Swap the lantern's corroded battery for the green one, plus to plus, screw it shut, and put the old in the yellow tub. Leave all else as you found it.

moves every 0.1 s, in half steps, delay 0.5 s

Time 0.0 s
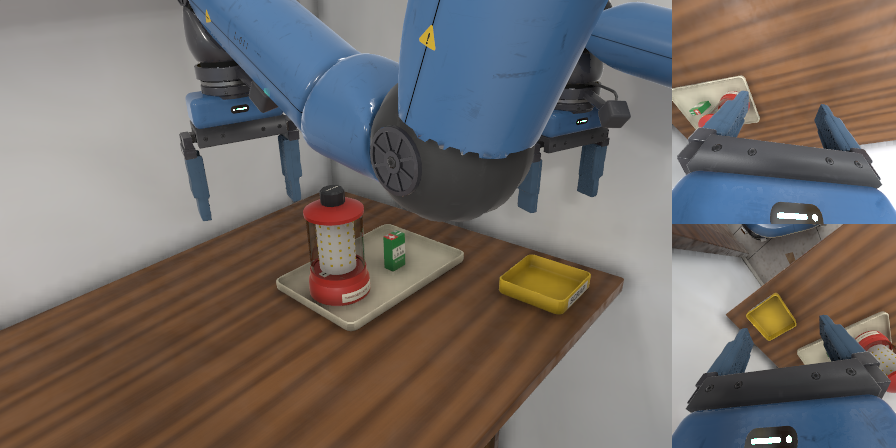C526 R571576420500600500407500463094e622526359 L470558391500600500407500463094e515523329

hold
B502501500
B506502500
B512504500
L497502503 B518506500
B523509500
R496502505 B527510500
B530511500
B532512501
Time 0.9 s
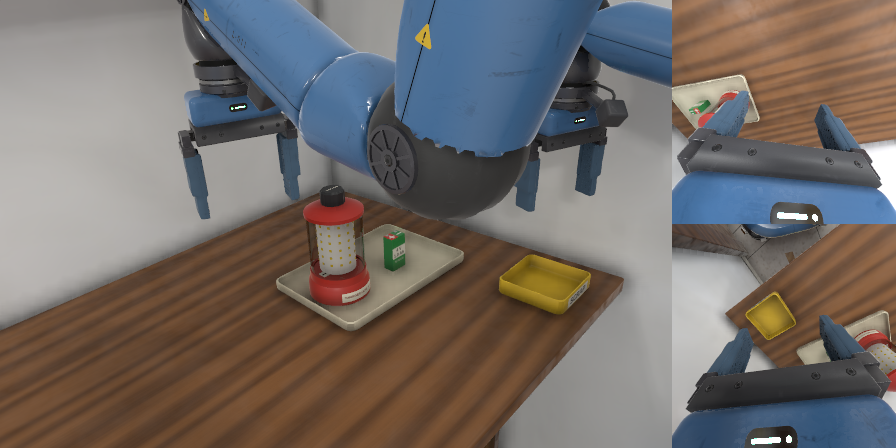C526 R570576421500600500407500463094e621526360 L469557392500600500407500463094e514523330

B533512501
B533512500
B531511500
B529510500
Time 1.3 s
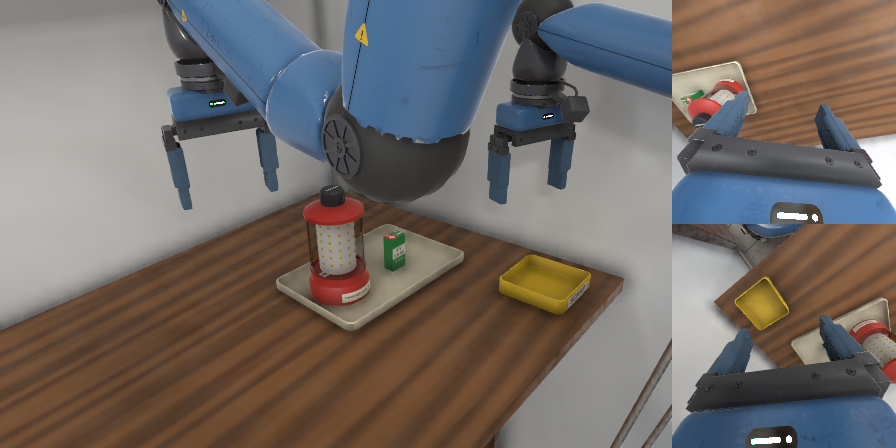C526 R561576431500600500407500463094e612526370 L460558402500600500407500463094e505523341

B526509500
B522508500
B516506500
B511504500
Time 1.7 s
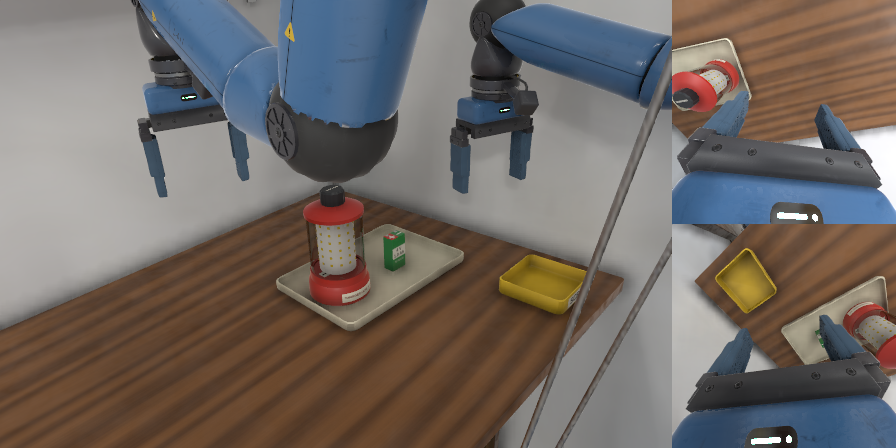C526 R550576443500600500407500463094e601526382 L449558414500600500407500463094e495523352

hold
hold
hold
hold
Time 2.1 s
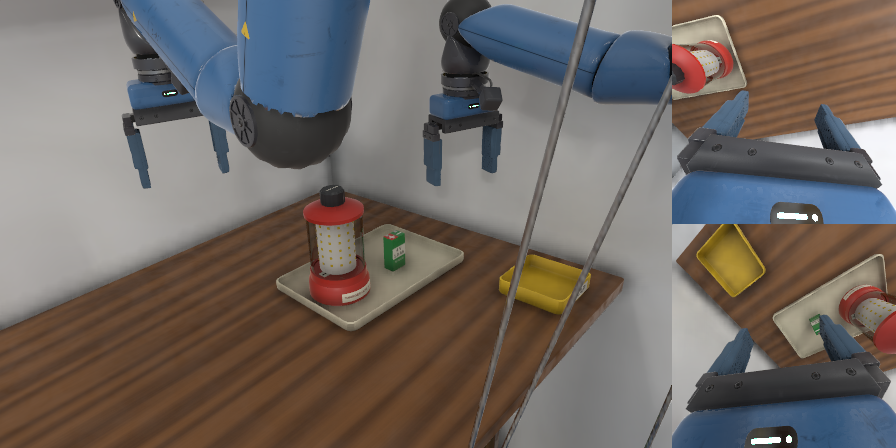C526 R544576450500600500407500463094e595526388 L443558421500600500407500463094e489523359

hold
hold
hold
R500506500e500508500 L500506500e500508500
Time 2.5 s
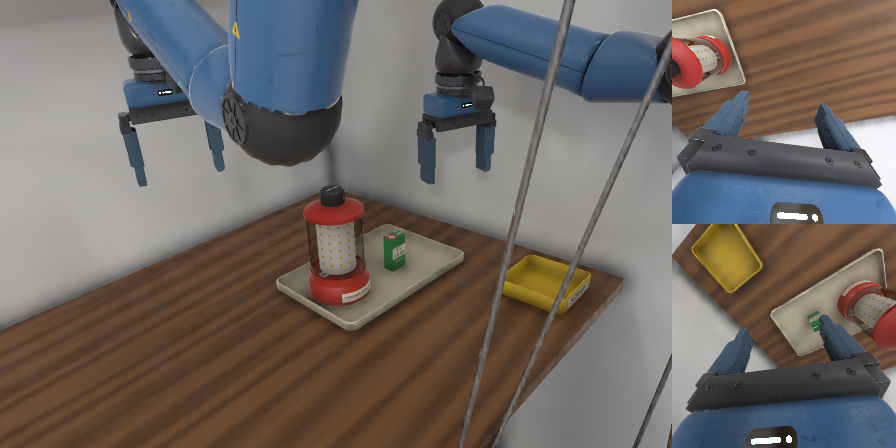C526 R543576451500600500407500463094e593526391 L442558422500600500407500463094e487523361

R501518498e500520500 L501518498e500520500
R501526498e500528500 L501526498e500528500
R500522500e500524500 L500522500e500524500
R500512500e500512500 L500510500e500512500
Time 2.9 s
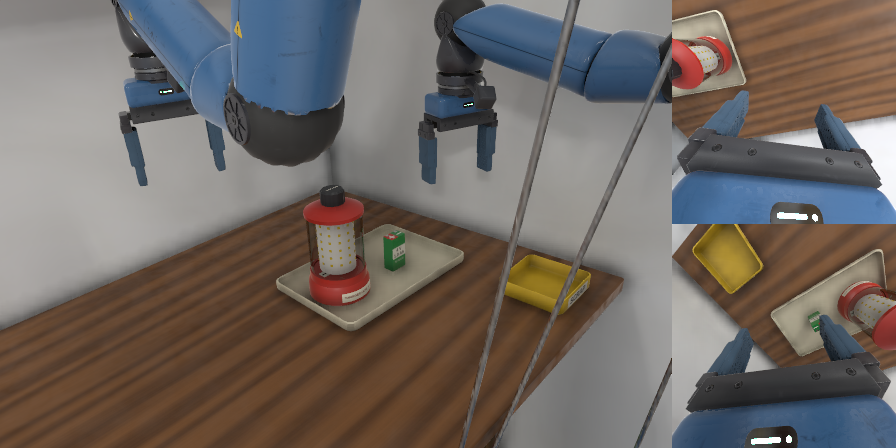C526 R543576451500600500407500463094e593526390 L442558422500600500407500463094e487523361

L500502500
hold
hold
hold
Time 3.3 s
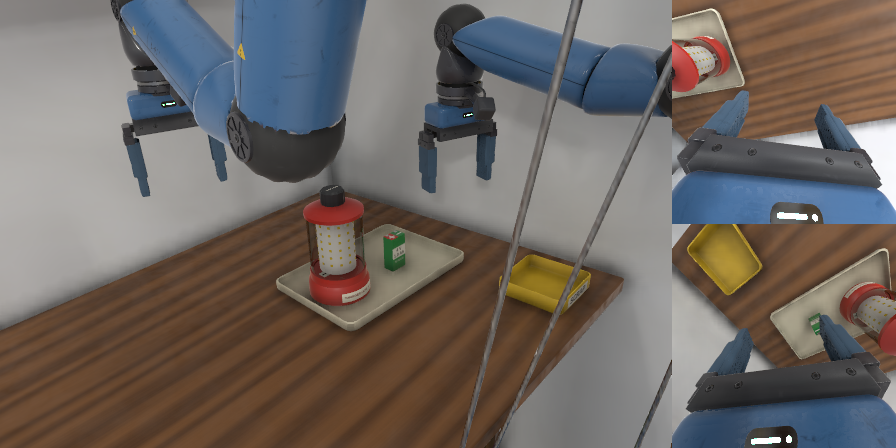C526 R543581451500600500407500463094e593531390 L442563422500600500407500463094e487528361

R512498510500504500500 L513500506502522501471
R523498519500508500500 L527502512505546504500
R526500519500510500500 L538504516503564503500
R521500515500508500500 L548506517500578503500
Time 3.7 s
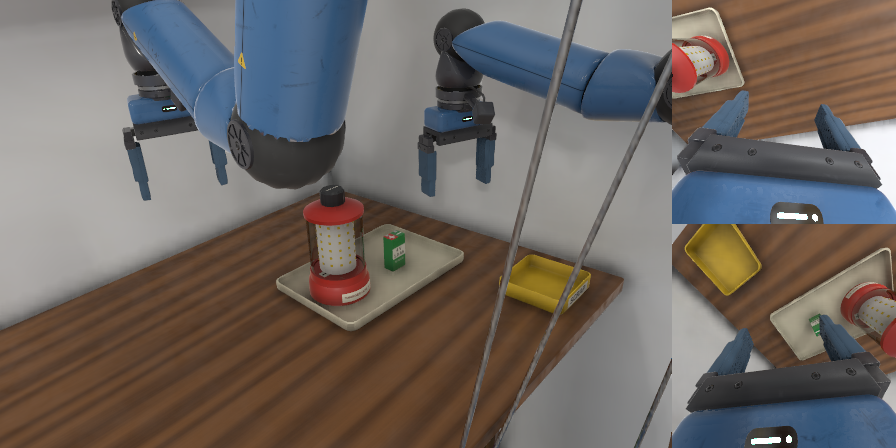C526 R543581451500600500407500463094e593531390 L442563422500600500407500463094e487528361

R512500507 L551506516499584502500
L551506516497584500500
R500500500 L550506518497584500500
L550506518498586499500
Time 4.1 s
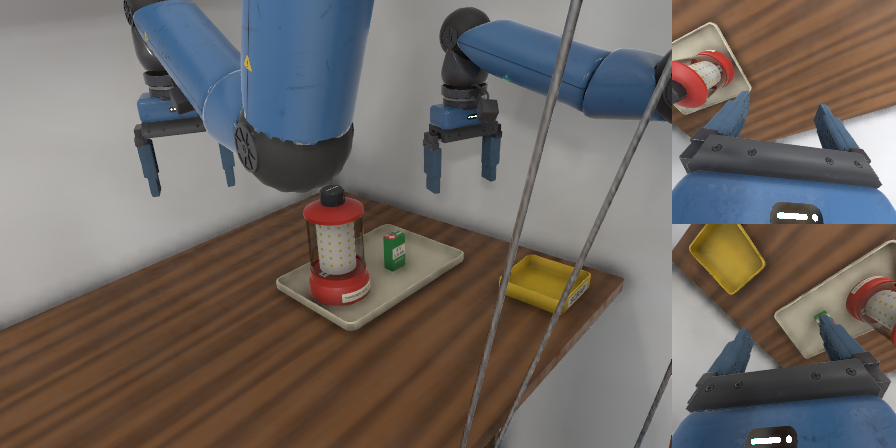C526 R546581454500600500406500466094e594531391 L446563424499600502401499486084e489529360

L550504518498586499500
L553504518498586499500
L553506518498584499500
L552506519498584499500
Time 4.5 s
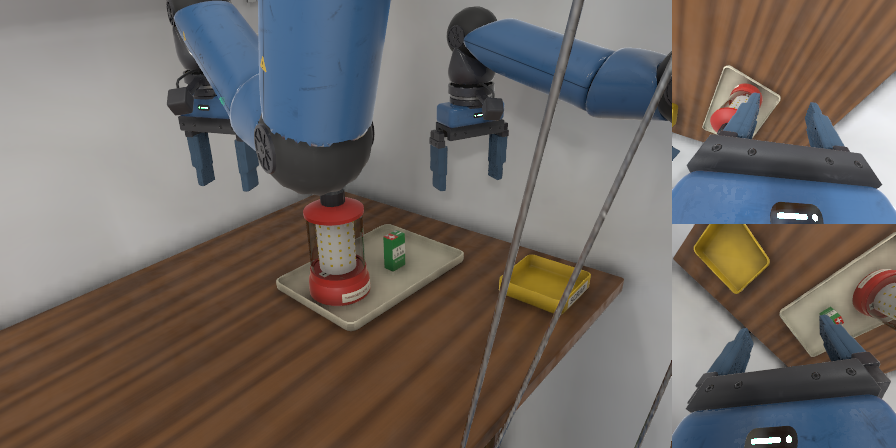C526 R548581455500600500405500469094e594531391 L458565429499600501417498555065e493529360

L550506518500586500500
L550506518500586500500
L550504518500584500500
L552504519501584498500
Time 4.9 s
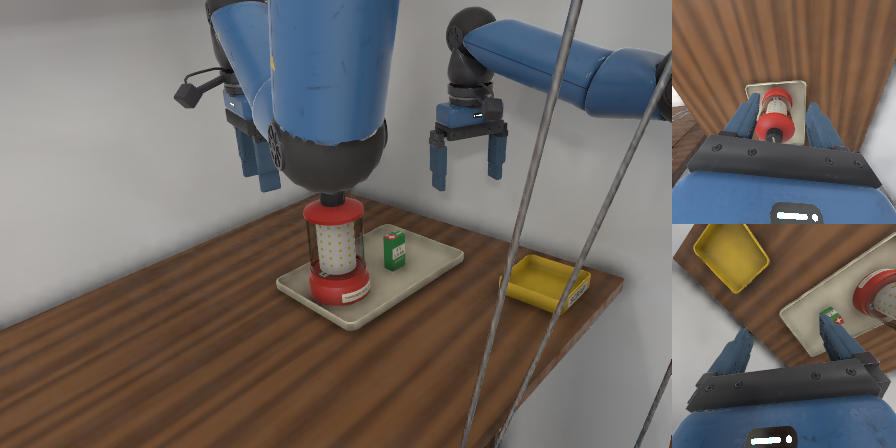C526 R548581456500600500405500469094e594531391 L469566432500600500461500592065e495530360

L550506518501584498500
L548504517500578500500
L538502513500562500500
L525502510500542500500
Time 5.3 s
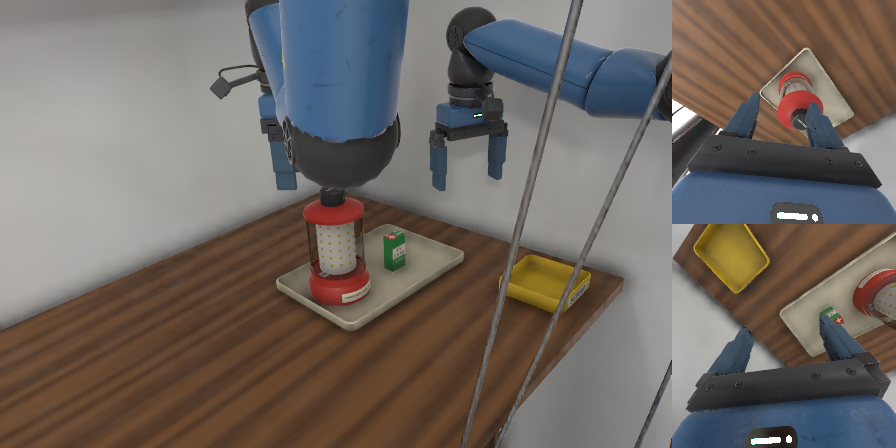C526 R548581456500600500405500469094e594531391 L480567437500600499526501597065e498529362

L512502505501522498500
hold
L498500499500500500500
hold
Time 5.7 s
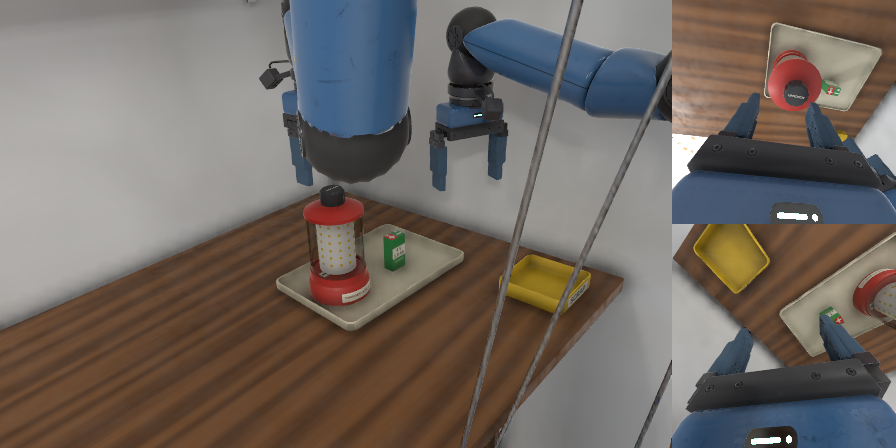C526 R548581456500600500405500469094e594531391 L491569441500600500580500560065e501529364

L502502501500502500500
L498516509500514500500
L496530515500526500500
L494536513500524500500
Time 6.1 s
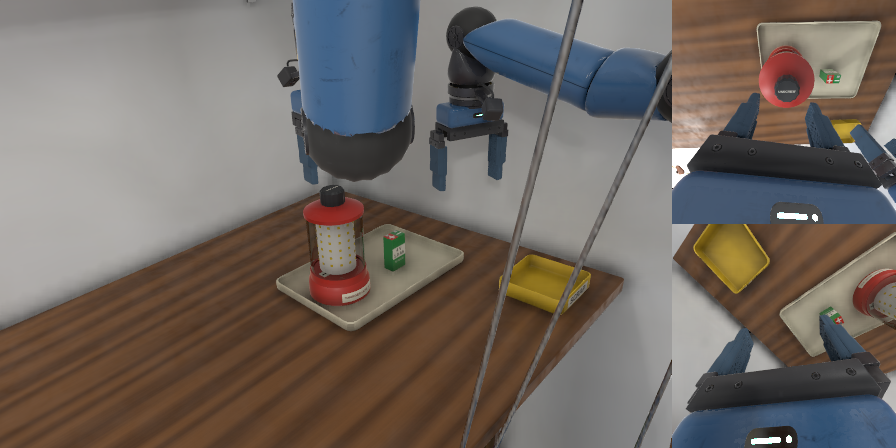C526 R548581456500600500405500469094e594531391 L493569442500600500585500552065e502529364

L496536507500516500500
L497532503
L500526500
L501514498
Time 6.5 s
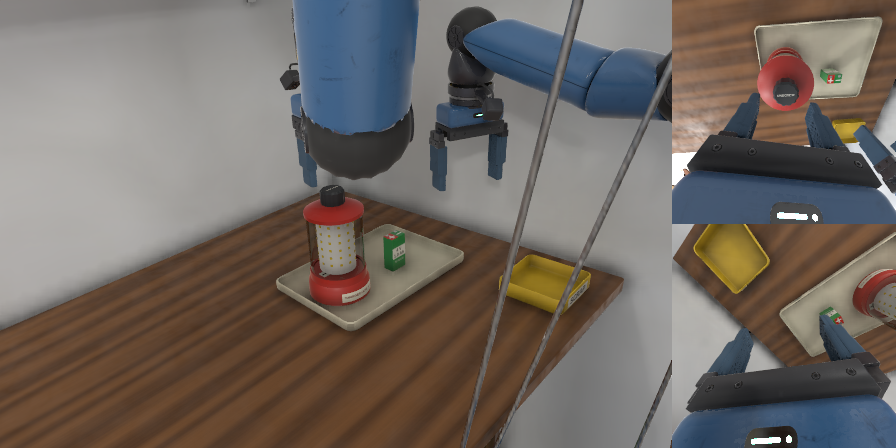C526 R548581456500600500405500469094e594531391 L492573443500600500590500543065e501528366

hold
L500500500
L500500500500500500460
L498500499500500500460
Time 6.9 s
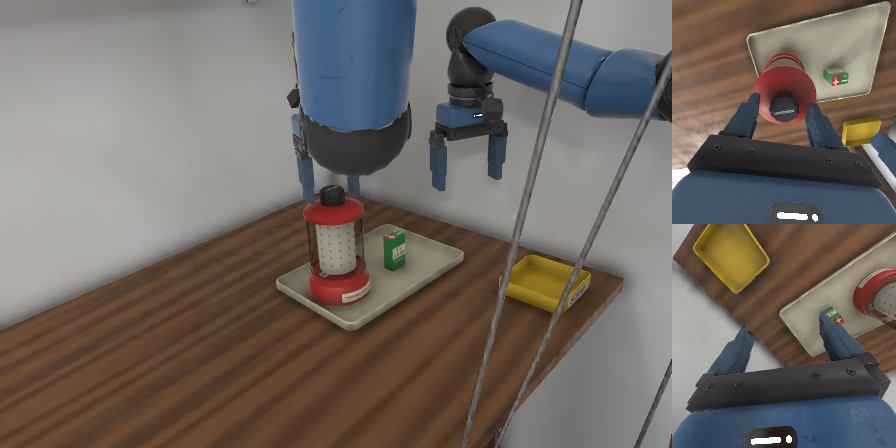C526 R548581456500600500405500469094e594531391 L492579445500600500593500536065e501528366

L498498499500500500460
L500498500
hold
L500500500500500500460
L500500500500500500460
hold
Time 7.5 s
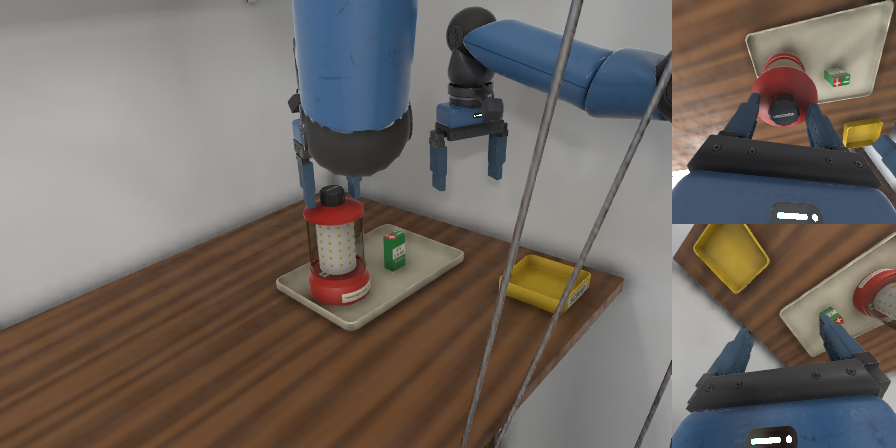C526 R548581456500600500405500469094e594531391 L492581445500600500593500536065e501528366

hold
hold
hold
hold
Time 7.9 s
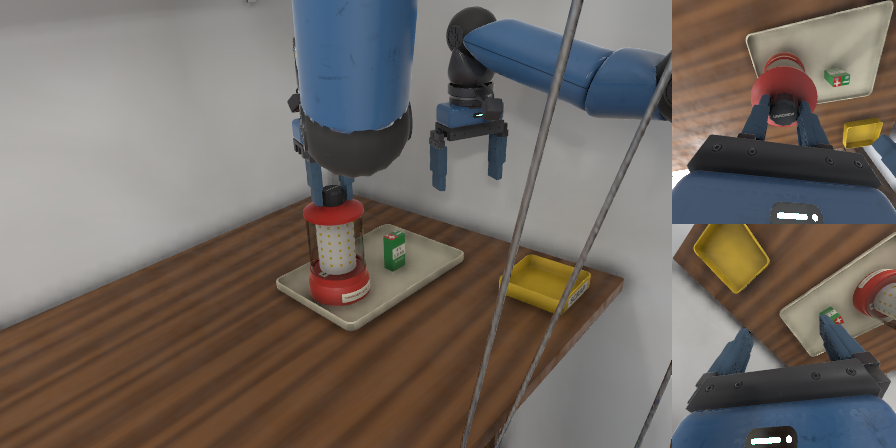C526 R548581456500600500405500469094e594531391 L492580445500600500593500536039e501528366

L500510500
L500518500
R500500500 L498520499
L498520499501498498500
L498520499501486498500
L500520500500470500500
L498520499500450500500
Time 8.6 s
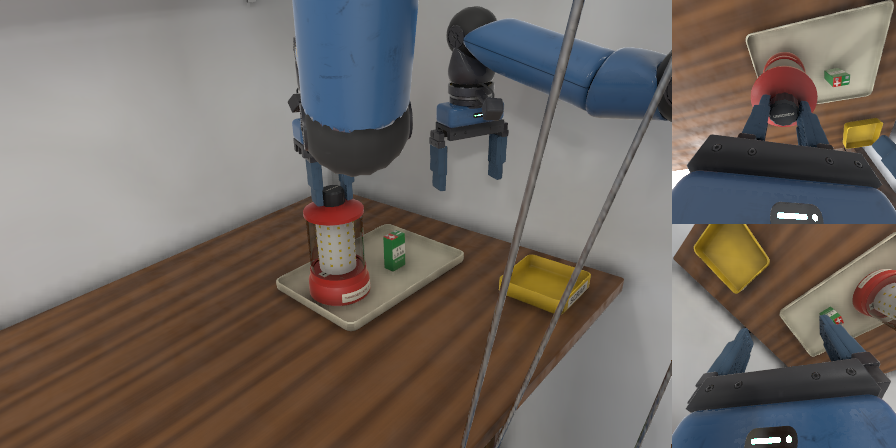C526 R548581455500600500405500469094e594531391 L492580445500600500593500536039e501528366

L498520499501430498500
L498520499500408500500
L500520500498392499500
L498516499500388497500
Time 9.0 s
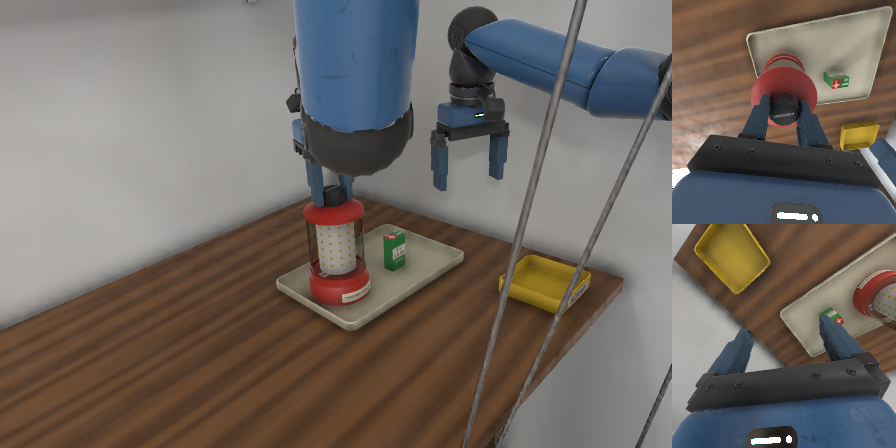C526 R548581455500600500405500469094e594531391 L492580445500600500591500542039e501528366

L498512499501388498500
L500510500501388498500
L500510500501388498500
L500510500501386498500
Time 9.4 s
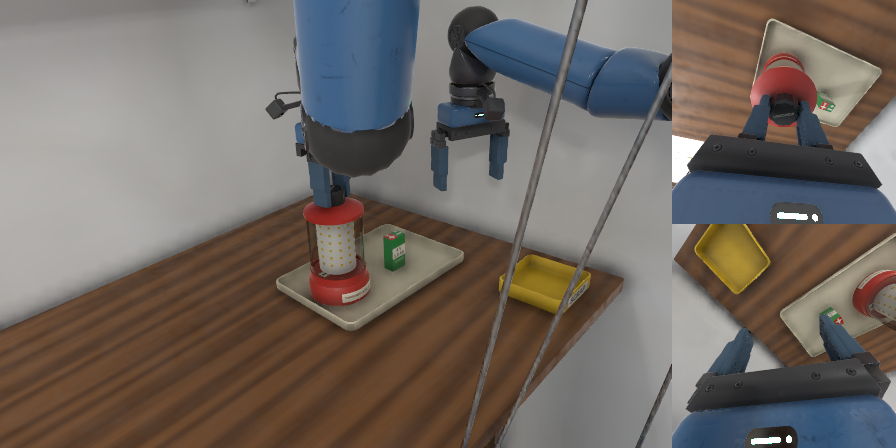C526 R548581455500600500405500469094e594531391 L492580445500600500543500590039e501528366

L500510500501386498500
L500510500501388498500
L500510500501388498500
L500510500501386498500
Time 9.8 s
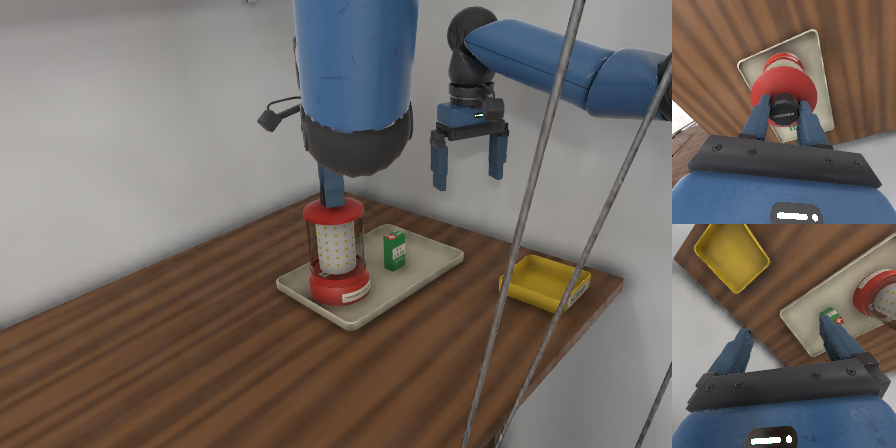C526 R548581455500600500405500469094e594532391 L492580445500600500470500595039e501528366

L500510500502386501500
L500510500502388501500
L498510499503388500500
L498510499500386500500
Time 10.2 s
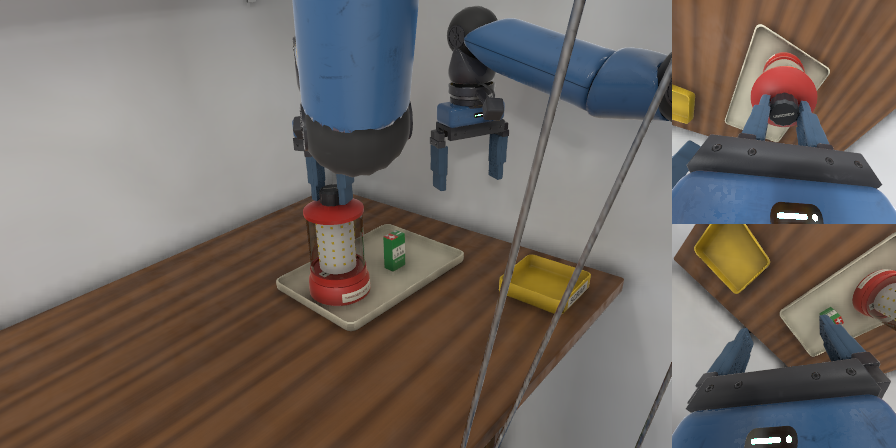C526 R548581455500600500405500469094e594531391 L492580445500600500404500529039e501528366

L500510500500386500500
L498510499500388500500
L498510499500388500500
L498510499500388500500
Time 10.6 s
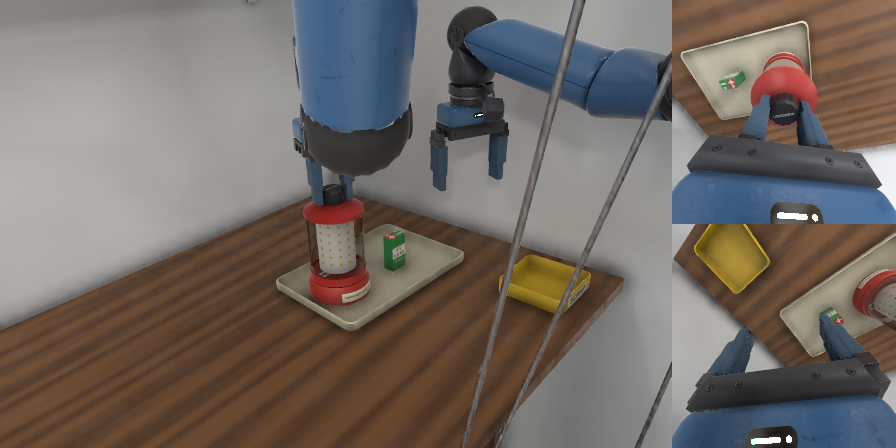C526 R548581455500600500405500469094e594531391 L492580445500600500410500456039e501528366

L498510499500386500500
L498510499500386500500
L498510499500388500500
L498510499500388500500
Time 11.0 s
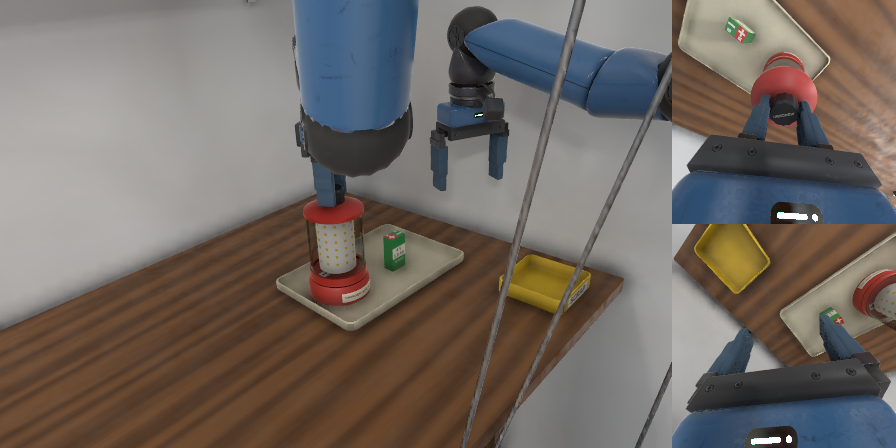C526 R548581455500600500405500469094e594531391 L492580445500600500476500403039e501528366

L498510499500390500500
L498508499500410500500
L498506499500438500500
L500502500500466500500
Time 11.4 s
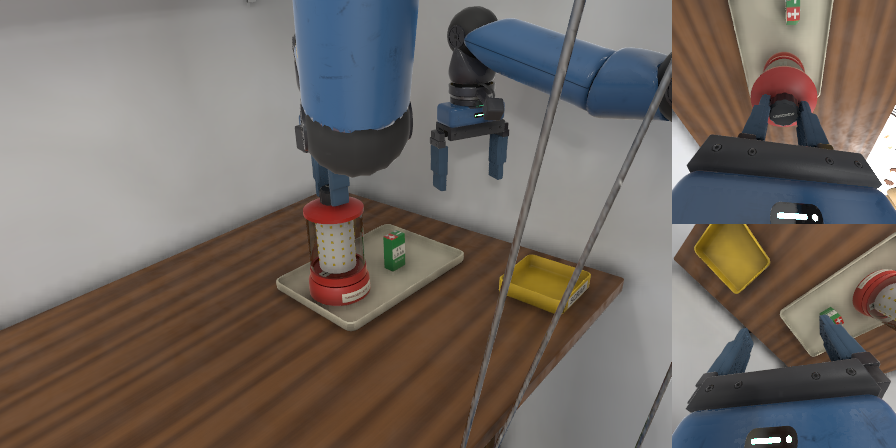C526 R548581455500600500405500469094e594531391 L492580445500600500558500419039e501528366

L500500500500488500514
hold
hold
hold
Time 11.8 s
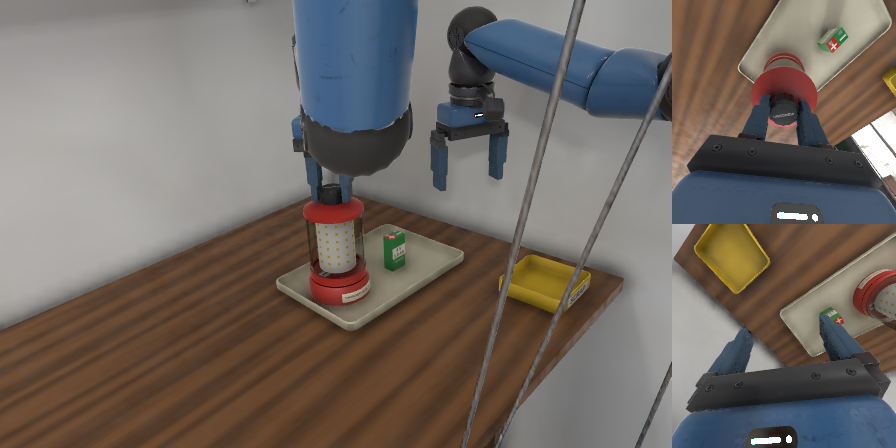C526 R548581455500600500405500469094e594531391 L492580445500600500598500482039e501528366

hold
hold
hold
hold
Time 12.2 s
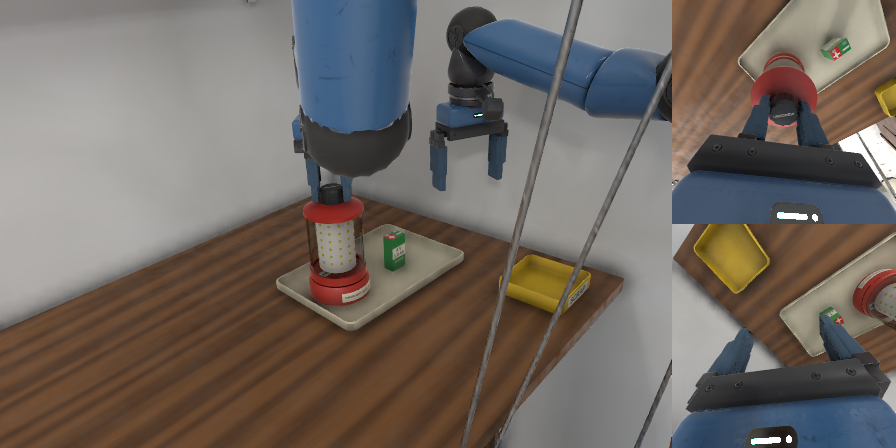C526 R548581456500600500405500469094e594531391 L492580445500600500599500487047e501528366

L501500498500546500500
L501500498500592500500
L498500499500606500500
L498500499500608500500
L500500500500608500500
L500500500500608500500
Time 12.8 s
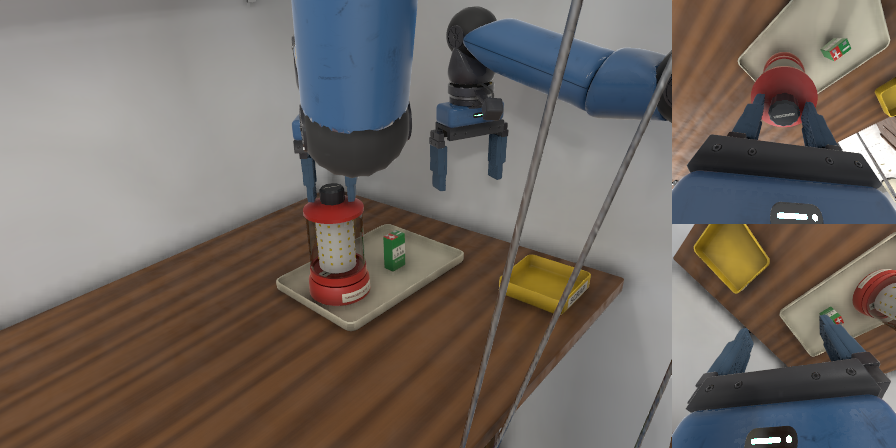C526 R548581456500600500405500469094e594531391 L492580445500600500596500473053e501528366

L500500500500608500500
L501500498500608500500
L501500498500608500500
L500500500500608500500
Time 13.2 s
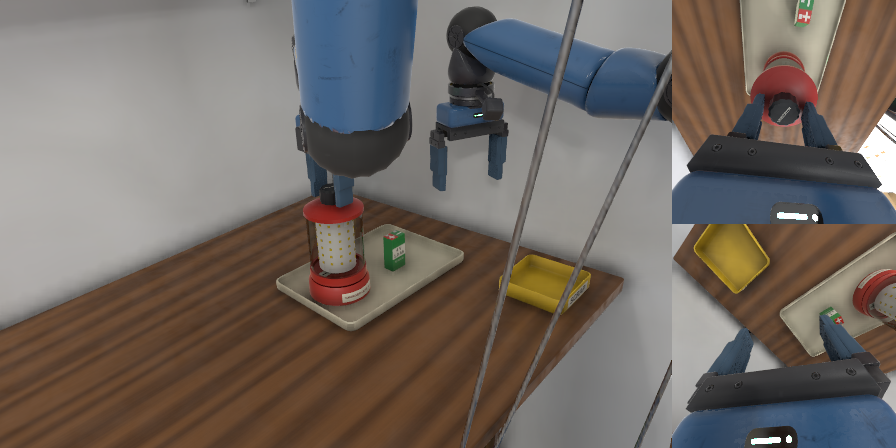C526 R548581456500600500405500469094e594531391 L492580445500600500545500411053e501528366

L500500500500608500500
L500500500500608500500
L501500498500606500500
L501500498500606500500
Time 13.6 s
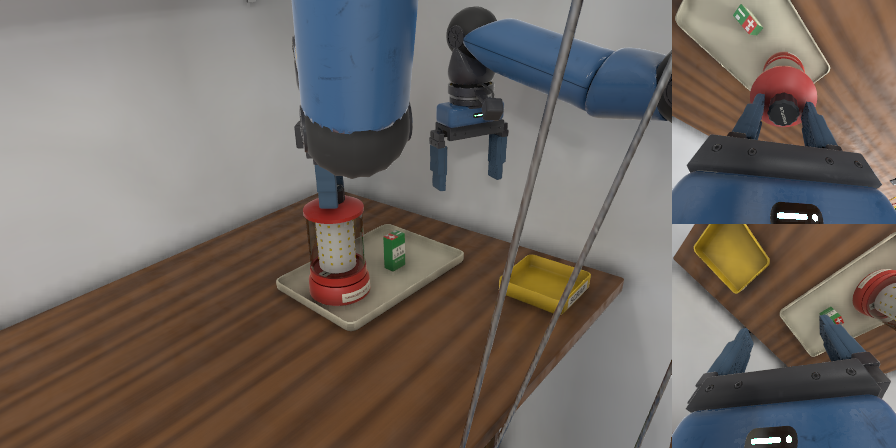C526 R548581456500600500405500469094e594531391 L492580445500600500464500407053e501528365

L500498500499608502500
L500498500499608502500
L500500500500608500500
L500500500500608500500
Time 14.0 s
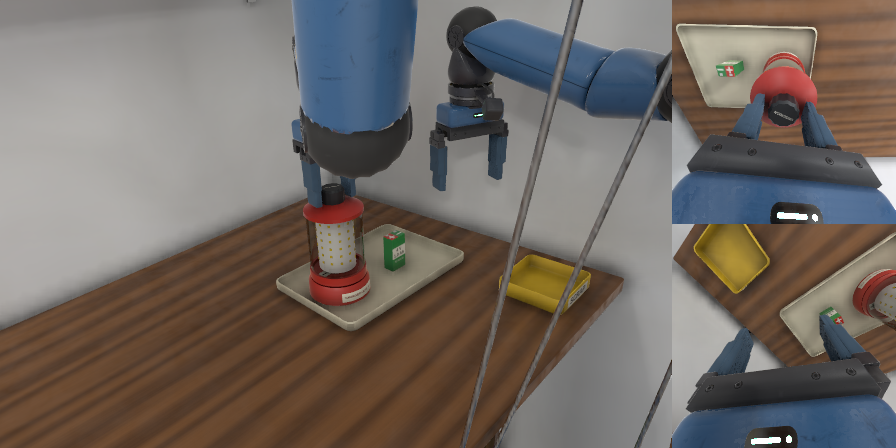C526 R548581456500600500405500469094e594531391 L492580445500600500411500454053e501528365

L500500500500608500500
L500500500500608500500
L500500500500608500500
L501500498500600500460
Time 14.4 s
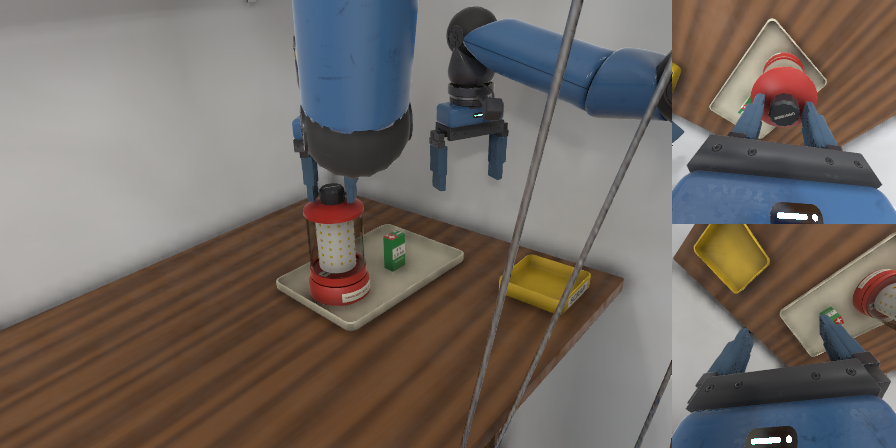C526 R548581456500600500405500469094e594531391 L492580445500600500406500535053e501528366

L501498498500562500460
L500498500500520500460
L500500500500502500460
L498500499500500500490
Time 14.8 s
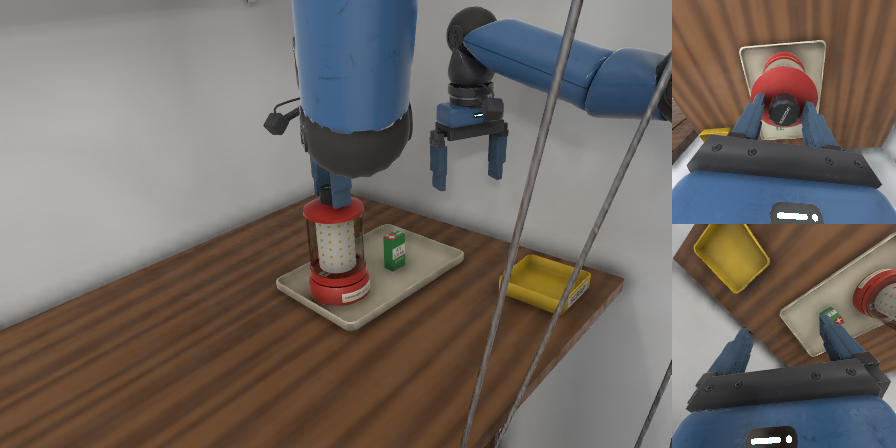C526 R548581456500600500405500469094e594531391 L492580445500600500473500596053e501528365

L498500499502500501490
L498502499502496501490
L498506499500482500500
L500510500500462500500
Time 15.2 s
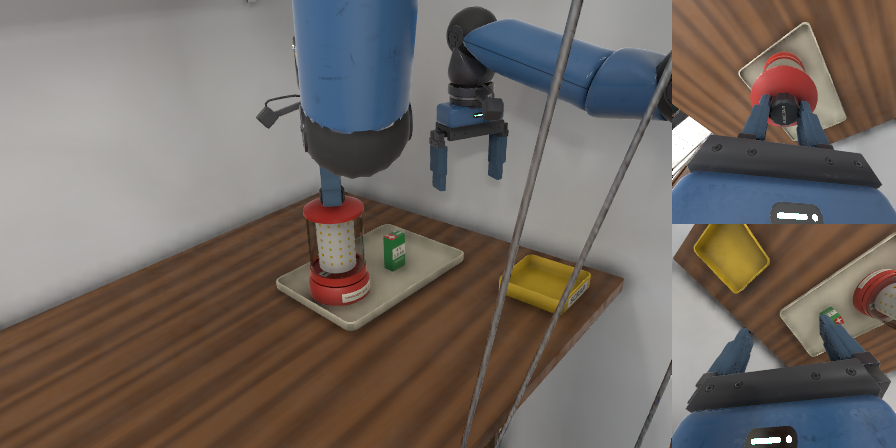C526 R548581456500600500405500469094e594531391 L492580445500600500500500600039e501528366

L498510499502430501500
L498510499502402501500
L498510499500392500500
L500510497502390501500
L500510497502390501500
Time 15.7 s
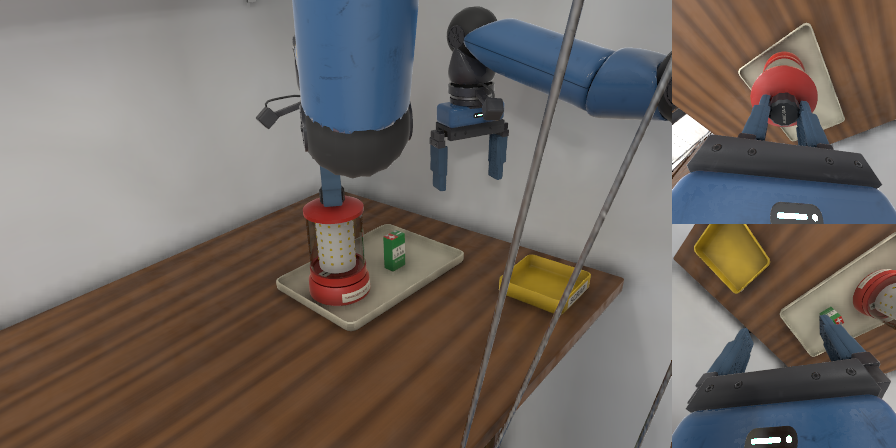C526 R548581455500600500405500469094e594531391 L492580445500600500490500600039e501528366

L500510497500390500500
L500510497500388500500
L500510497502388501500
L500510497500390500500
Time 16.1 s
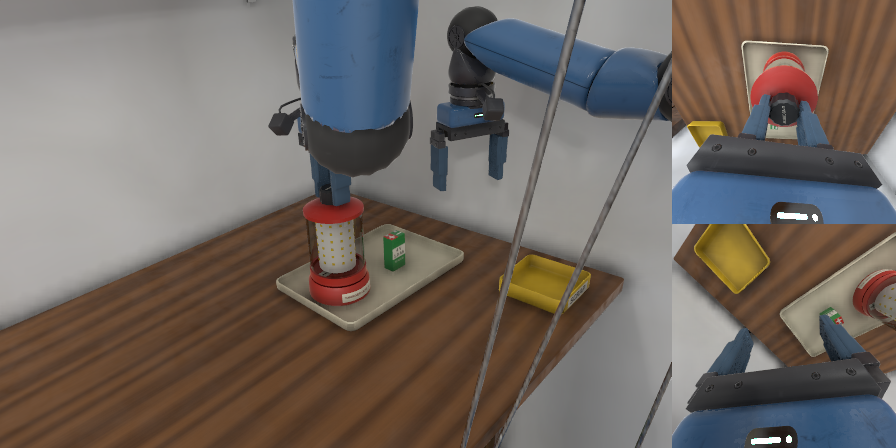C526 R548581455500600500405500469094e594531391 L492580445500600500427500568039e501528366

L500510497500390500500
L500510497500390500500
L500510497500390500500
L501510498500388500500
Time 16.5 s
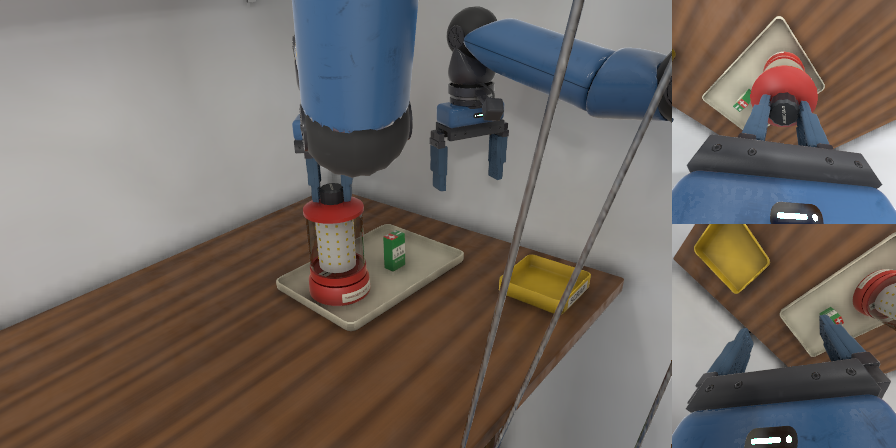C526 R548581455500600500405500469094e594531391 L492580445500600500400500490039e501528366

L501510498500388500500
L501510498500390500500
L501510498500390500500
L501510498500388500500
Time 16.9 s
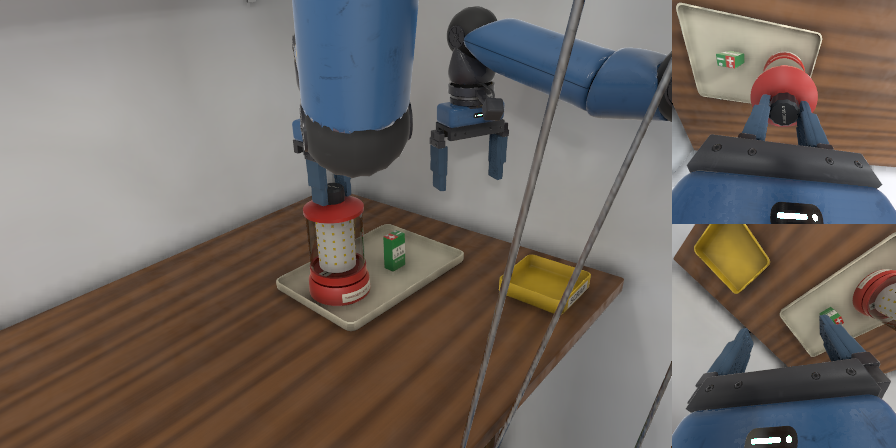C526 R548581455500600500405500469094e594531391 L492580445500600500441500419039e501528366

L501510498500390500500
L501510498500390500500
L501510498500394500500
L501508498500412500500
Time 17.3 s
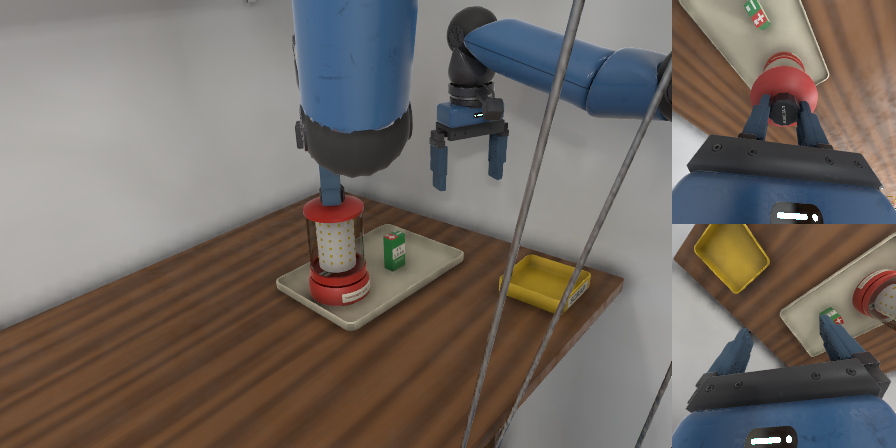C526 R548581455500600500405500469094e594531391 L492580445500600500521500402039e501528366

L501506498500436500500
L500502500500466500500
L500500500500490500514
hold
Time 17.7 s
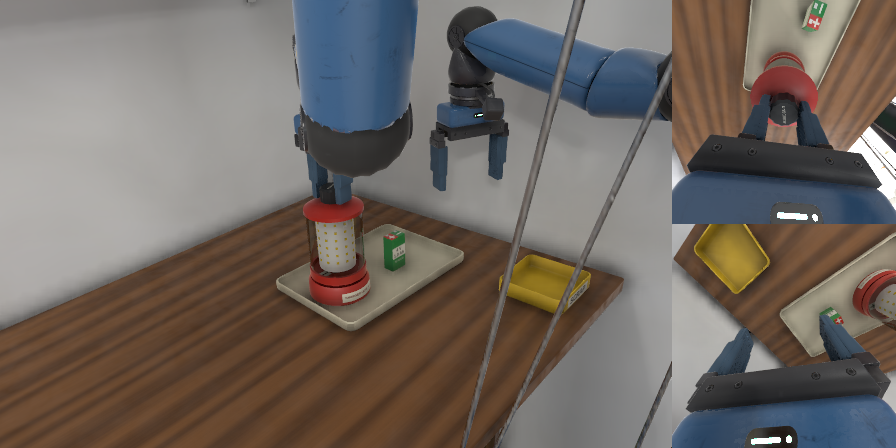C526 R548581455500600500405500469094e594531391 L492579445500600500581500442039e501528366

hold
hold
hold
hold
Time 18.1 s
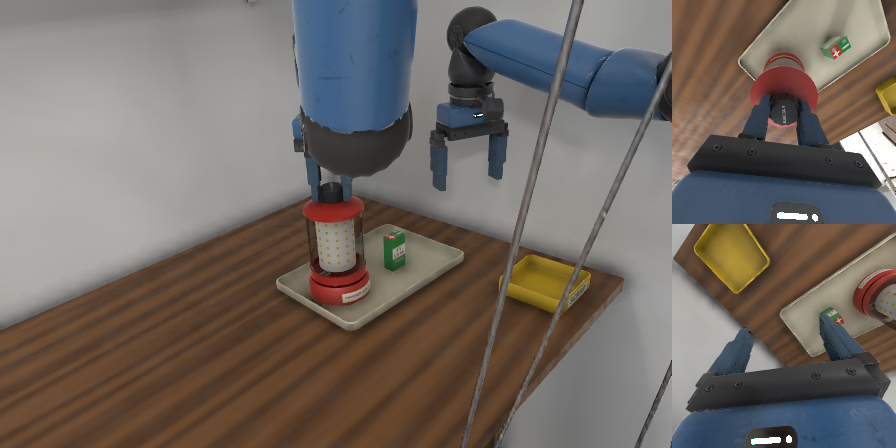C526 R548581455500600500405500469094e594532391 L492579445500600500599500487039e501528366

hold
hold
L501500498500546500500
L501500498500592500500
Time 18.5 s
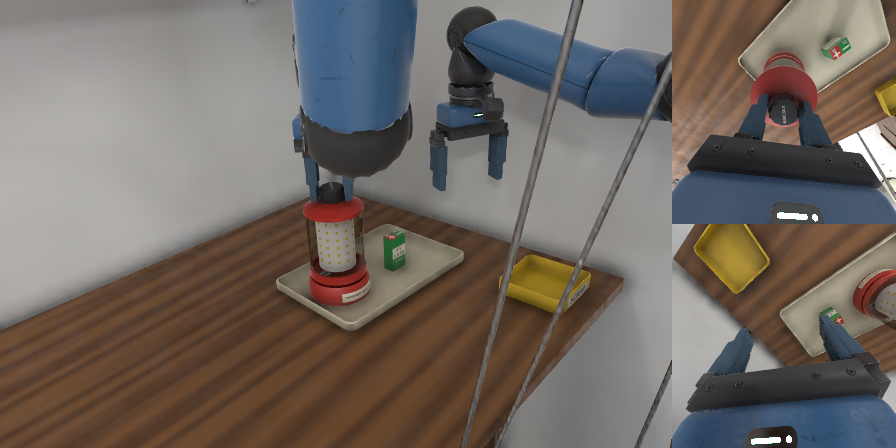C526 R548581456500600500405500469094e594531391 L492579445500600500599500487053e501528366

L500500500500606500500
L500500500500608500500
L500500500500608500500
L500500500500608500500
L500498500500608500500
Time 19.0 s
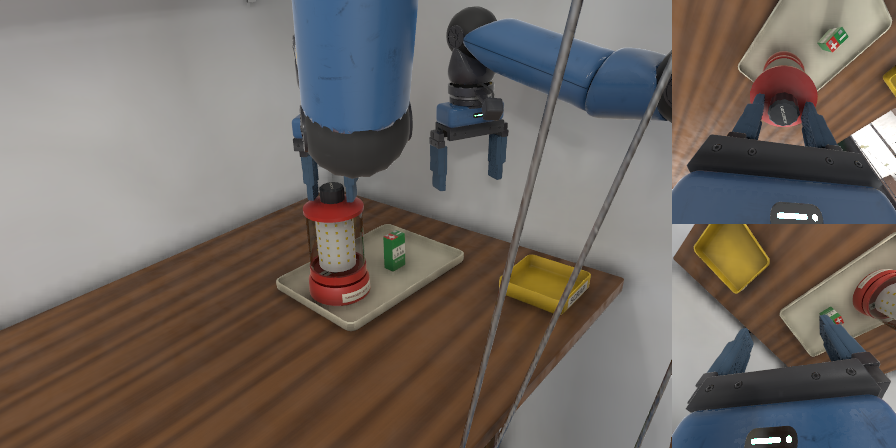C526 R548581456500600500405500469094e594531391 L492579444500600500593500464053e501528365

L501498498500606500500
L501500498500608500500
L500500500500608500500
L498500499499608502500
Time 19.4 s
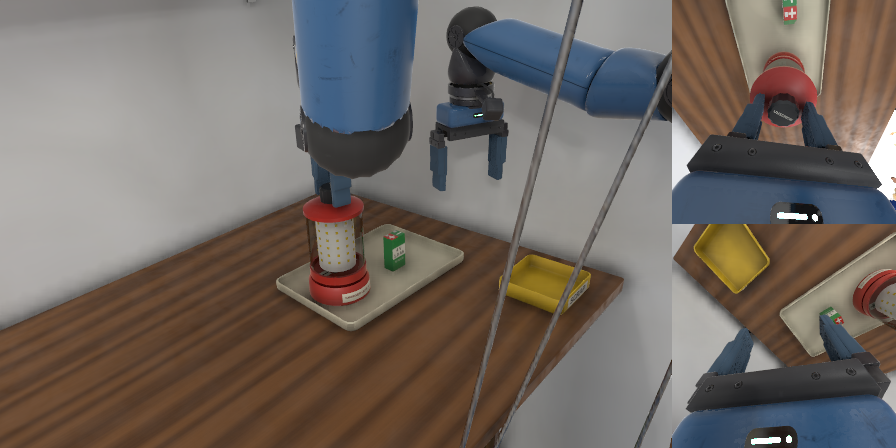C526 R548581456500600500405500469094e594531391 L492580445500600500526500403053e501528365

L500500500499608502500
L500500500500608500500
L500500500500606500500
L500500500500608500500
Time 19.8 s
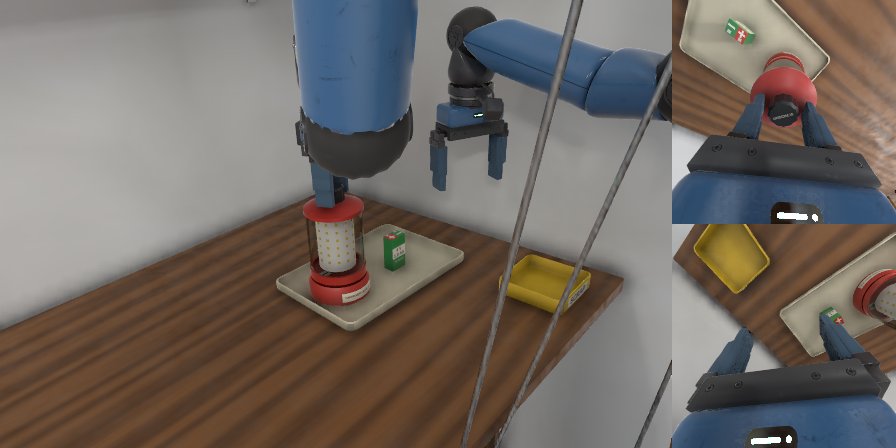C526 R548581456500600500405500469094e594531391 L492579444500600500446500416053e501529365

L500500500500608500500
L500500500499608502500
L501500498499608502500
L501498498500608500500
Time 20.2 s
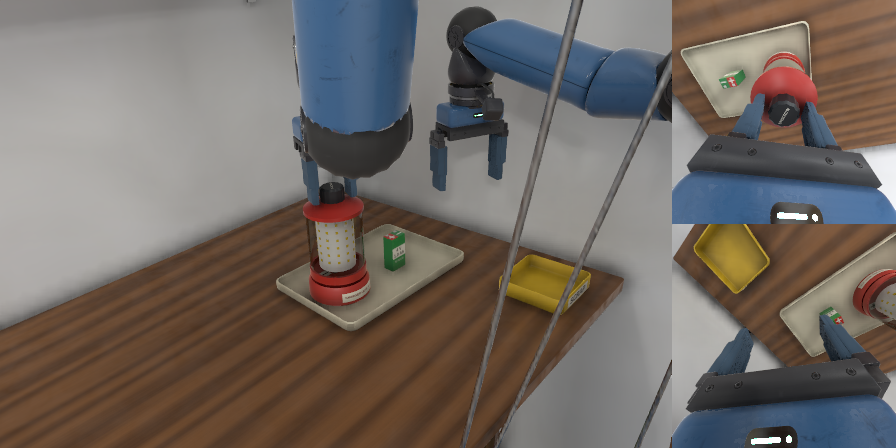C526 R548581456500600500405500469094e594531391 L492579445500600500404500473053e501528365

L500498500500608500500
L500500500500606500500
L500500500500600500460
L498500499500562500460
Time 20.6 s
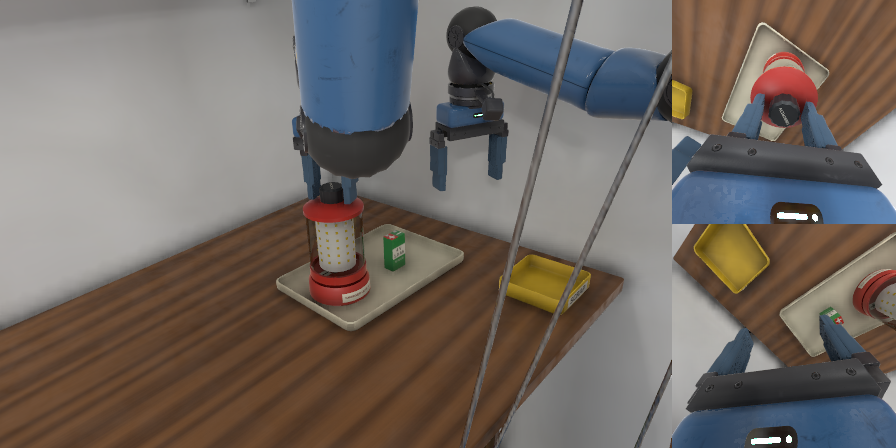C526 R548581456500600500405500469094e594531391 L492580445500600500421500562053e501528365

L500500500500520500460
hold
L500498500502500501460
L500498497500500500490
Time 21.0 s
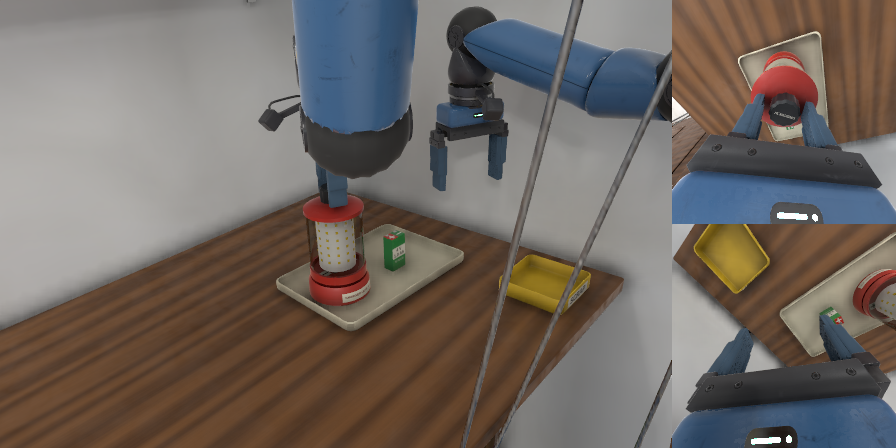C526 R548581456500600500405500469094e594531391 L492580445500600500491500600053e501528365

L500500500500496500490
L500504500500482500490
L500508500500462500500
L500510497502430501500
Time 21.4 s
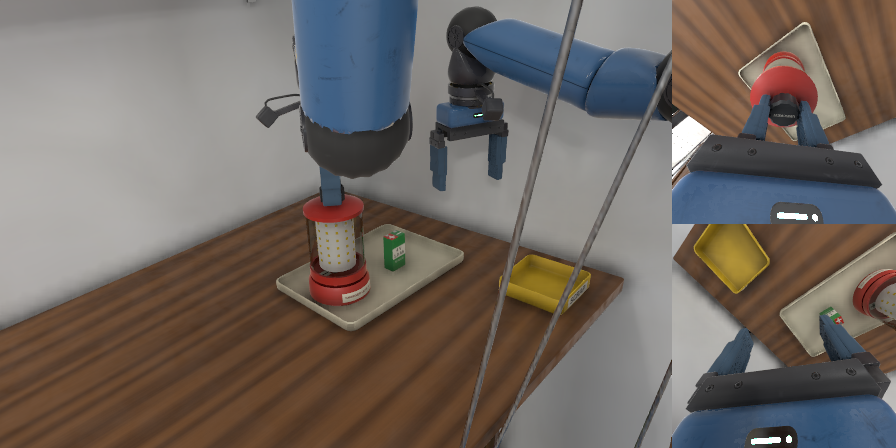C526 R548581456500600500405500469094e594531391 L492580445500600500500500600039e501529365

L500510497502404501500
L498510499500392500500
L498510499500390500500
L500510497500390500500
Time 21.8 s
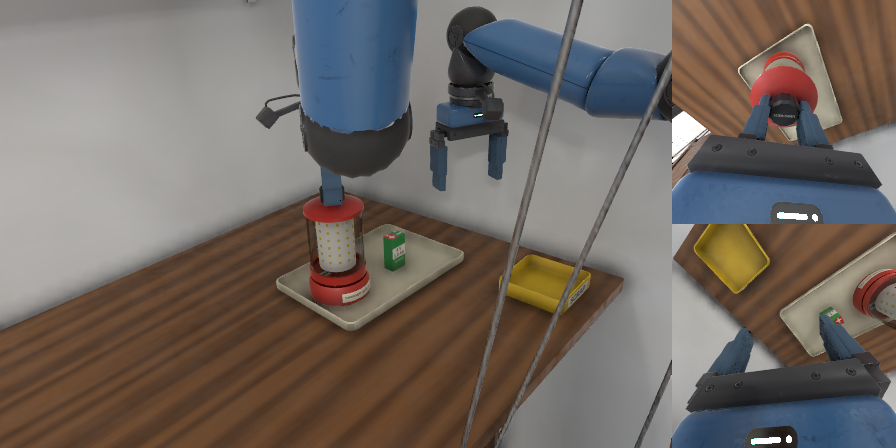C526 R548581455500600500405500469094e594531391 L492580445500600500490500599039e501528366

L500510497500390500500
L500510497500390500500
L500510497500388500500
L500510497500388500500
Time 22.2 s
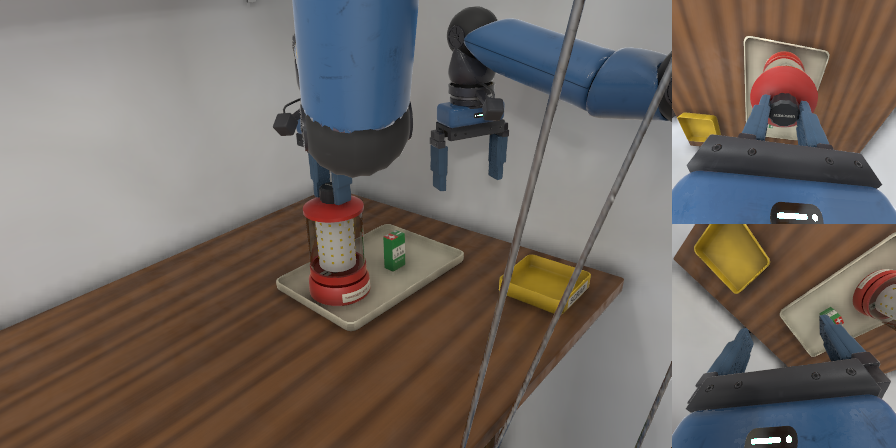C526 R548581455500600500405500469094e594531391 L492580445500600500426500568039e501528366

L501510498500390500500
L501510498500390500500
L500510497500390500500
L500510497500390500500
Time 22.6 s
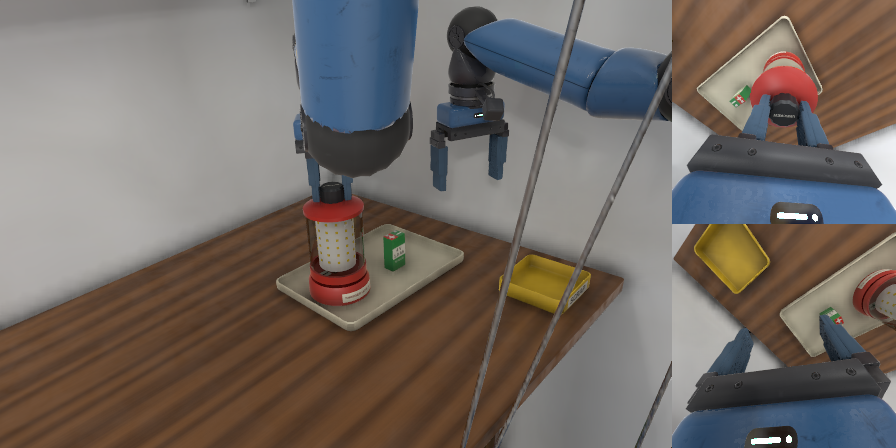C526 R548581455500600500405500469094e594531391 L492579445500600500402500479039e501528366

L501510498500388500500
L501510498500390500500
L501510498502390501500
L501510498500390500500
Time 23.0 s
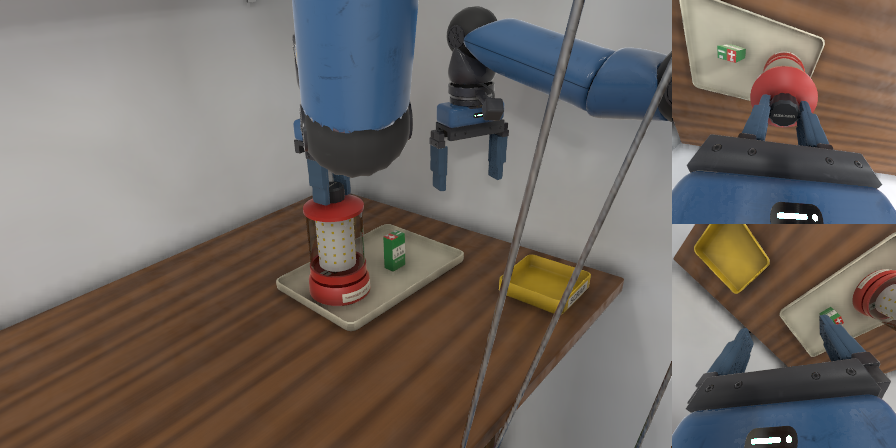C526 R548581455500600500405500469094e594531391 L492579445500600500450500413039e501528366

L501510498500390500500
L501510498502388501500
L501508498502392501500
L500506500500414500500
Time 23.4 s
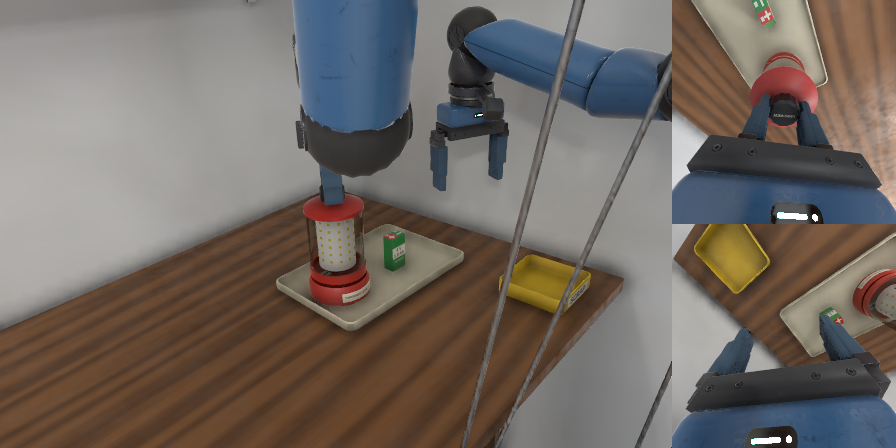C526 R548581455500600500405500469094e594531391 L492579445500600500521500402039e501528366

L500504500500438500500
L501502498502466501500
L501500498502488501514
L500498500
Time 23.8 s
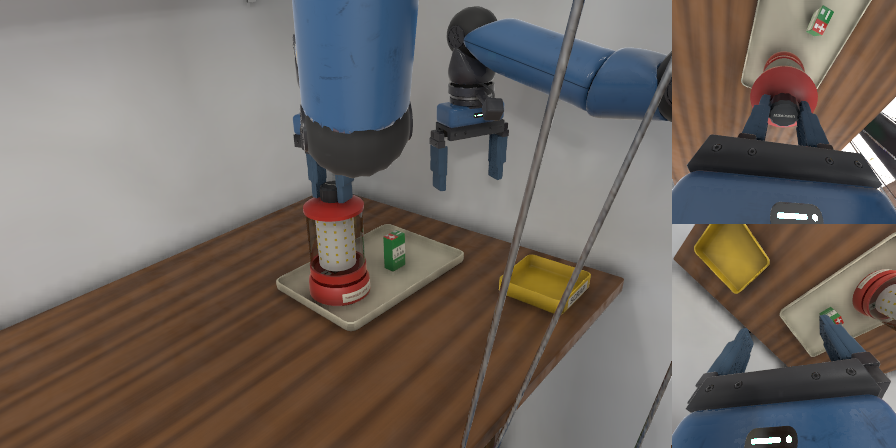C526 R548581455500600500405500469094e594531391 L492579445500600500592500460039e501528366

hold
hold
hold
hold
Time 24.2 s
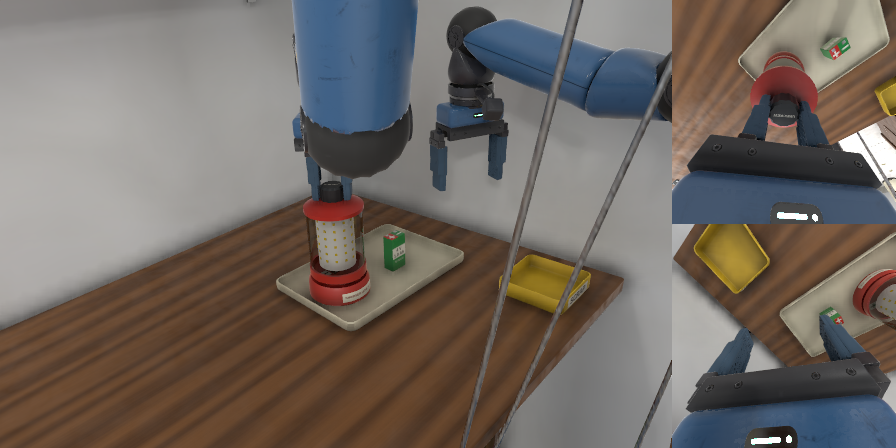C526 R548581456500600500405500469094e594532391 L492579444500600500599500488039e501528365

hold
hold
L500500500500546500500
L500500500500594500500
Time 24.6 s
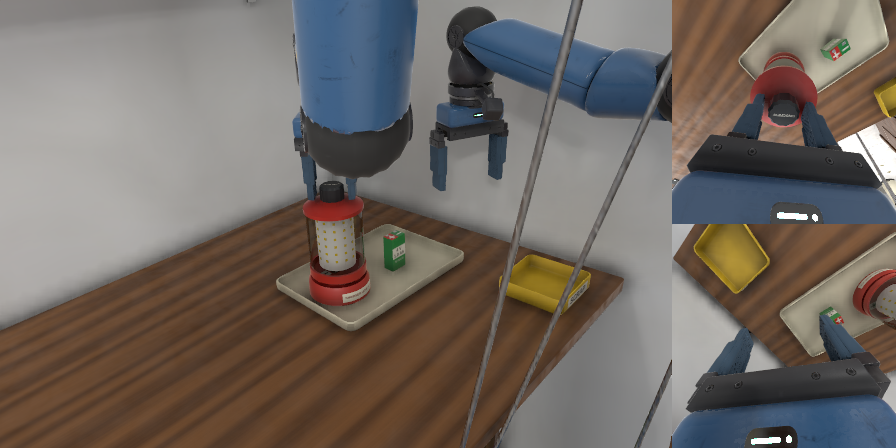C526 R548581456500600500405500469094e594531391 L492579445500600500599500488053e501528365

L500500500500608500500
L501500498500608500500
L501500498499608502500
L500500500499608502500
L500500500498608499500
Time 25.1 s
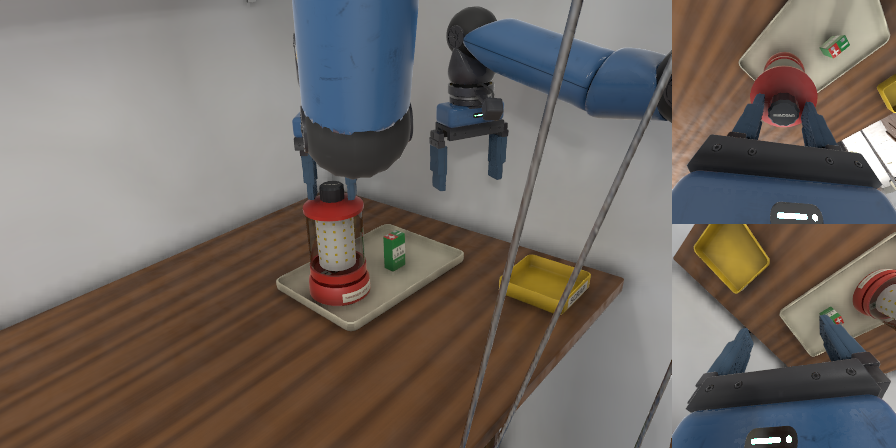C526 R548581456500600500405500469094e594531391 L492579445500600501593500464053e501529365

L498500499498608499500
L498500499500608500500
L500500500500608500500
L500500500500608500500
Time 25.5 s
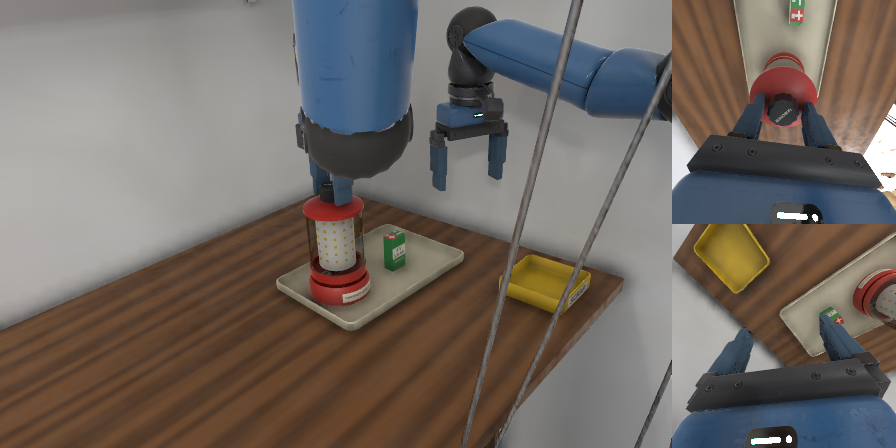C526 R548581456500600500405500469094e594531391 L492579444500600500536501407053e502529365

L500500500500608500500
L500500500500606500500
L500500500500608500500
L500500500500608500500
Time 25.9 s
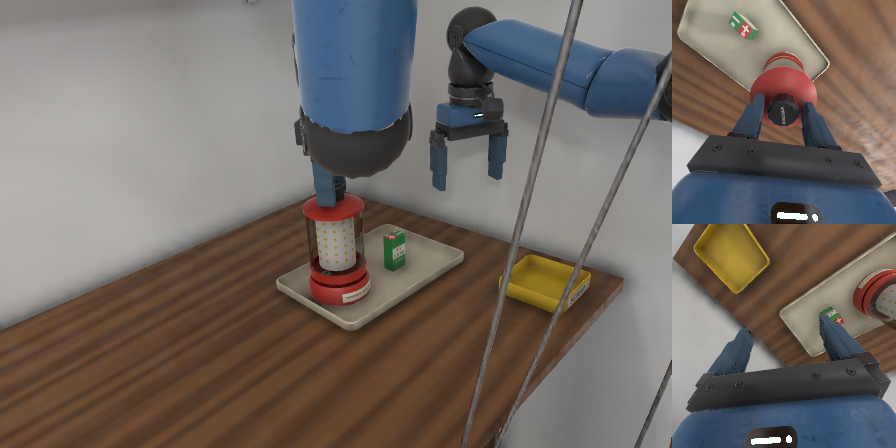C526 R548581456500600500405500469094e594531391 L492579444500600500455500411053e501528365

L501500498500608500500
L501500498500608500500
L500500500500608500500
L500498500500608500500
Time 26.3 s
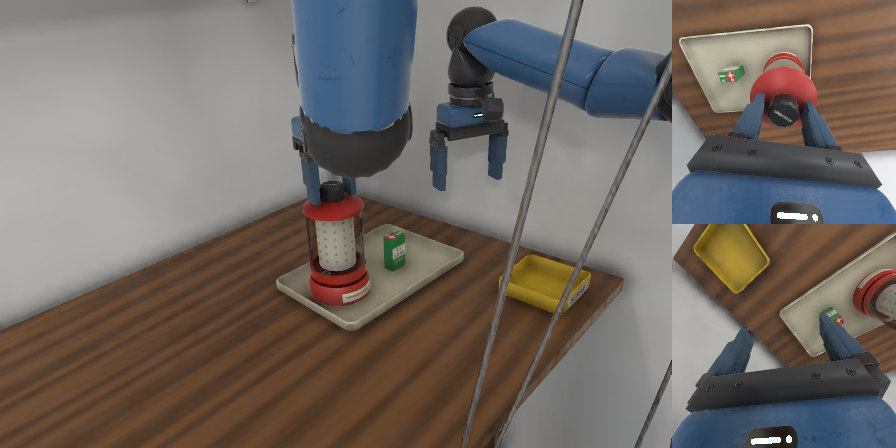C526 R548581456500600500405500469094e594531391 L492579444500600500407500463053e501528365

L500498500502608501500
L500500500502608501500
L500500500500600500460
L500500500500562500460
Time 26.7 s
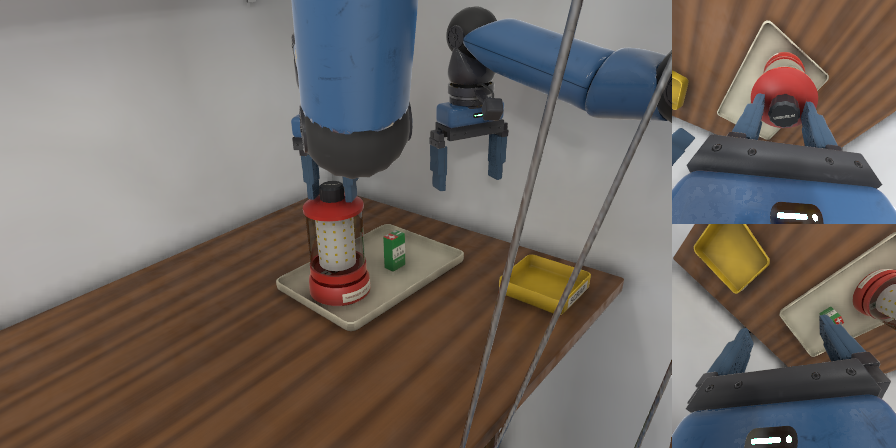C526 R548581456500600500405500469094e594531391 L492579444501600500411501545053e501528365

L500500500500520500460
hold
hold
L501498498500500500460
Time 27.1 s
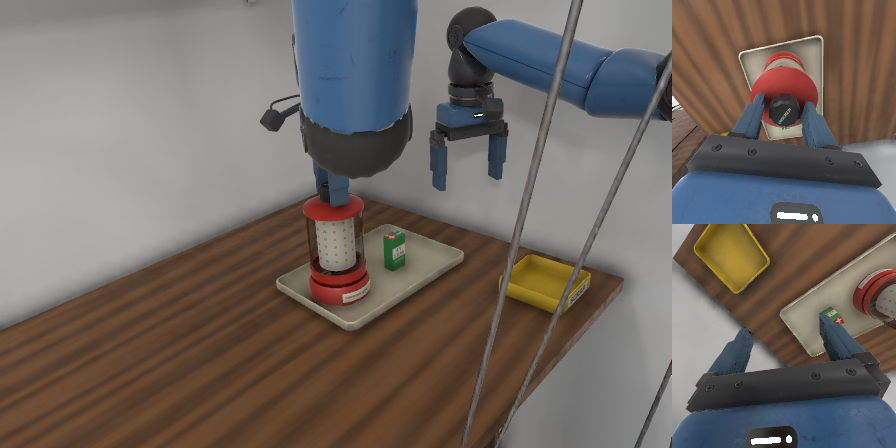C526 R548581456500600500405500469094e594531391 L492579444500600500483500598053e501528365

L501500498500498500500
L500504497500482500500
L500508497500462500500
L501510498500430500500
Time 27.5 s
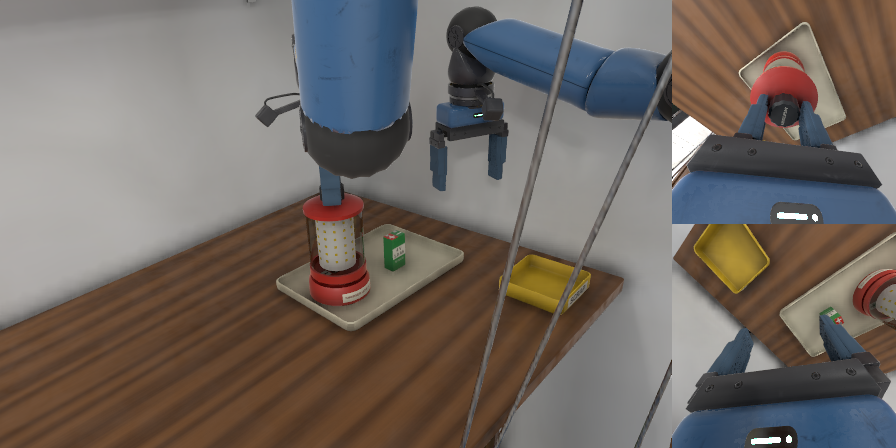C526 R548581456500600500405500469094e594531391 L492579445500600500500500600040e501528365

L501510498500404500500
L498510499500392500500
L498510499500390500500
L500510497500390500500
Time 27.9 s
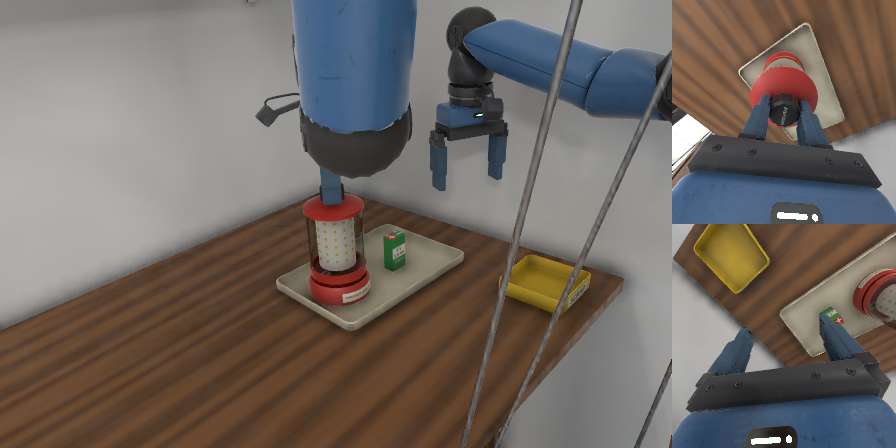C526 R548581456500600500405500469094e594531391 L492579445500600500495500600039e501528365

L500510497500390500500
L500510497500390500500
L500510497500390500500
L500510497500388500500
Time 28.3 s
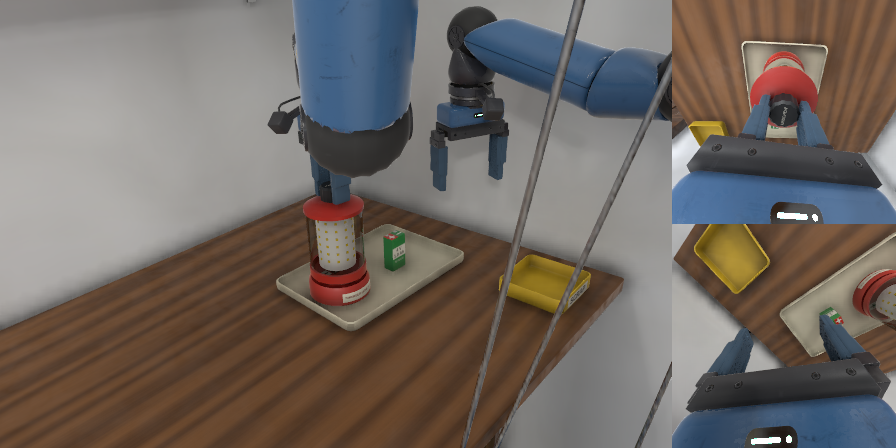C526 R548581455500600500405500469094e594531391 L492579445500600500427500568039e501528366

L501510498500388500500
L501510498500390500500
L500510497500390500500
L500510497500390500500
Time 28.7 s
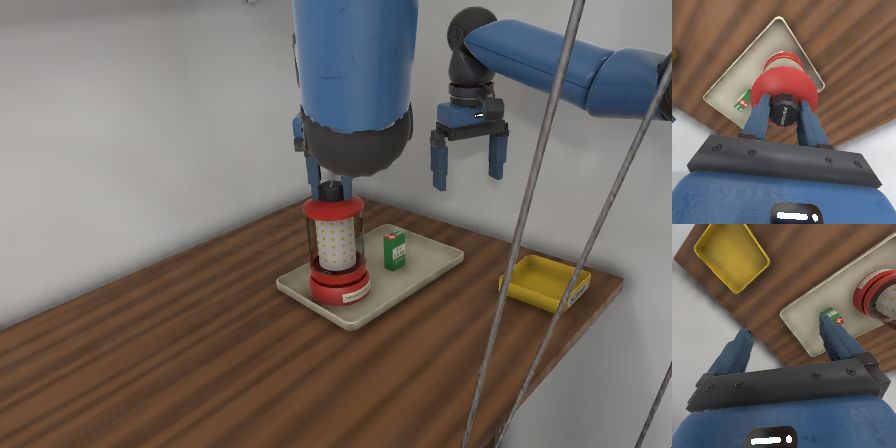C526 R548581455500600500405500469094e594531391 L492579445500600500400500502039e501528366

L501510498500390500500
L501510498500390500500
L500510497500390500500
L500510497500388500500
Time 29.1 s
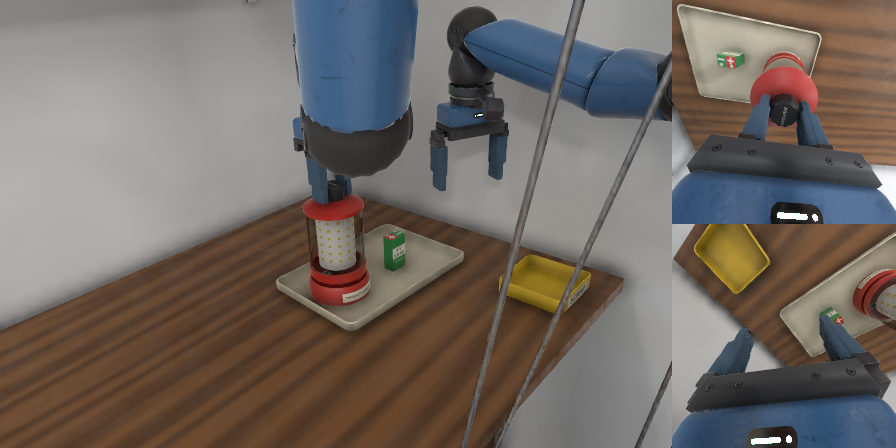C526 R548581455500600500405500469094e594531391 L492579445500600500432500426039e501528366

L501510498500388500500
L501510498500390500500
L501508498500394500500
L498506499500412500500
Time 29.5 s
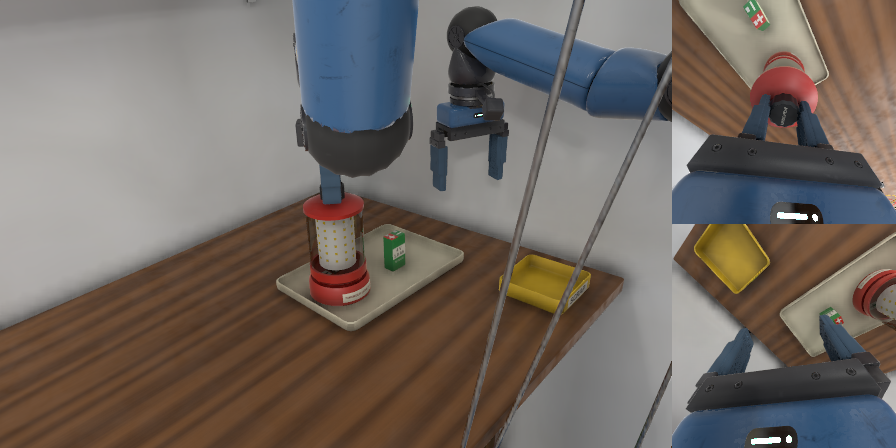C526 R548581455500600500405500469094e594531391 L492579445500600500510500400039e501528366

L500504500500438500500
L500496500500466500500
L500486500
L500474500
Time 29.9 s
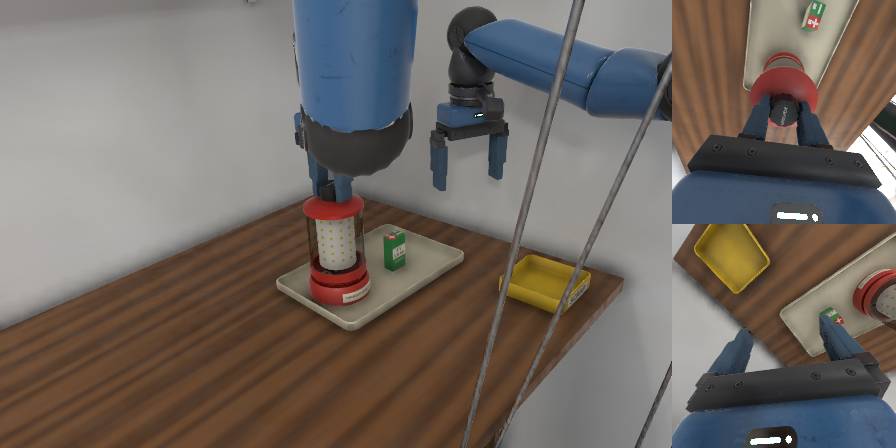C526 R548581455500600500405500469094e594531391 L492579445500600500586500450039e501528366

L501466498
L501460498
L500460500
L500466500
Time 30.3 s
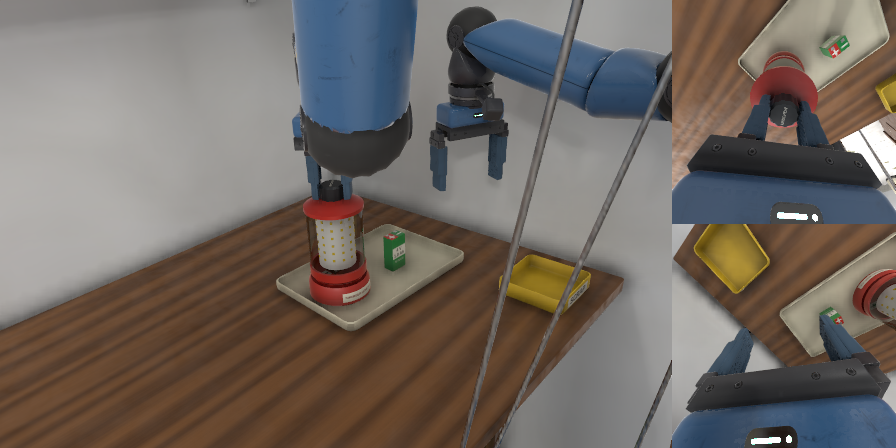C526 R548581456500600500405500469094e594532391 L492579444500600500599500486039e501528366

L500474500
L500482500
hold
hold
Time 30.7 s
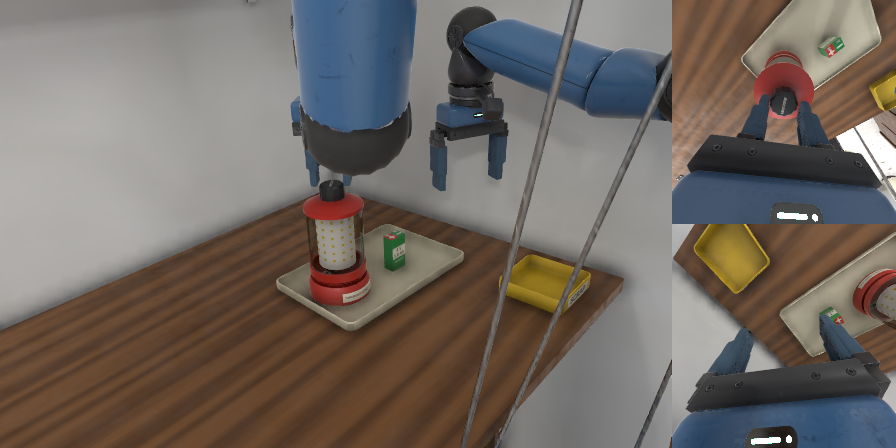C526 R548581456500600500405500469094e594531391 L492572444500600500599500487041e501528366

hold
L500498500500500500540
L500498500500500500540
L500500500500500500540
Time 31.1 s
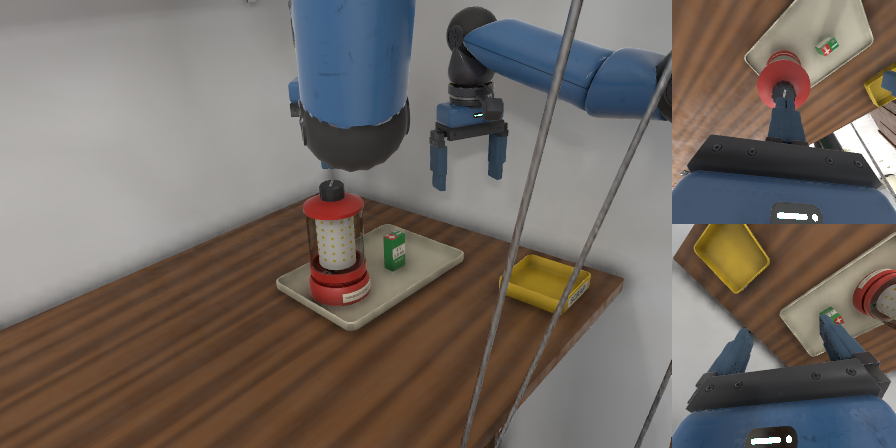C526 R548581456500600500405500469094e594531391 L492565444500600500599500487000e501528368

L500500500500500500540
L500500500500500500540
L501500498500500500531
hold
hold
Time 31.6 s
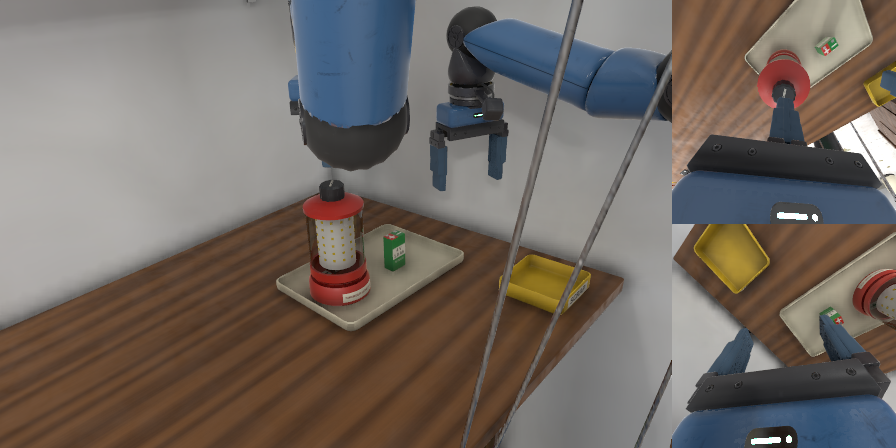C526 R548581456500600500405500469094e594531391 L492565444500600500599500487008e501528368

L500510500
L500526500
L498538499
L498540499
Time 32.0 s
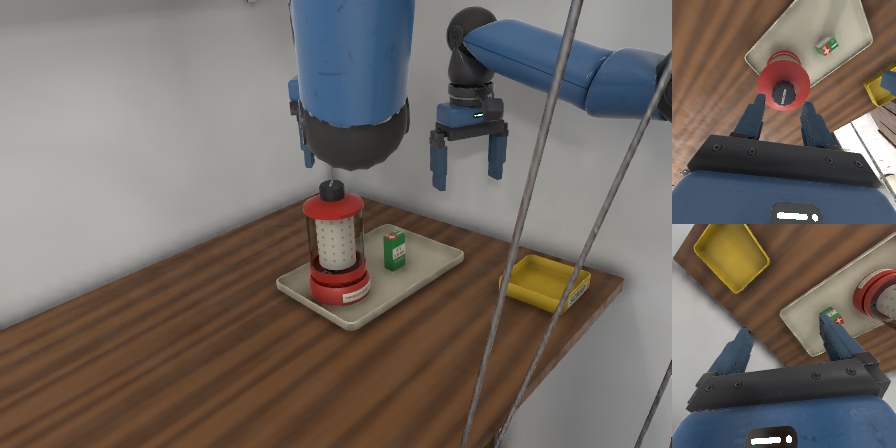C526 R548581456500600500405500469094e594531391 L492565444500600500599500487058e501528368

L500538500
L500534500
L500524500
L500510500
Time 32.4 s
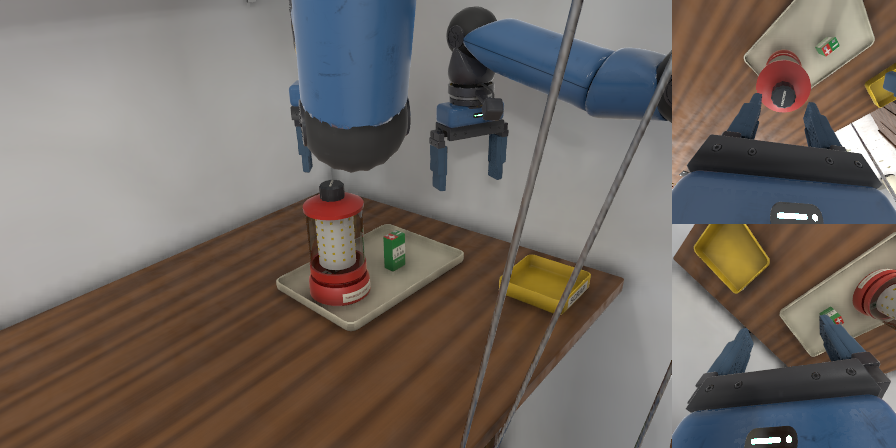C526 R548581456500600500405500469094e594531391 L492569444500600500599500487060e501528367

hold
L500498500502500501460
L500500500500500500460
L501500498500500500460
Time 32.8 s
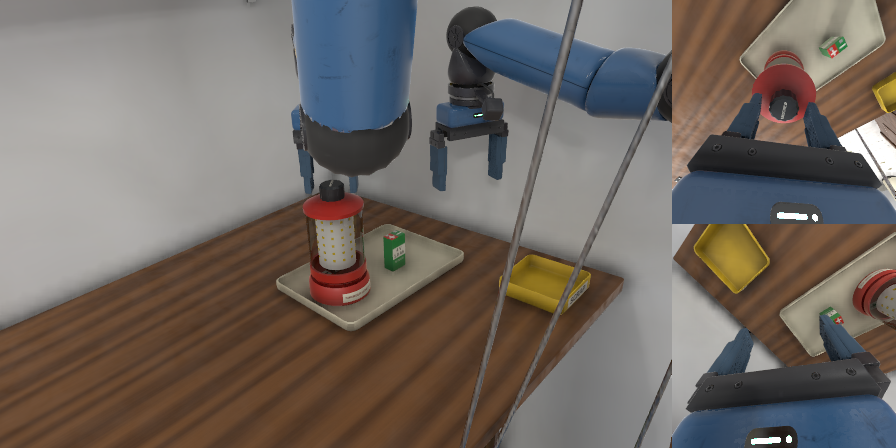C526 R548581456500600500405500469094e594531391 L492578444500600499599500487060e501528366

L500498500500500500460
L500500500500500500460
hold
L500496500
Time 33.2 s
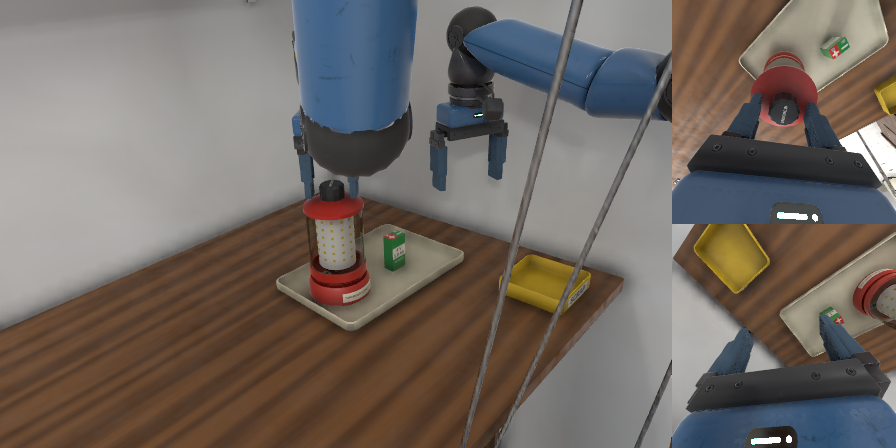C526 R548581456500600500405500469094e594531391 L492578444500600500599500487058e501528366

L500484500
L500470500
L500454500
L501442498
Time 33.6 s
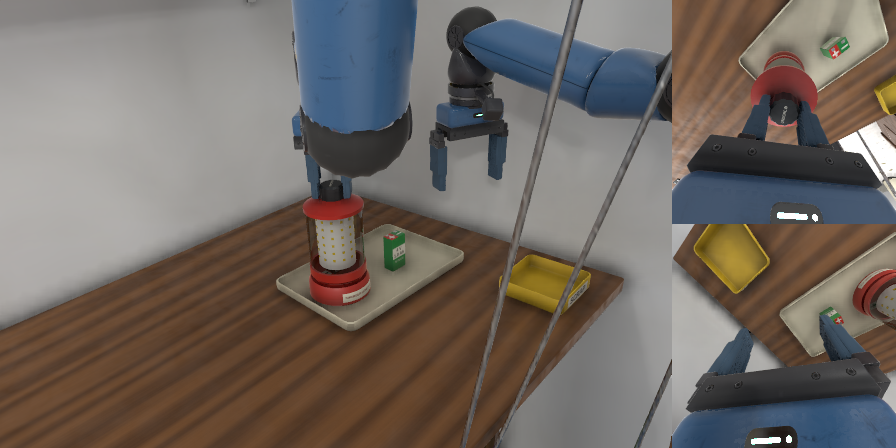C526 R548581456500600500405500469094e594531391 L492578444500600500599500487039e501528366

L501446498
L500460500
L500480500
hold
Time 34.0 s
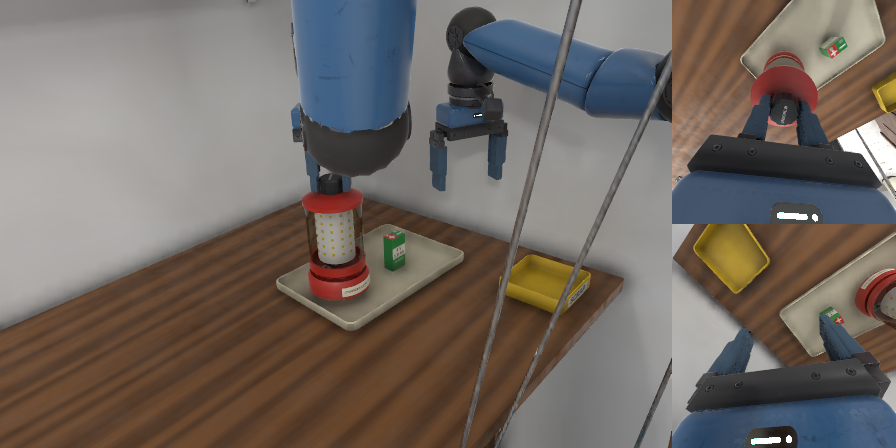C526 R548581456500600500405500469094e594531391 L492574444500600500599500487039e501528366

L500498500
hold
L501498498
hold
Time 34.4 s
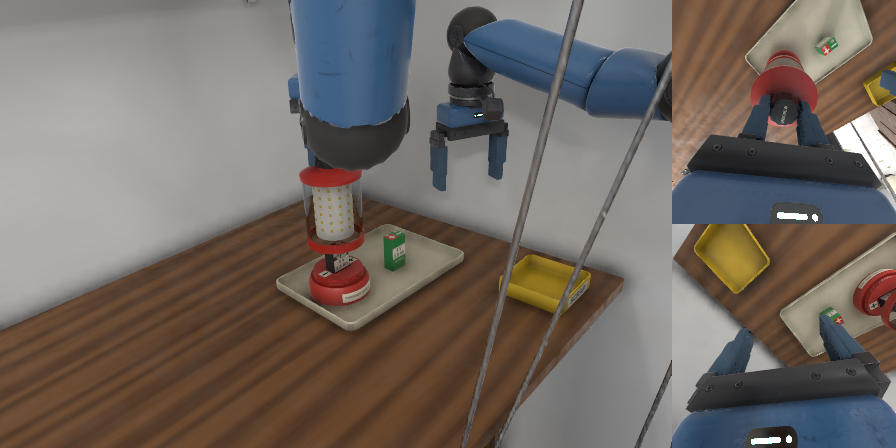C526 R548581455500600500405500469094e594531391 L492564444500600500599500487039e501528368

hold
L501498498
hold
hold
R479506493503494503466 L487496481504498501500
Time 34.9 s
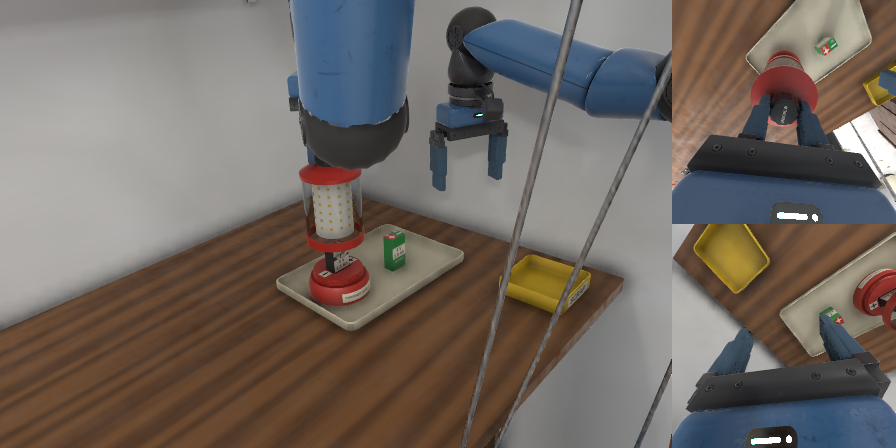C526 R548581456500600500405500469094e594531391 L492564444500600500599500487039e501527368

R455512489508486506500 L471496460507496501500
R432518482512480510500 L458496442507496501500
R411524476515476513500 L447498433506496502500
R401528472520472514500 L442512439499494502500
R397530474521472515500 L440532450491494498500
R395530476521472515500 L446550458491496498500
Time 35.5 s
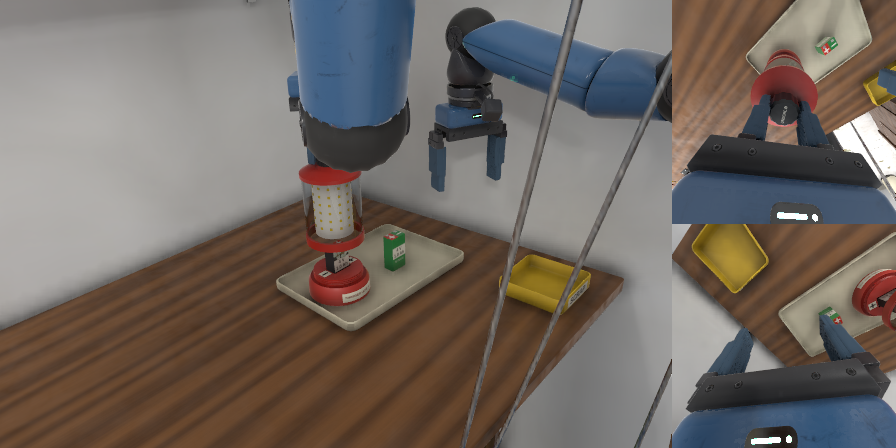C526 R546582455499600501406500467094e594531391 L491564443500600501599501487039e501528366

R395530476520474514500 L454562459496498499500
R403526477520476514500 L459562458497498500500
R413522477520480511500 L465556461
R434514482514484509500 L473542470500498500500
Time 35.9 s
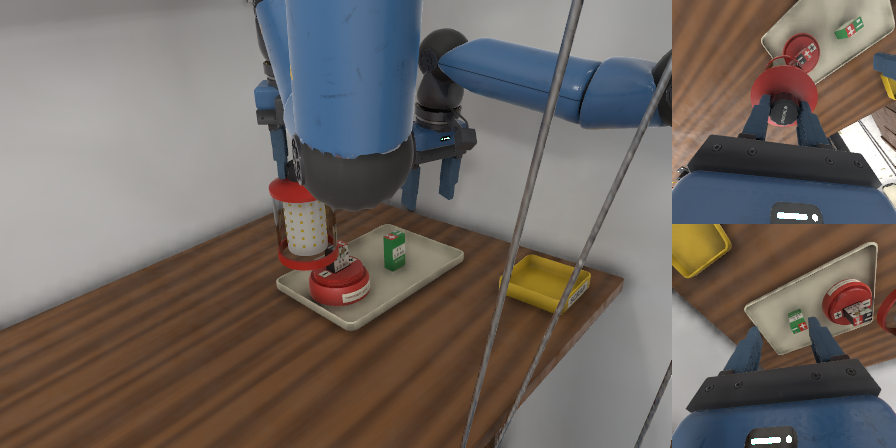C526 R525588449488598513415497448060e591531389 L478565428499600504600501492039e500532353

R456510487509490508500 L483528480
R477504496 L492514491
R494500501502498501500
hold
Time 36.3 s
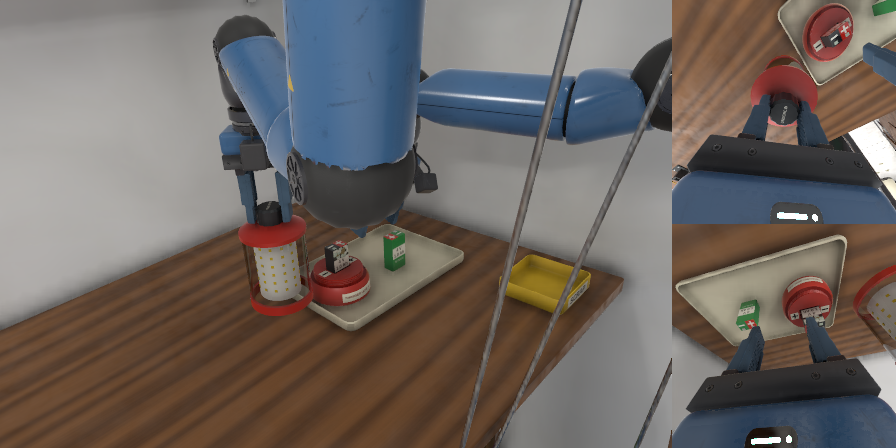C526 R503595444476594524426498432060e584530389 L468579419500600500600500494039e501533346

hold
hold
hold
hold
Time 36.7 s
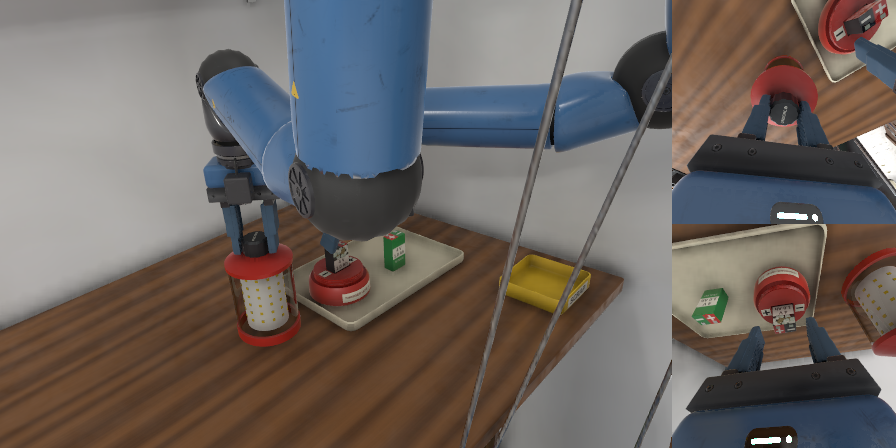C526 R494597442471591528431500428060e582529389 L465585415501600500600499494039e501533344

L500496500
hold
L500498500
hold
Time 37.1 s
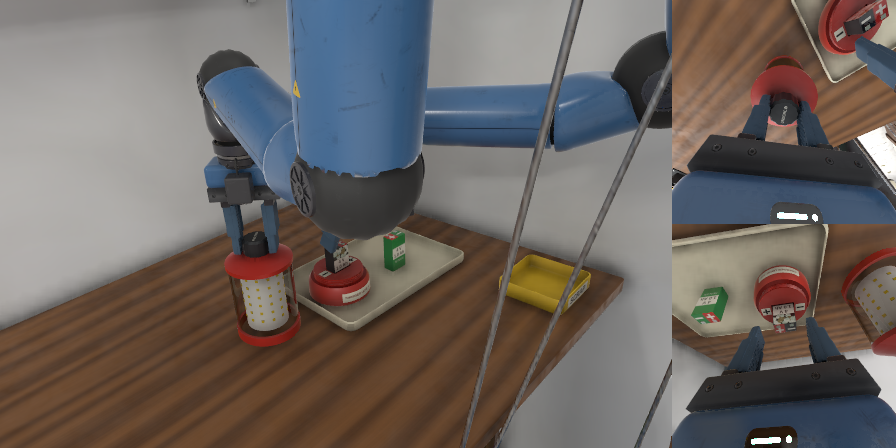C526 R495597442470591528431500428060e582529389 L465585415500600500600500494039e501533344

hold
R493518505500506500500 L500510500
R490534510500510500500 L500520500500500503500
R488538511500508500500 L500520500
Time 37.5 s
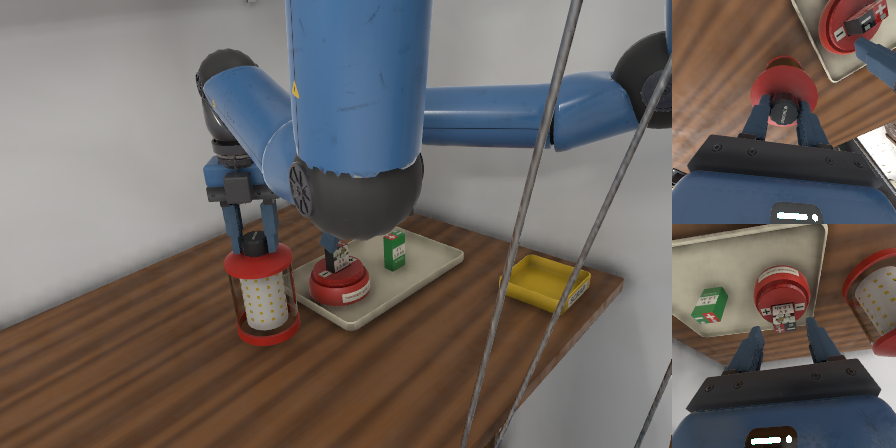C526 R495597442470591528431500428060e582529389 L465584415500600500600500494039e501533344

R488536511 L500518500
R488532511 L500514500
R492526509 L501508498
R496514505 L501504498
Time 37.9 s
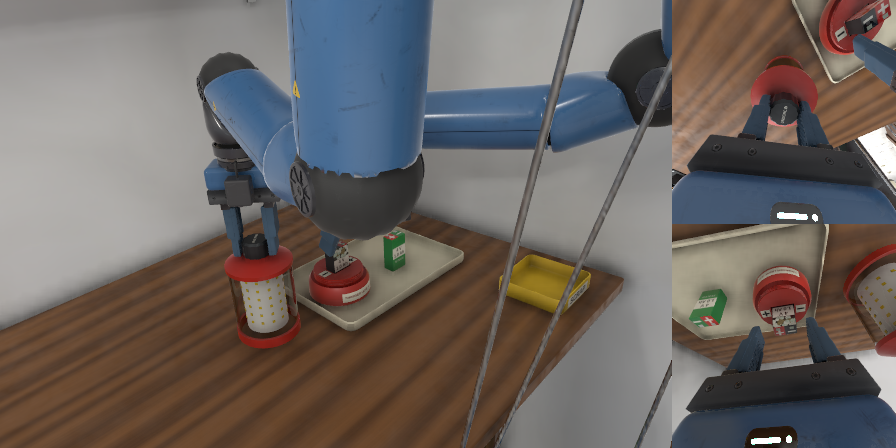C526 R494600442471591529429500430060e581529389 L465586415500600500600500494039e501533344

hold
hold
R500498500500500500460 L500502500500500500526
R500500500500500500460
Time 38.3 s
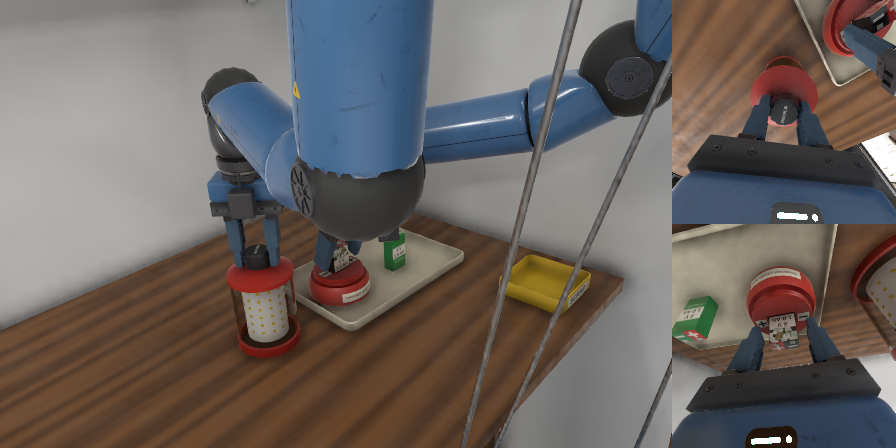C526 R491608445472591530427500431060e574526393 L465590415499600500600501494039e501533344

R500500500500500500460
hold
R500498500500500500460
R500500500500500500490
R500500500500500500490
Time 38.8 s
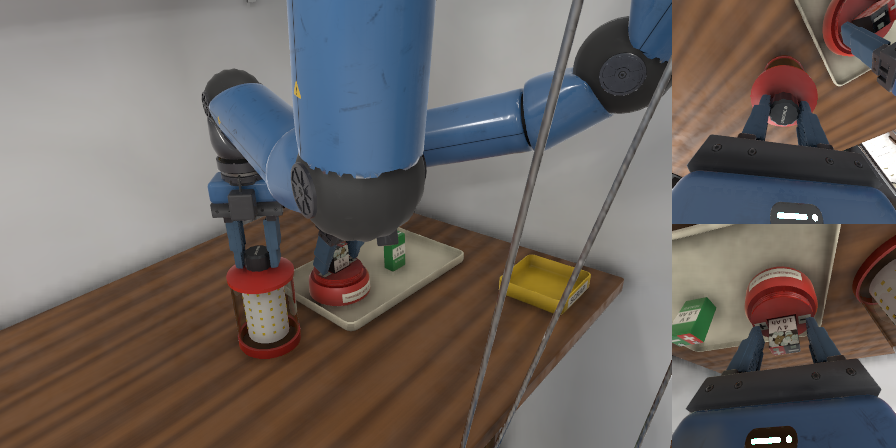C526 R491609445472591530427500431060e573526393 L465590415499600500600501494039e501533344

R500498500500500500490
hold
hold
hold
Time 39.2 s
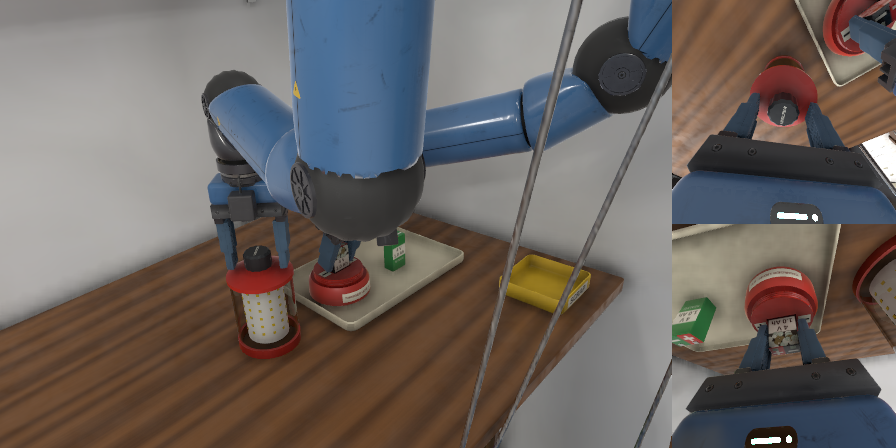C526 R491609445472591530427500431038e573526393 L465591415499600500600501494065e501533344

hold
R501478498 L501474498
R503456500 L504452501500500500487
R514452499 L517448514500506500500
R534458497500502500500 L534454531500516500500
R565474494501504498500 L559472551500528500500
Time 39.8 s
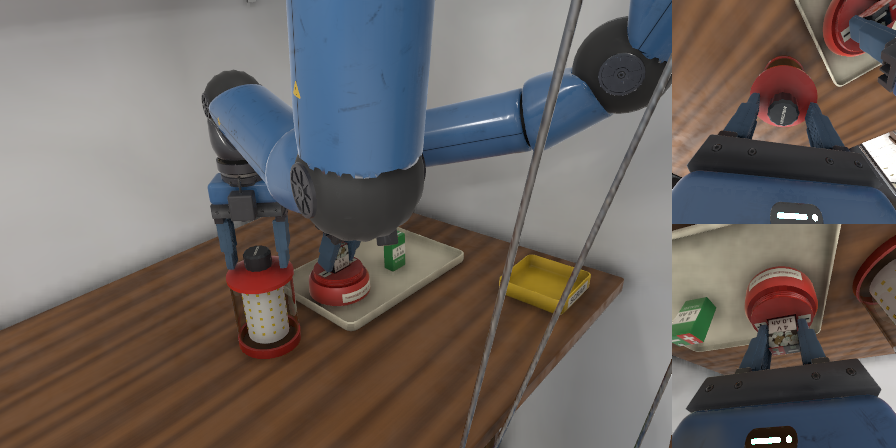C526 R491609445472591529427500431038e573526393 L465591415499600500600501494065e501533344

R593492491503504497500 L580492569498536499500
R613500489503504497500 L590504577498540499500
R618500489501506498500 L590512577500540500500
R618500489501506498500 L587526577501538498500
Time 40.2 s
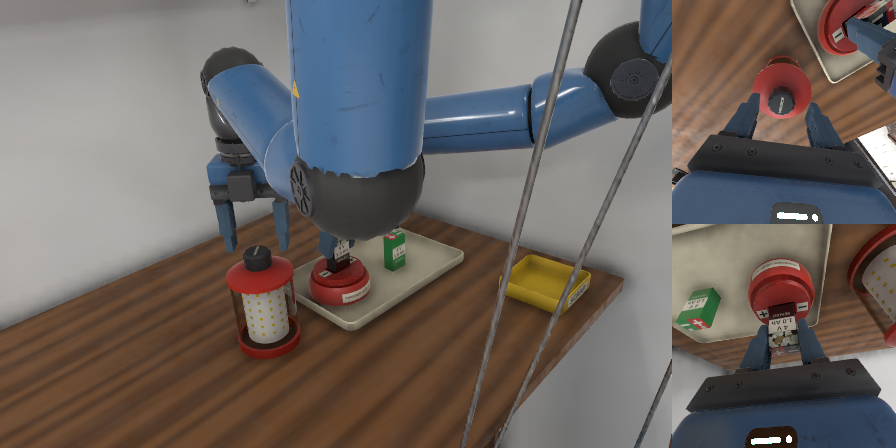C526 R493600445472591530427500432038e580529390 L467581418499600501600501491065e501533346

R615500489503508497500 L584538574501534498500
R615500489501512498500 L579550571501532498500
R617500488500516500500 L575558567501530498500
R617500488499518502500 L571558561501526498500
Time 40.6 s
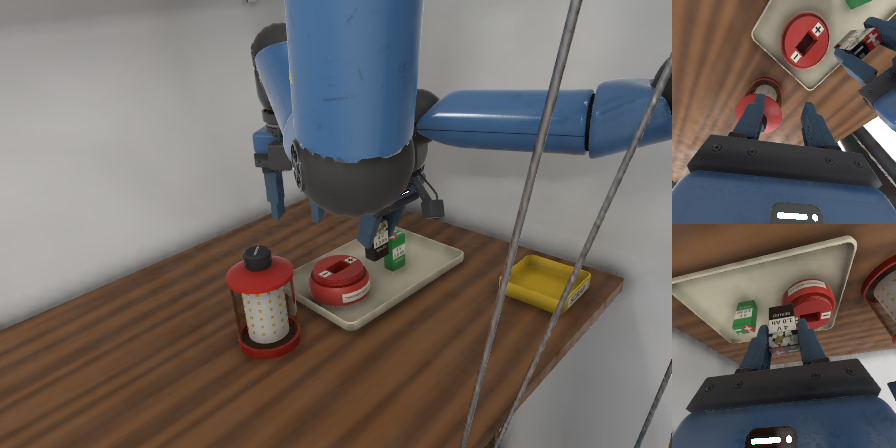C526 R511598444474591531425502434038e593532384 L482580431499600499594501467052e501531354

R615500489499518502500 L565552556501524498500
R610500490499518502500 L548540542501518498500
R599500491502518501500 L531526528501512498500
R573500493502514501500 L514514514
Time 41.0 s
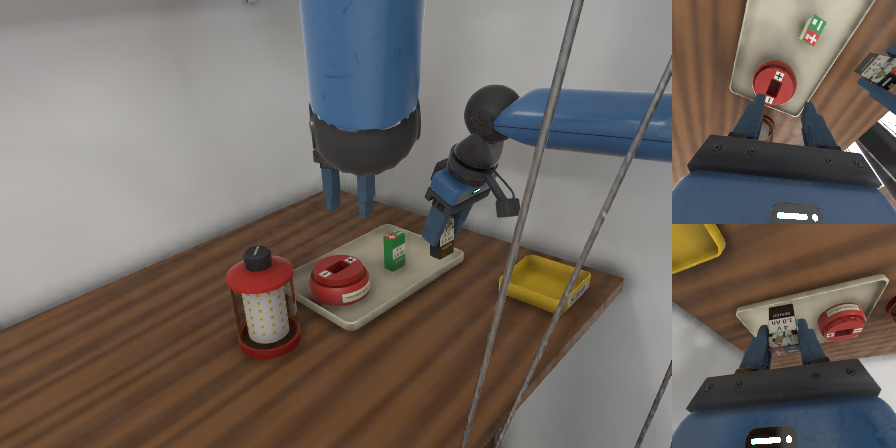C526 R538598441477591533421503439038e612533371 L501588448499600499582500443052e504528368

R546500494500508500500
R524500496 L498500499
R506500499500502500500
hold
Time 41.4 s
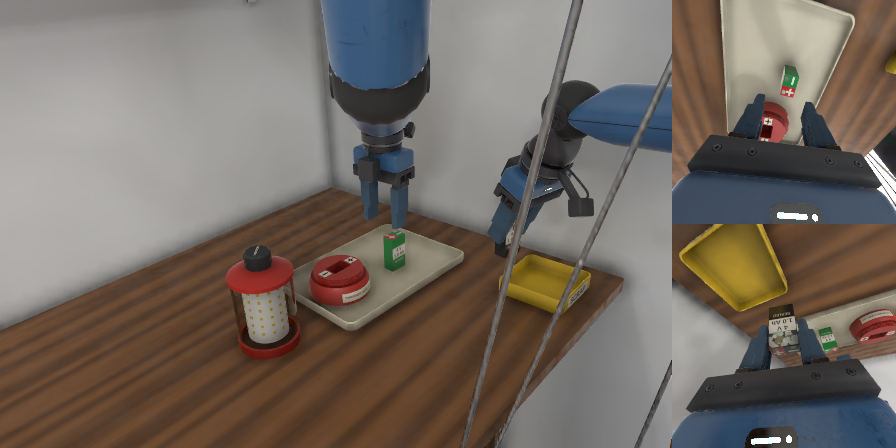C526 R563598439480592535414500450038e621529355 L514599460499600499571500429052e508520383

hold
hold
hold
R501498498
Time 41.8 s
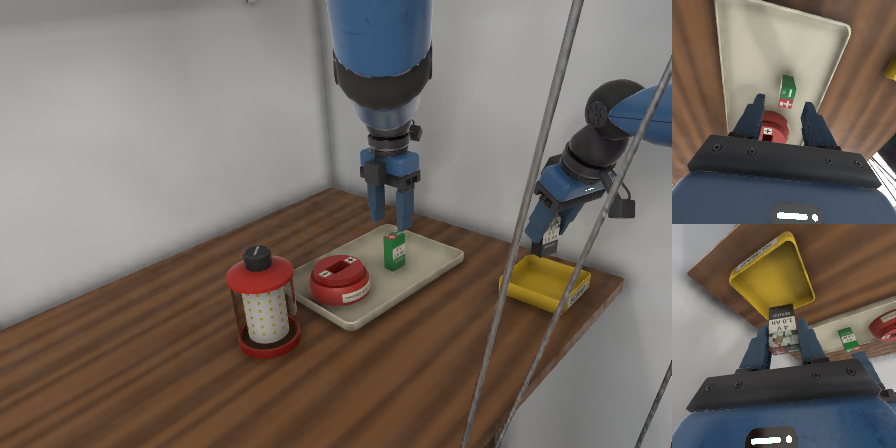C526 R575598438482591536410500456038e620527346 L516601461500600500569500427052e509519386

Re501510498 Le499514494
R500498500e503518497 Le499526492
Re503520497 Le499528492
R500500500
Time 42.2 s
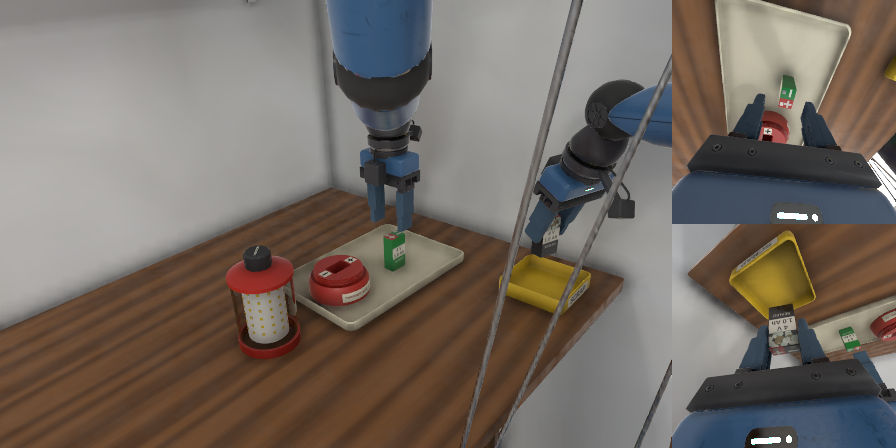C526 R575598438482591536410500456038e620527346 L516601462500600500569500428052e509519385

R500500500
L500500500
hold
hold
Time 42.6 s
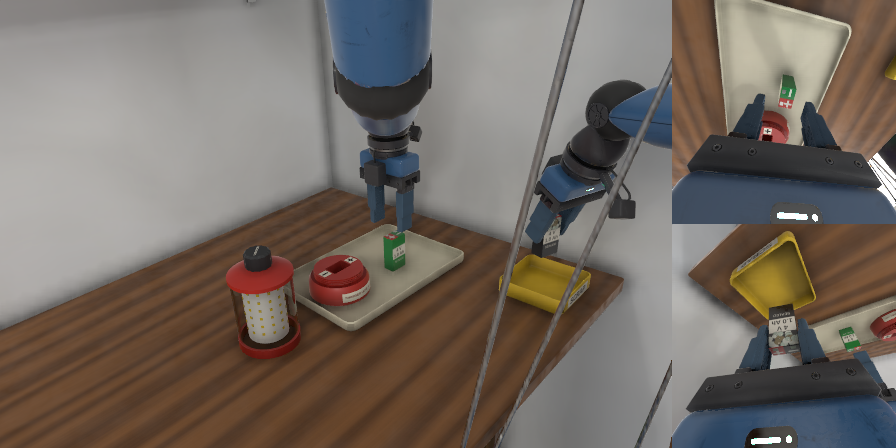C526 R575598438482591536410500456038e620529346 L516601461500600500569500428052e509522385

L506520499500502500500
L508540499500504500500
L506546499
L503544500
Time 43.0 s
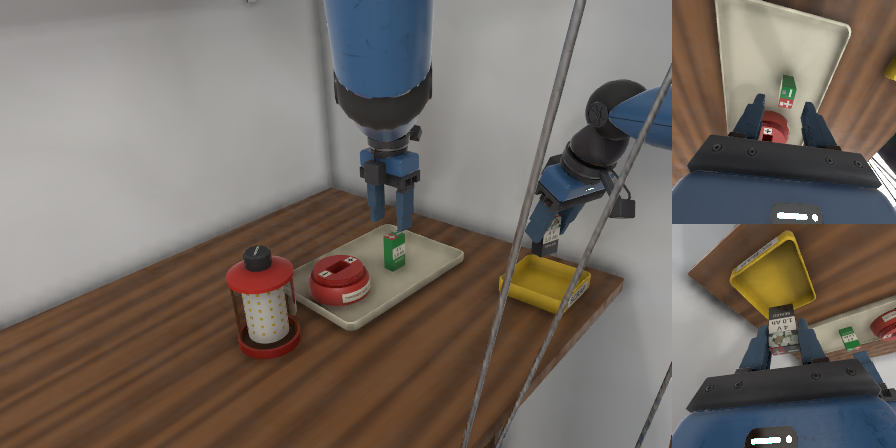C526 R575598438482591536410500456038e620530346 L516601462500600500569500428052e509523384

L500538500503500500500
L500532500e501494514
L500518500e502498510
hold
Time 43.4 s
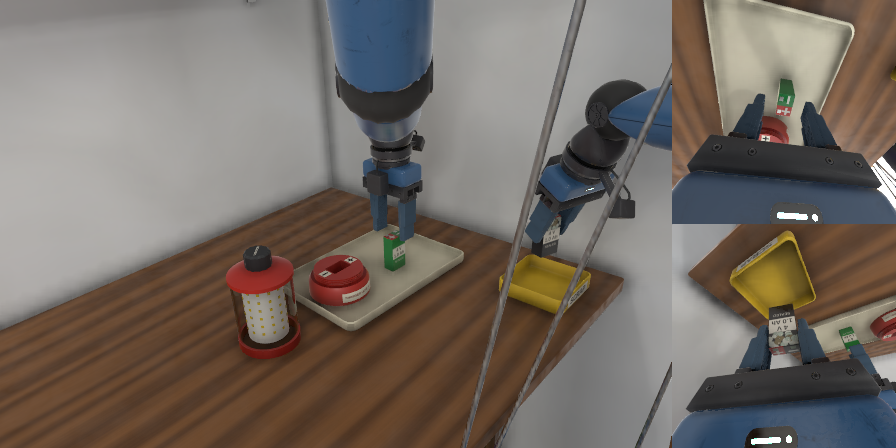C526 R575598438482591536410500456038e620530346 L517607461500600500568500426052e510522386

hold
L501500498500500500460
L501500498500500500460
L500500500500500500460
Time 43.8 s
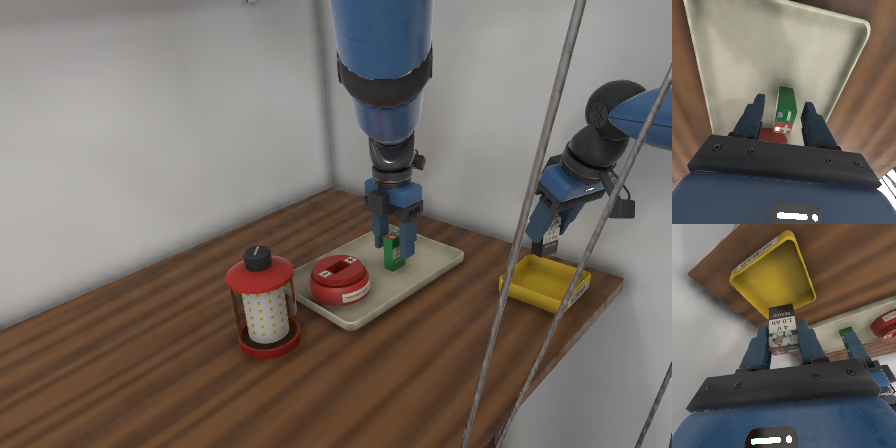C526 R575598438482591536410500456038e620531346 L517615462500600500568500426052e510519391

hold
L500498500500500500460
L500498500500500500466
hold
hold
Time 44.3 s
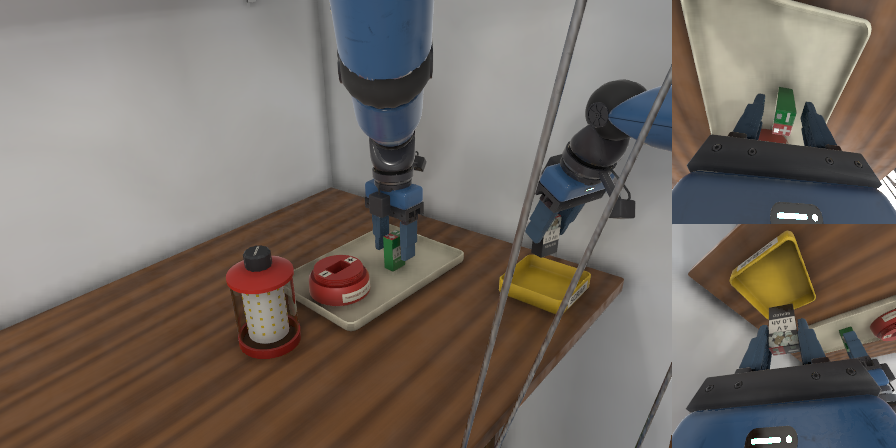C526 R575598438482591536410500456038e620531346 L518615461500600501568500426052e510519391

hold
hold
hold
L498486499500510500500
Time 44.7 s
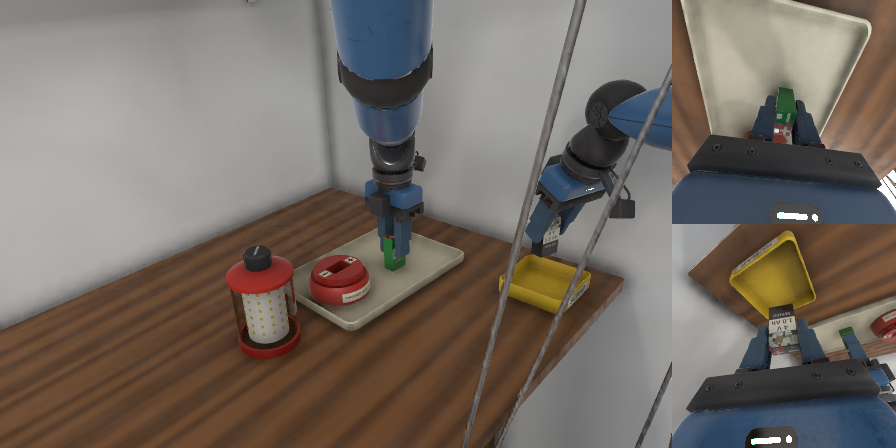C526 R575598438482591536410500456038e620531346 L518615461500600500568500426026e510519391

L495474496500526500500
L492470494500550500500
L488466493500570500500
L486464491499584502500
L485464490499592502500
L483466489498596499500
L482470488498596499500
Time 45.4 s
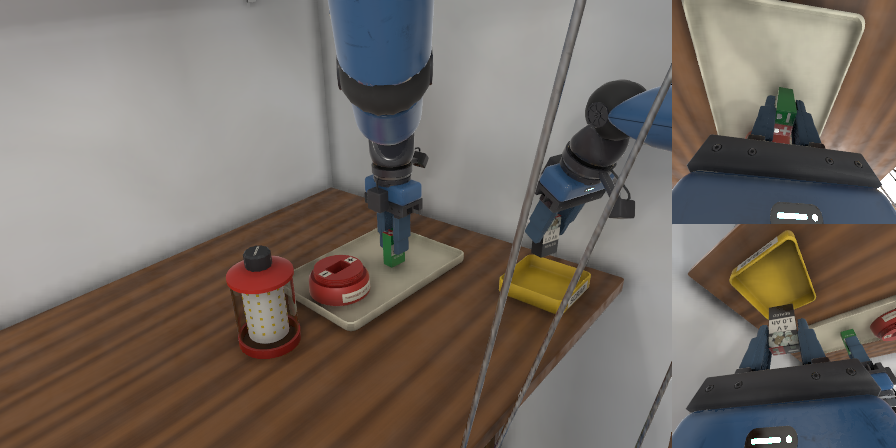C526 R575598438482591536410499456038e620531346 L517612461500600501556501417026e510522386

L479478485499596502500
L474482484499596502500
L471490481500596500500
L470494480500596500500
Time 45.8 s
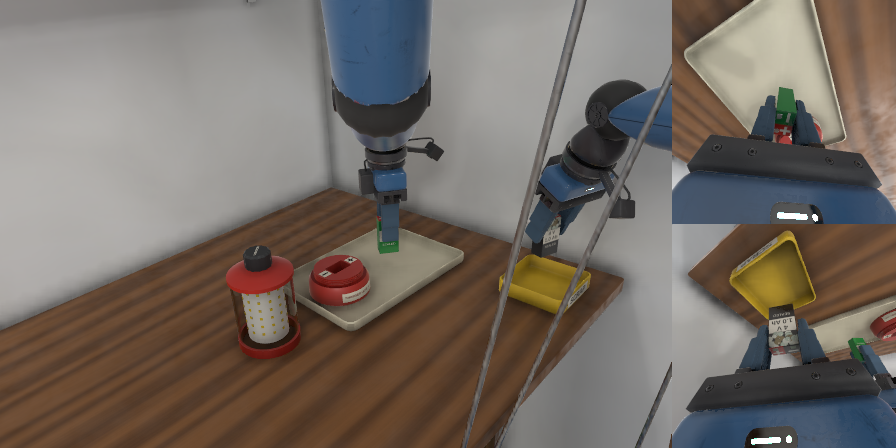C526 R575598438482591536410500456038e620531346 L514604459500600501493501400026e508526381

L467500478500596500500
L465504476500596500500
L464506475499596502500
L464504475499594502500
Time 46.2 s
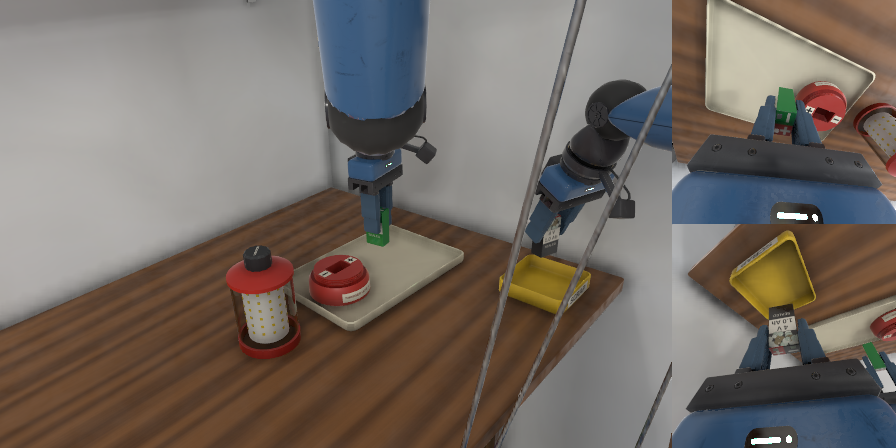C526 R575598438482591536410500456038e620531346 L509599456500600500427500431026e506528376

L465504476500592500500
L467504478500586500500
L474502484500568500500
L483502489500546500500
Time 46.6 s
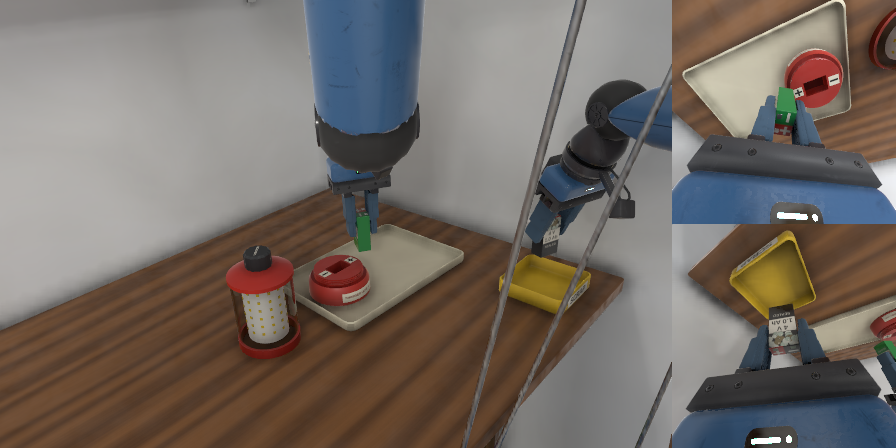C526 R575598438482591536410500456038e620531346 L502599451501600500401501489026e504530372

L491500495500524500500
hold
hold
hold
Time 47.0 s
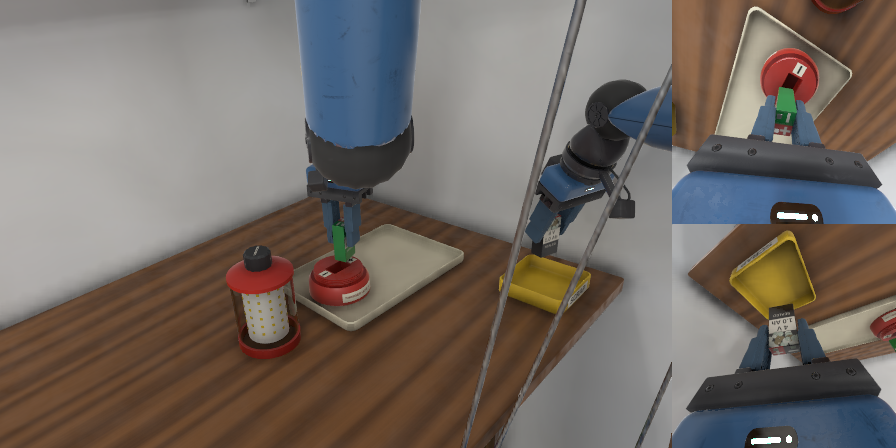C526 R575598438482591536410500456038e620531346 L494600446500600500417501556026e502532367

L501500498
L501504498
L500508500500500503500
L500508500
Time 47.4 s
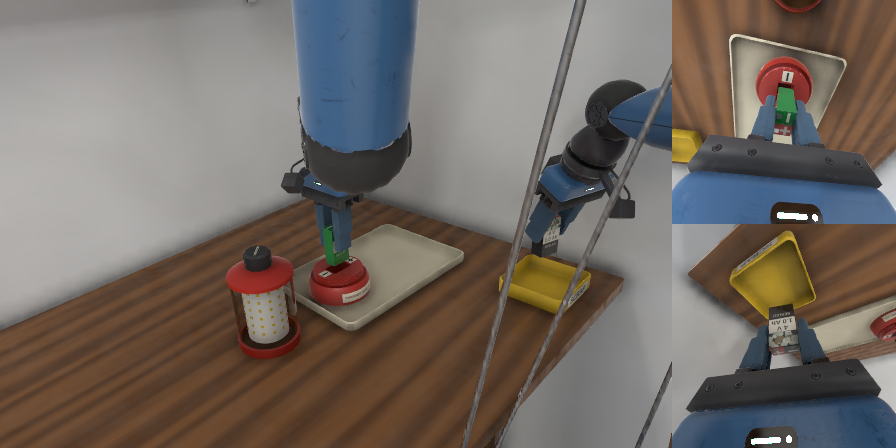C526 R575598438482591536410500456038e620531346 L492601444501600500432501573026e501532366

L500508500500500500500
L500510500
L500510500
L500510500
L498510499
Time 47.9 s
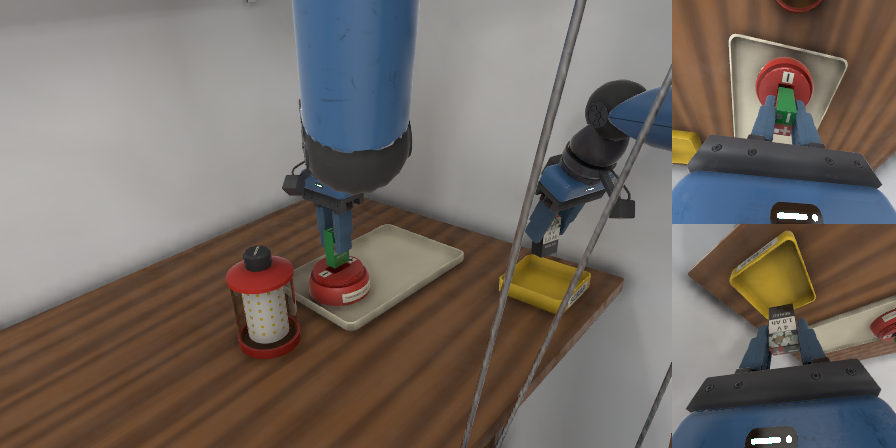C526 R575598438482591536410500456038e620531346 L492602444499600500431500573026e501532366

L500510500
L500508500
L500508500
L500510500
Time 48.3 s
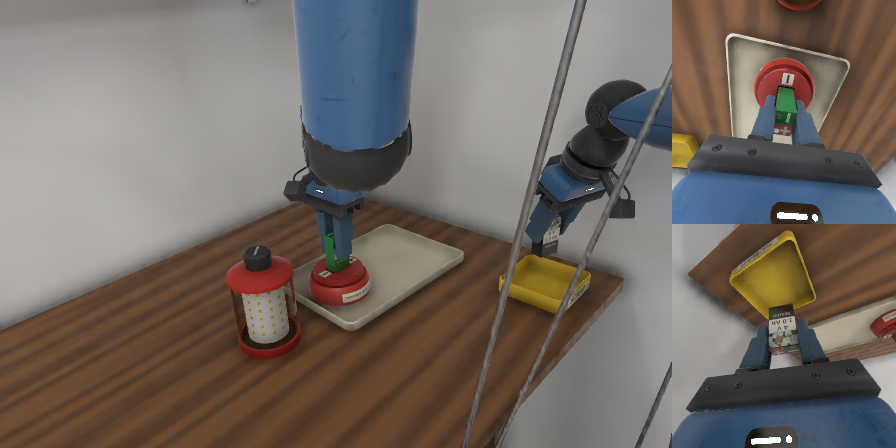C526 R575598438482591536410500456038e620531346 L492605444500600500431500573026e501532366

L500510500
L500510500
L501510498
hold
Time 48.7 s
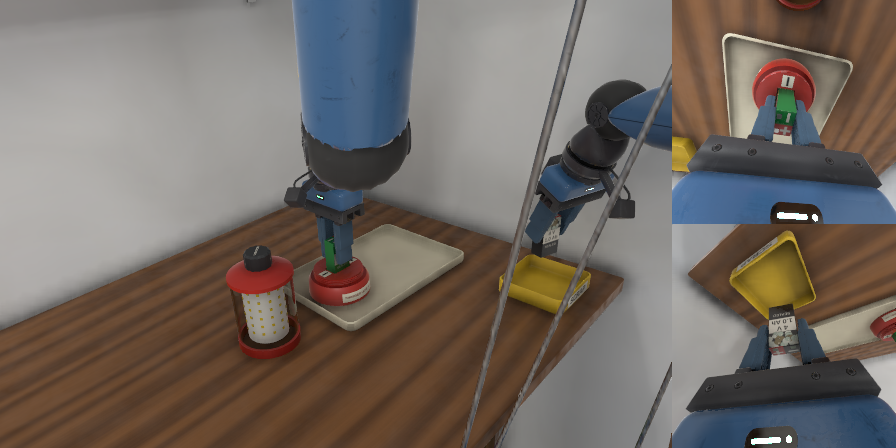C526 R575598438482591536410500456038e620531346 L492607444500600500431500573026e501532367

hold
L500498500
hold
hold
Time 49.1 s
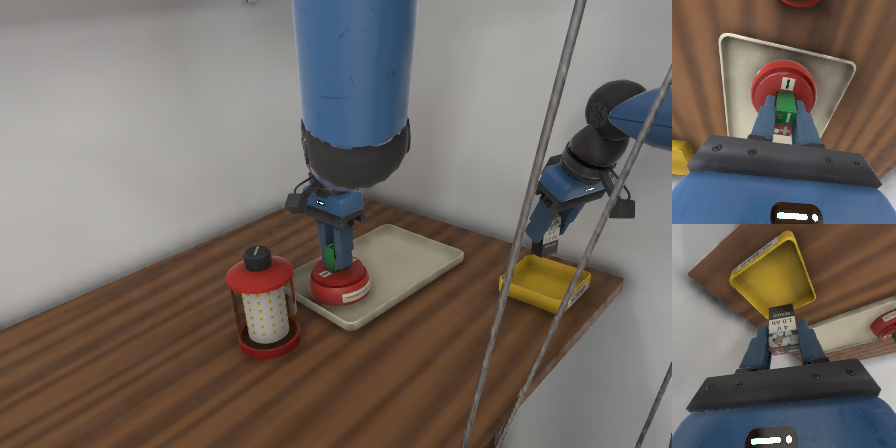C526 R575598438482591536410500456038e620531346 L492610444500600500431500573026e501532368

hold
L500500500500500500526
hold
hold
hold
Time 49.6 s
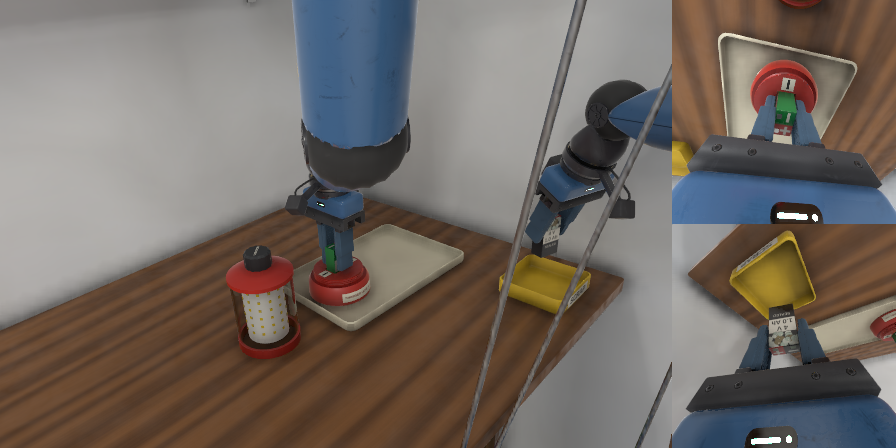C526 R575598438482591536410500456038e620531346 L492610444500600499431500573026e501532368

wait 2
L500492500500500500513
L501472498
L500452497500498500500
L498438496500494500500
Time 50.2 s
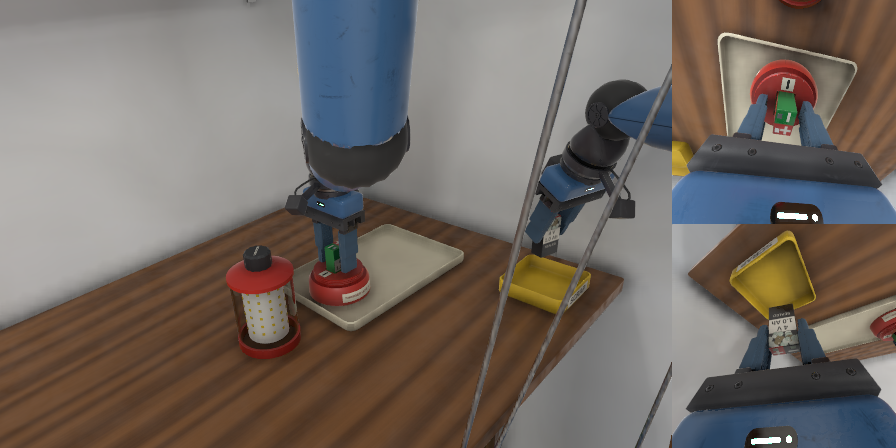C526 R575598438482591536410500456038e620531346 L492610445500600499431500573052e501532368

L494434492500482500500
L484442482500458500500
L476452472500436500500
L470458465500420500500
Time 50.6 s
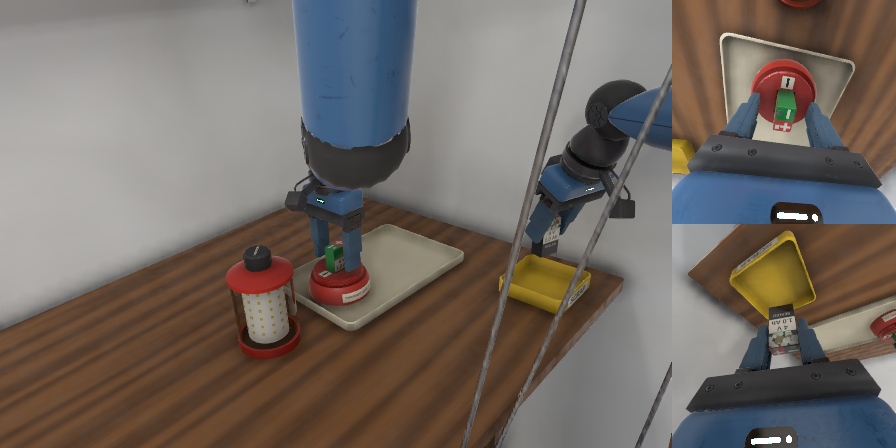C526 R575598438482591536410500456038e620531346 L492606444500600500431500573065e501532366

L466460459500412500500
L465462458500408500500
L465466458500406500500
L465474458498408499500
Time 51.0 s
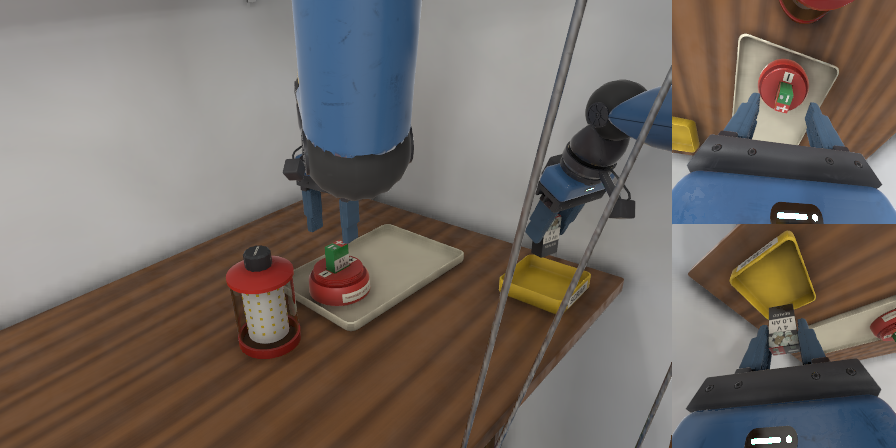C526 R575598438482591536410499456038e620531346 L489592442500600500416500555065e501534361

L463482457498408499500
L463490454500408500500
L461496453500408500500
L461500453500408500500
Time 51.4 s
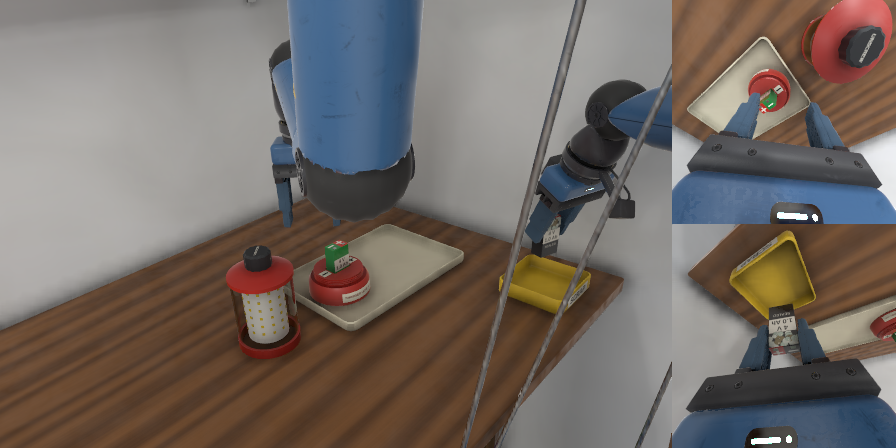C526 R575598438482591536410500456038e620531346 L483584434500600500400500499065e500535356

L465502458499416502500
L471502469499436502500
L482502478500456500500
L490500490500478500500
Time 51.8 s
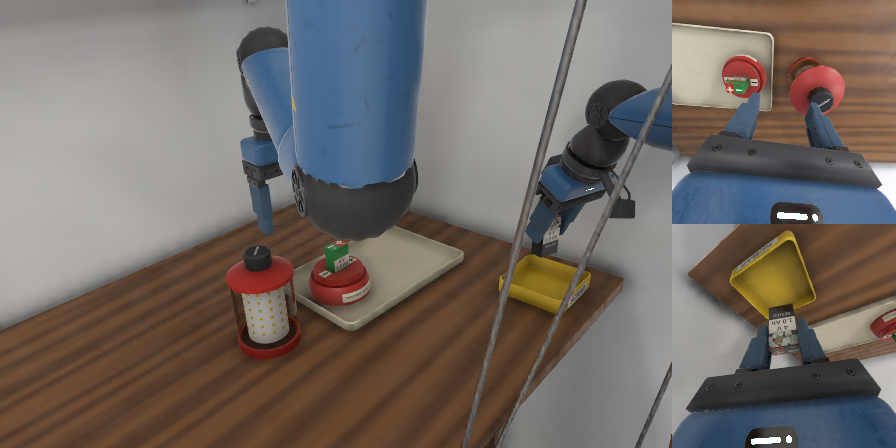C526 R575598438482591536410500456038e620531346 L474580422500600500432501427065e501537348

L497500497
hold
hold
hold
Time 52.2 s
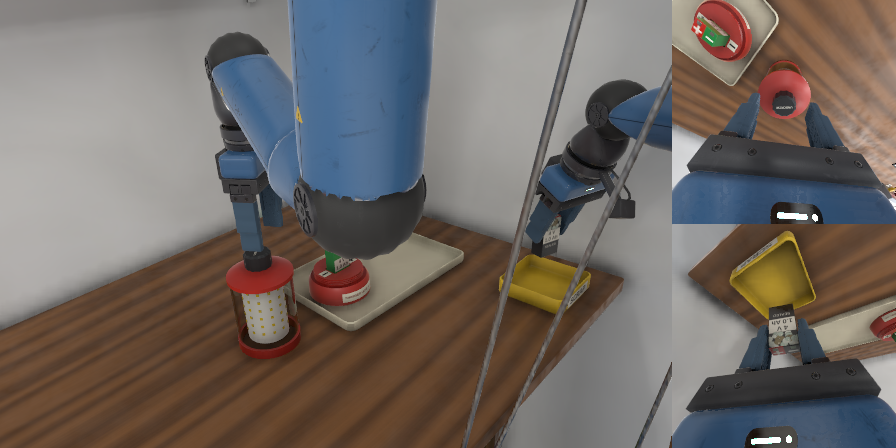C526 R575598438482591536410500456038e620531346 L467580414500600500482500402065e501537343

R500500500e500492503 L500502500e501492498
Re500484503 Le503484497
Re499480504 L500500500e503478497
R500498500 L501498498e503482497
hold
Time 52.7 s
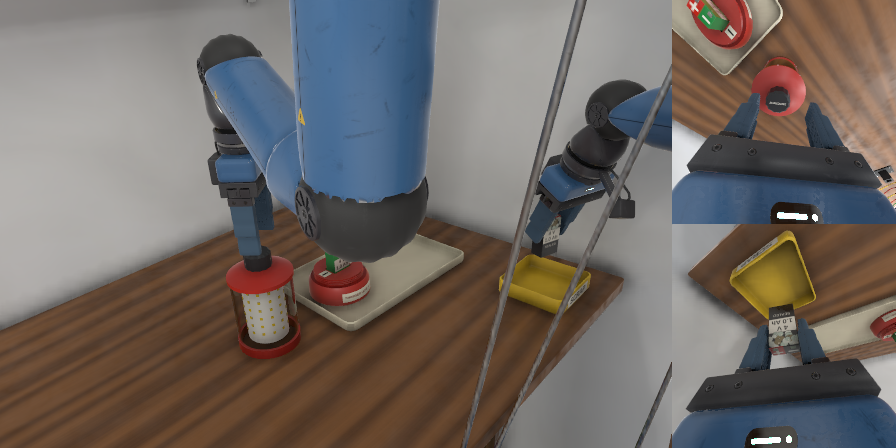C526 R575598438482591536410500456038e620531346 L466580413500600500488500401065e501537343

hold
hold
hold
L494512508
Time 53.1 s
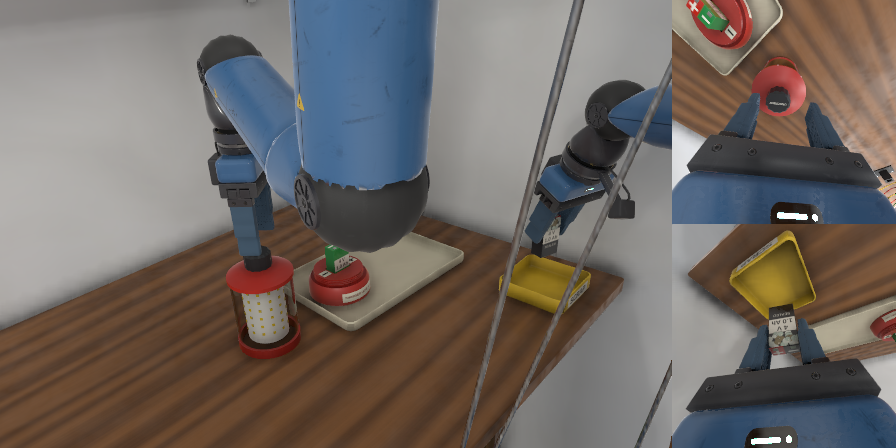C526 R575598438482591536410500456038e619528346 L466580413500600500488500401065e502534343

L491526514
L493532512
L495532506
L497528503
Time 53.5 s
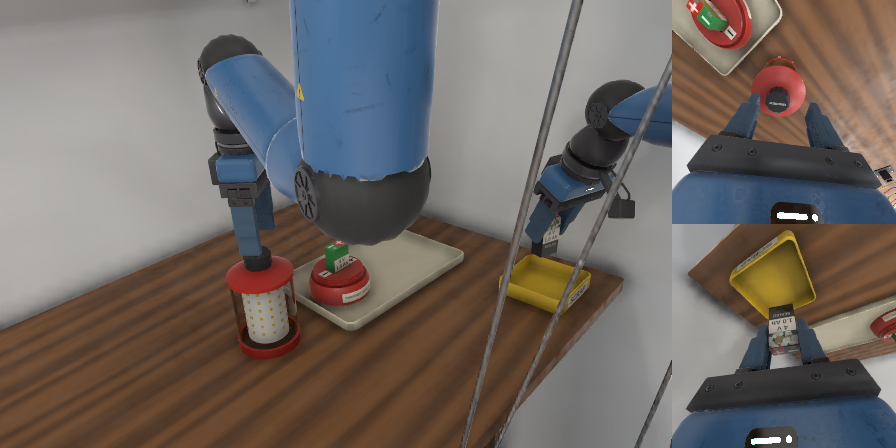C526 R575598438482591536410500456038e619527346 L466580413500600500488500401065e502533342

L500524500
hold
L501504498
hold
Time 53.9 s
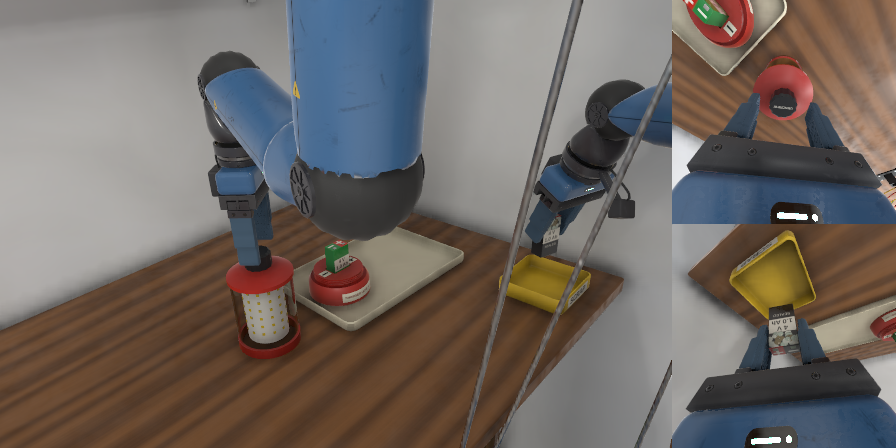C526 R575598438482591536410500456038e619527346 L465587415500600500488500401065e501533344

L500500500500498500460
L500498500500498500460
L500498500500500500460
hold
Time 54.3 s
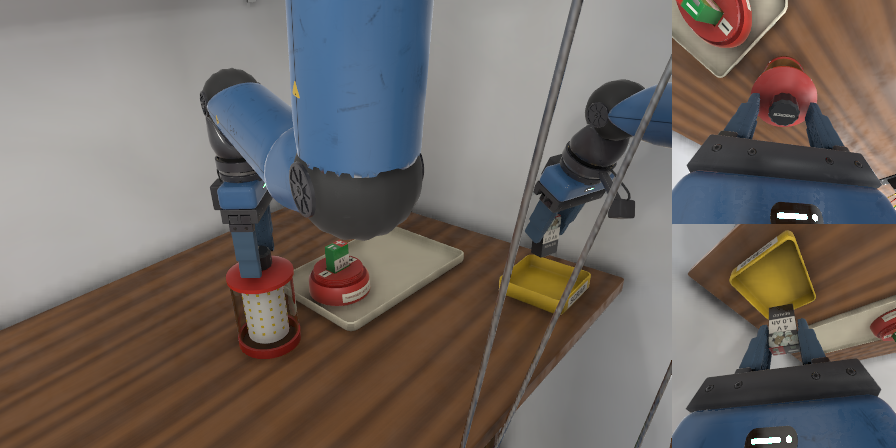C526 R575598438482591536410500456038e619527346 L465590416500600500488500401065e501533344

hold
L500500500500500500460
L500500500500500500460
hold
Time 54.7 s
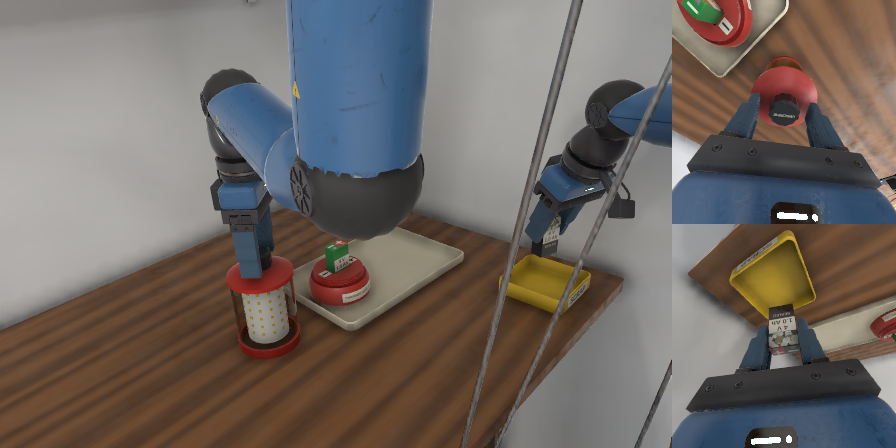C526 R575598438482591536410500456038e619527346 L465590416500600500489500401065e501533344

hold
hold
hold
hold
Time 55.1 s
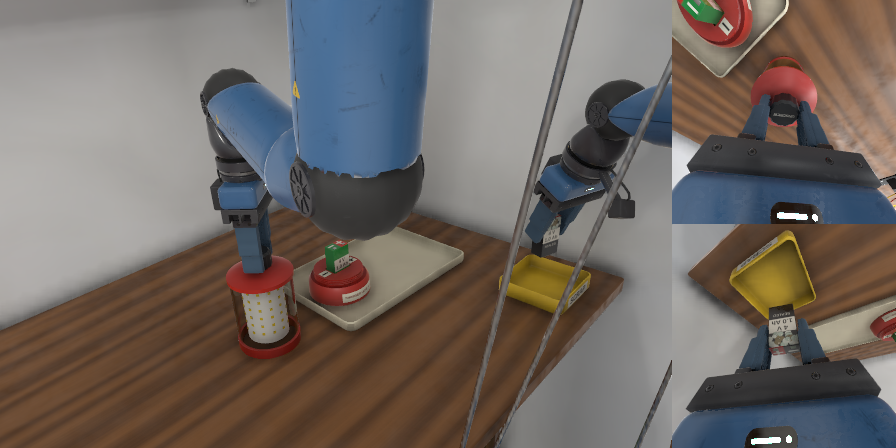C526 R575598438482591536410500456038e619527346 L465590416500600500489500401039e501533344

hold
hold
hold
L499502502
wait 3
L500484500
L503464503500494500500
L513452513500476500500
R501498498 L522446523500456500500
L533438532500438500500
L539432540502424501500
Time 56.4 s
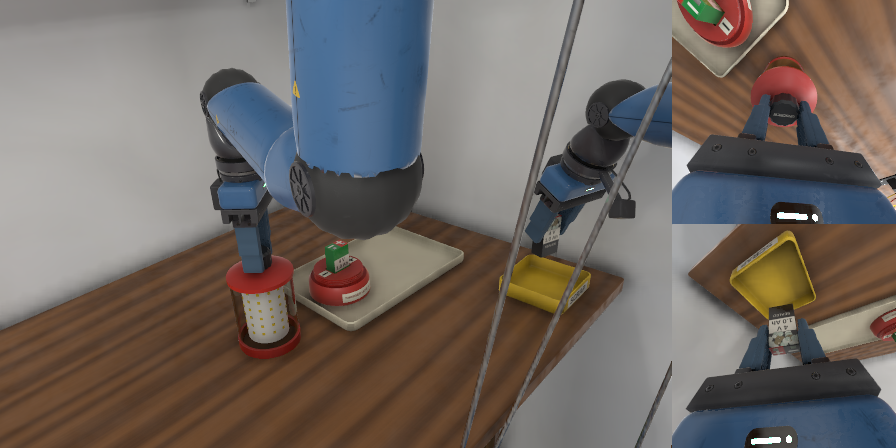C526 R575598438482591536410500456038e619527346 L465590416500600500489500401039e501533344

L542434540504418501500
L545440537508418499500
L551454539510418498500
L554470547507418498500
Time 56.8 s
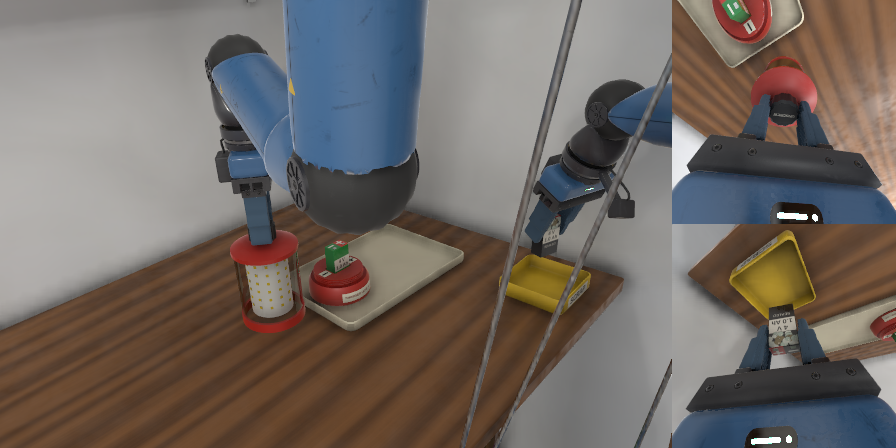C526 R575598438482591536410500456038e619527346 L469577420500600500520500402039e500532348

L555488556501422496500
L551500563495430493500
L541504554493446496500
L526504537496464499500
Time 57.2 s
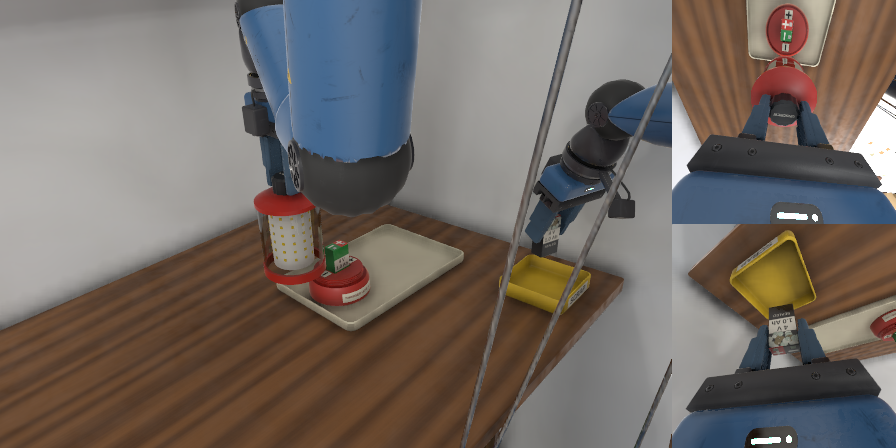C526 R575598438482591536410500456038e619527346 L478565428499600504569504428039e500532352

L513500519498482499500
L503496503500494500500
hold
L500498497
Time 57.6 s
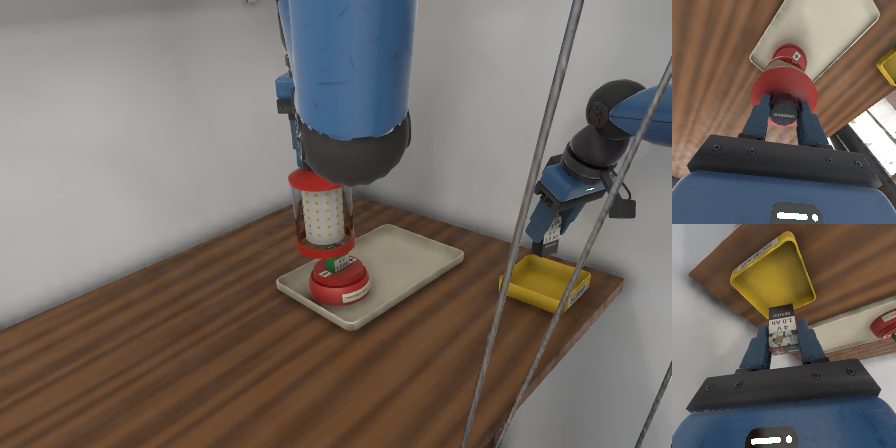C526 R575598438482591536410500456038e619527346 L490564442499600501598501479039e501528366

L500500500
L500506500
L498514499
L498522499
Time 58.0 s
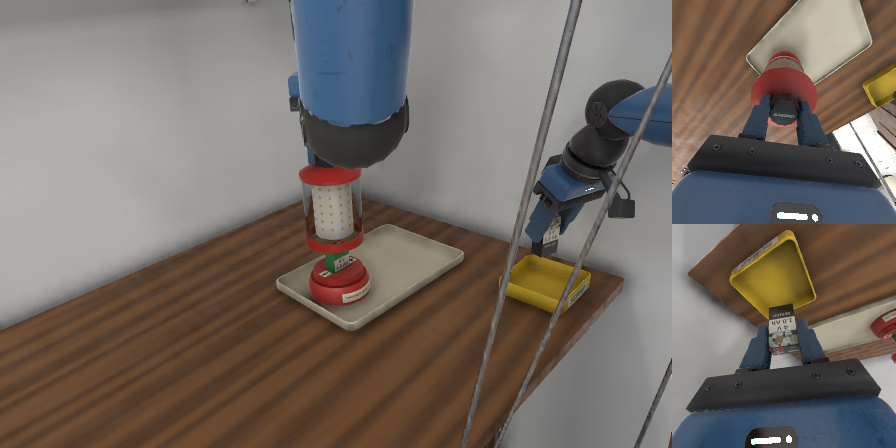C526 R575598438482591536410500456038e619527346 L492564445500600500599500488039e501527368

L498528499501500498500
L500532497
L501534498
L502530501
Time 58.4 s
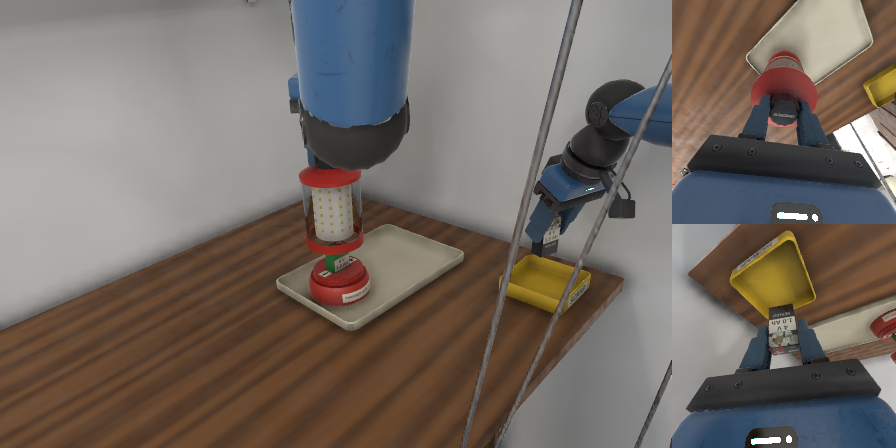C526 R575598438482591536410500456038e619527346 L492566445499600500599500488039e501528368

L500522500
L500514500
L500512500
L501510498
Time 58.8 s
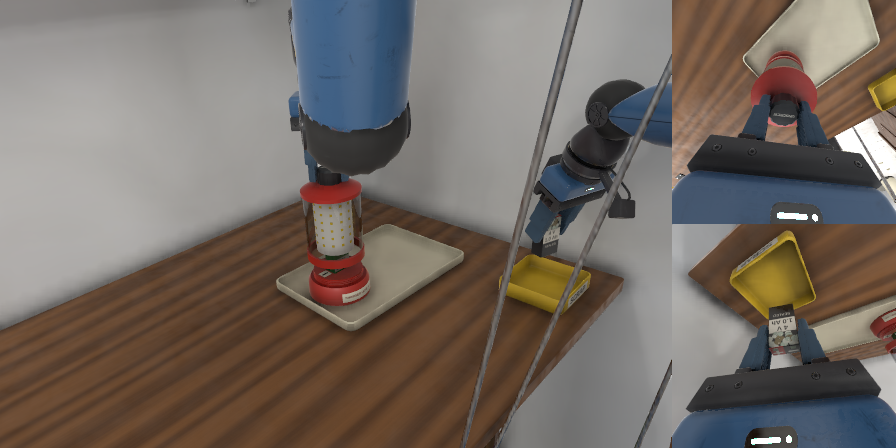C526 R575598438482591536410500456038e619527346 L492572444500600500599500488039e501528366

L501508498500502500500
L500508500500518500500
L498510499498538499500
L498512499500568500500
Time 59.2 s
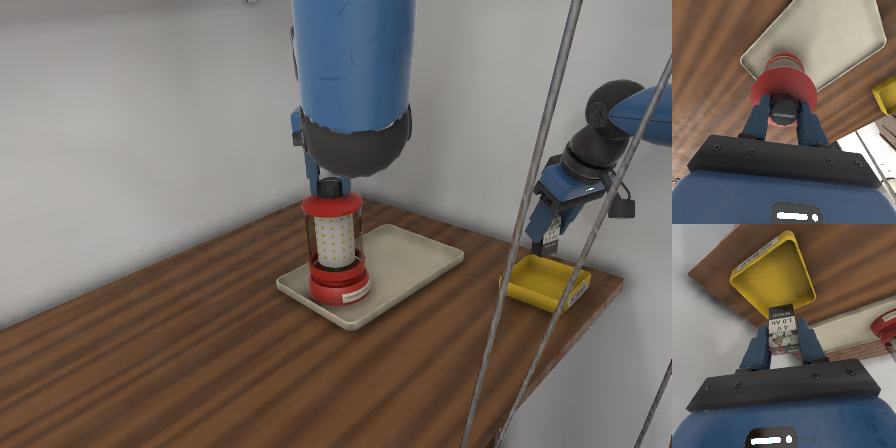C526 R575598438482591536410500456038e619527346 L492577445500600500599500488039e501528366

L500512497499596502500
L498512499499608502500
L498512499500608500500
L498512499499608502500
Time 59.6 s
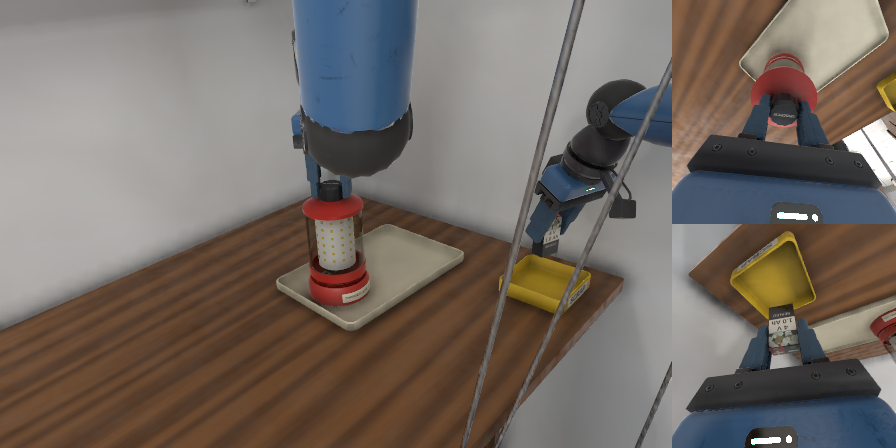C526 R575598438482591537410500456038e619527346 L492578445500600501596500474039e501528366

L500512497499610502500
L498512499500610500500
L498512499502608501500
L498512499502608501500
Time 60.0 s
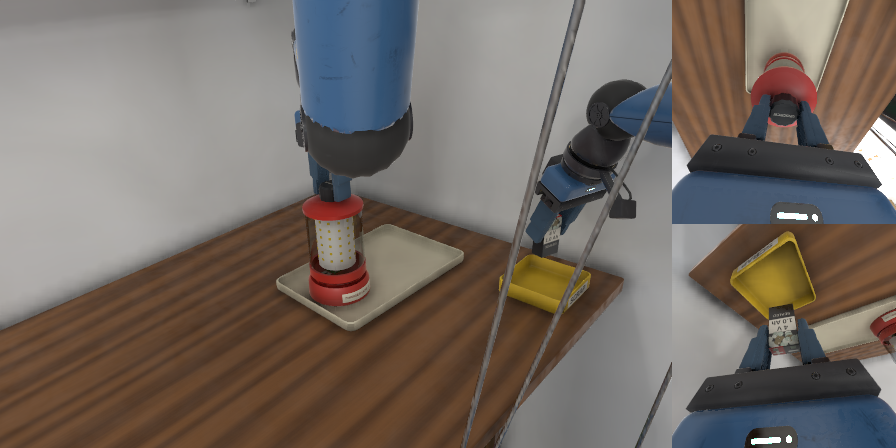C526 R575598438482591537410500456038e619527346 L492578445501600501550500414039e501528366

L498512499502610501500
L498512499502610501500
L498512499502610501500
L498512499502608501500
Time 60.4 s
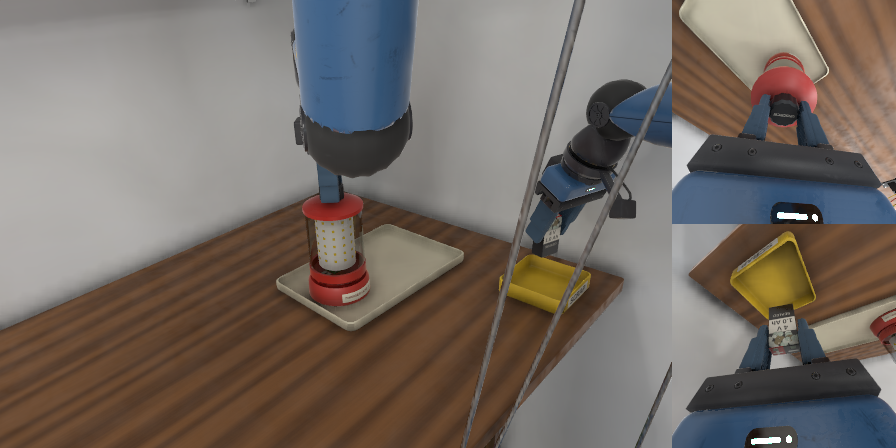C526 R575598438482591537410500456038e619527346 L492578444501600500470500405039e501528366

L498512499500608500500
L498512499500610500500
L498512499500610500500
L500512500500608500500
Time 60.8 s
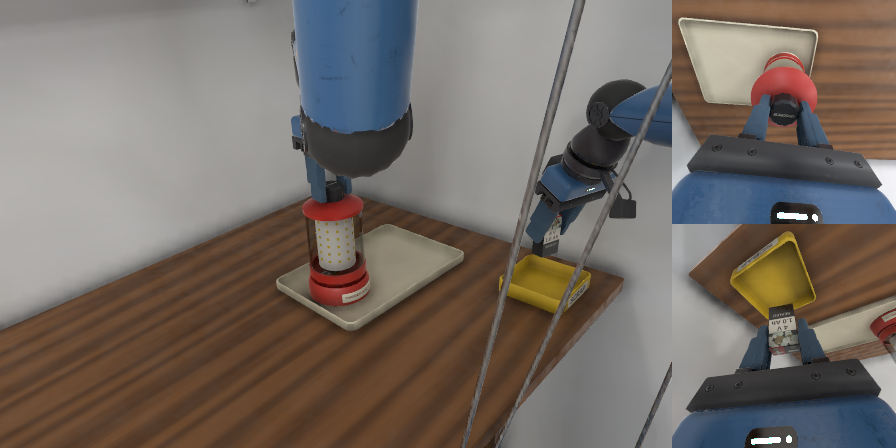C526 R575598438482591537410500456038e619527346 L492578444500600500409501459039e501528366

L500512500500610500500
L498512499500610500500
L498512499500610500500
L500512500500608500500
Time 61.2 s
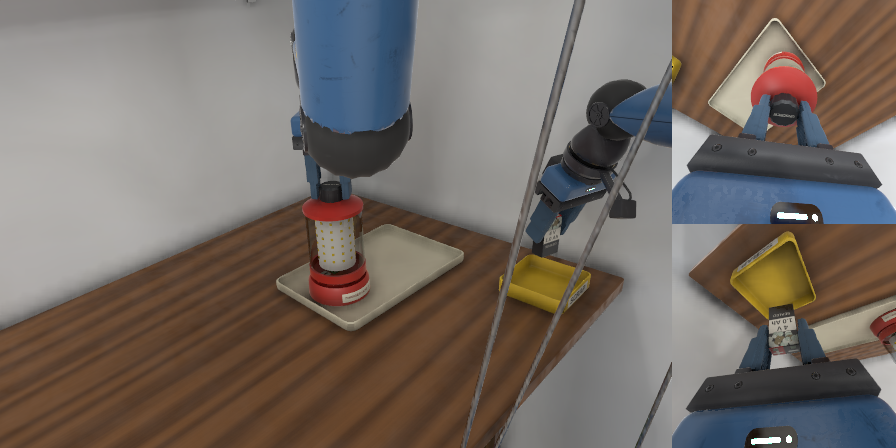C526 R575598438482591537410500456038e619527346 L492578444501600500408500540039e501528366

L500512500500608500500
L500512500500610500500
L500512500500610500500
L500512500501610498500
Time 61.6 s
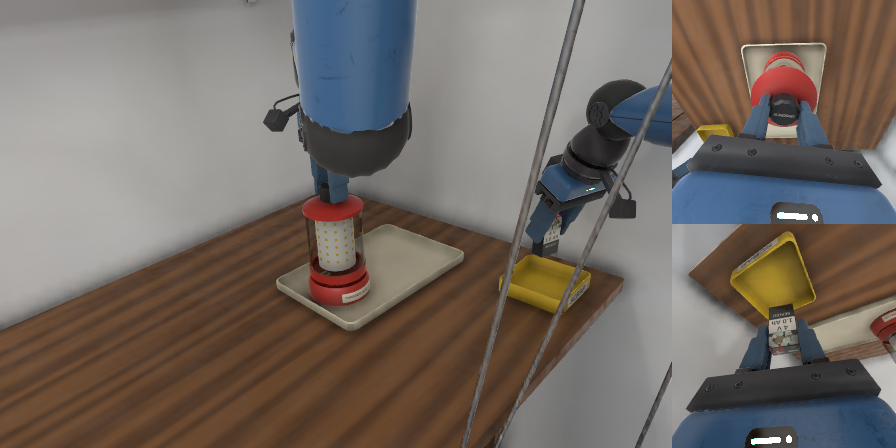C526 R575598438482591537410500456038e619527346 L492579444501600500458500591039e501528366

L500510500501606498500
L500508500500586500500
L500506500500562500500
L498504499501534498500
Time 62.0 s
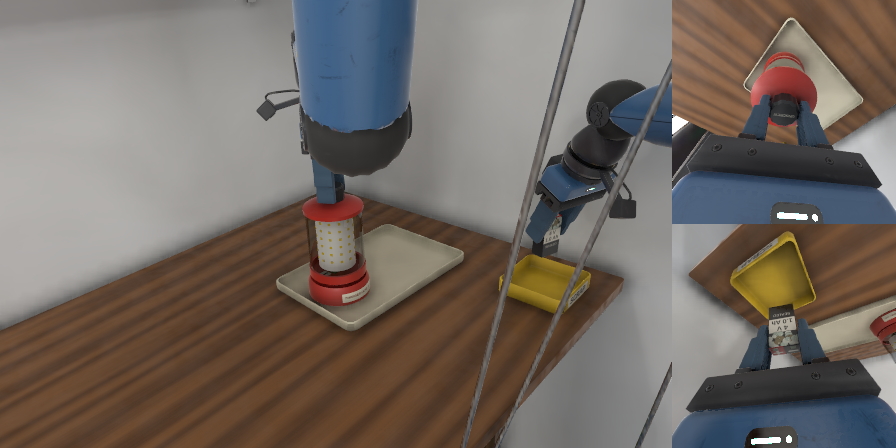C526 R575598438482591537410500456038e619527346 L492579445500600500539500592039e501528366

L500502497501510498514
L501502498500502500500
hold
hold
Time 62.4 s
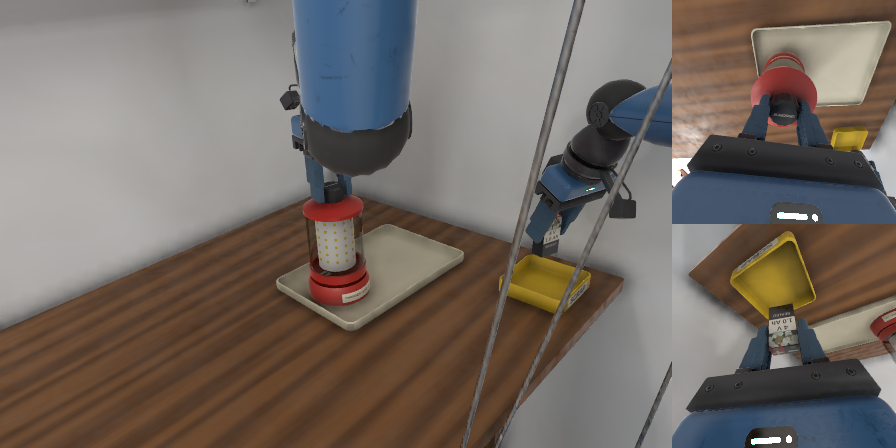C526 R575598438482591536410500456038e619527346 L492579445500600500592500540039e501528366

hold
hold
hold
hold
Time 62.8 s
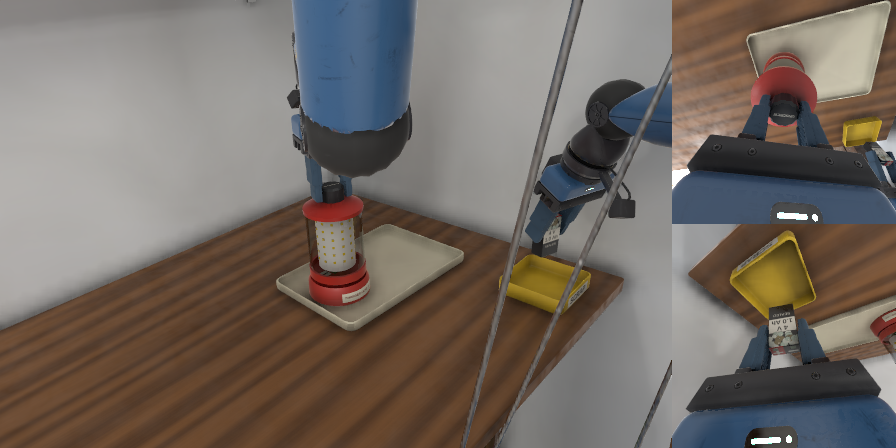C526 R575598438482591536410500456038e619527346 L492579445500600500594500535049e501528366

L500498500500452500500
L500498500500406500500
L500500500500392500500
L500500500500390500500
L500500500500390500500
L500500500500390500500
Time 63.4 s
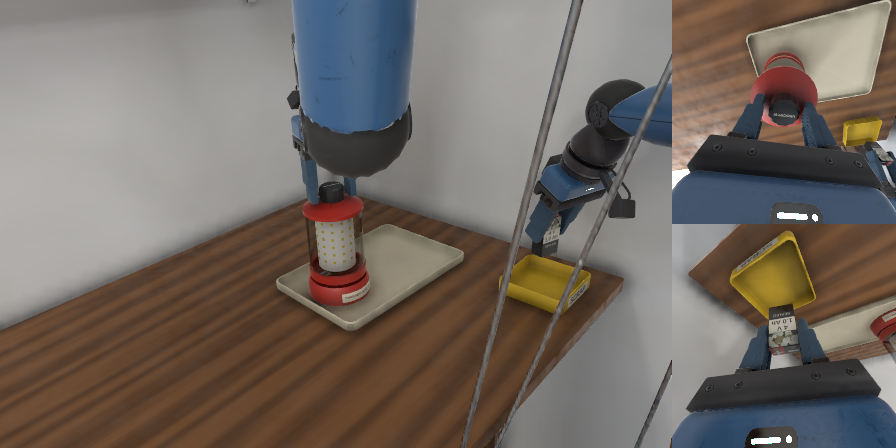C526 R575598438482591536410500456038e619527346 L492579444500600500594500535053e501528366

L500500500500390500500
L500500500500390500500
L500500500500392500500
L500500497500392500500
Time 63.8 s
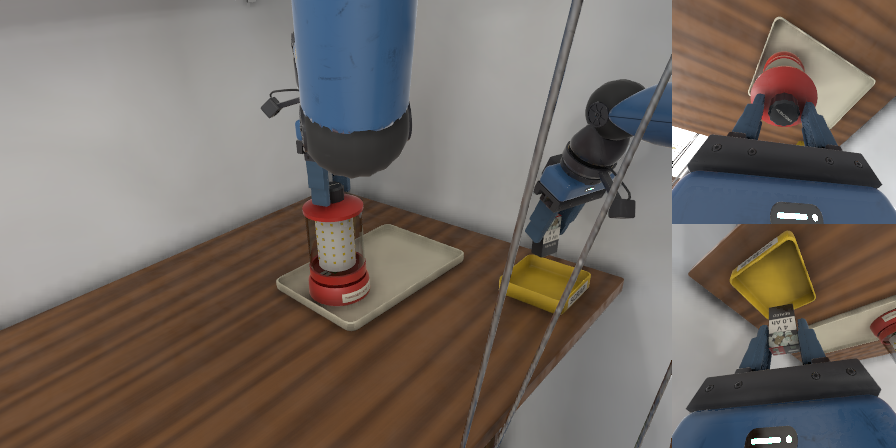C526 R575598438482591536410500456038e619527346 L492579445500600500541500591053e501528366

L500500497500390500500
L500500500500390500500
L500498500500390500500
L500498500500390500500
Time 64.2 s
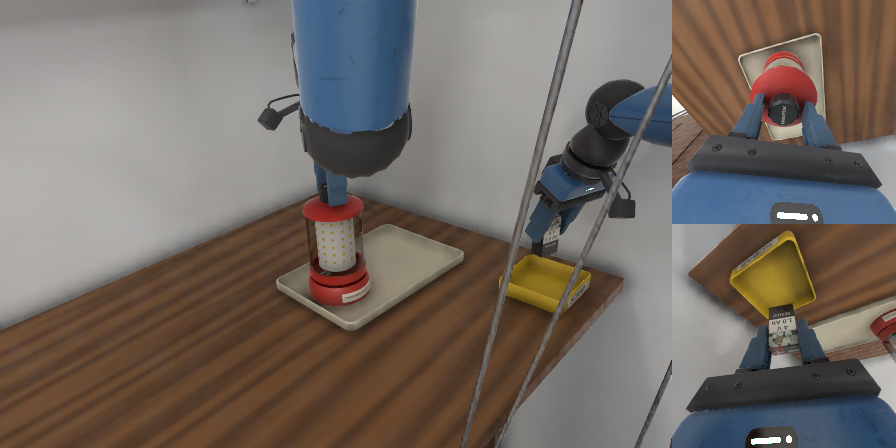C526 R575598438482591536410500456038e619527346 L492579445500600500450500586053e501528366

L500500500500390500500
L500500500500390500500
L500500500501390498500
L500500500501392498500
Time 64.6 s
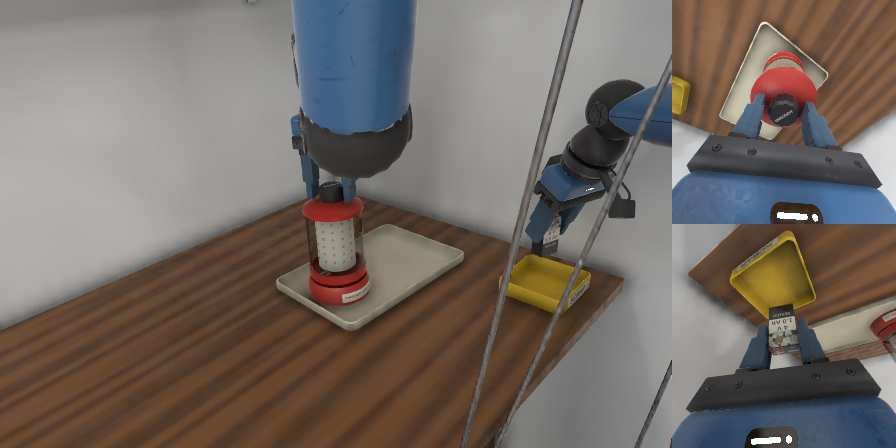C526 R575598438482591536410500456038e619527346 L492579444500600500402500520053e501529365

L501500498500392500500
L501500498500390500500
L500500500500390500500
L500500500500398500460
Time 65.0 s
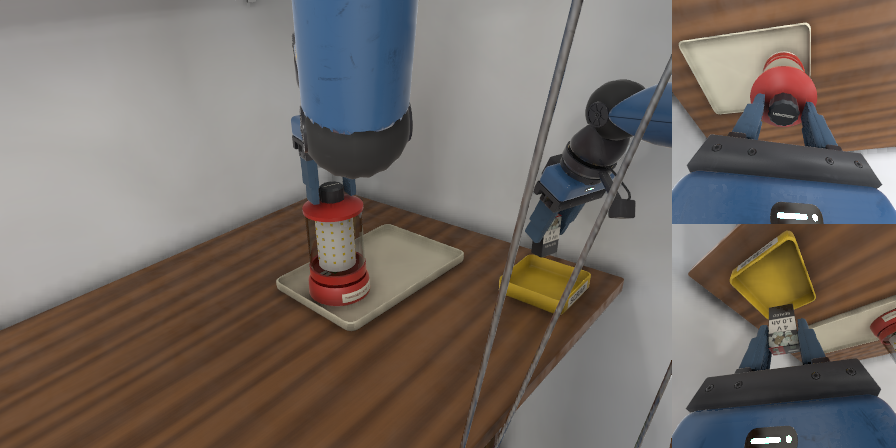C526 R575598438482591536410500456038e619527346 L492579445500600500421500439053e501529365

L500498500501438498460
L500498500501480498460
hold
L500500500500500500460
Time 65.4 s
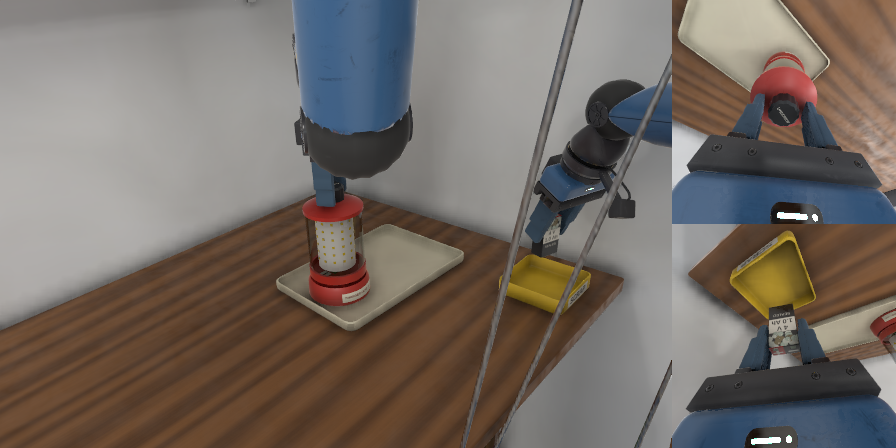C526 R575598438482591536410500456038e619527346 L492579444500600500493500400053e501529365

L500500500500500500490
L500502500500502500490
L500506500500518500490
L500510500500538500500
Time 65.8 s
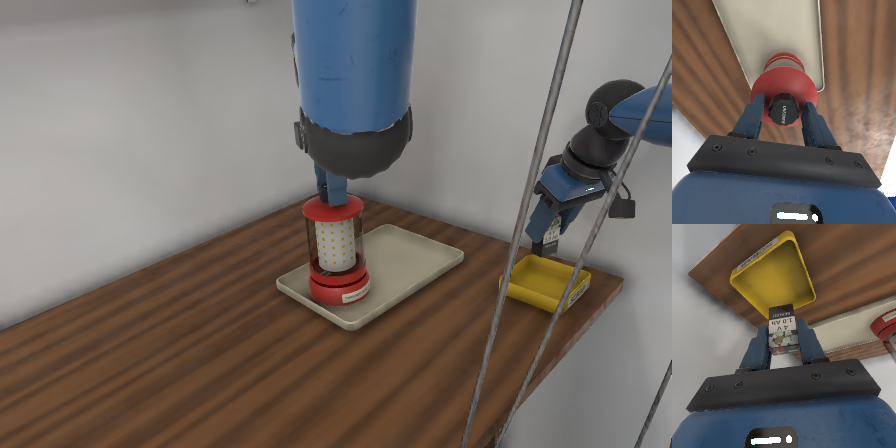C526 R575598438482591536410500456038e619527346 L492579445500600501531500405049e501529365

L498512499500570500500
L498512499500598500500
L500512500499610502500
L500512500499612502500
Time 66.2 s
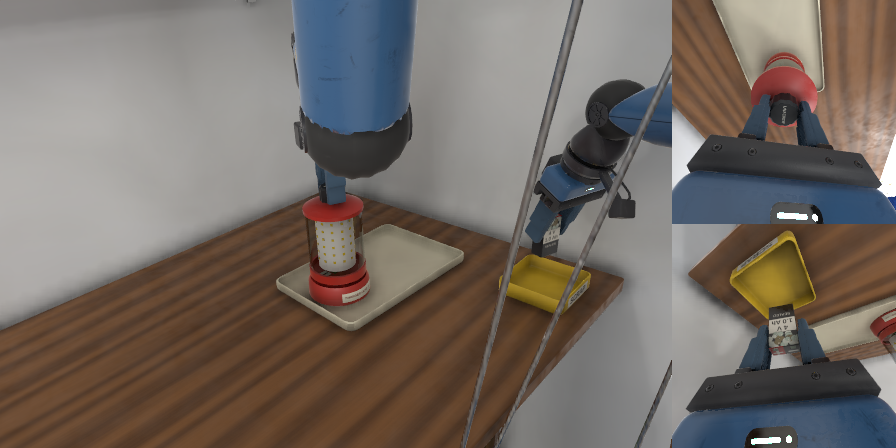C526 R575598438482591536410500456038e619527346 L492579445500600500529500404039e501528365

L498512499500612500500
L498512499500614500500
L500512500502614501500
L500512500502612501500
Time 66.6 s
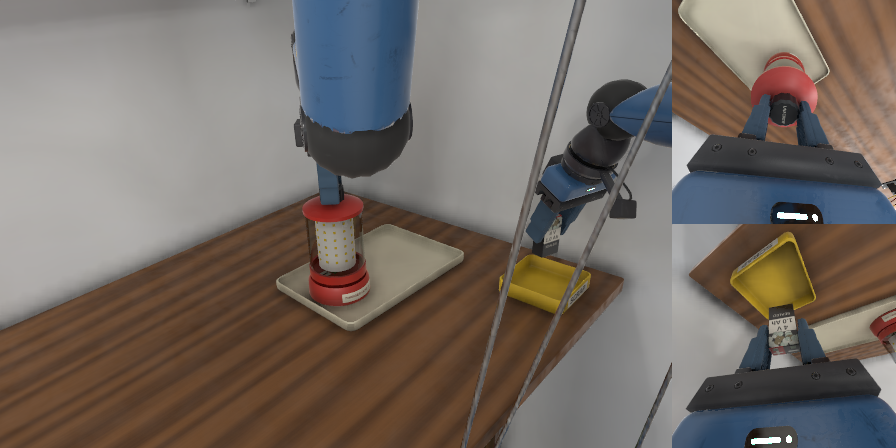C526 R575598438482591537410500456038e619527346 L492579445501600500470500405039e501528366

L500512500502612501500
L500512500500612500500
L500512500500612500500
L498512499502612501500
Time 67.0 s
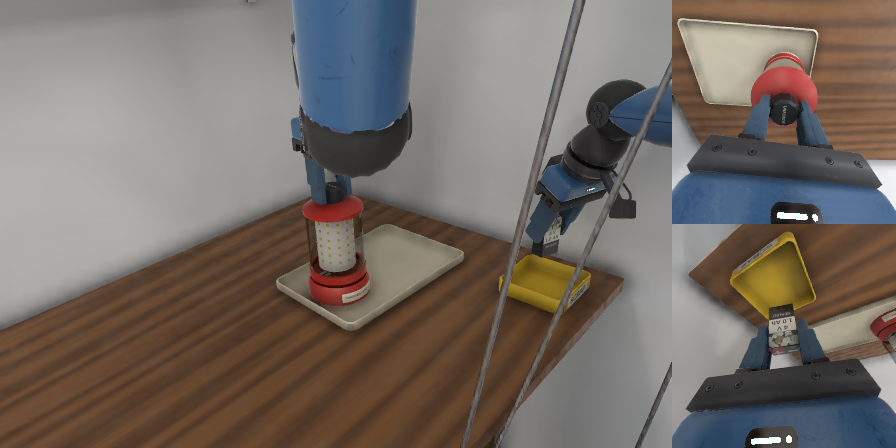C526 R575598438482591537410500456038e619527346 L492579445501600500408501461039e501528366

L500512500502614501500
L500512500502614501500
L500512500502612501500
L500512500502612501500
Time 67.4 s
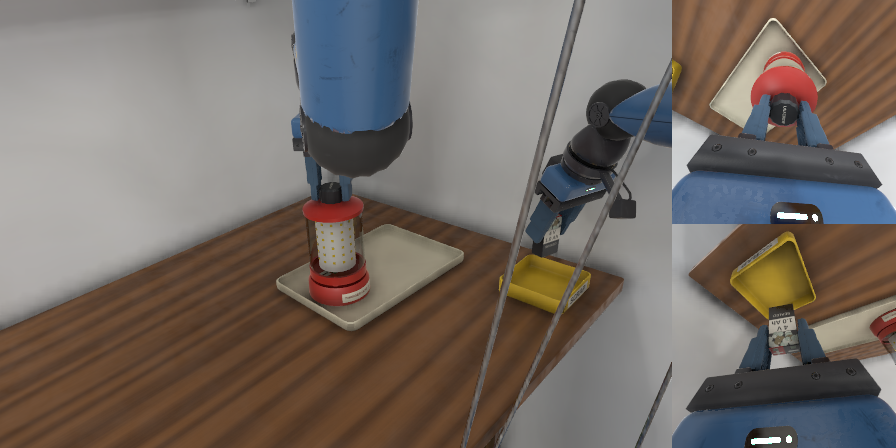C526 R575598438482591537410500456038e619527346 L492579445501600500410500543039e501528366

L500512500502612501500
L500512500502612501500
L500512500502612501500
L500510500500610500500
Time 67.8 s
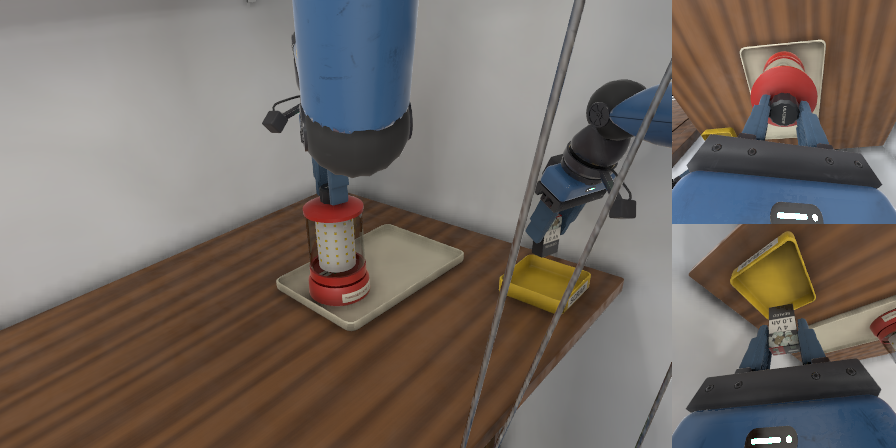C526 R575598438482591537410500456038e619527346 L492579445500600500464500593039e501528366

L498508499500590500500
L498506499501562498500
L500504500500534500500
L501500498500512500514
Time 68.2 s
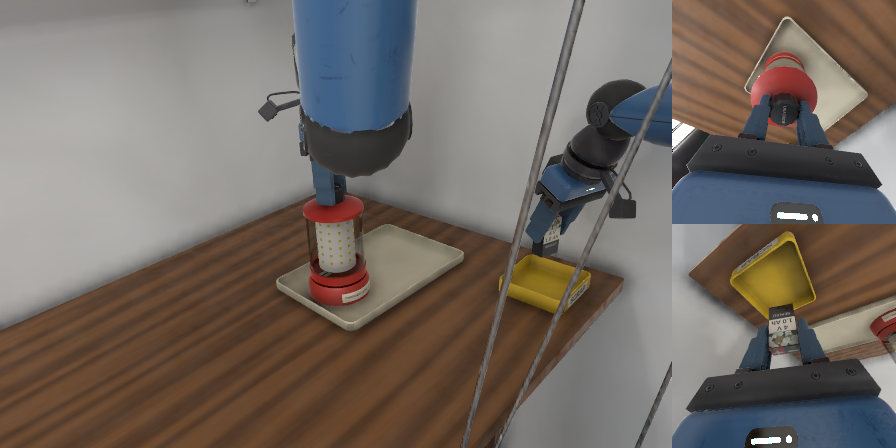C526 R575598438482591537410500456038e619527346 L492579445500600500556500583039e501528366

hold
hold
hold
L500500500
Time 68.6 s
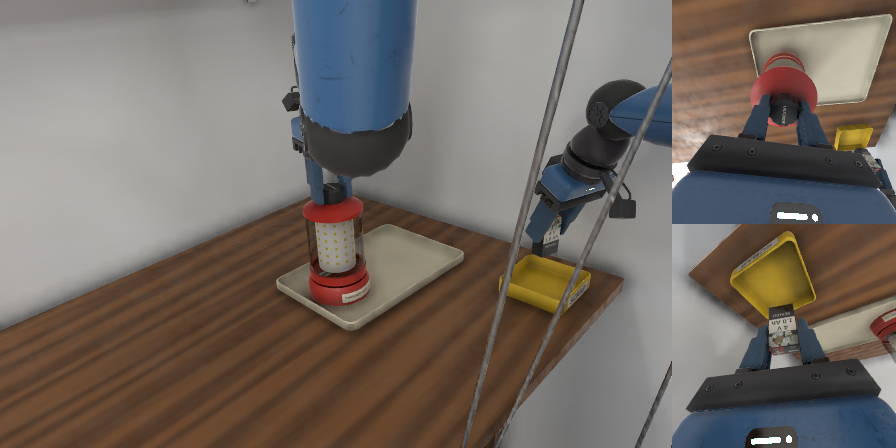C526 R575598438482591536410500456038e619527346 L492579445500600500592500538039e501528366

hold
hold
L500500500500454500500
L500500500500406500500
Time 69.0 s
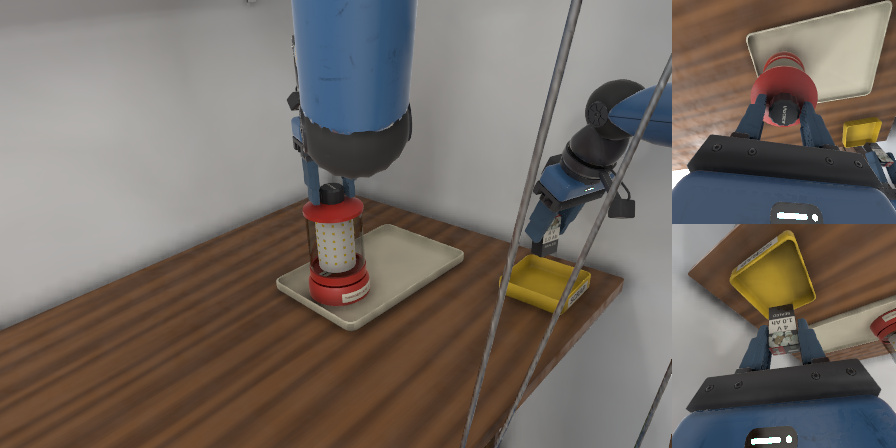C526 R575598438482591536410500456038e619527346 L492580444500600500593500536053e501529365

L500500500500392500500
L500498500502390501500
L500498500502390501500
L501500498500392500500
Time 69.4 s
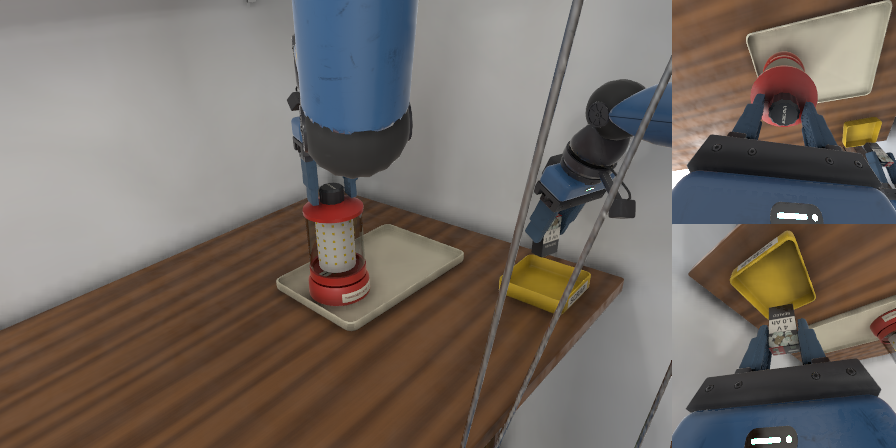C526 R575598438482591536410500456038e619527346 L492580444500600500593500536053e501528365

L501500498500392500500
L500500500500390500500
L500500500501390498500
L500500500501390498500
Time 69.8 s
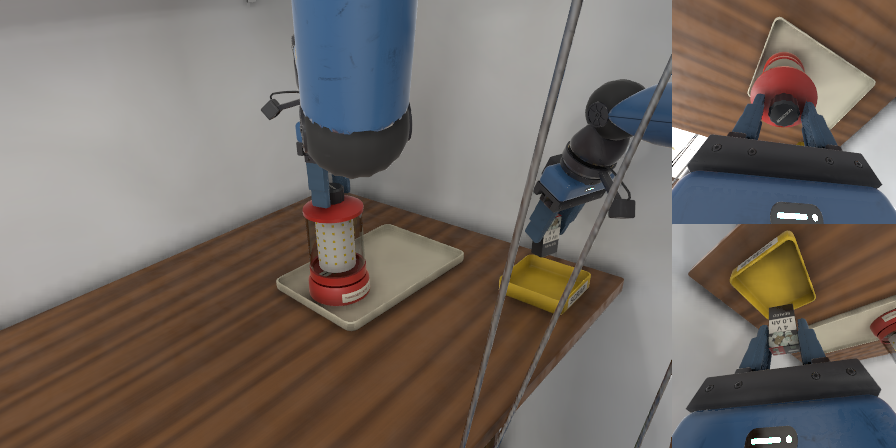C526 R575598438482591536410500456038e619527346 L492579445500600501531500595053e501529365

L498500499500390500500
L500500500500392500500
L500500500500392500500
L500500500501390498500
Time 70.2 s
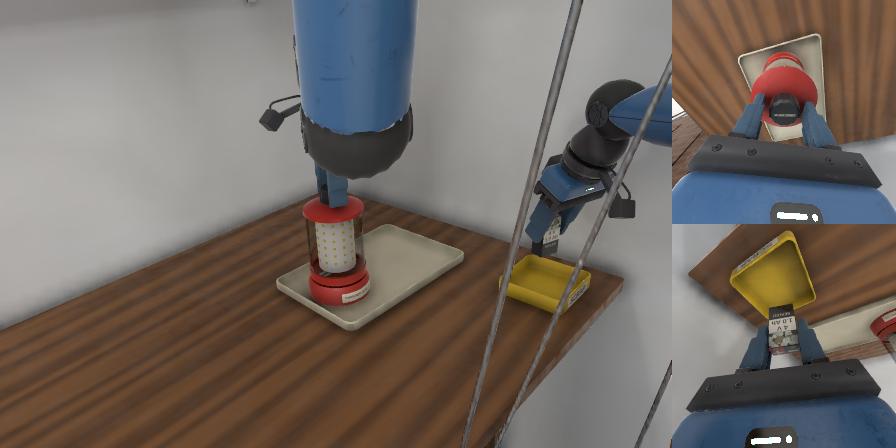C526 R575598438482591536410500456038e619527346 L492580445500600500450500586053e501529365

L500500500501390498500
L501500498500390500500
L501500498500390500500
L500500500501390498500
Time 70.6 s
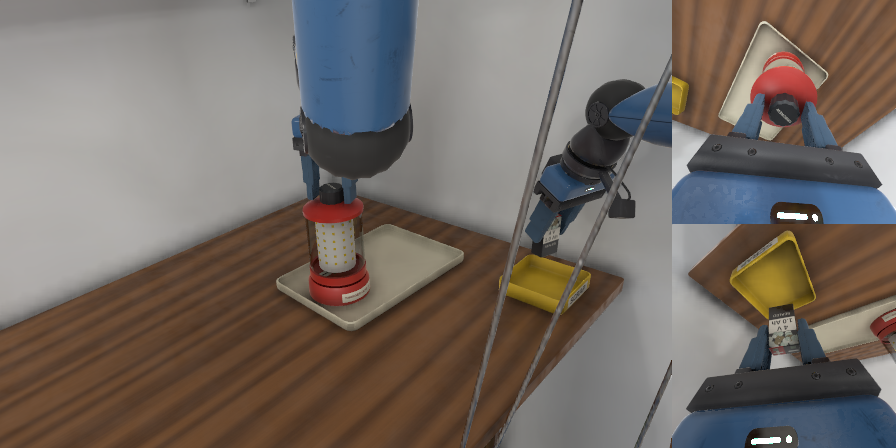C526 R575598438482591536410500456038e619527346 L492580445500600500402499520053e501529365

L500498500501392498500
L498498499500392500500
L500500500500390500500
L500500500501398498460
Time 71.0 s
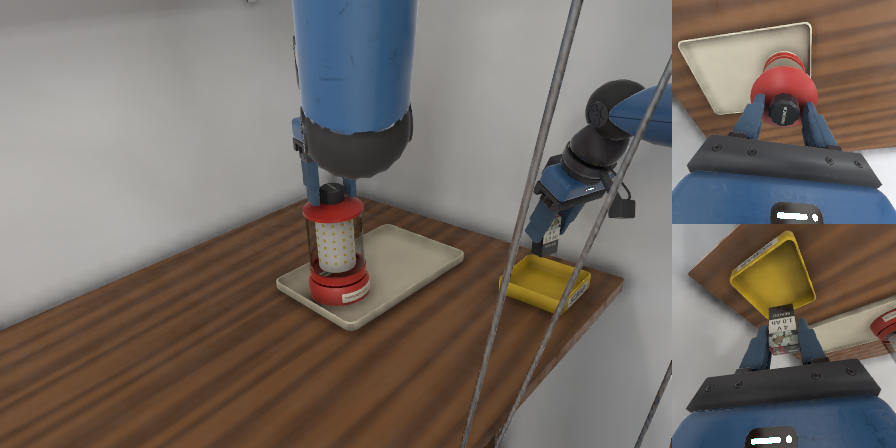C526 R575598438482591536410500456038e619527346 L492580445499600500420500439053e502529365

L500500500501438498460
L500500500500480500460
hold
L500498500500500500461
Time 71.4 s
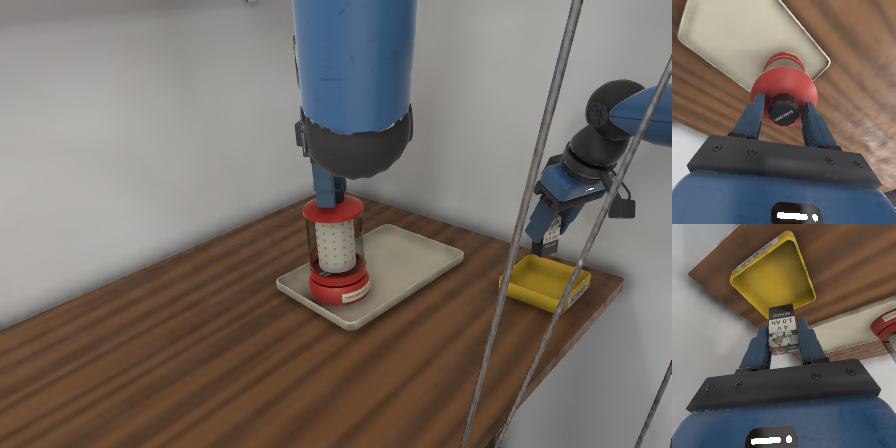C526 R575598438482591536410500456038e619527346 L492580444499600500492500400053e501529365

hold
L500500500500502500500
L501504498500518500500
L501508498500538500500
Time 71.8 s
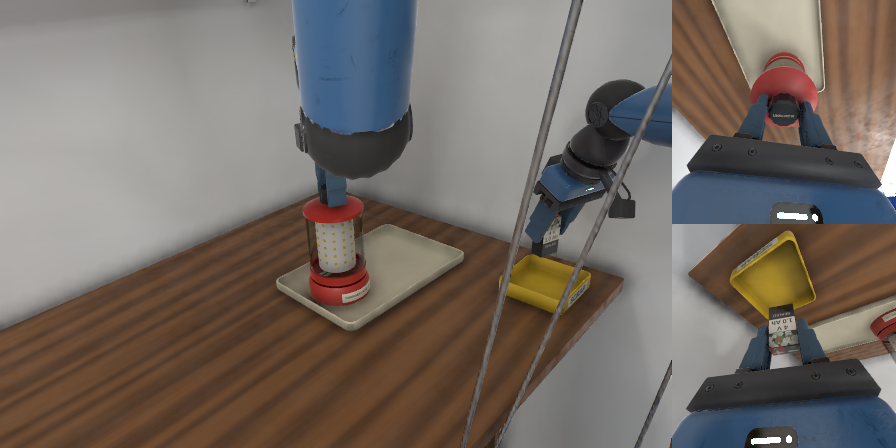C526 R575598438482591536410500456038e619527346 L492580445500600500530500405039e501529365

L500510500500570500500
L500510500500598500500
L500510500500610500500
L500510500499612502500
L500510500499612502500
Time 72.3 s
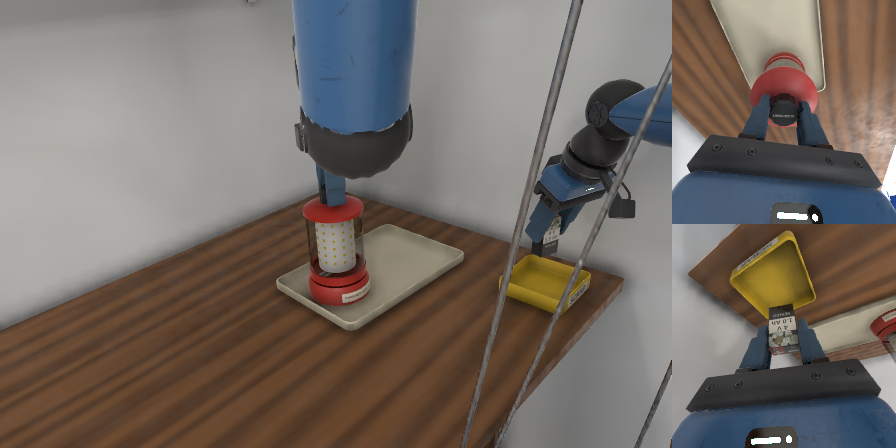C526 R575598438482591536410500456038e619527346 L492580445500600501521501402039e501528365

L498510499500612500500
L498510499500612500500
L500510500500612503500
L500510500500614503500
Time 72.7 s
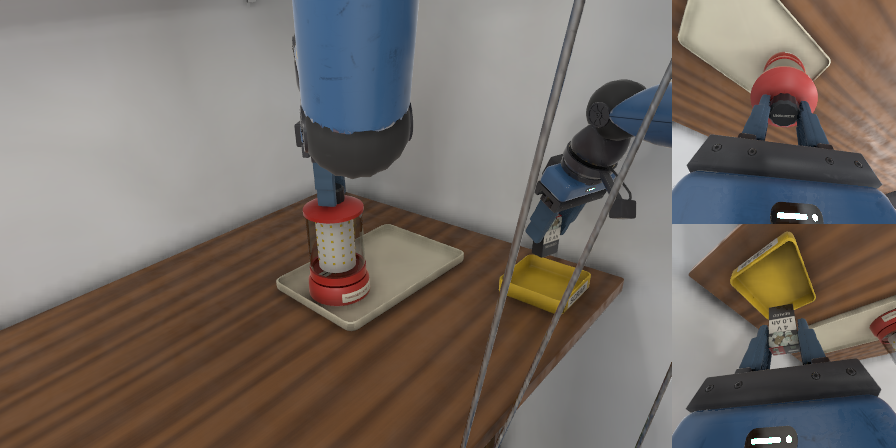C526 R575598438482591537410500456038e619527346 L492580445500600500450501413039e501528366

L500510500502614501500
L500510500502612501500
L500510500500612503500
L500510500500612503500
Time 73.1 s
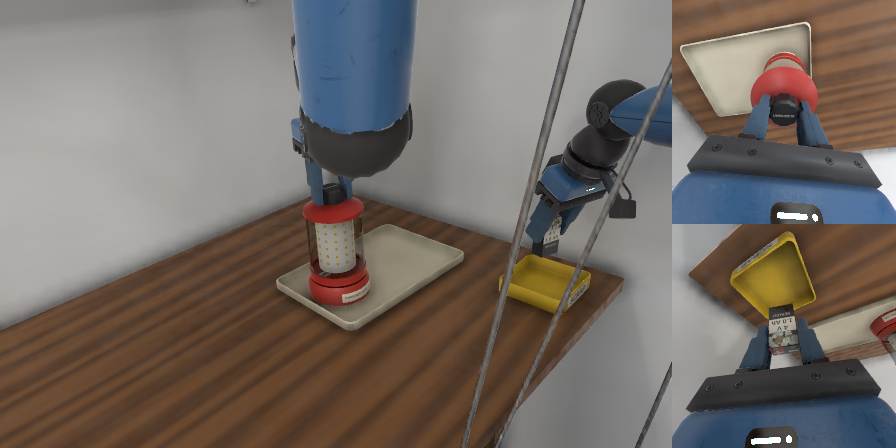C526 R575598438482591537410500456038e619527346 L492580445501600500404501470039e501528366

L500510500502612501500
L498510499502612501500
L500510500502614501500
L500510500502614501500
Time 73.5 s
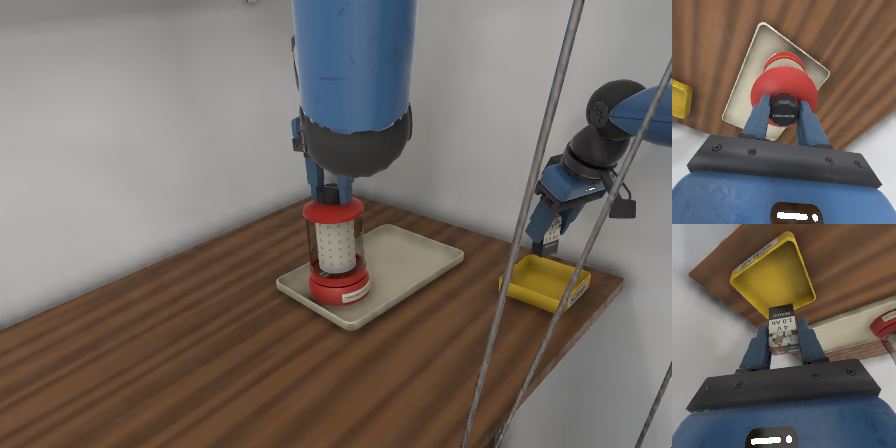C526 R575598438482591537410500456038e619527346 L492580445501600500422500562039e501528366

L500510500502612501500
L500510500502612501500
L500510500502608501500
L500508500502588501500
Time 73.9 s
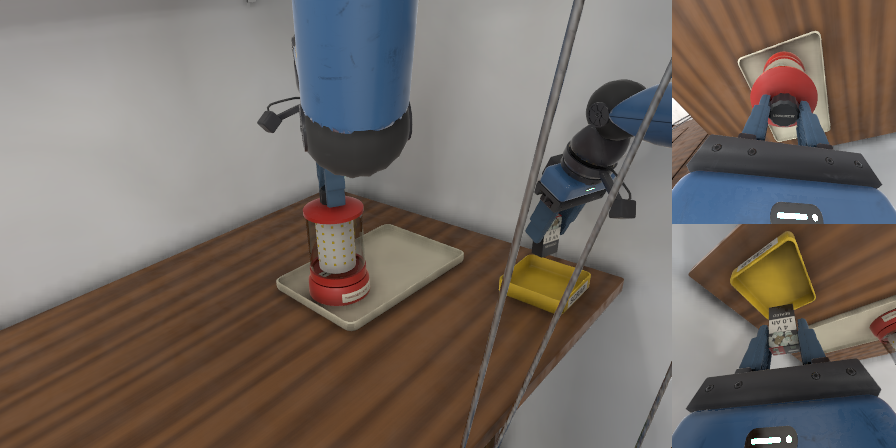C526 R575598438482591537410500456038e619527346 L492580445501600500485500599039e501528366

L500504500502562501500
L500502500503534500500
L500500500503512500514
hold
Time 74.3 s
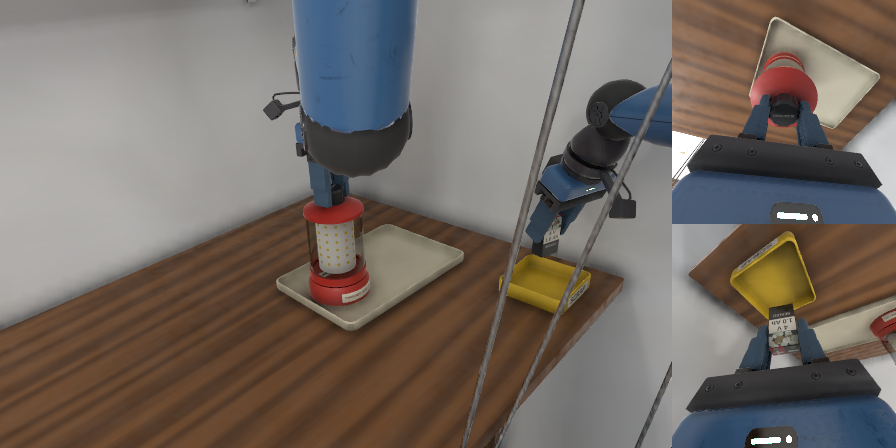C526 R575598438482591537410500456038e619527346 L492580445500600500572500569039e501528366

hold
hold
L501498498500500500500
hold
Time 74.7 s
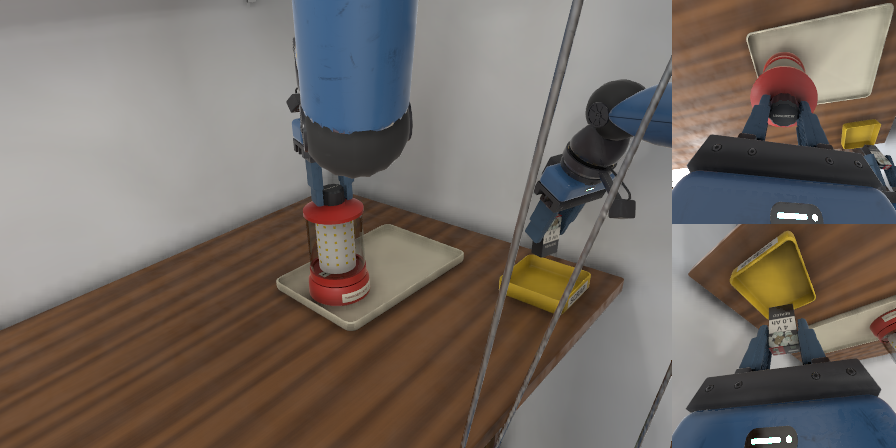C526 R575598438482591536410500456038e619527346 L492580445500600500593500536039e501529366

hold
hold
L498500499500454500500
L498500499500406500500
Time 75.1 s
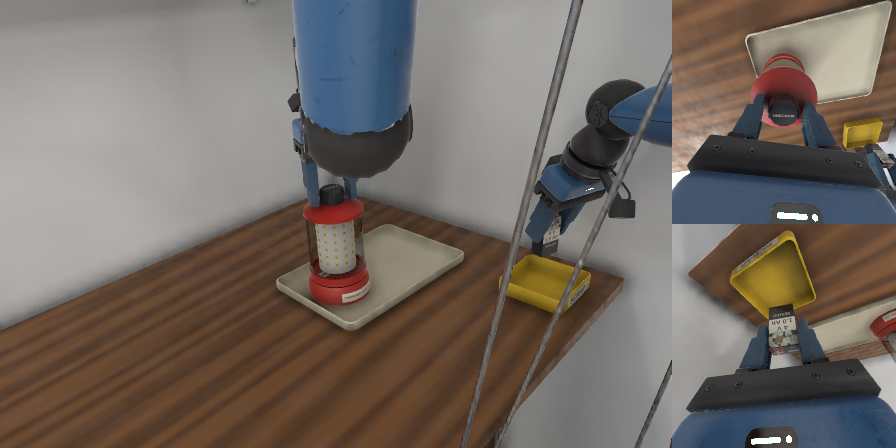C526 R575598438482591536410500456038e619527346 L492580445500600501593500536053e501529365

L500500500500392500500
L500500500500392500500
L500500500500390500500
L500500500500390500500
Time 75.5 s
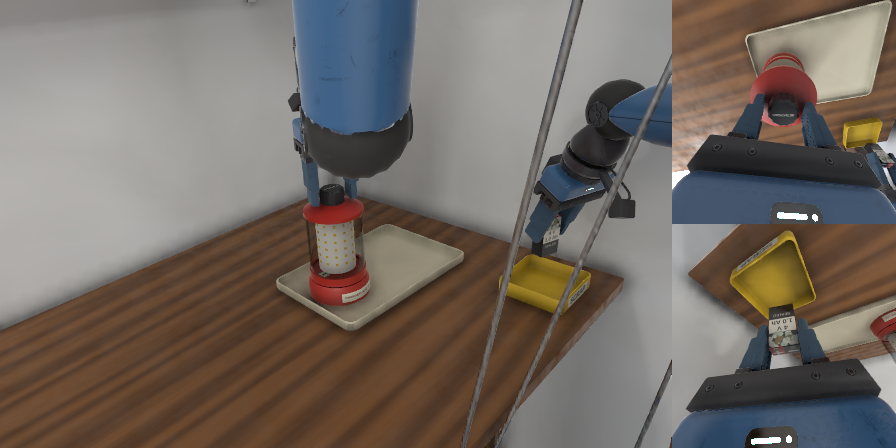C526 R575598438482591536410500456038e619527346 L492580445500600500587500549053e501529365

L500500500500390500500
L500498500500390500500
L500498500500390500500
L500500500500390500500
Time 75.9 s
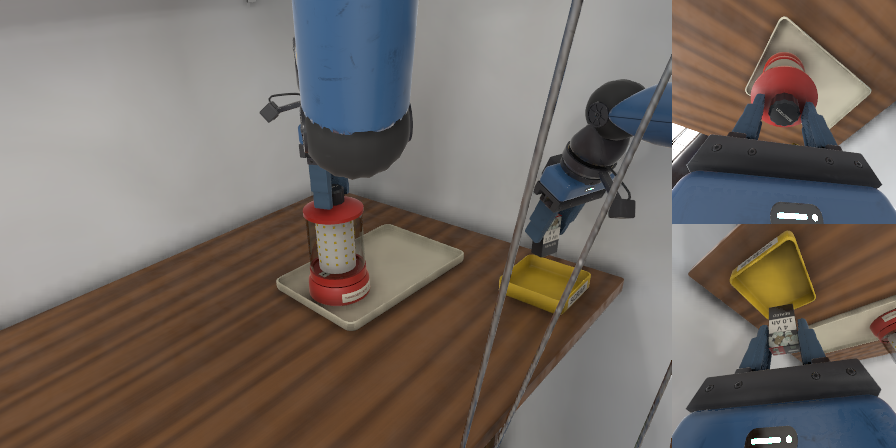C526 R575598438482591536410500456038e619527346 L492580444500600500522500598053e501529365

L500500500500392500500
L500500500500392500500
L500500500500390500500
L500500500500390500500
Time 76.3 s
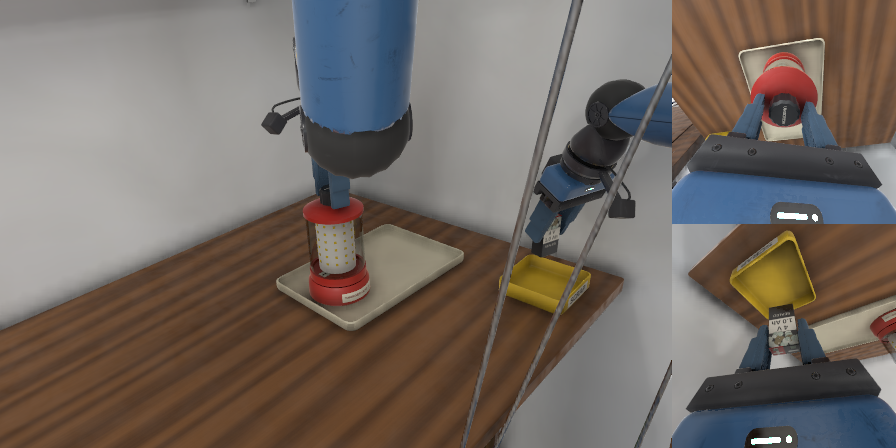C526 R575598438482591536410500456038e619527346 L492580445500600500450500587053e501528365

L501498498500390500500
L501498498500390500500
L500500500502392501500
L500500500502392501500
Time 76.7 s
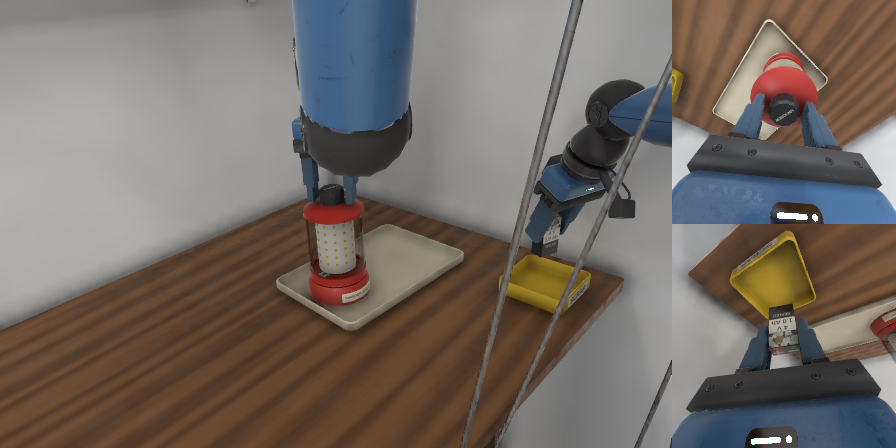C526 R575598438482591536410500456038e619527346 L492580445500600500402500520053e501528366

L498500499501390498500
L498500499501390498500
L500500500500390500500
L501500498500398500460
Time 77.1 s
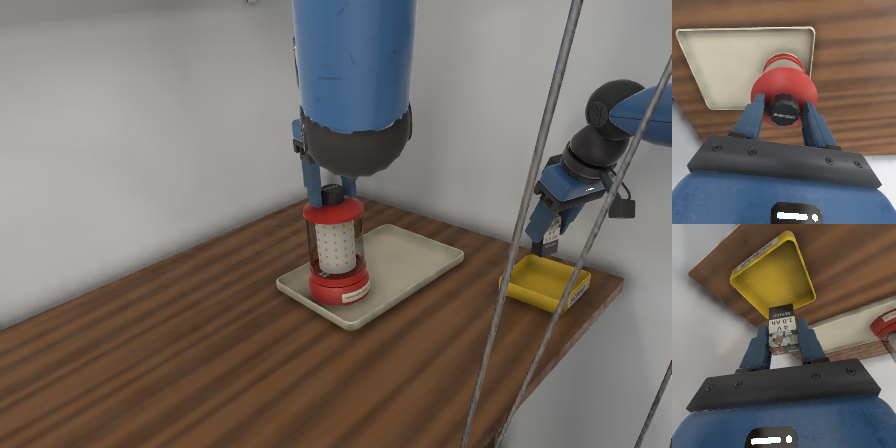C526 R575598438482591536410500456038e619527346 L492580445500600500427500432053e501528366

L500500500500438500460
L500500500500480500460
L500498500
L500498500500500500500
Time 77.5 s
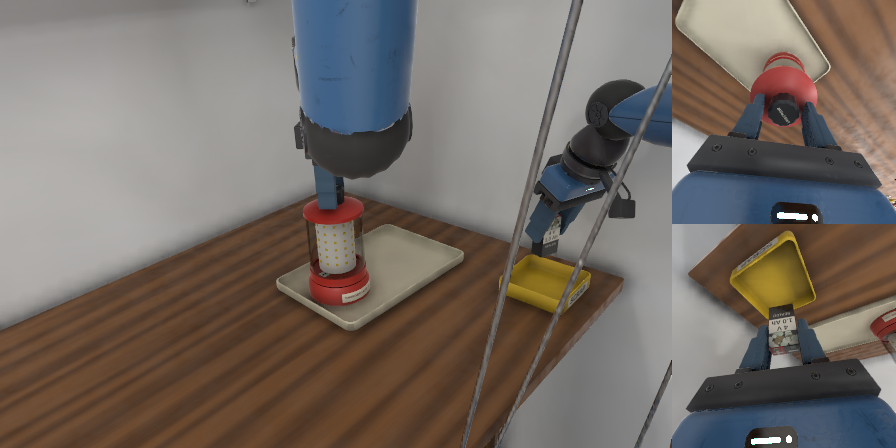C526 R575598438482591536410500456038e619527346 L492580445500600500503500400053e501529365

hold
hold
L501500498500500500460
L501500498500500500490
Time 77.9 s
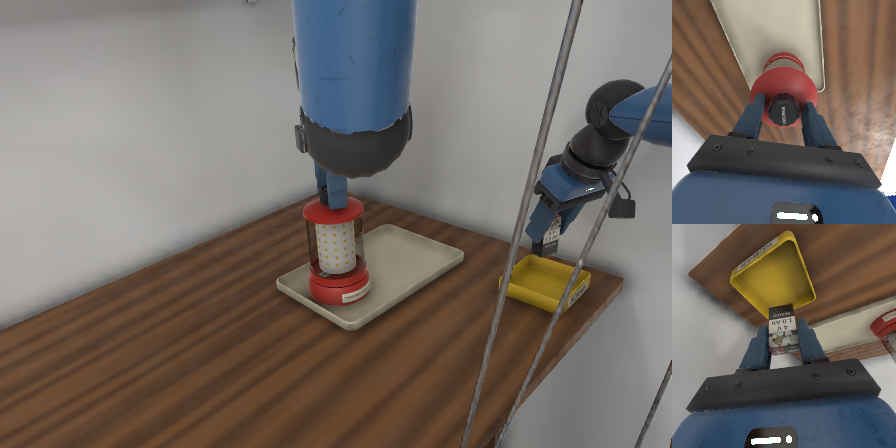C526 R575598438482591536410500456038e619527346 L492580445500600500530500405053e501529365

L500500500500500500490
L500500500500502500490
L500506500500518500500
L500510500500538500500
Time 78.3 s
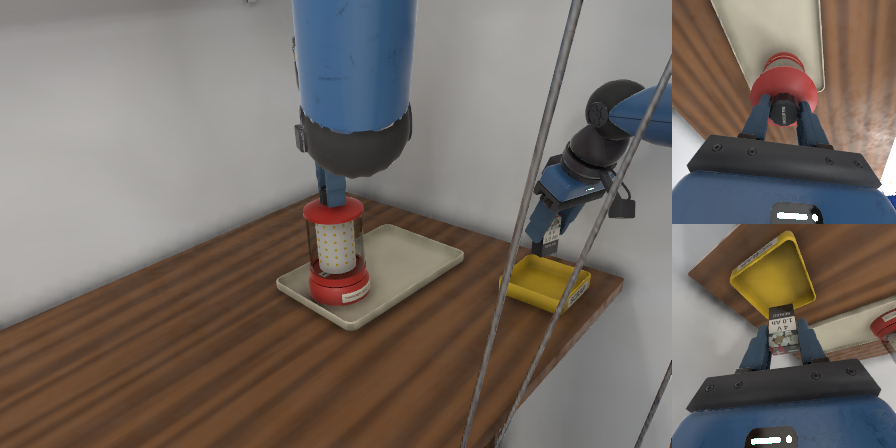C526 R575598438482591536410500456038e619527346 L492580445500600500530500405039e501528365

L501510498500570500500
L500512500500600500500
L500512500500612500500
L500512500500612500500
L501512498500614500500
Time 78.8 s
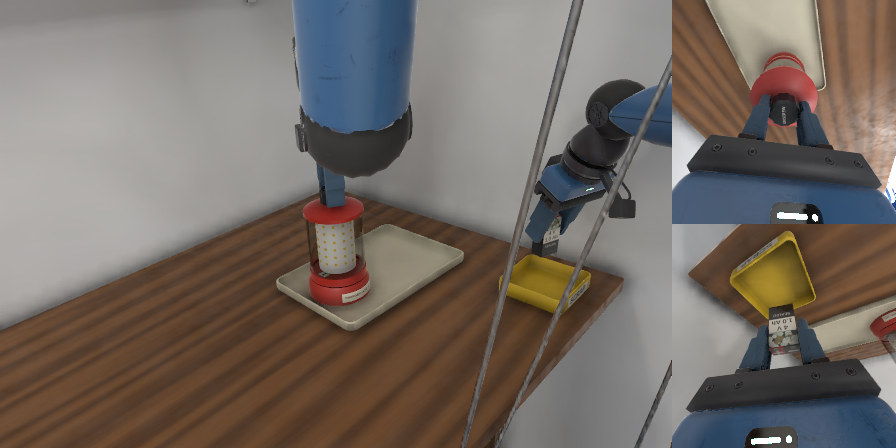C526 R575598438482591536410500456038e619527346 L492580445500600500521500402039e501528366

L500512497500614500500
L498512499500614500500
L500512500500614500500
L501518498500612500500
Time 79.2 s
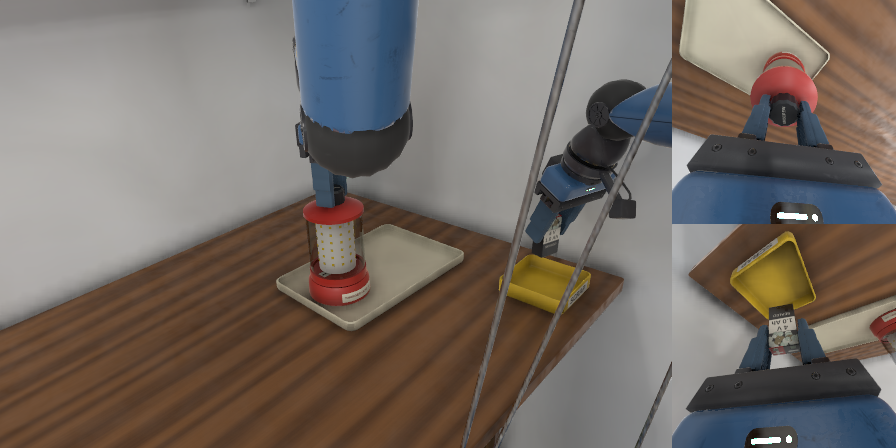C526 R575598438482591537410500456038e619527346 L492580445500600500440500420039e501528366

L501524498500614500500
L498524499500614500500
L498524499500614500500
L498526499499614502500
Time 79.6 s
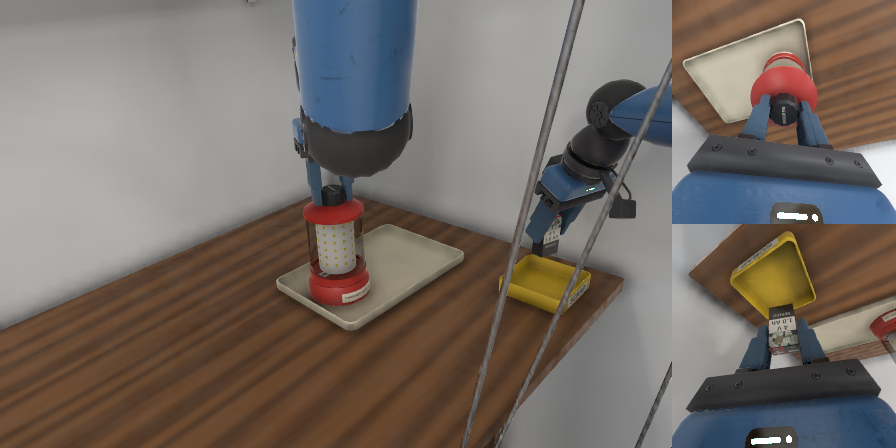C526 R575598438482591537410500456038e619527346 L492580445500600500401500483039e501528366

L498526499500610500500
L500524497500600500500
L500524497500586500500
L498524499500572500500
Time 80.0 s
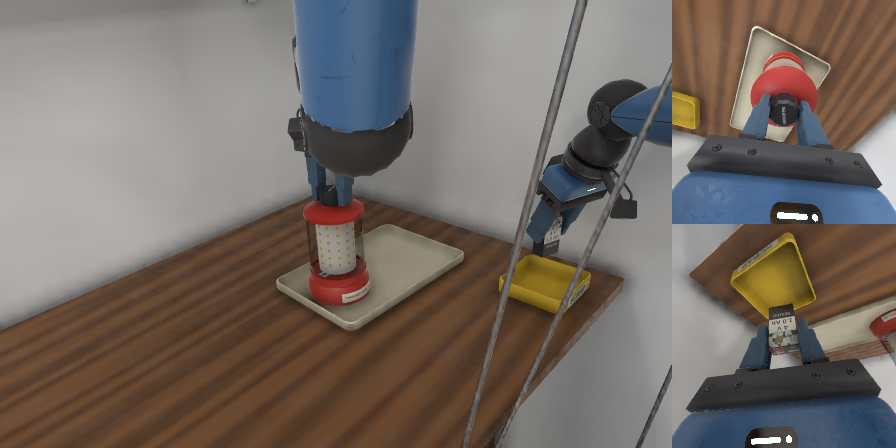C526 R575598438482591537410500456038e619527346 L492581445500600500431500572039e501528366

L498524499500560500500
L498524499500550500500
L498524499500542500500
L498524499500536500500
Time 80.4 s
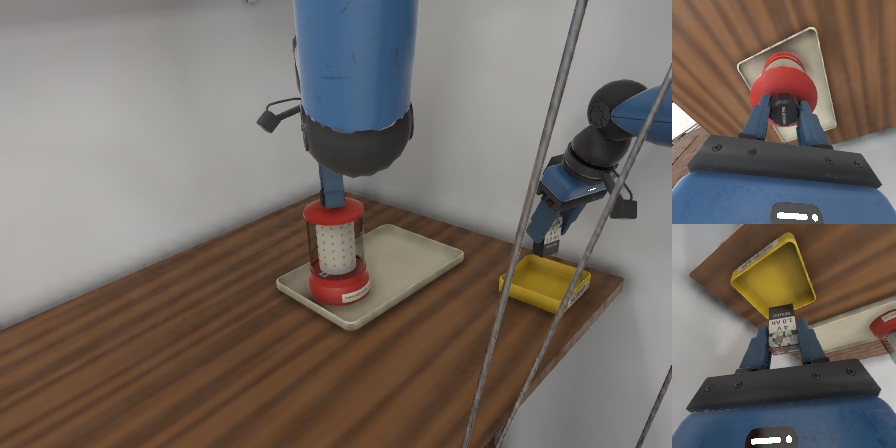C526 R575598438482591537410500456038e619527346 L492581445500600500492500600039e501528366

L500524497500532500500
L501522498500522500500
hold
hold
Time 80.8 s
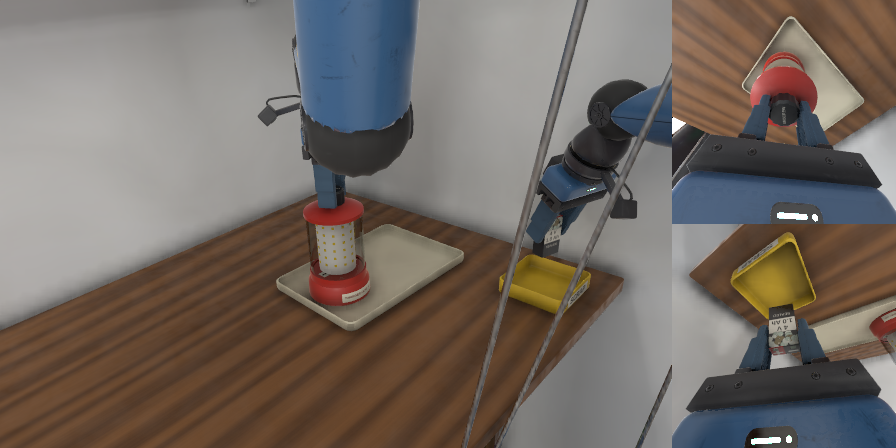C526 R575598438482591537410500456038e619527346 L492581445500600500535500594040e501528366

L500514497500502500500
L500510497498498499521
L501508498
L501508498
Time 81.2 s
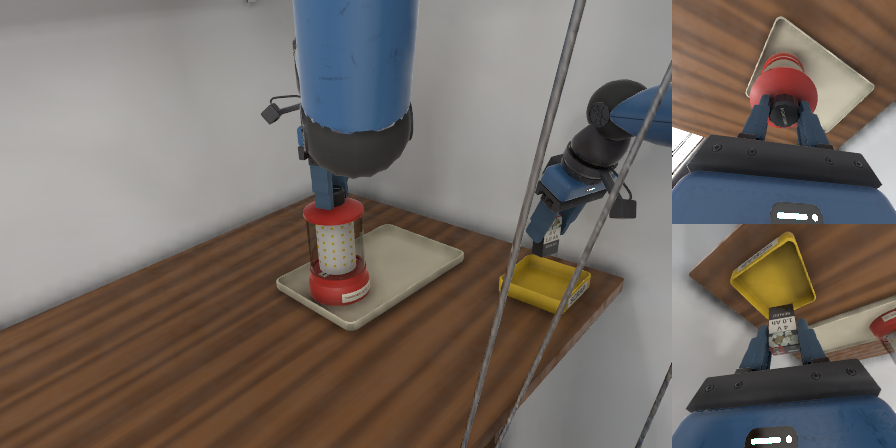C526 R575598438482591537410500456038e619527346 L492581445500600501547499588039e501528366

hold
hold
L498504499500500500500
L498502499
L498490499500502500500
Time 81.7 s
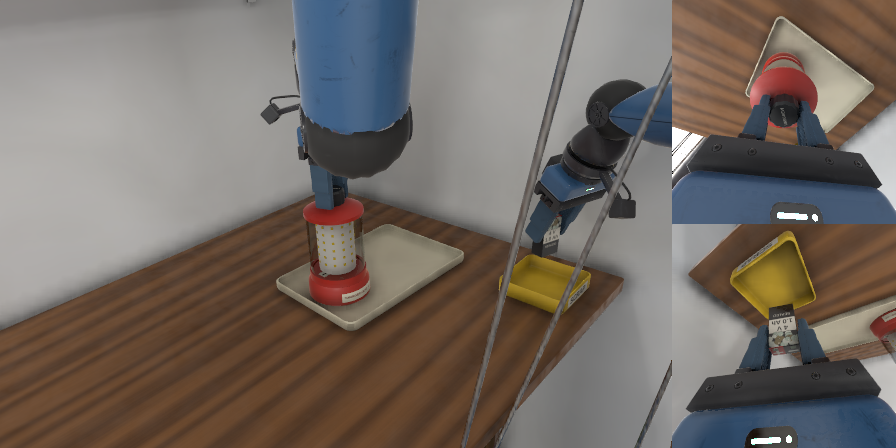C526 R575598438482591536410500456038e619527346 L492581445500600500547500588046e501529365

L498472499500504500500
L497452495
R500502500 L493444484503498500500
R501520498 L482458459504492501500
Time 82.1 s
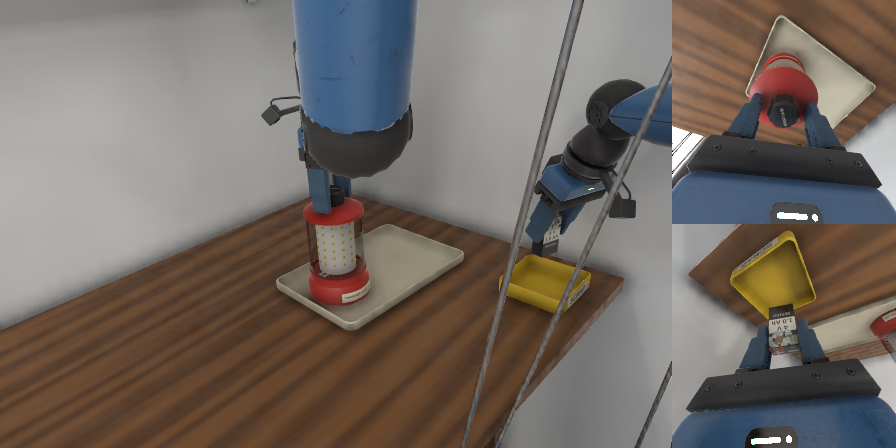C526 R575598438482591536410500456038e619527346 L492582445500600500547500588060e501529366

R503538497 L471478435506488502500
R503550497501500498500 L464490424506486502500
R504552498 L461494421506484502500
R503544500498502499500 L463494425507484501500
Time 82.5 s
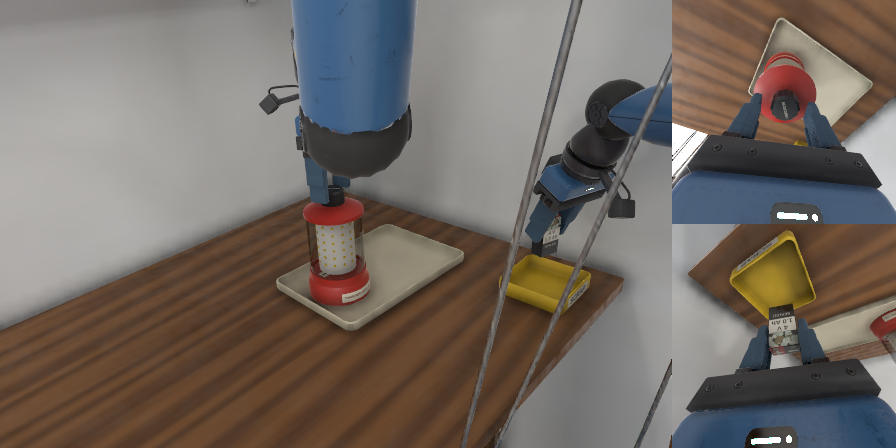C526 R575598438482591536410500456038e619527346 L491576444500600500548500588060e501529365

R501532498 L468494432506486502500
R501524498500500500500 L475496446503490503500
R500520500500500500522 L482496462502494501500
R500510500500500500500 L491498482
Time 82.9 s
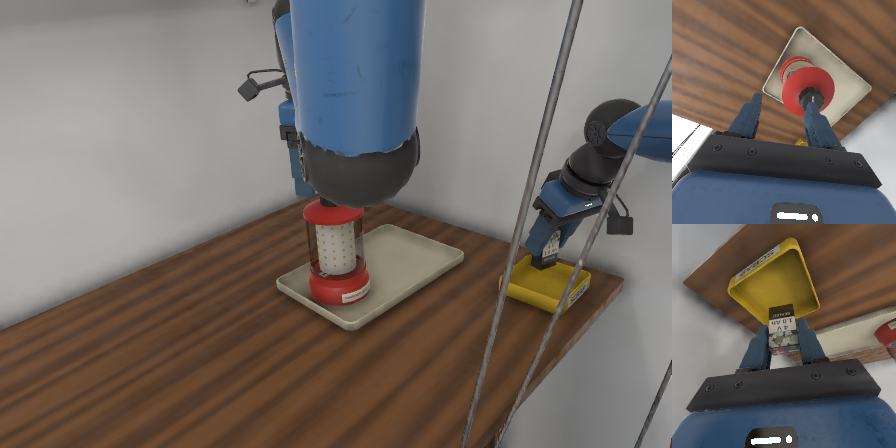C526 R575607438482591537410500456038e618528348 L485569429499600505540496592060e502532349

R500502500 L498500496500498500500
hold
hold
hold
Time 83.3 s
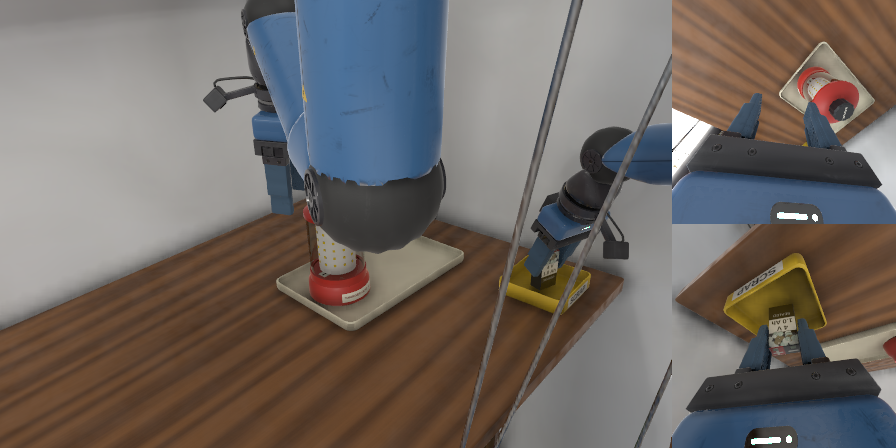C526 R576614438483592536410500457038e617529351 L478568415497600509531492595060e505533337

R500496500
R503476497
R504456493
R506442487
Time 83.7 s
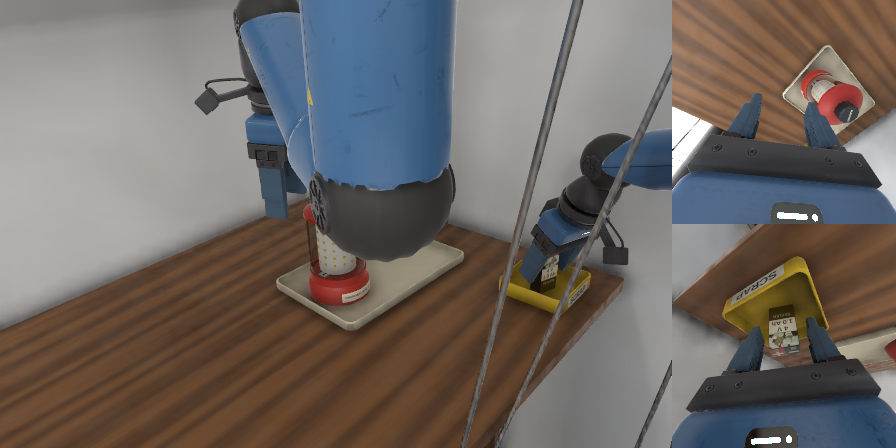C526 R576615438483592537410500457060e617529351 L478568414497599510530492595060e505533337

R508432481
R516432462
R526436444
R529440436
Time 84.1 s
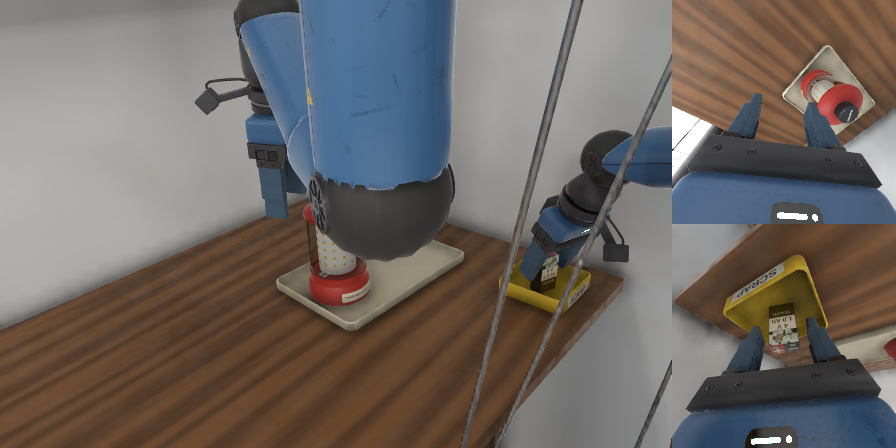C526 R576611437483592537410500457060e618528348 L478568414497599510530492595060e505533337

R528446438
R522458451
R515472466
R508488484
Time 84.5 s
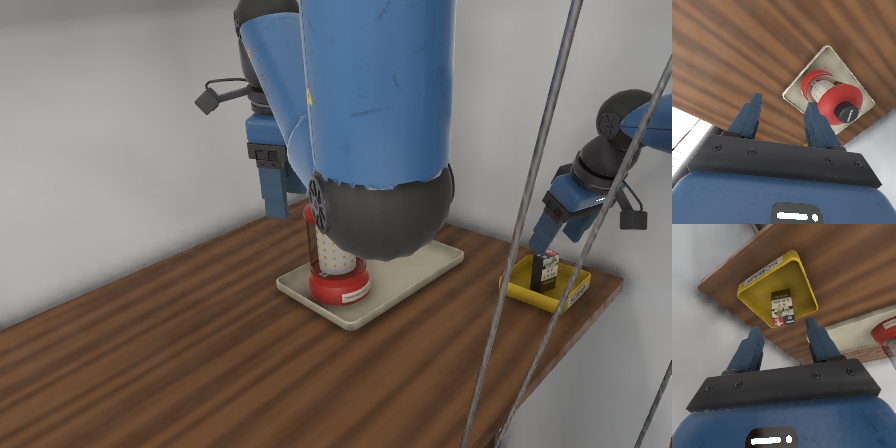C526 R579597431483592536410500457060e624522338 L478568414497599509530492595060e505533337

hold
hold
hold
hold
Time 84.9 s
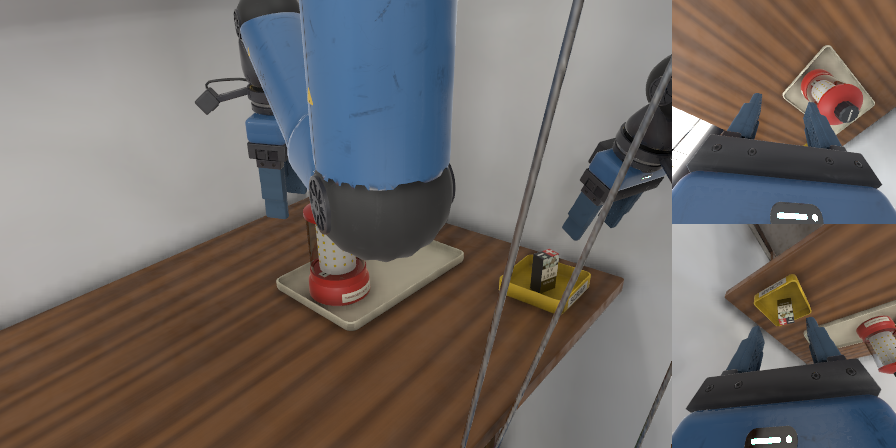C526 R584587420483591537410500457060e628516328 L478568414497599510530492595060e505533337

hold
hold
hold
hold
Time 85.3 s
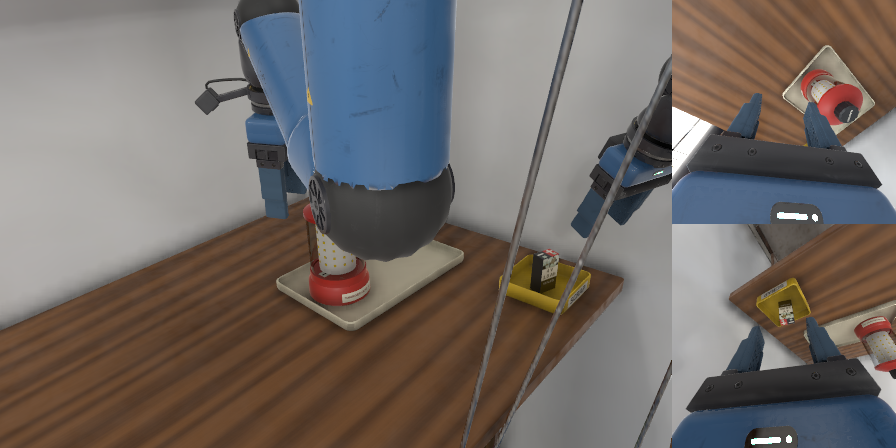C526 R585585418483592536410500457060e629514326 L478568414497599510530492595060e505533337

hold
hold
hold
hold
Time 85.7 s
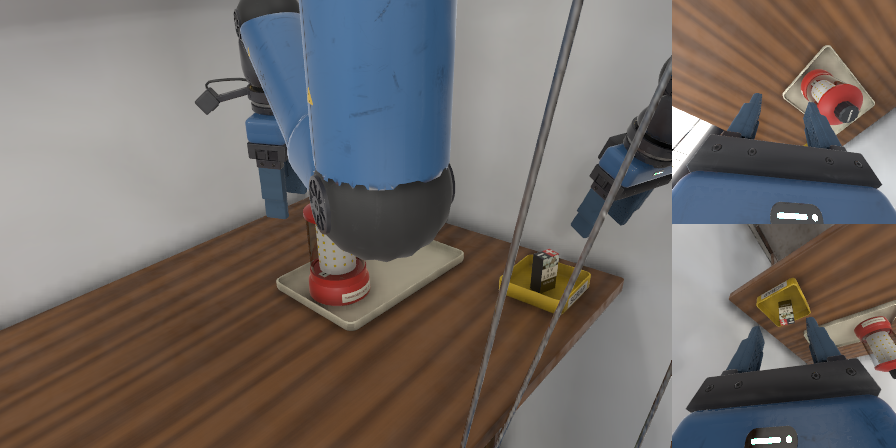C526 R585585418483592537410500457060e629514326 L478568414497599510530492595060e505533337

hold
hold
hold
hold
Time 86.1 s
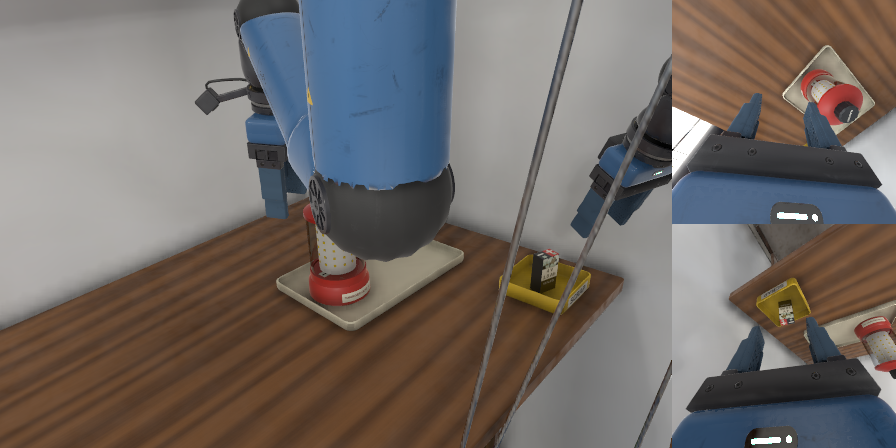C526 R585585418483592536410500457060e629514326 L478568414497599510530492595060e505533337

hold
hold
hold
hold
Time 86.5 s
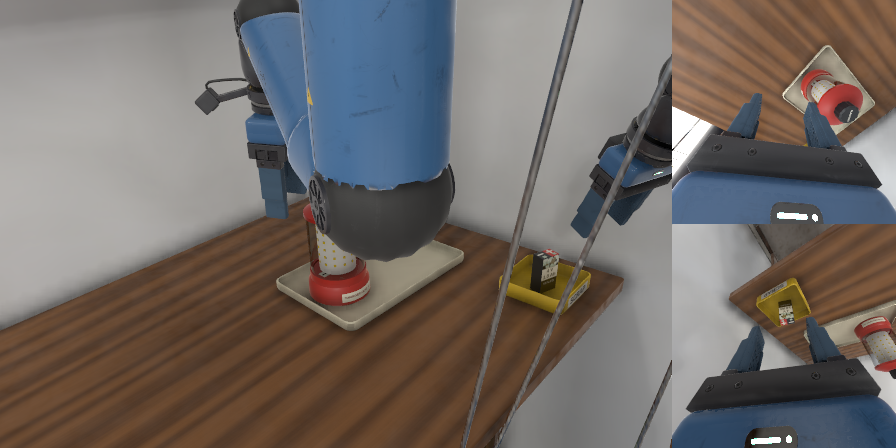C526 R585585418483592537410500457060e629514326 L478568414497599510530492595060e505533337

done
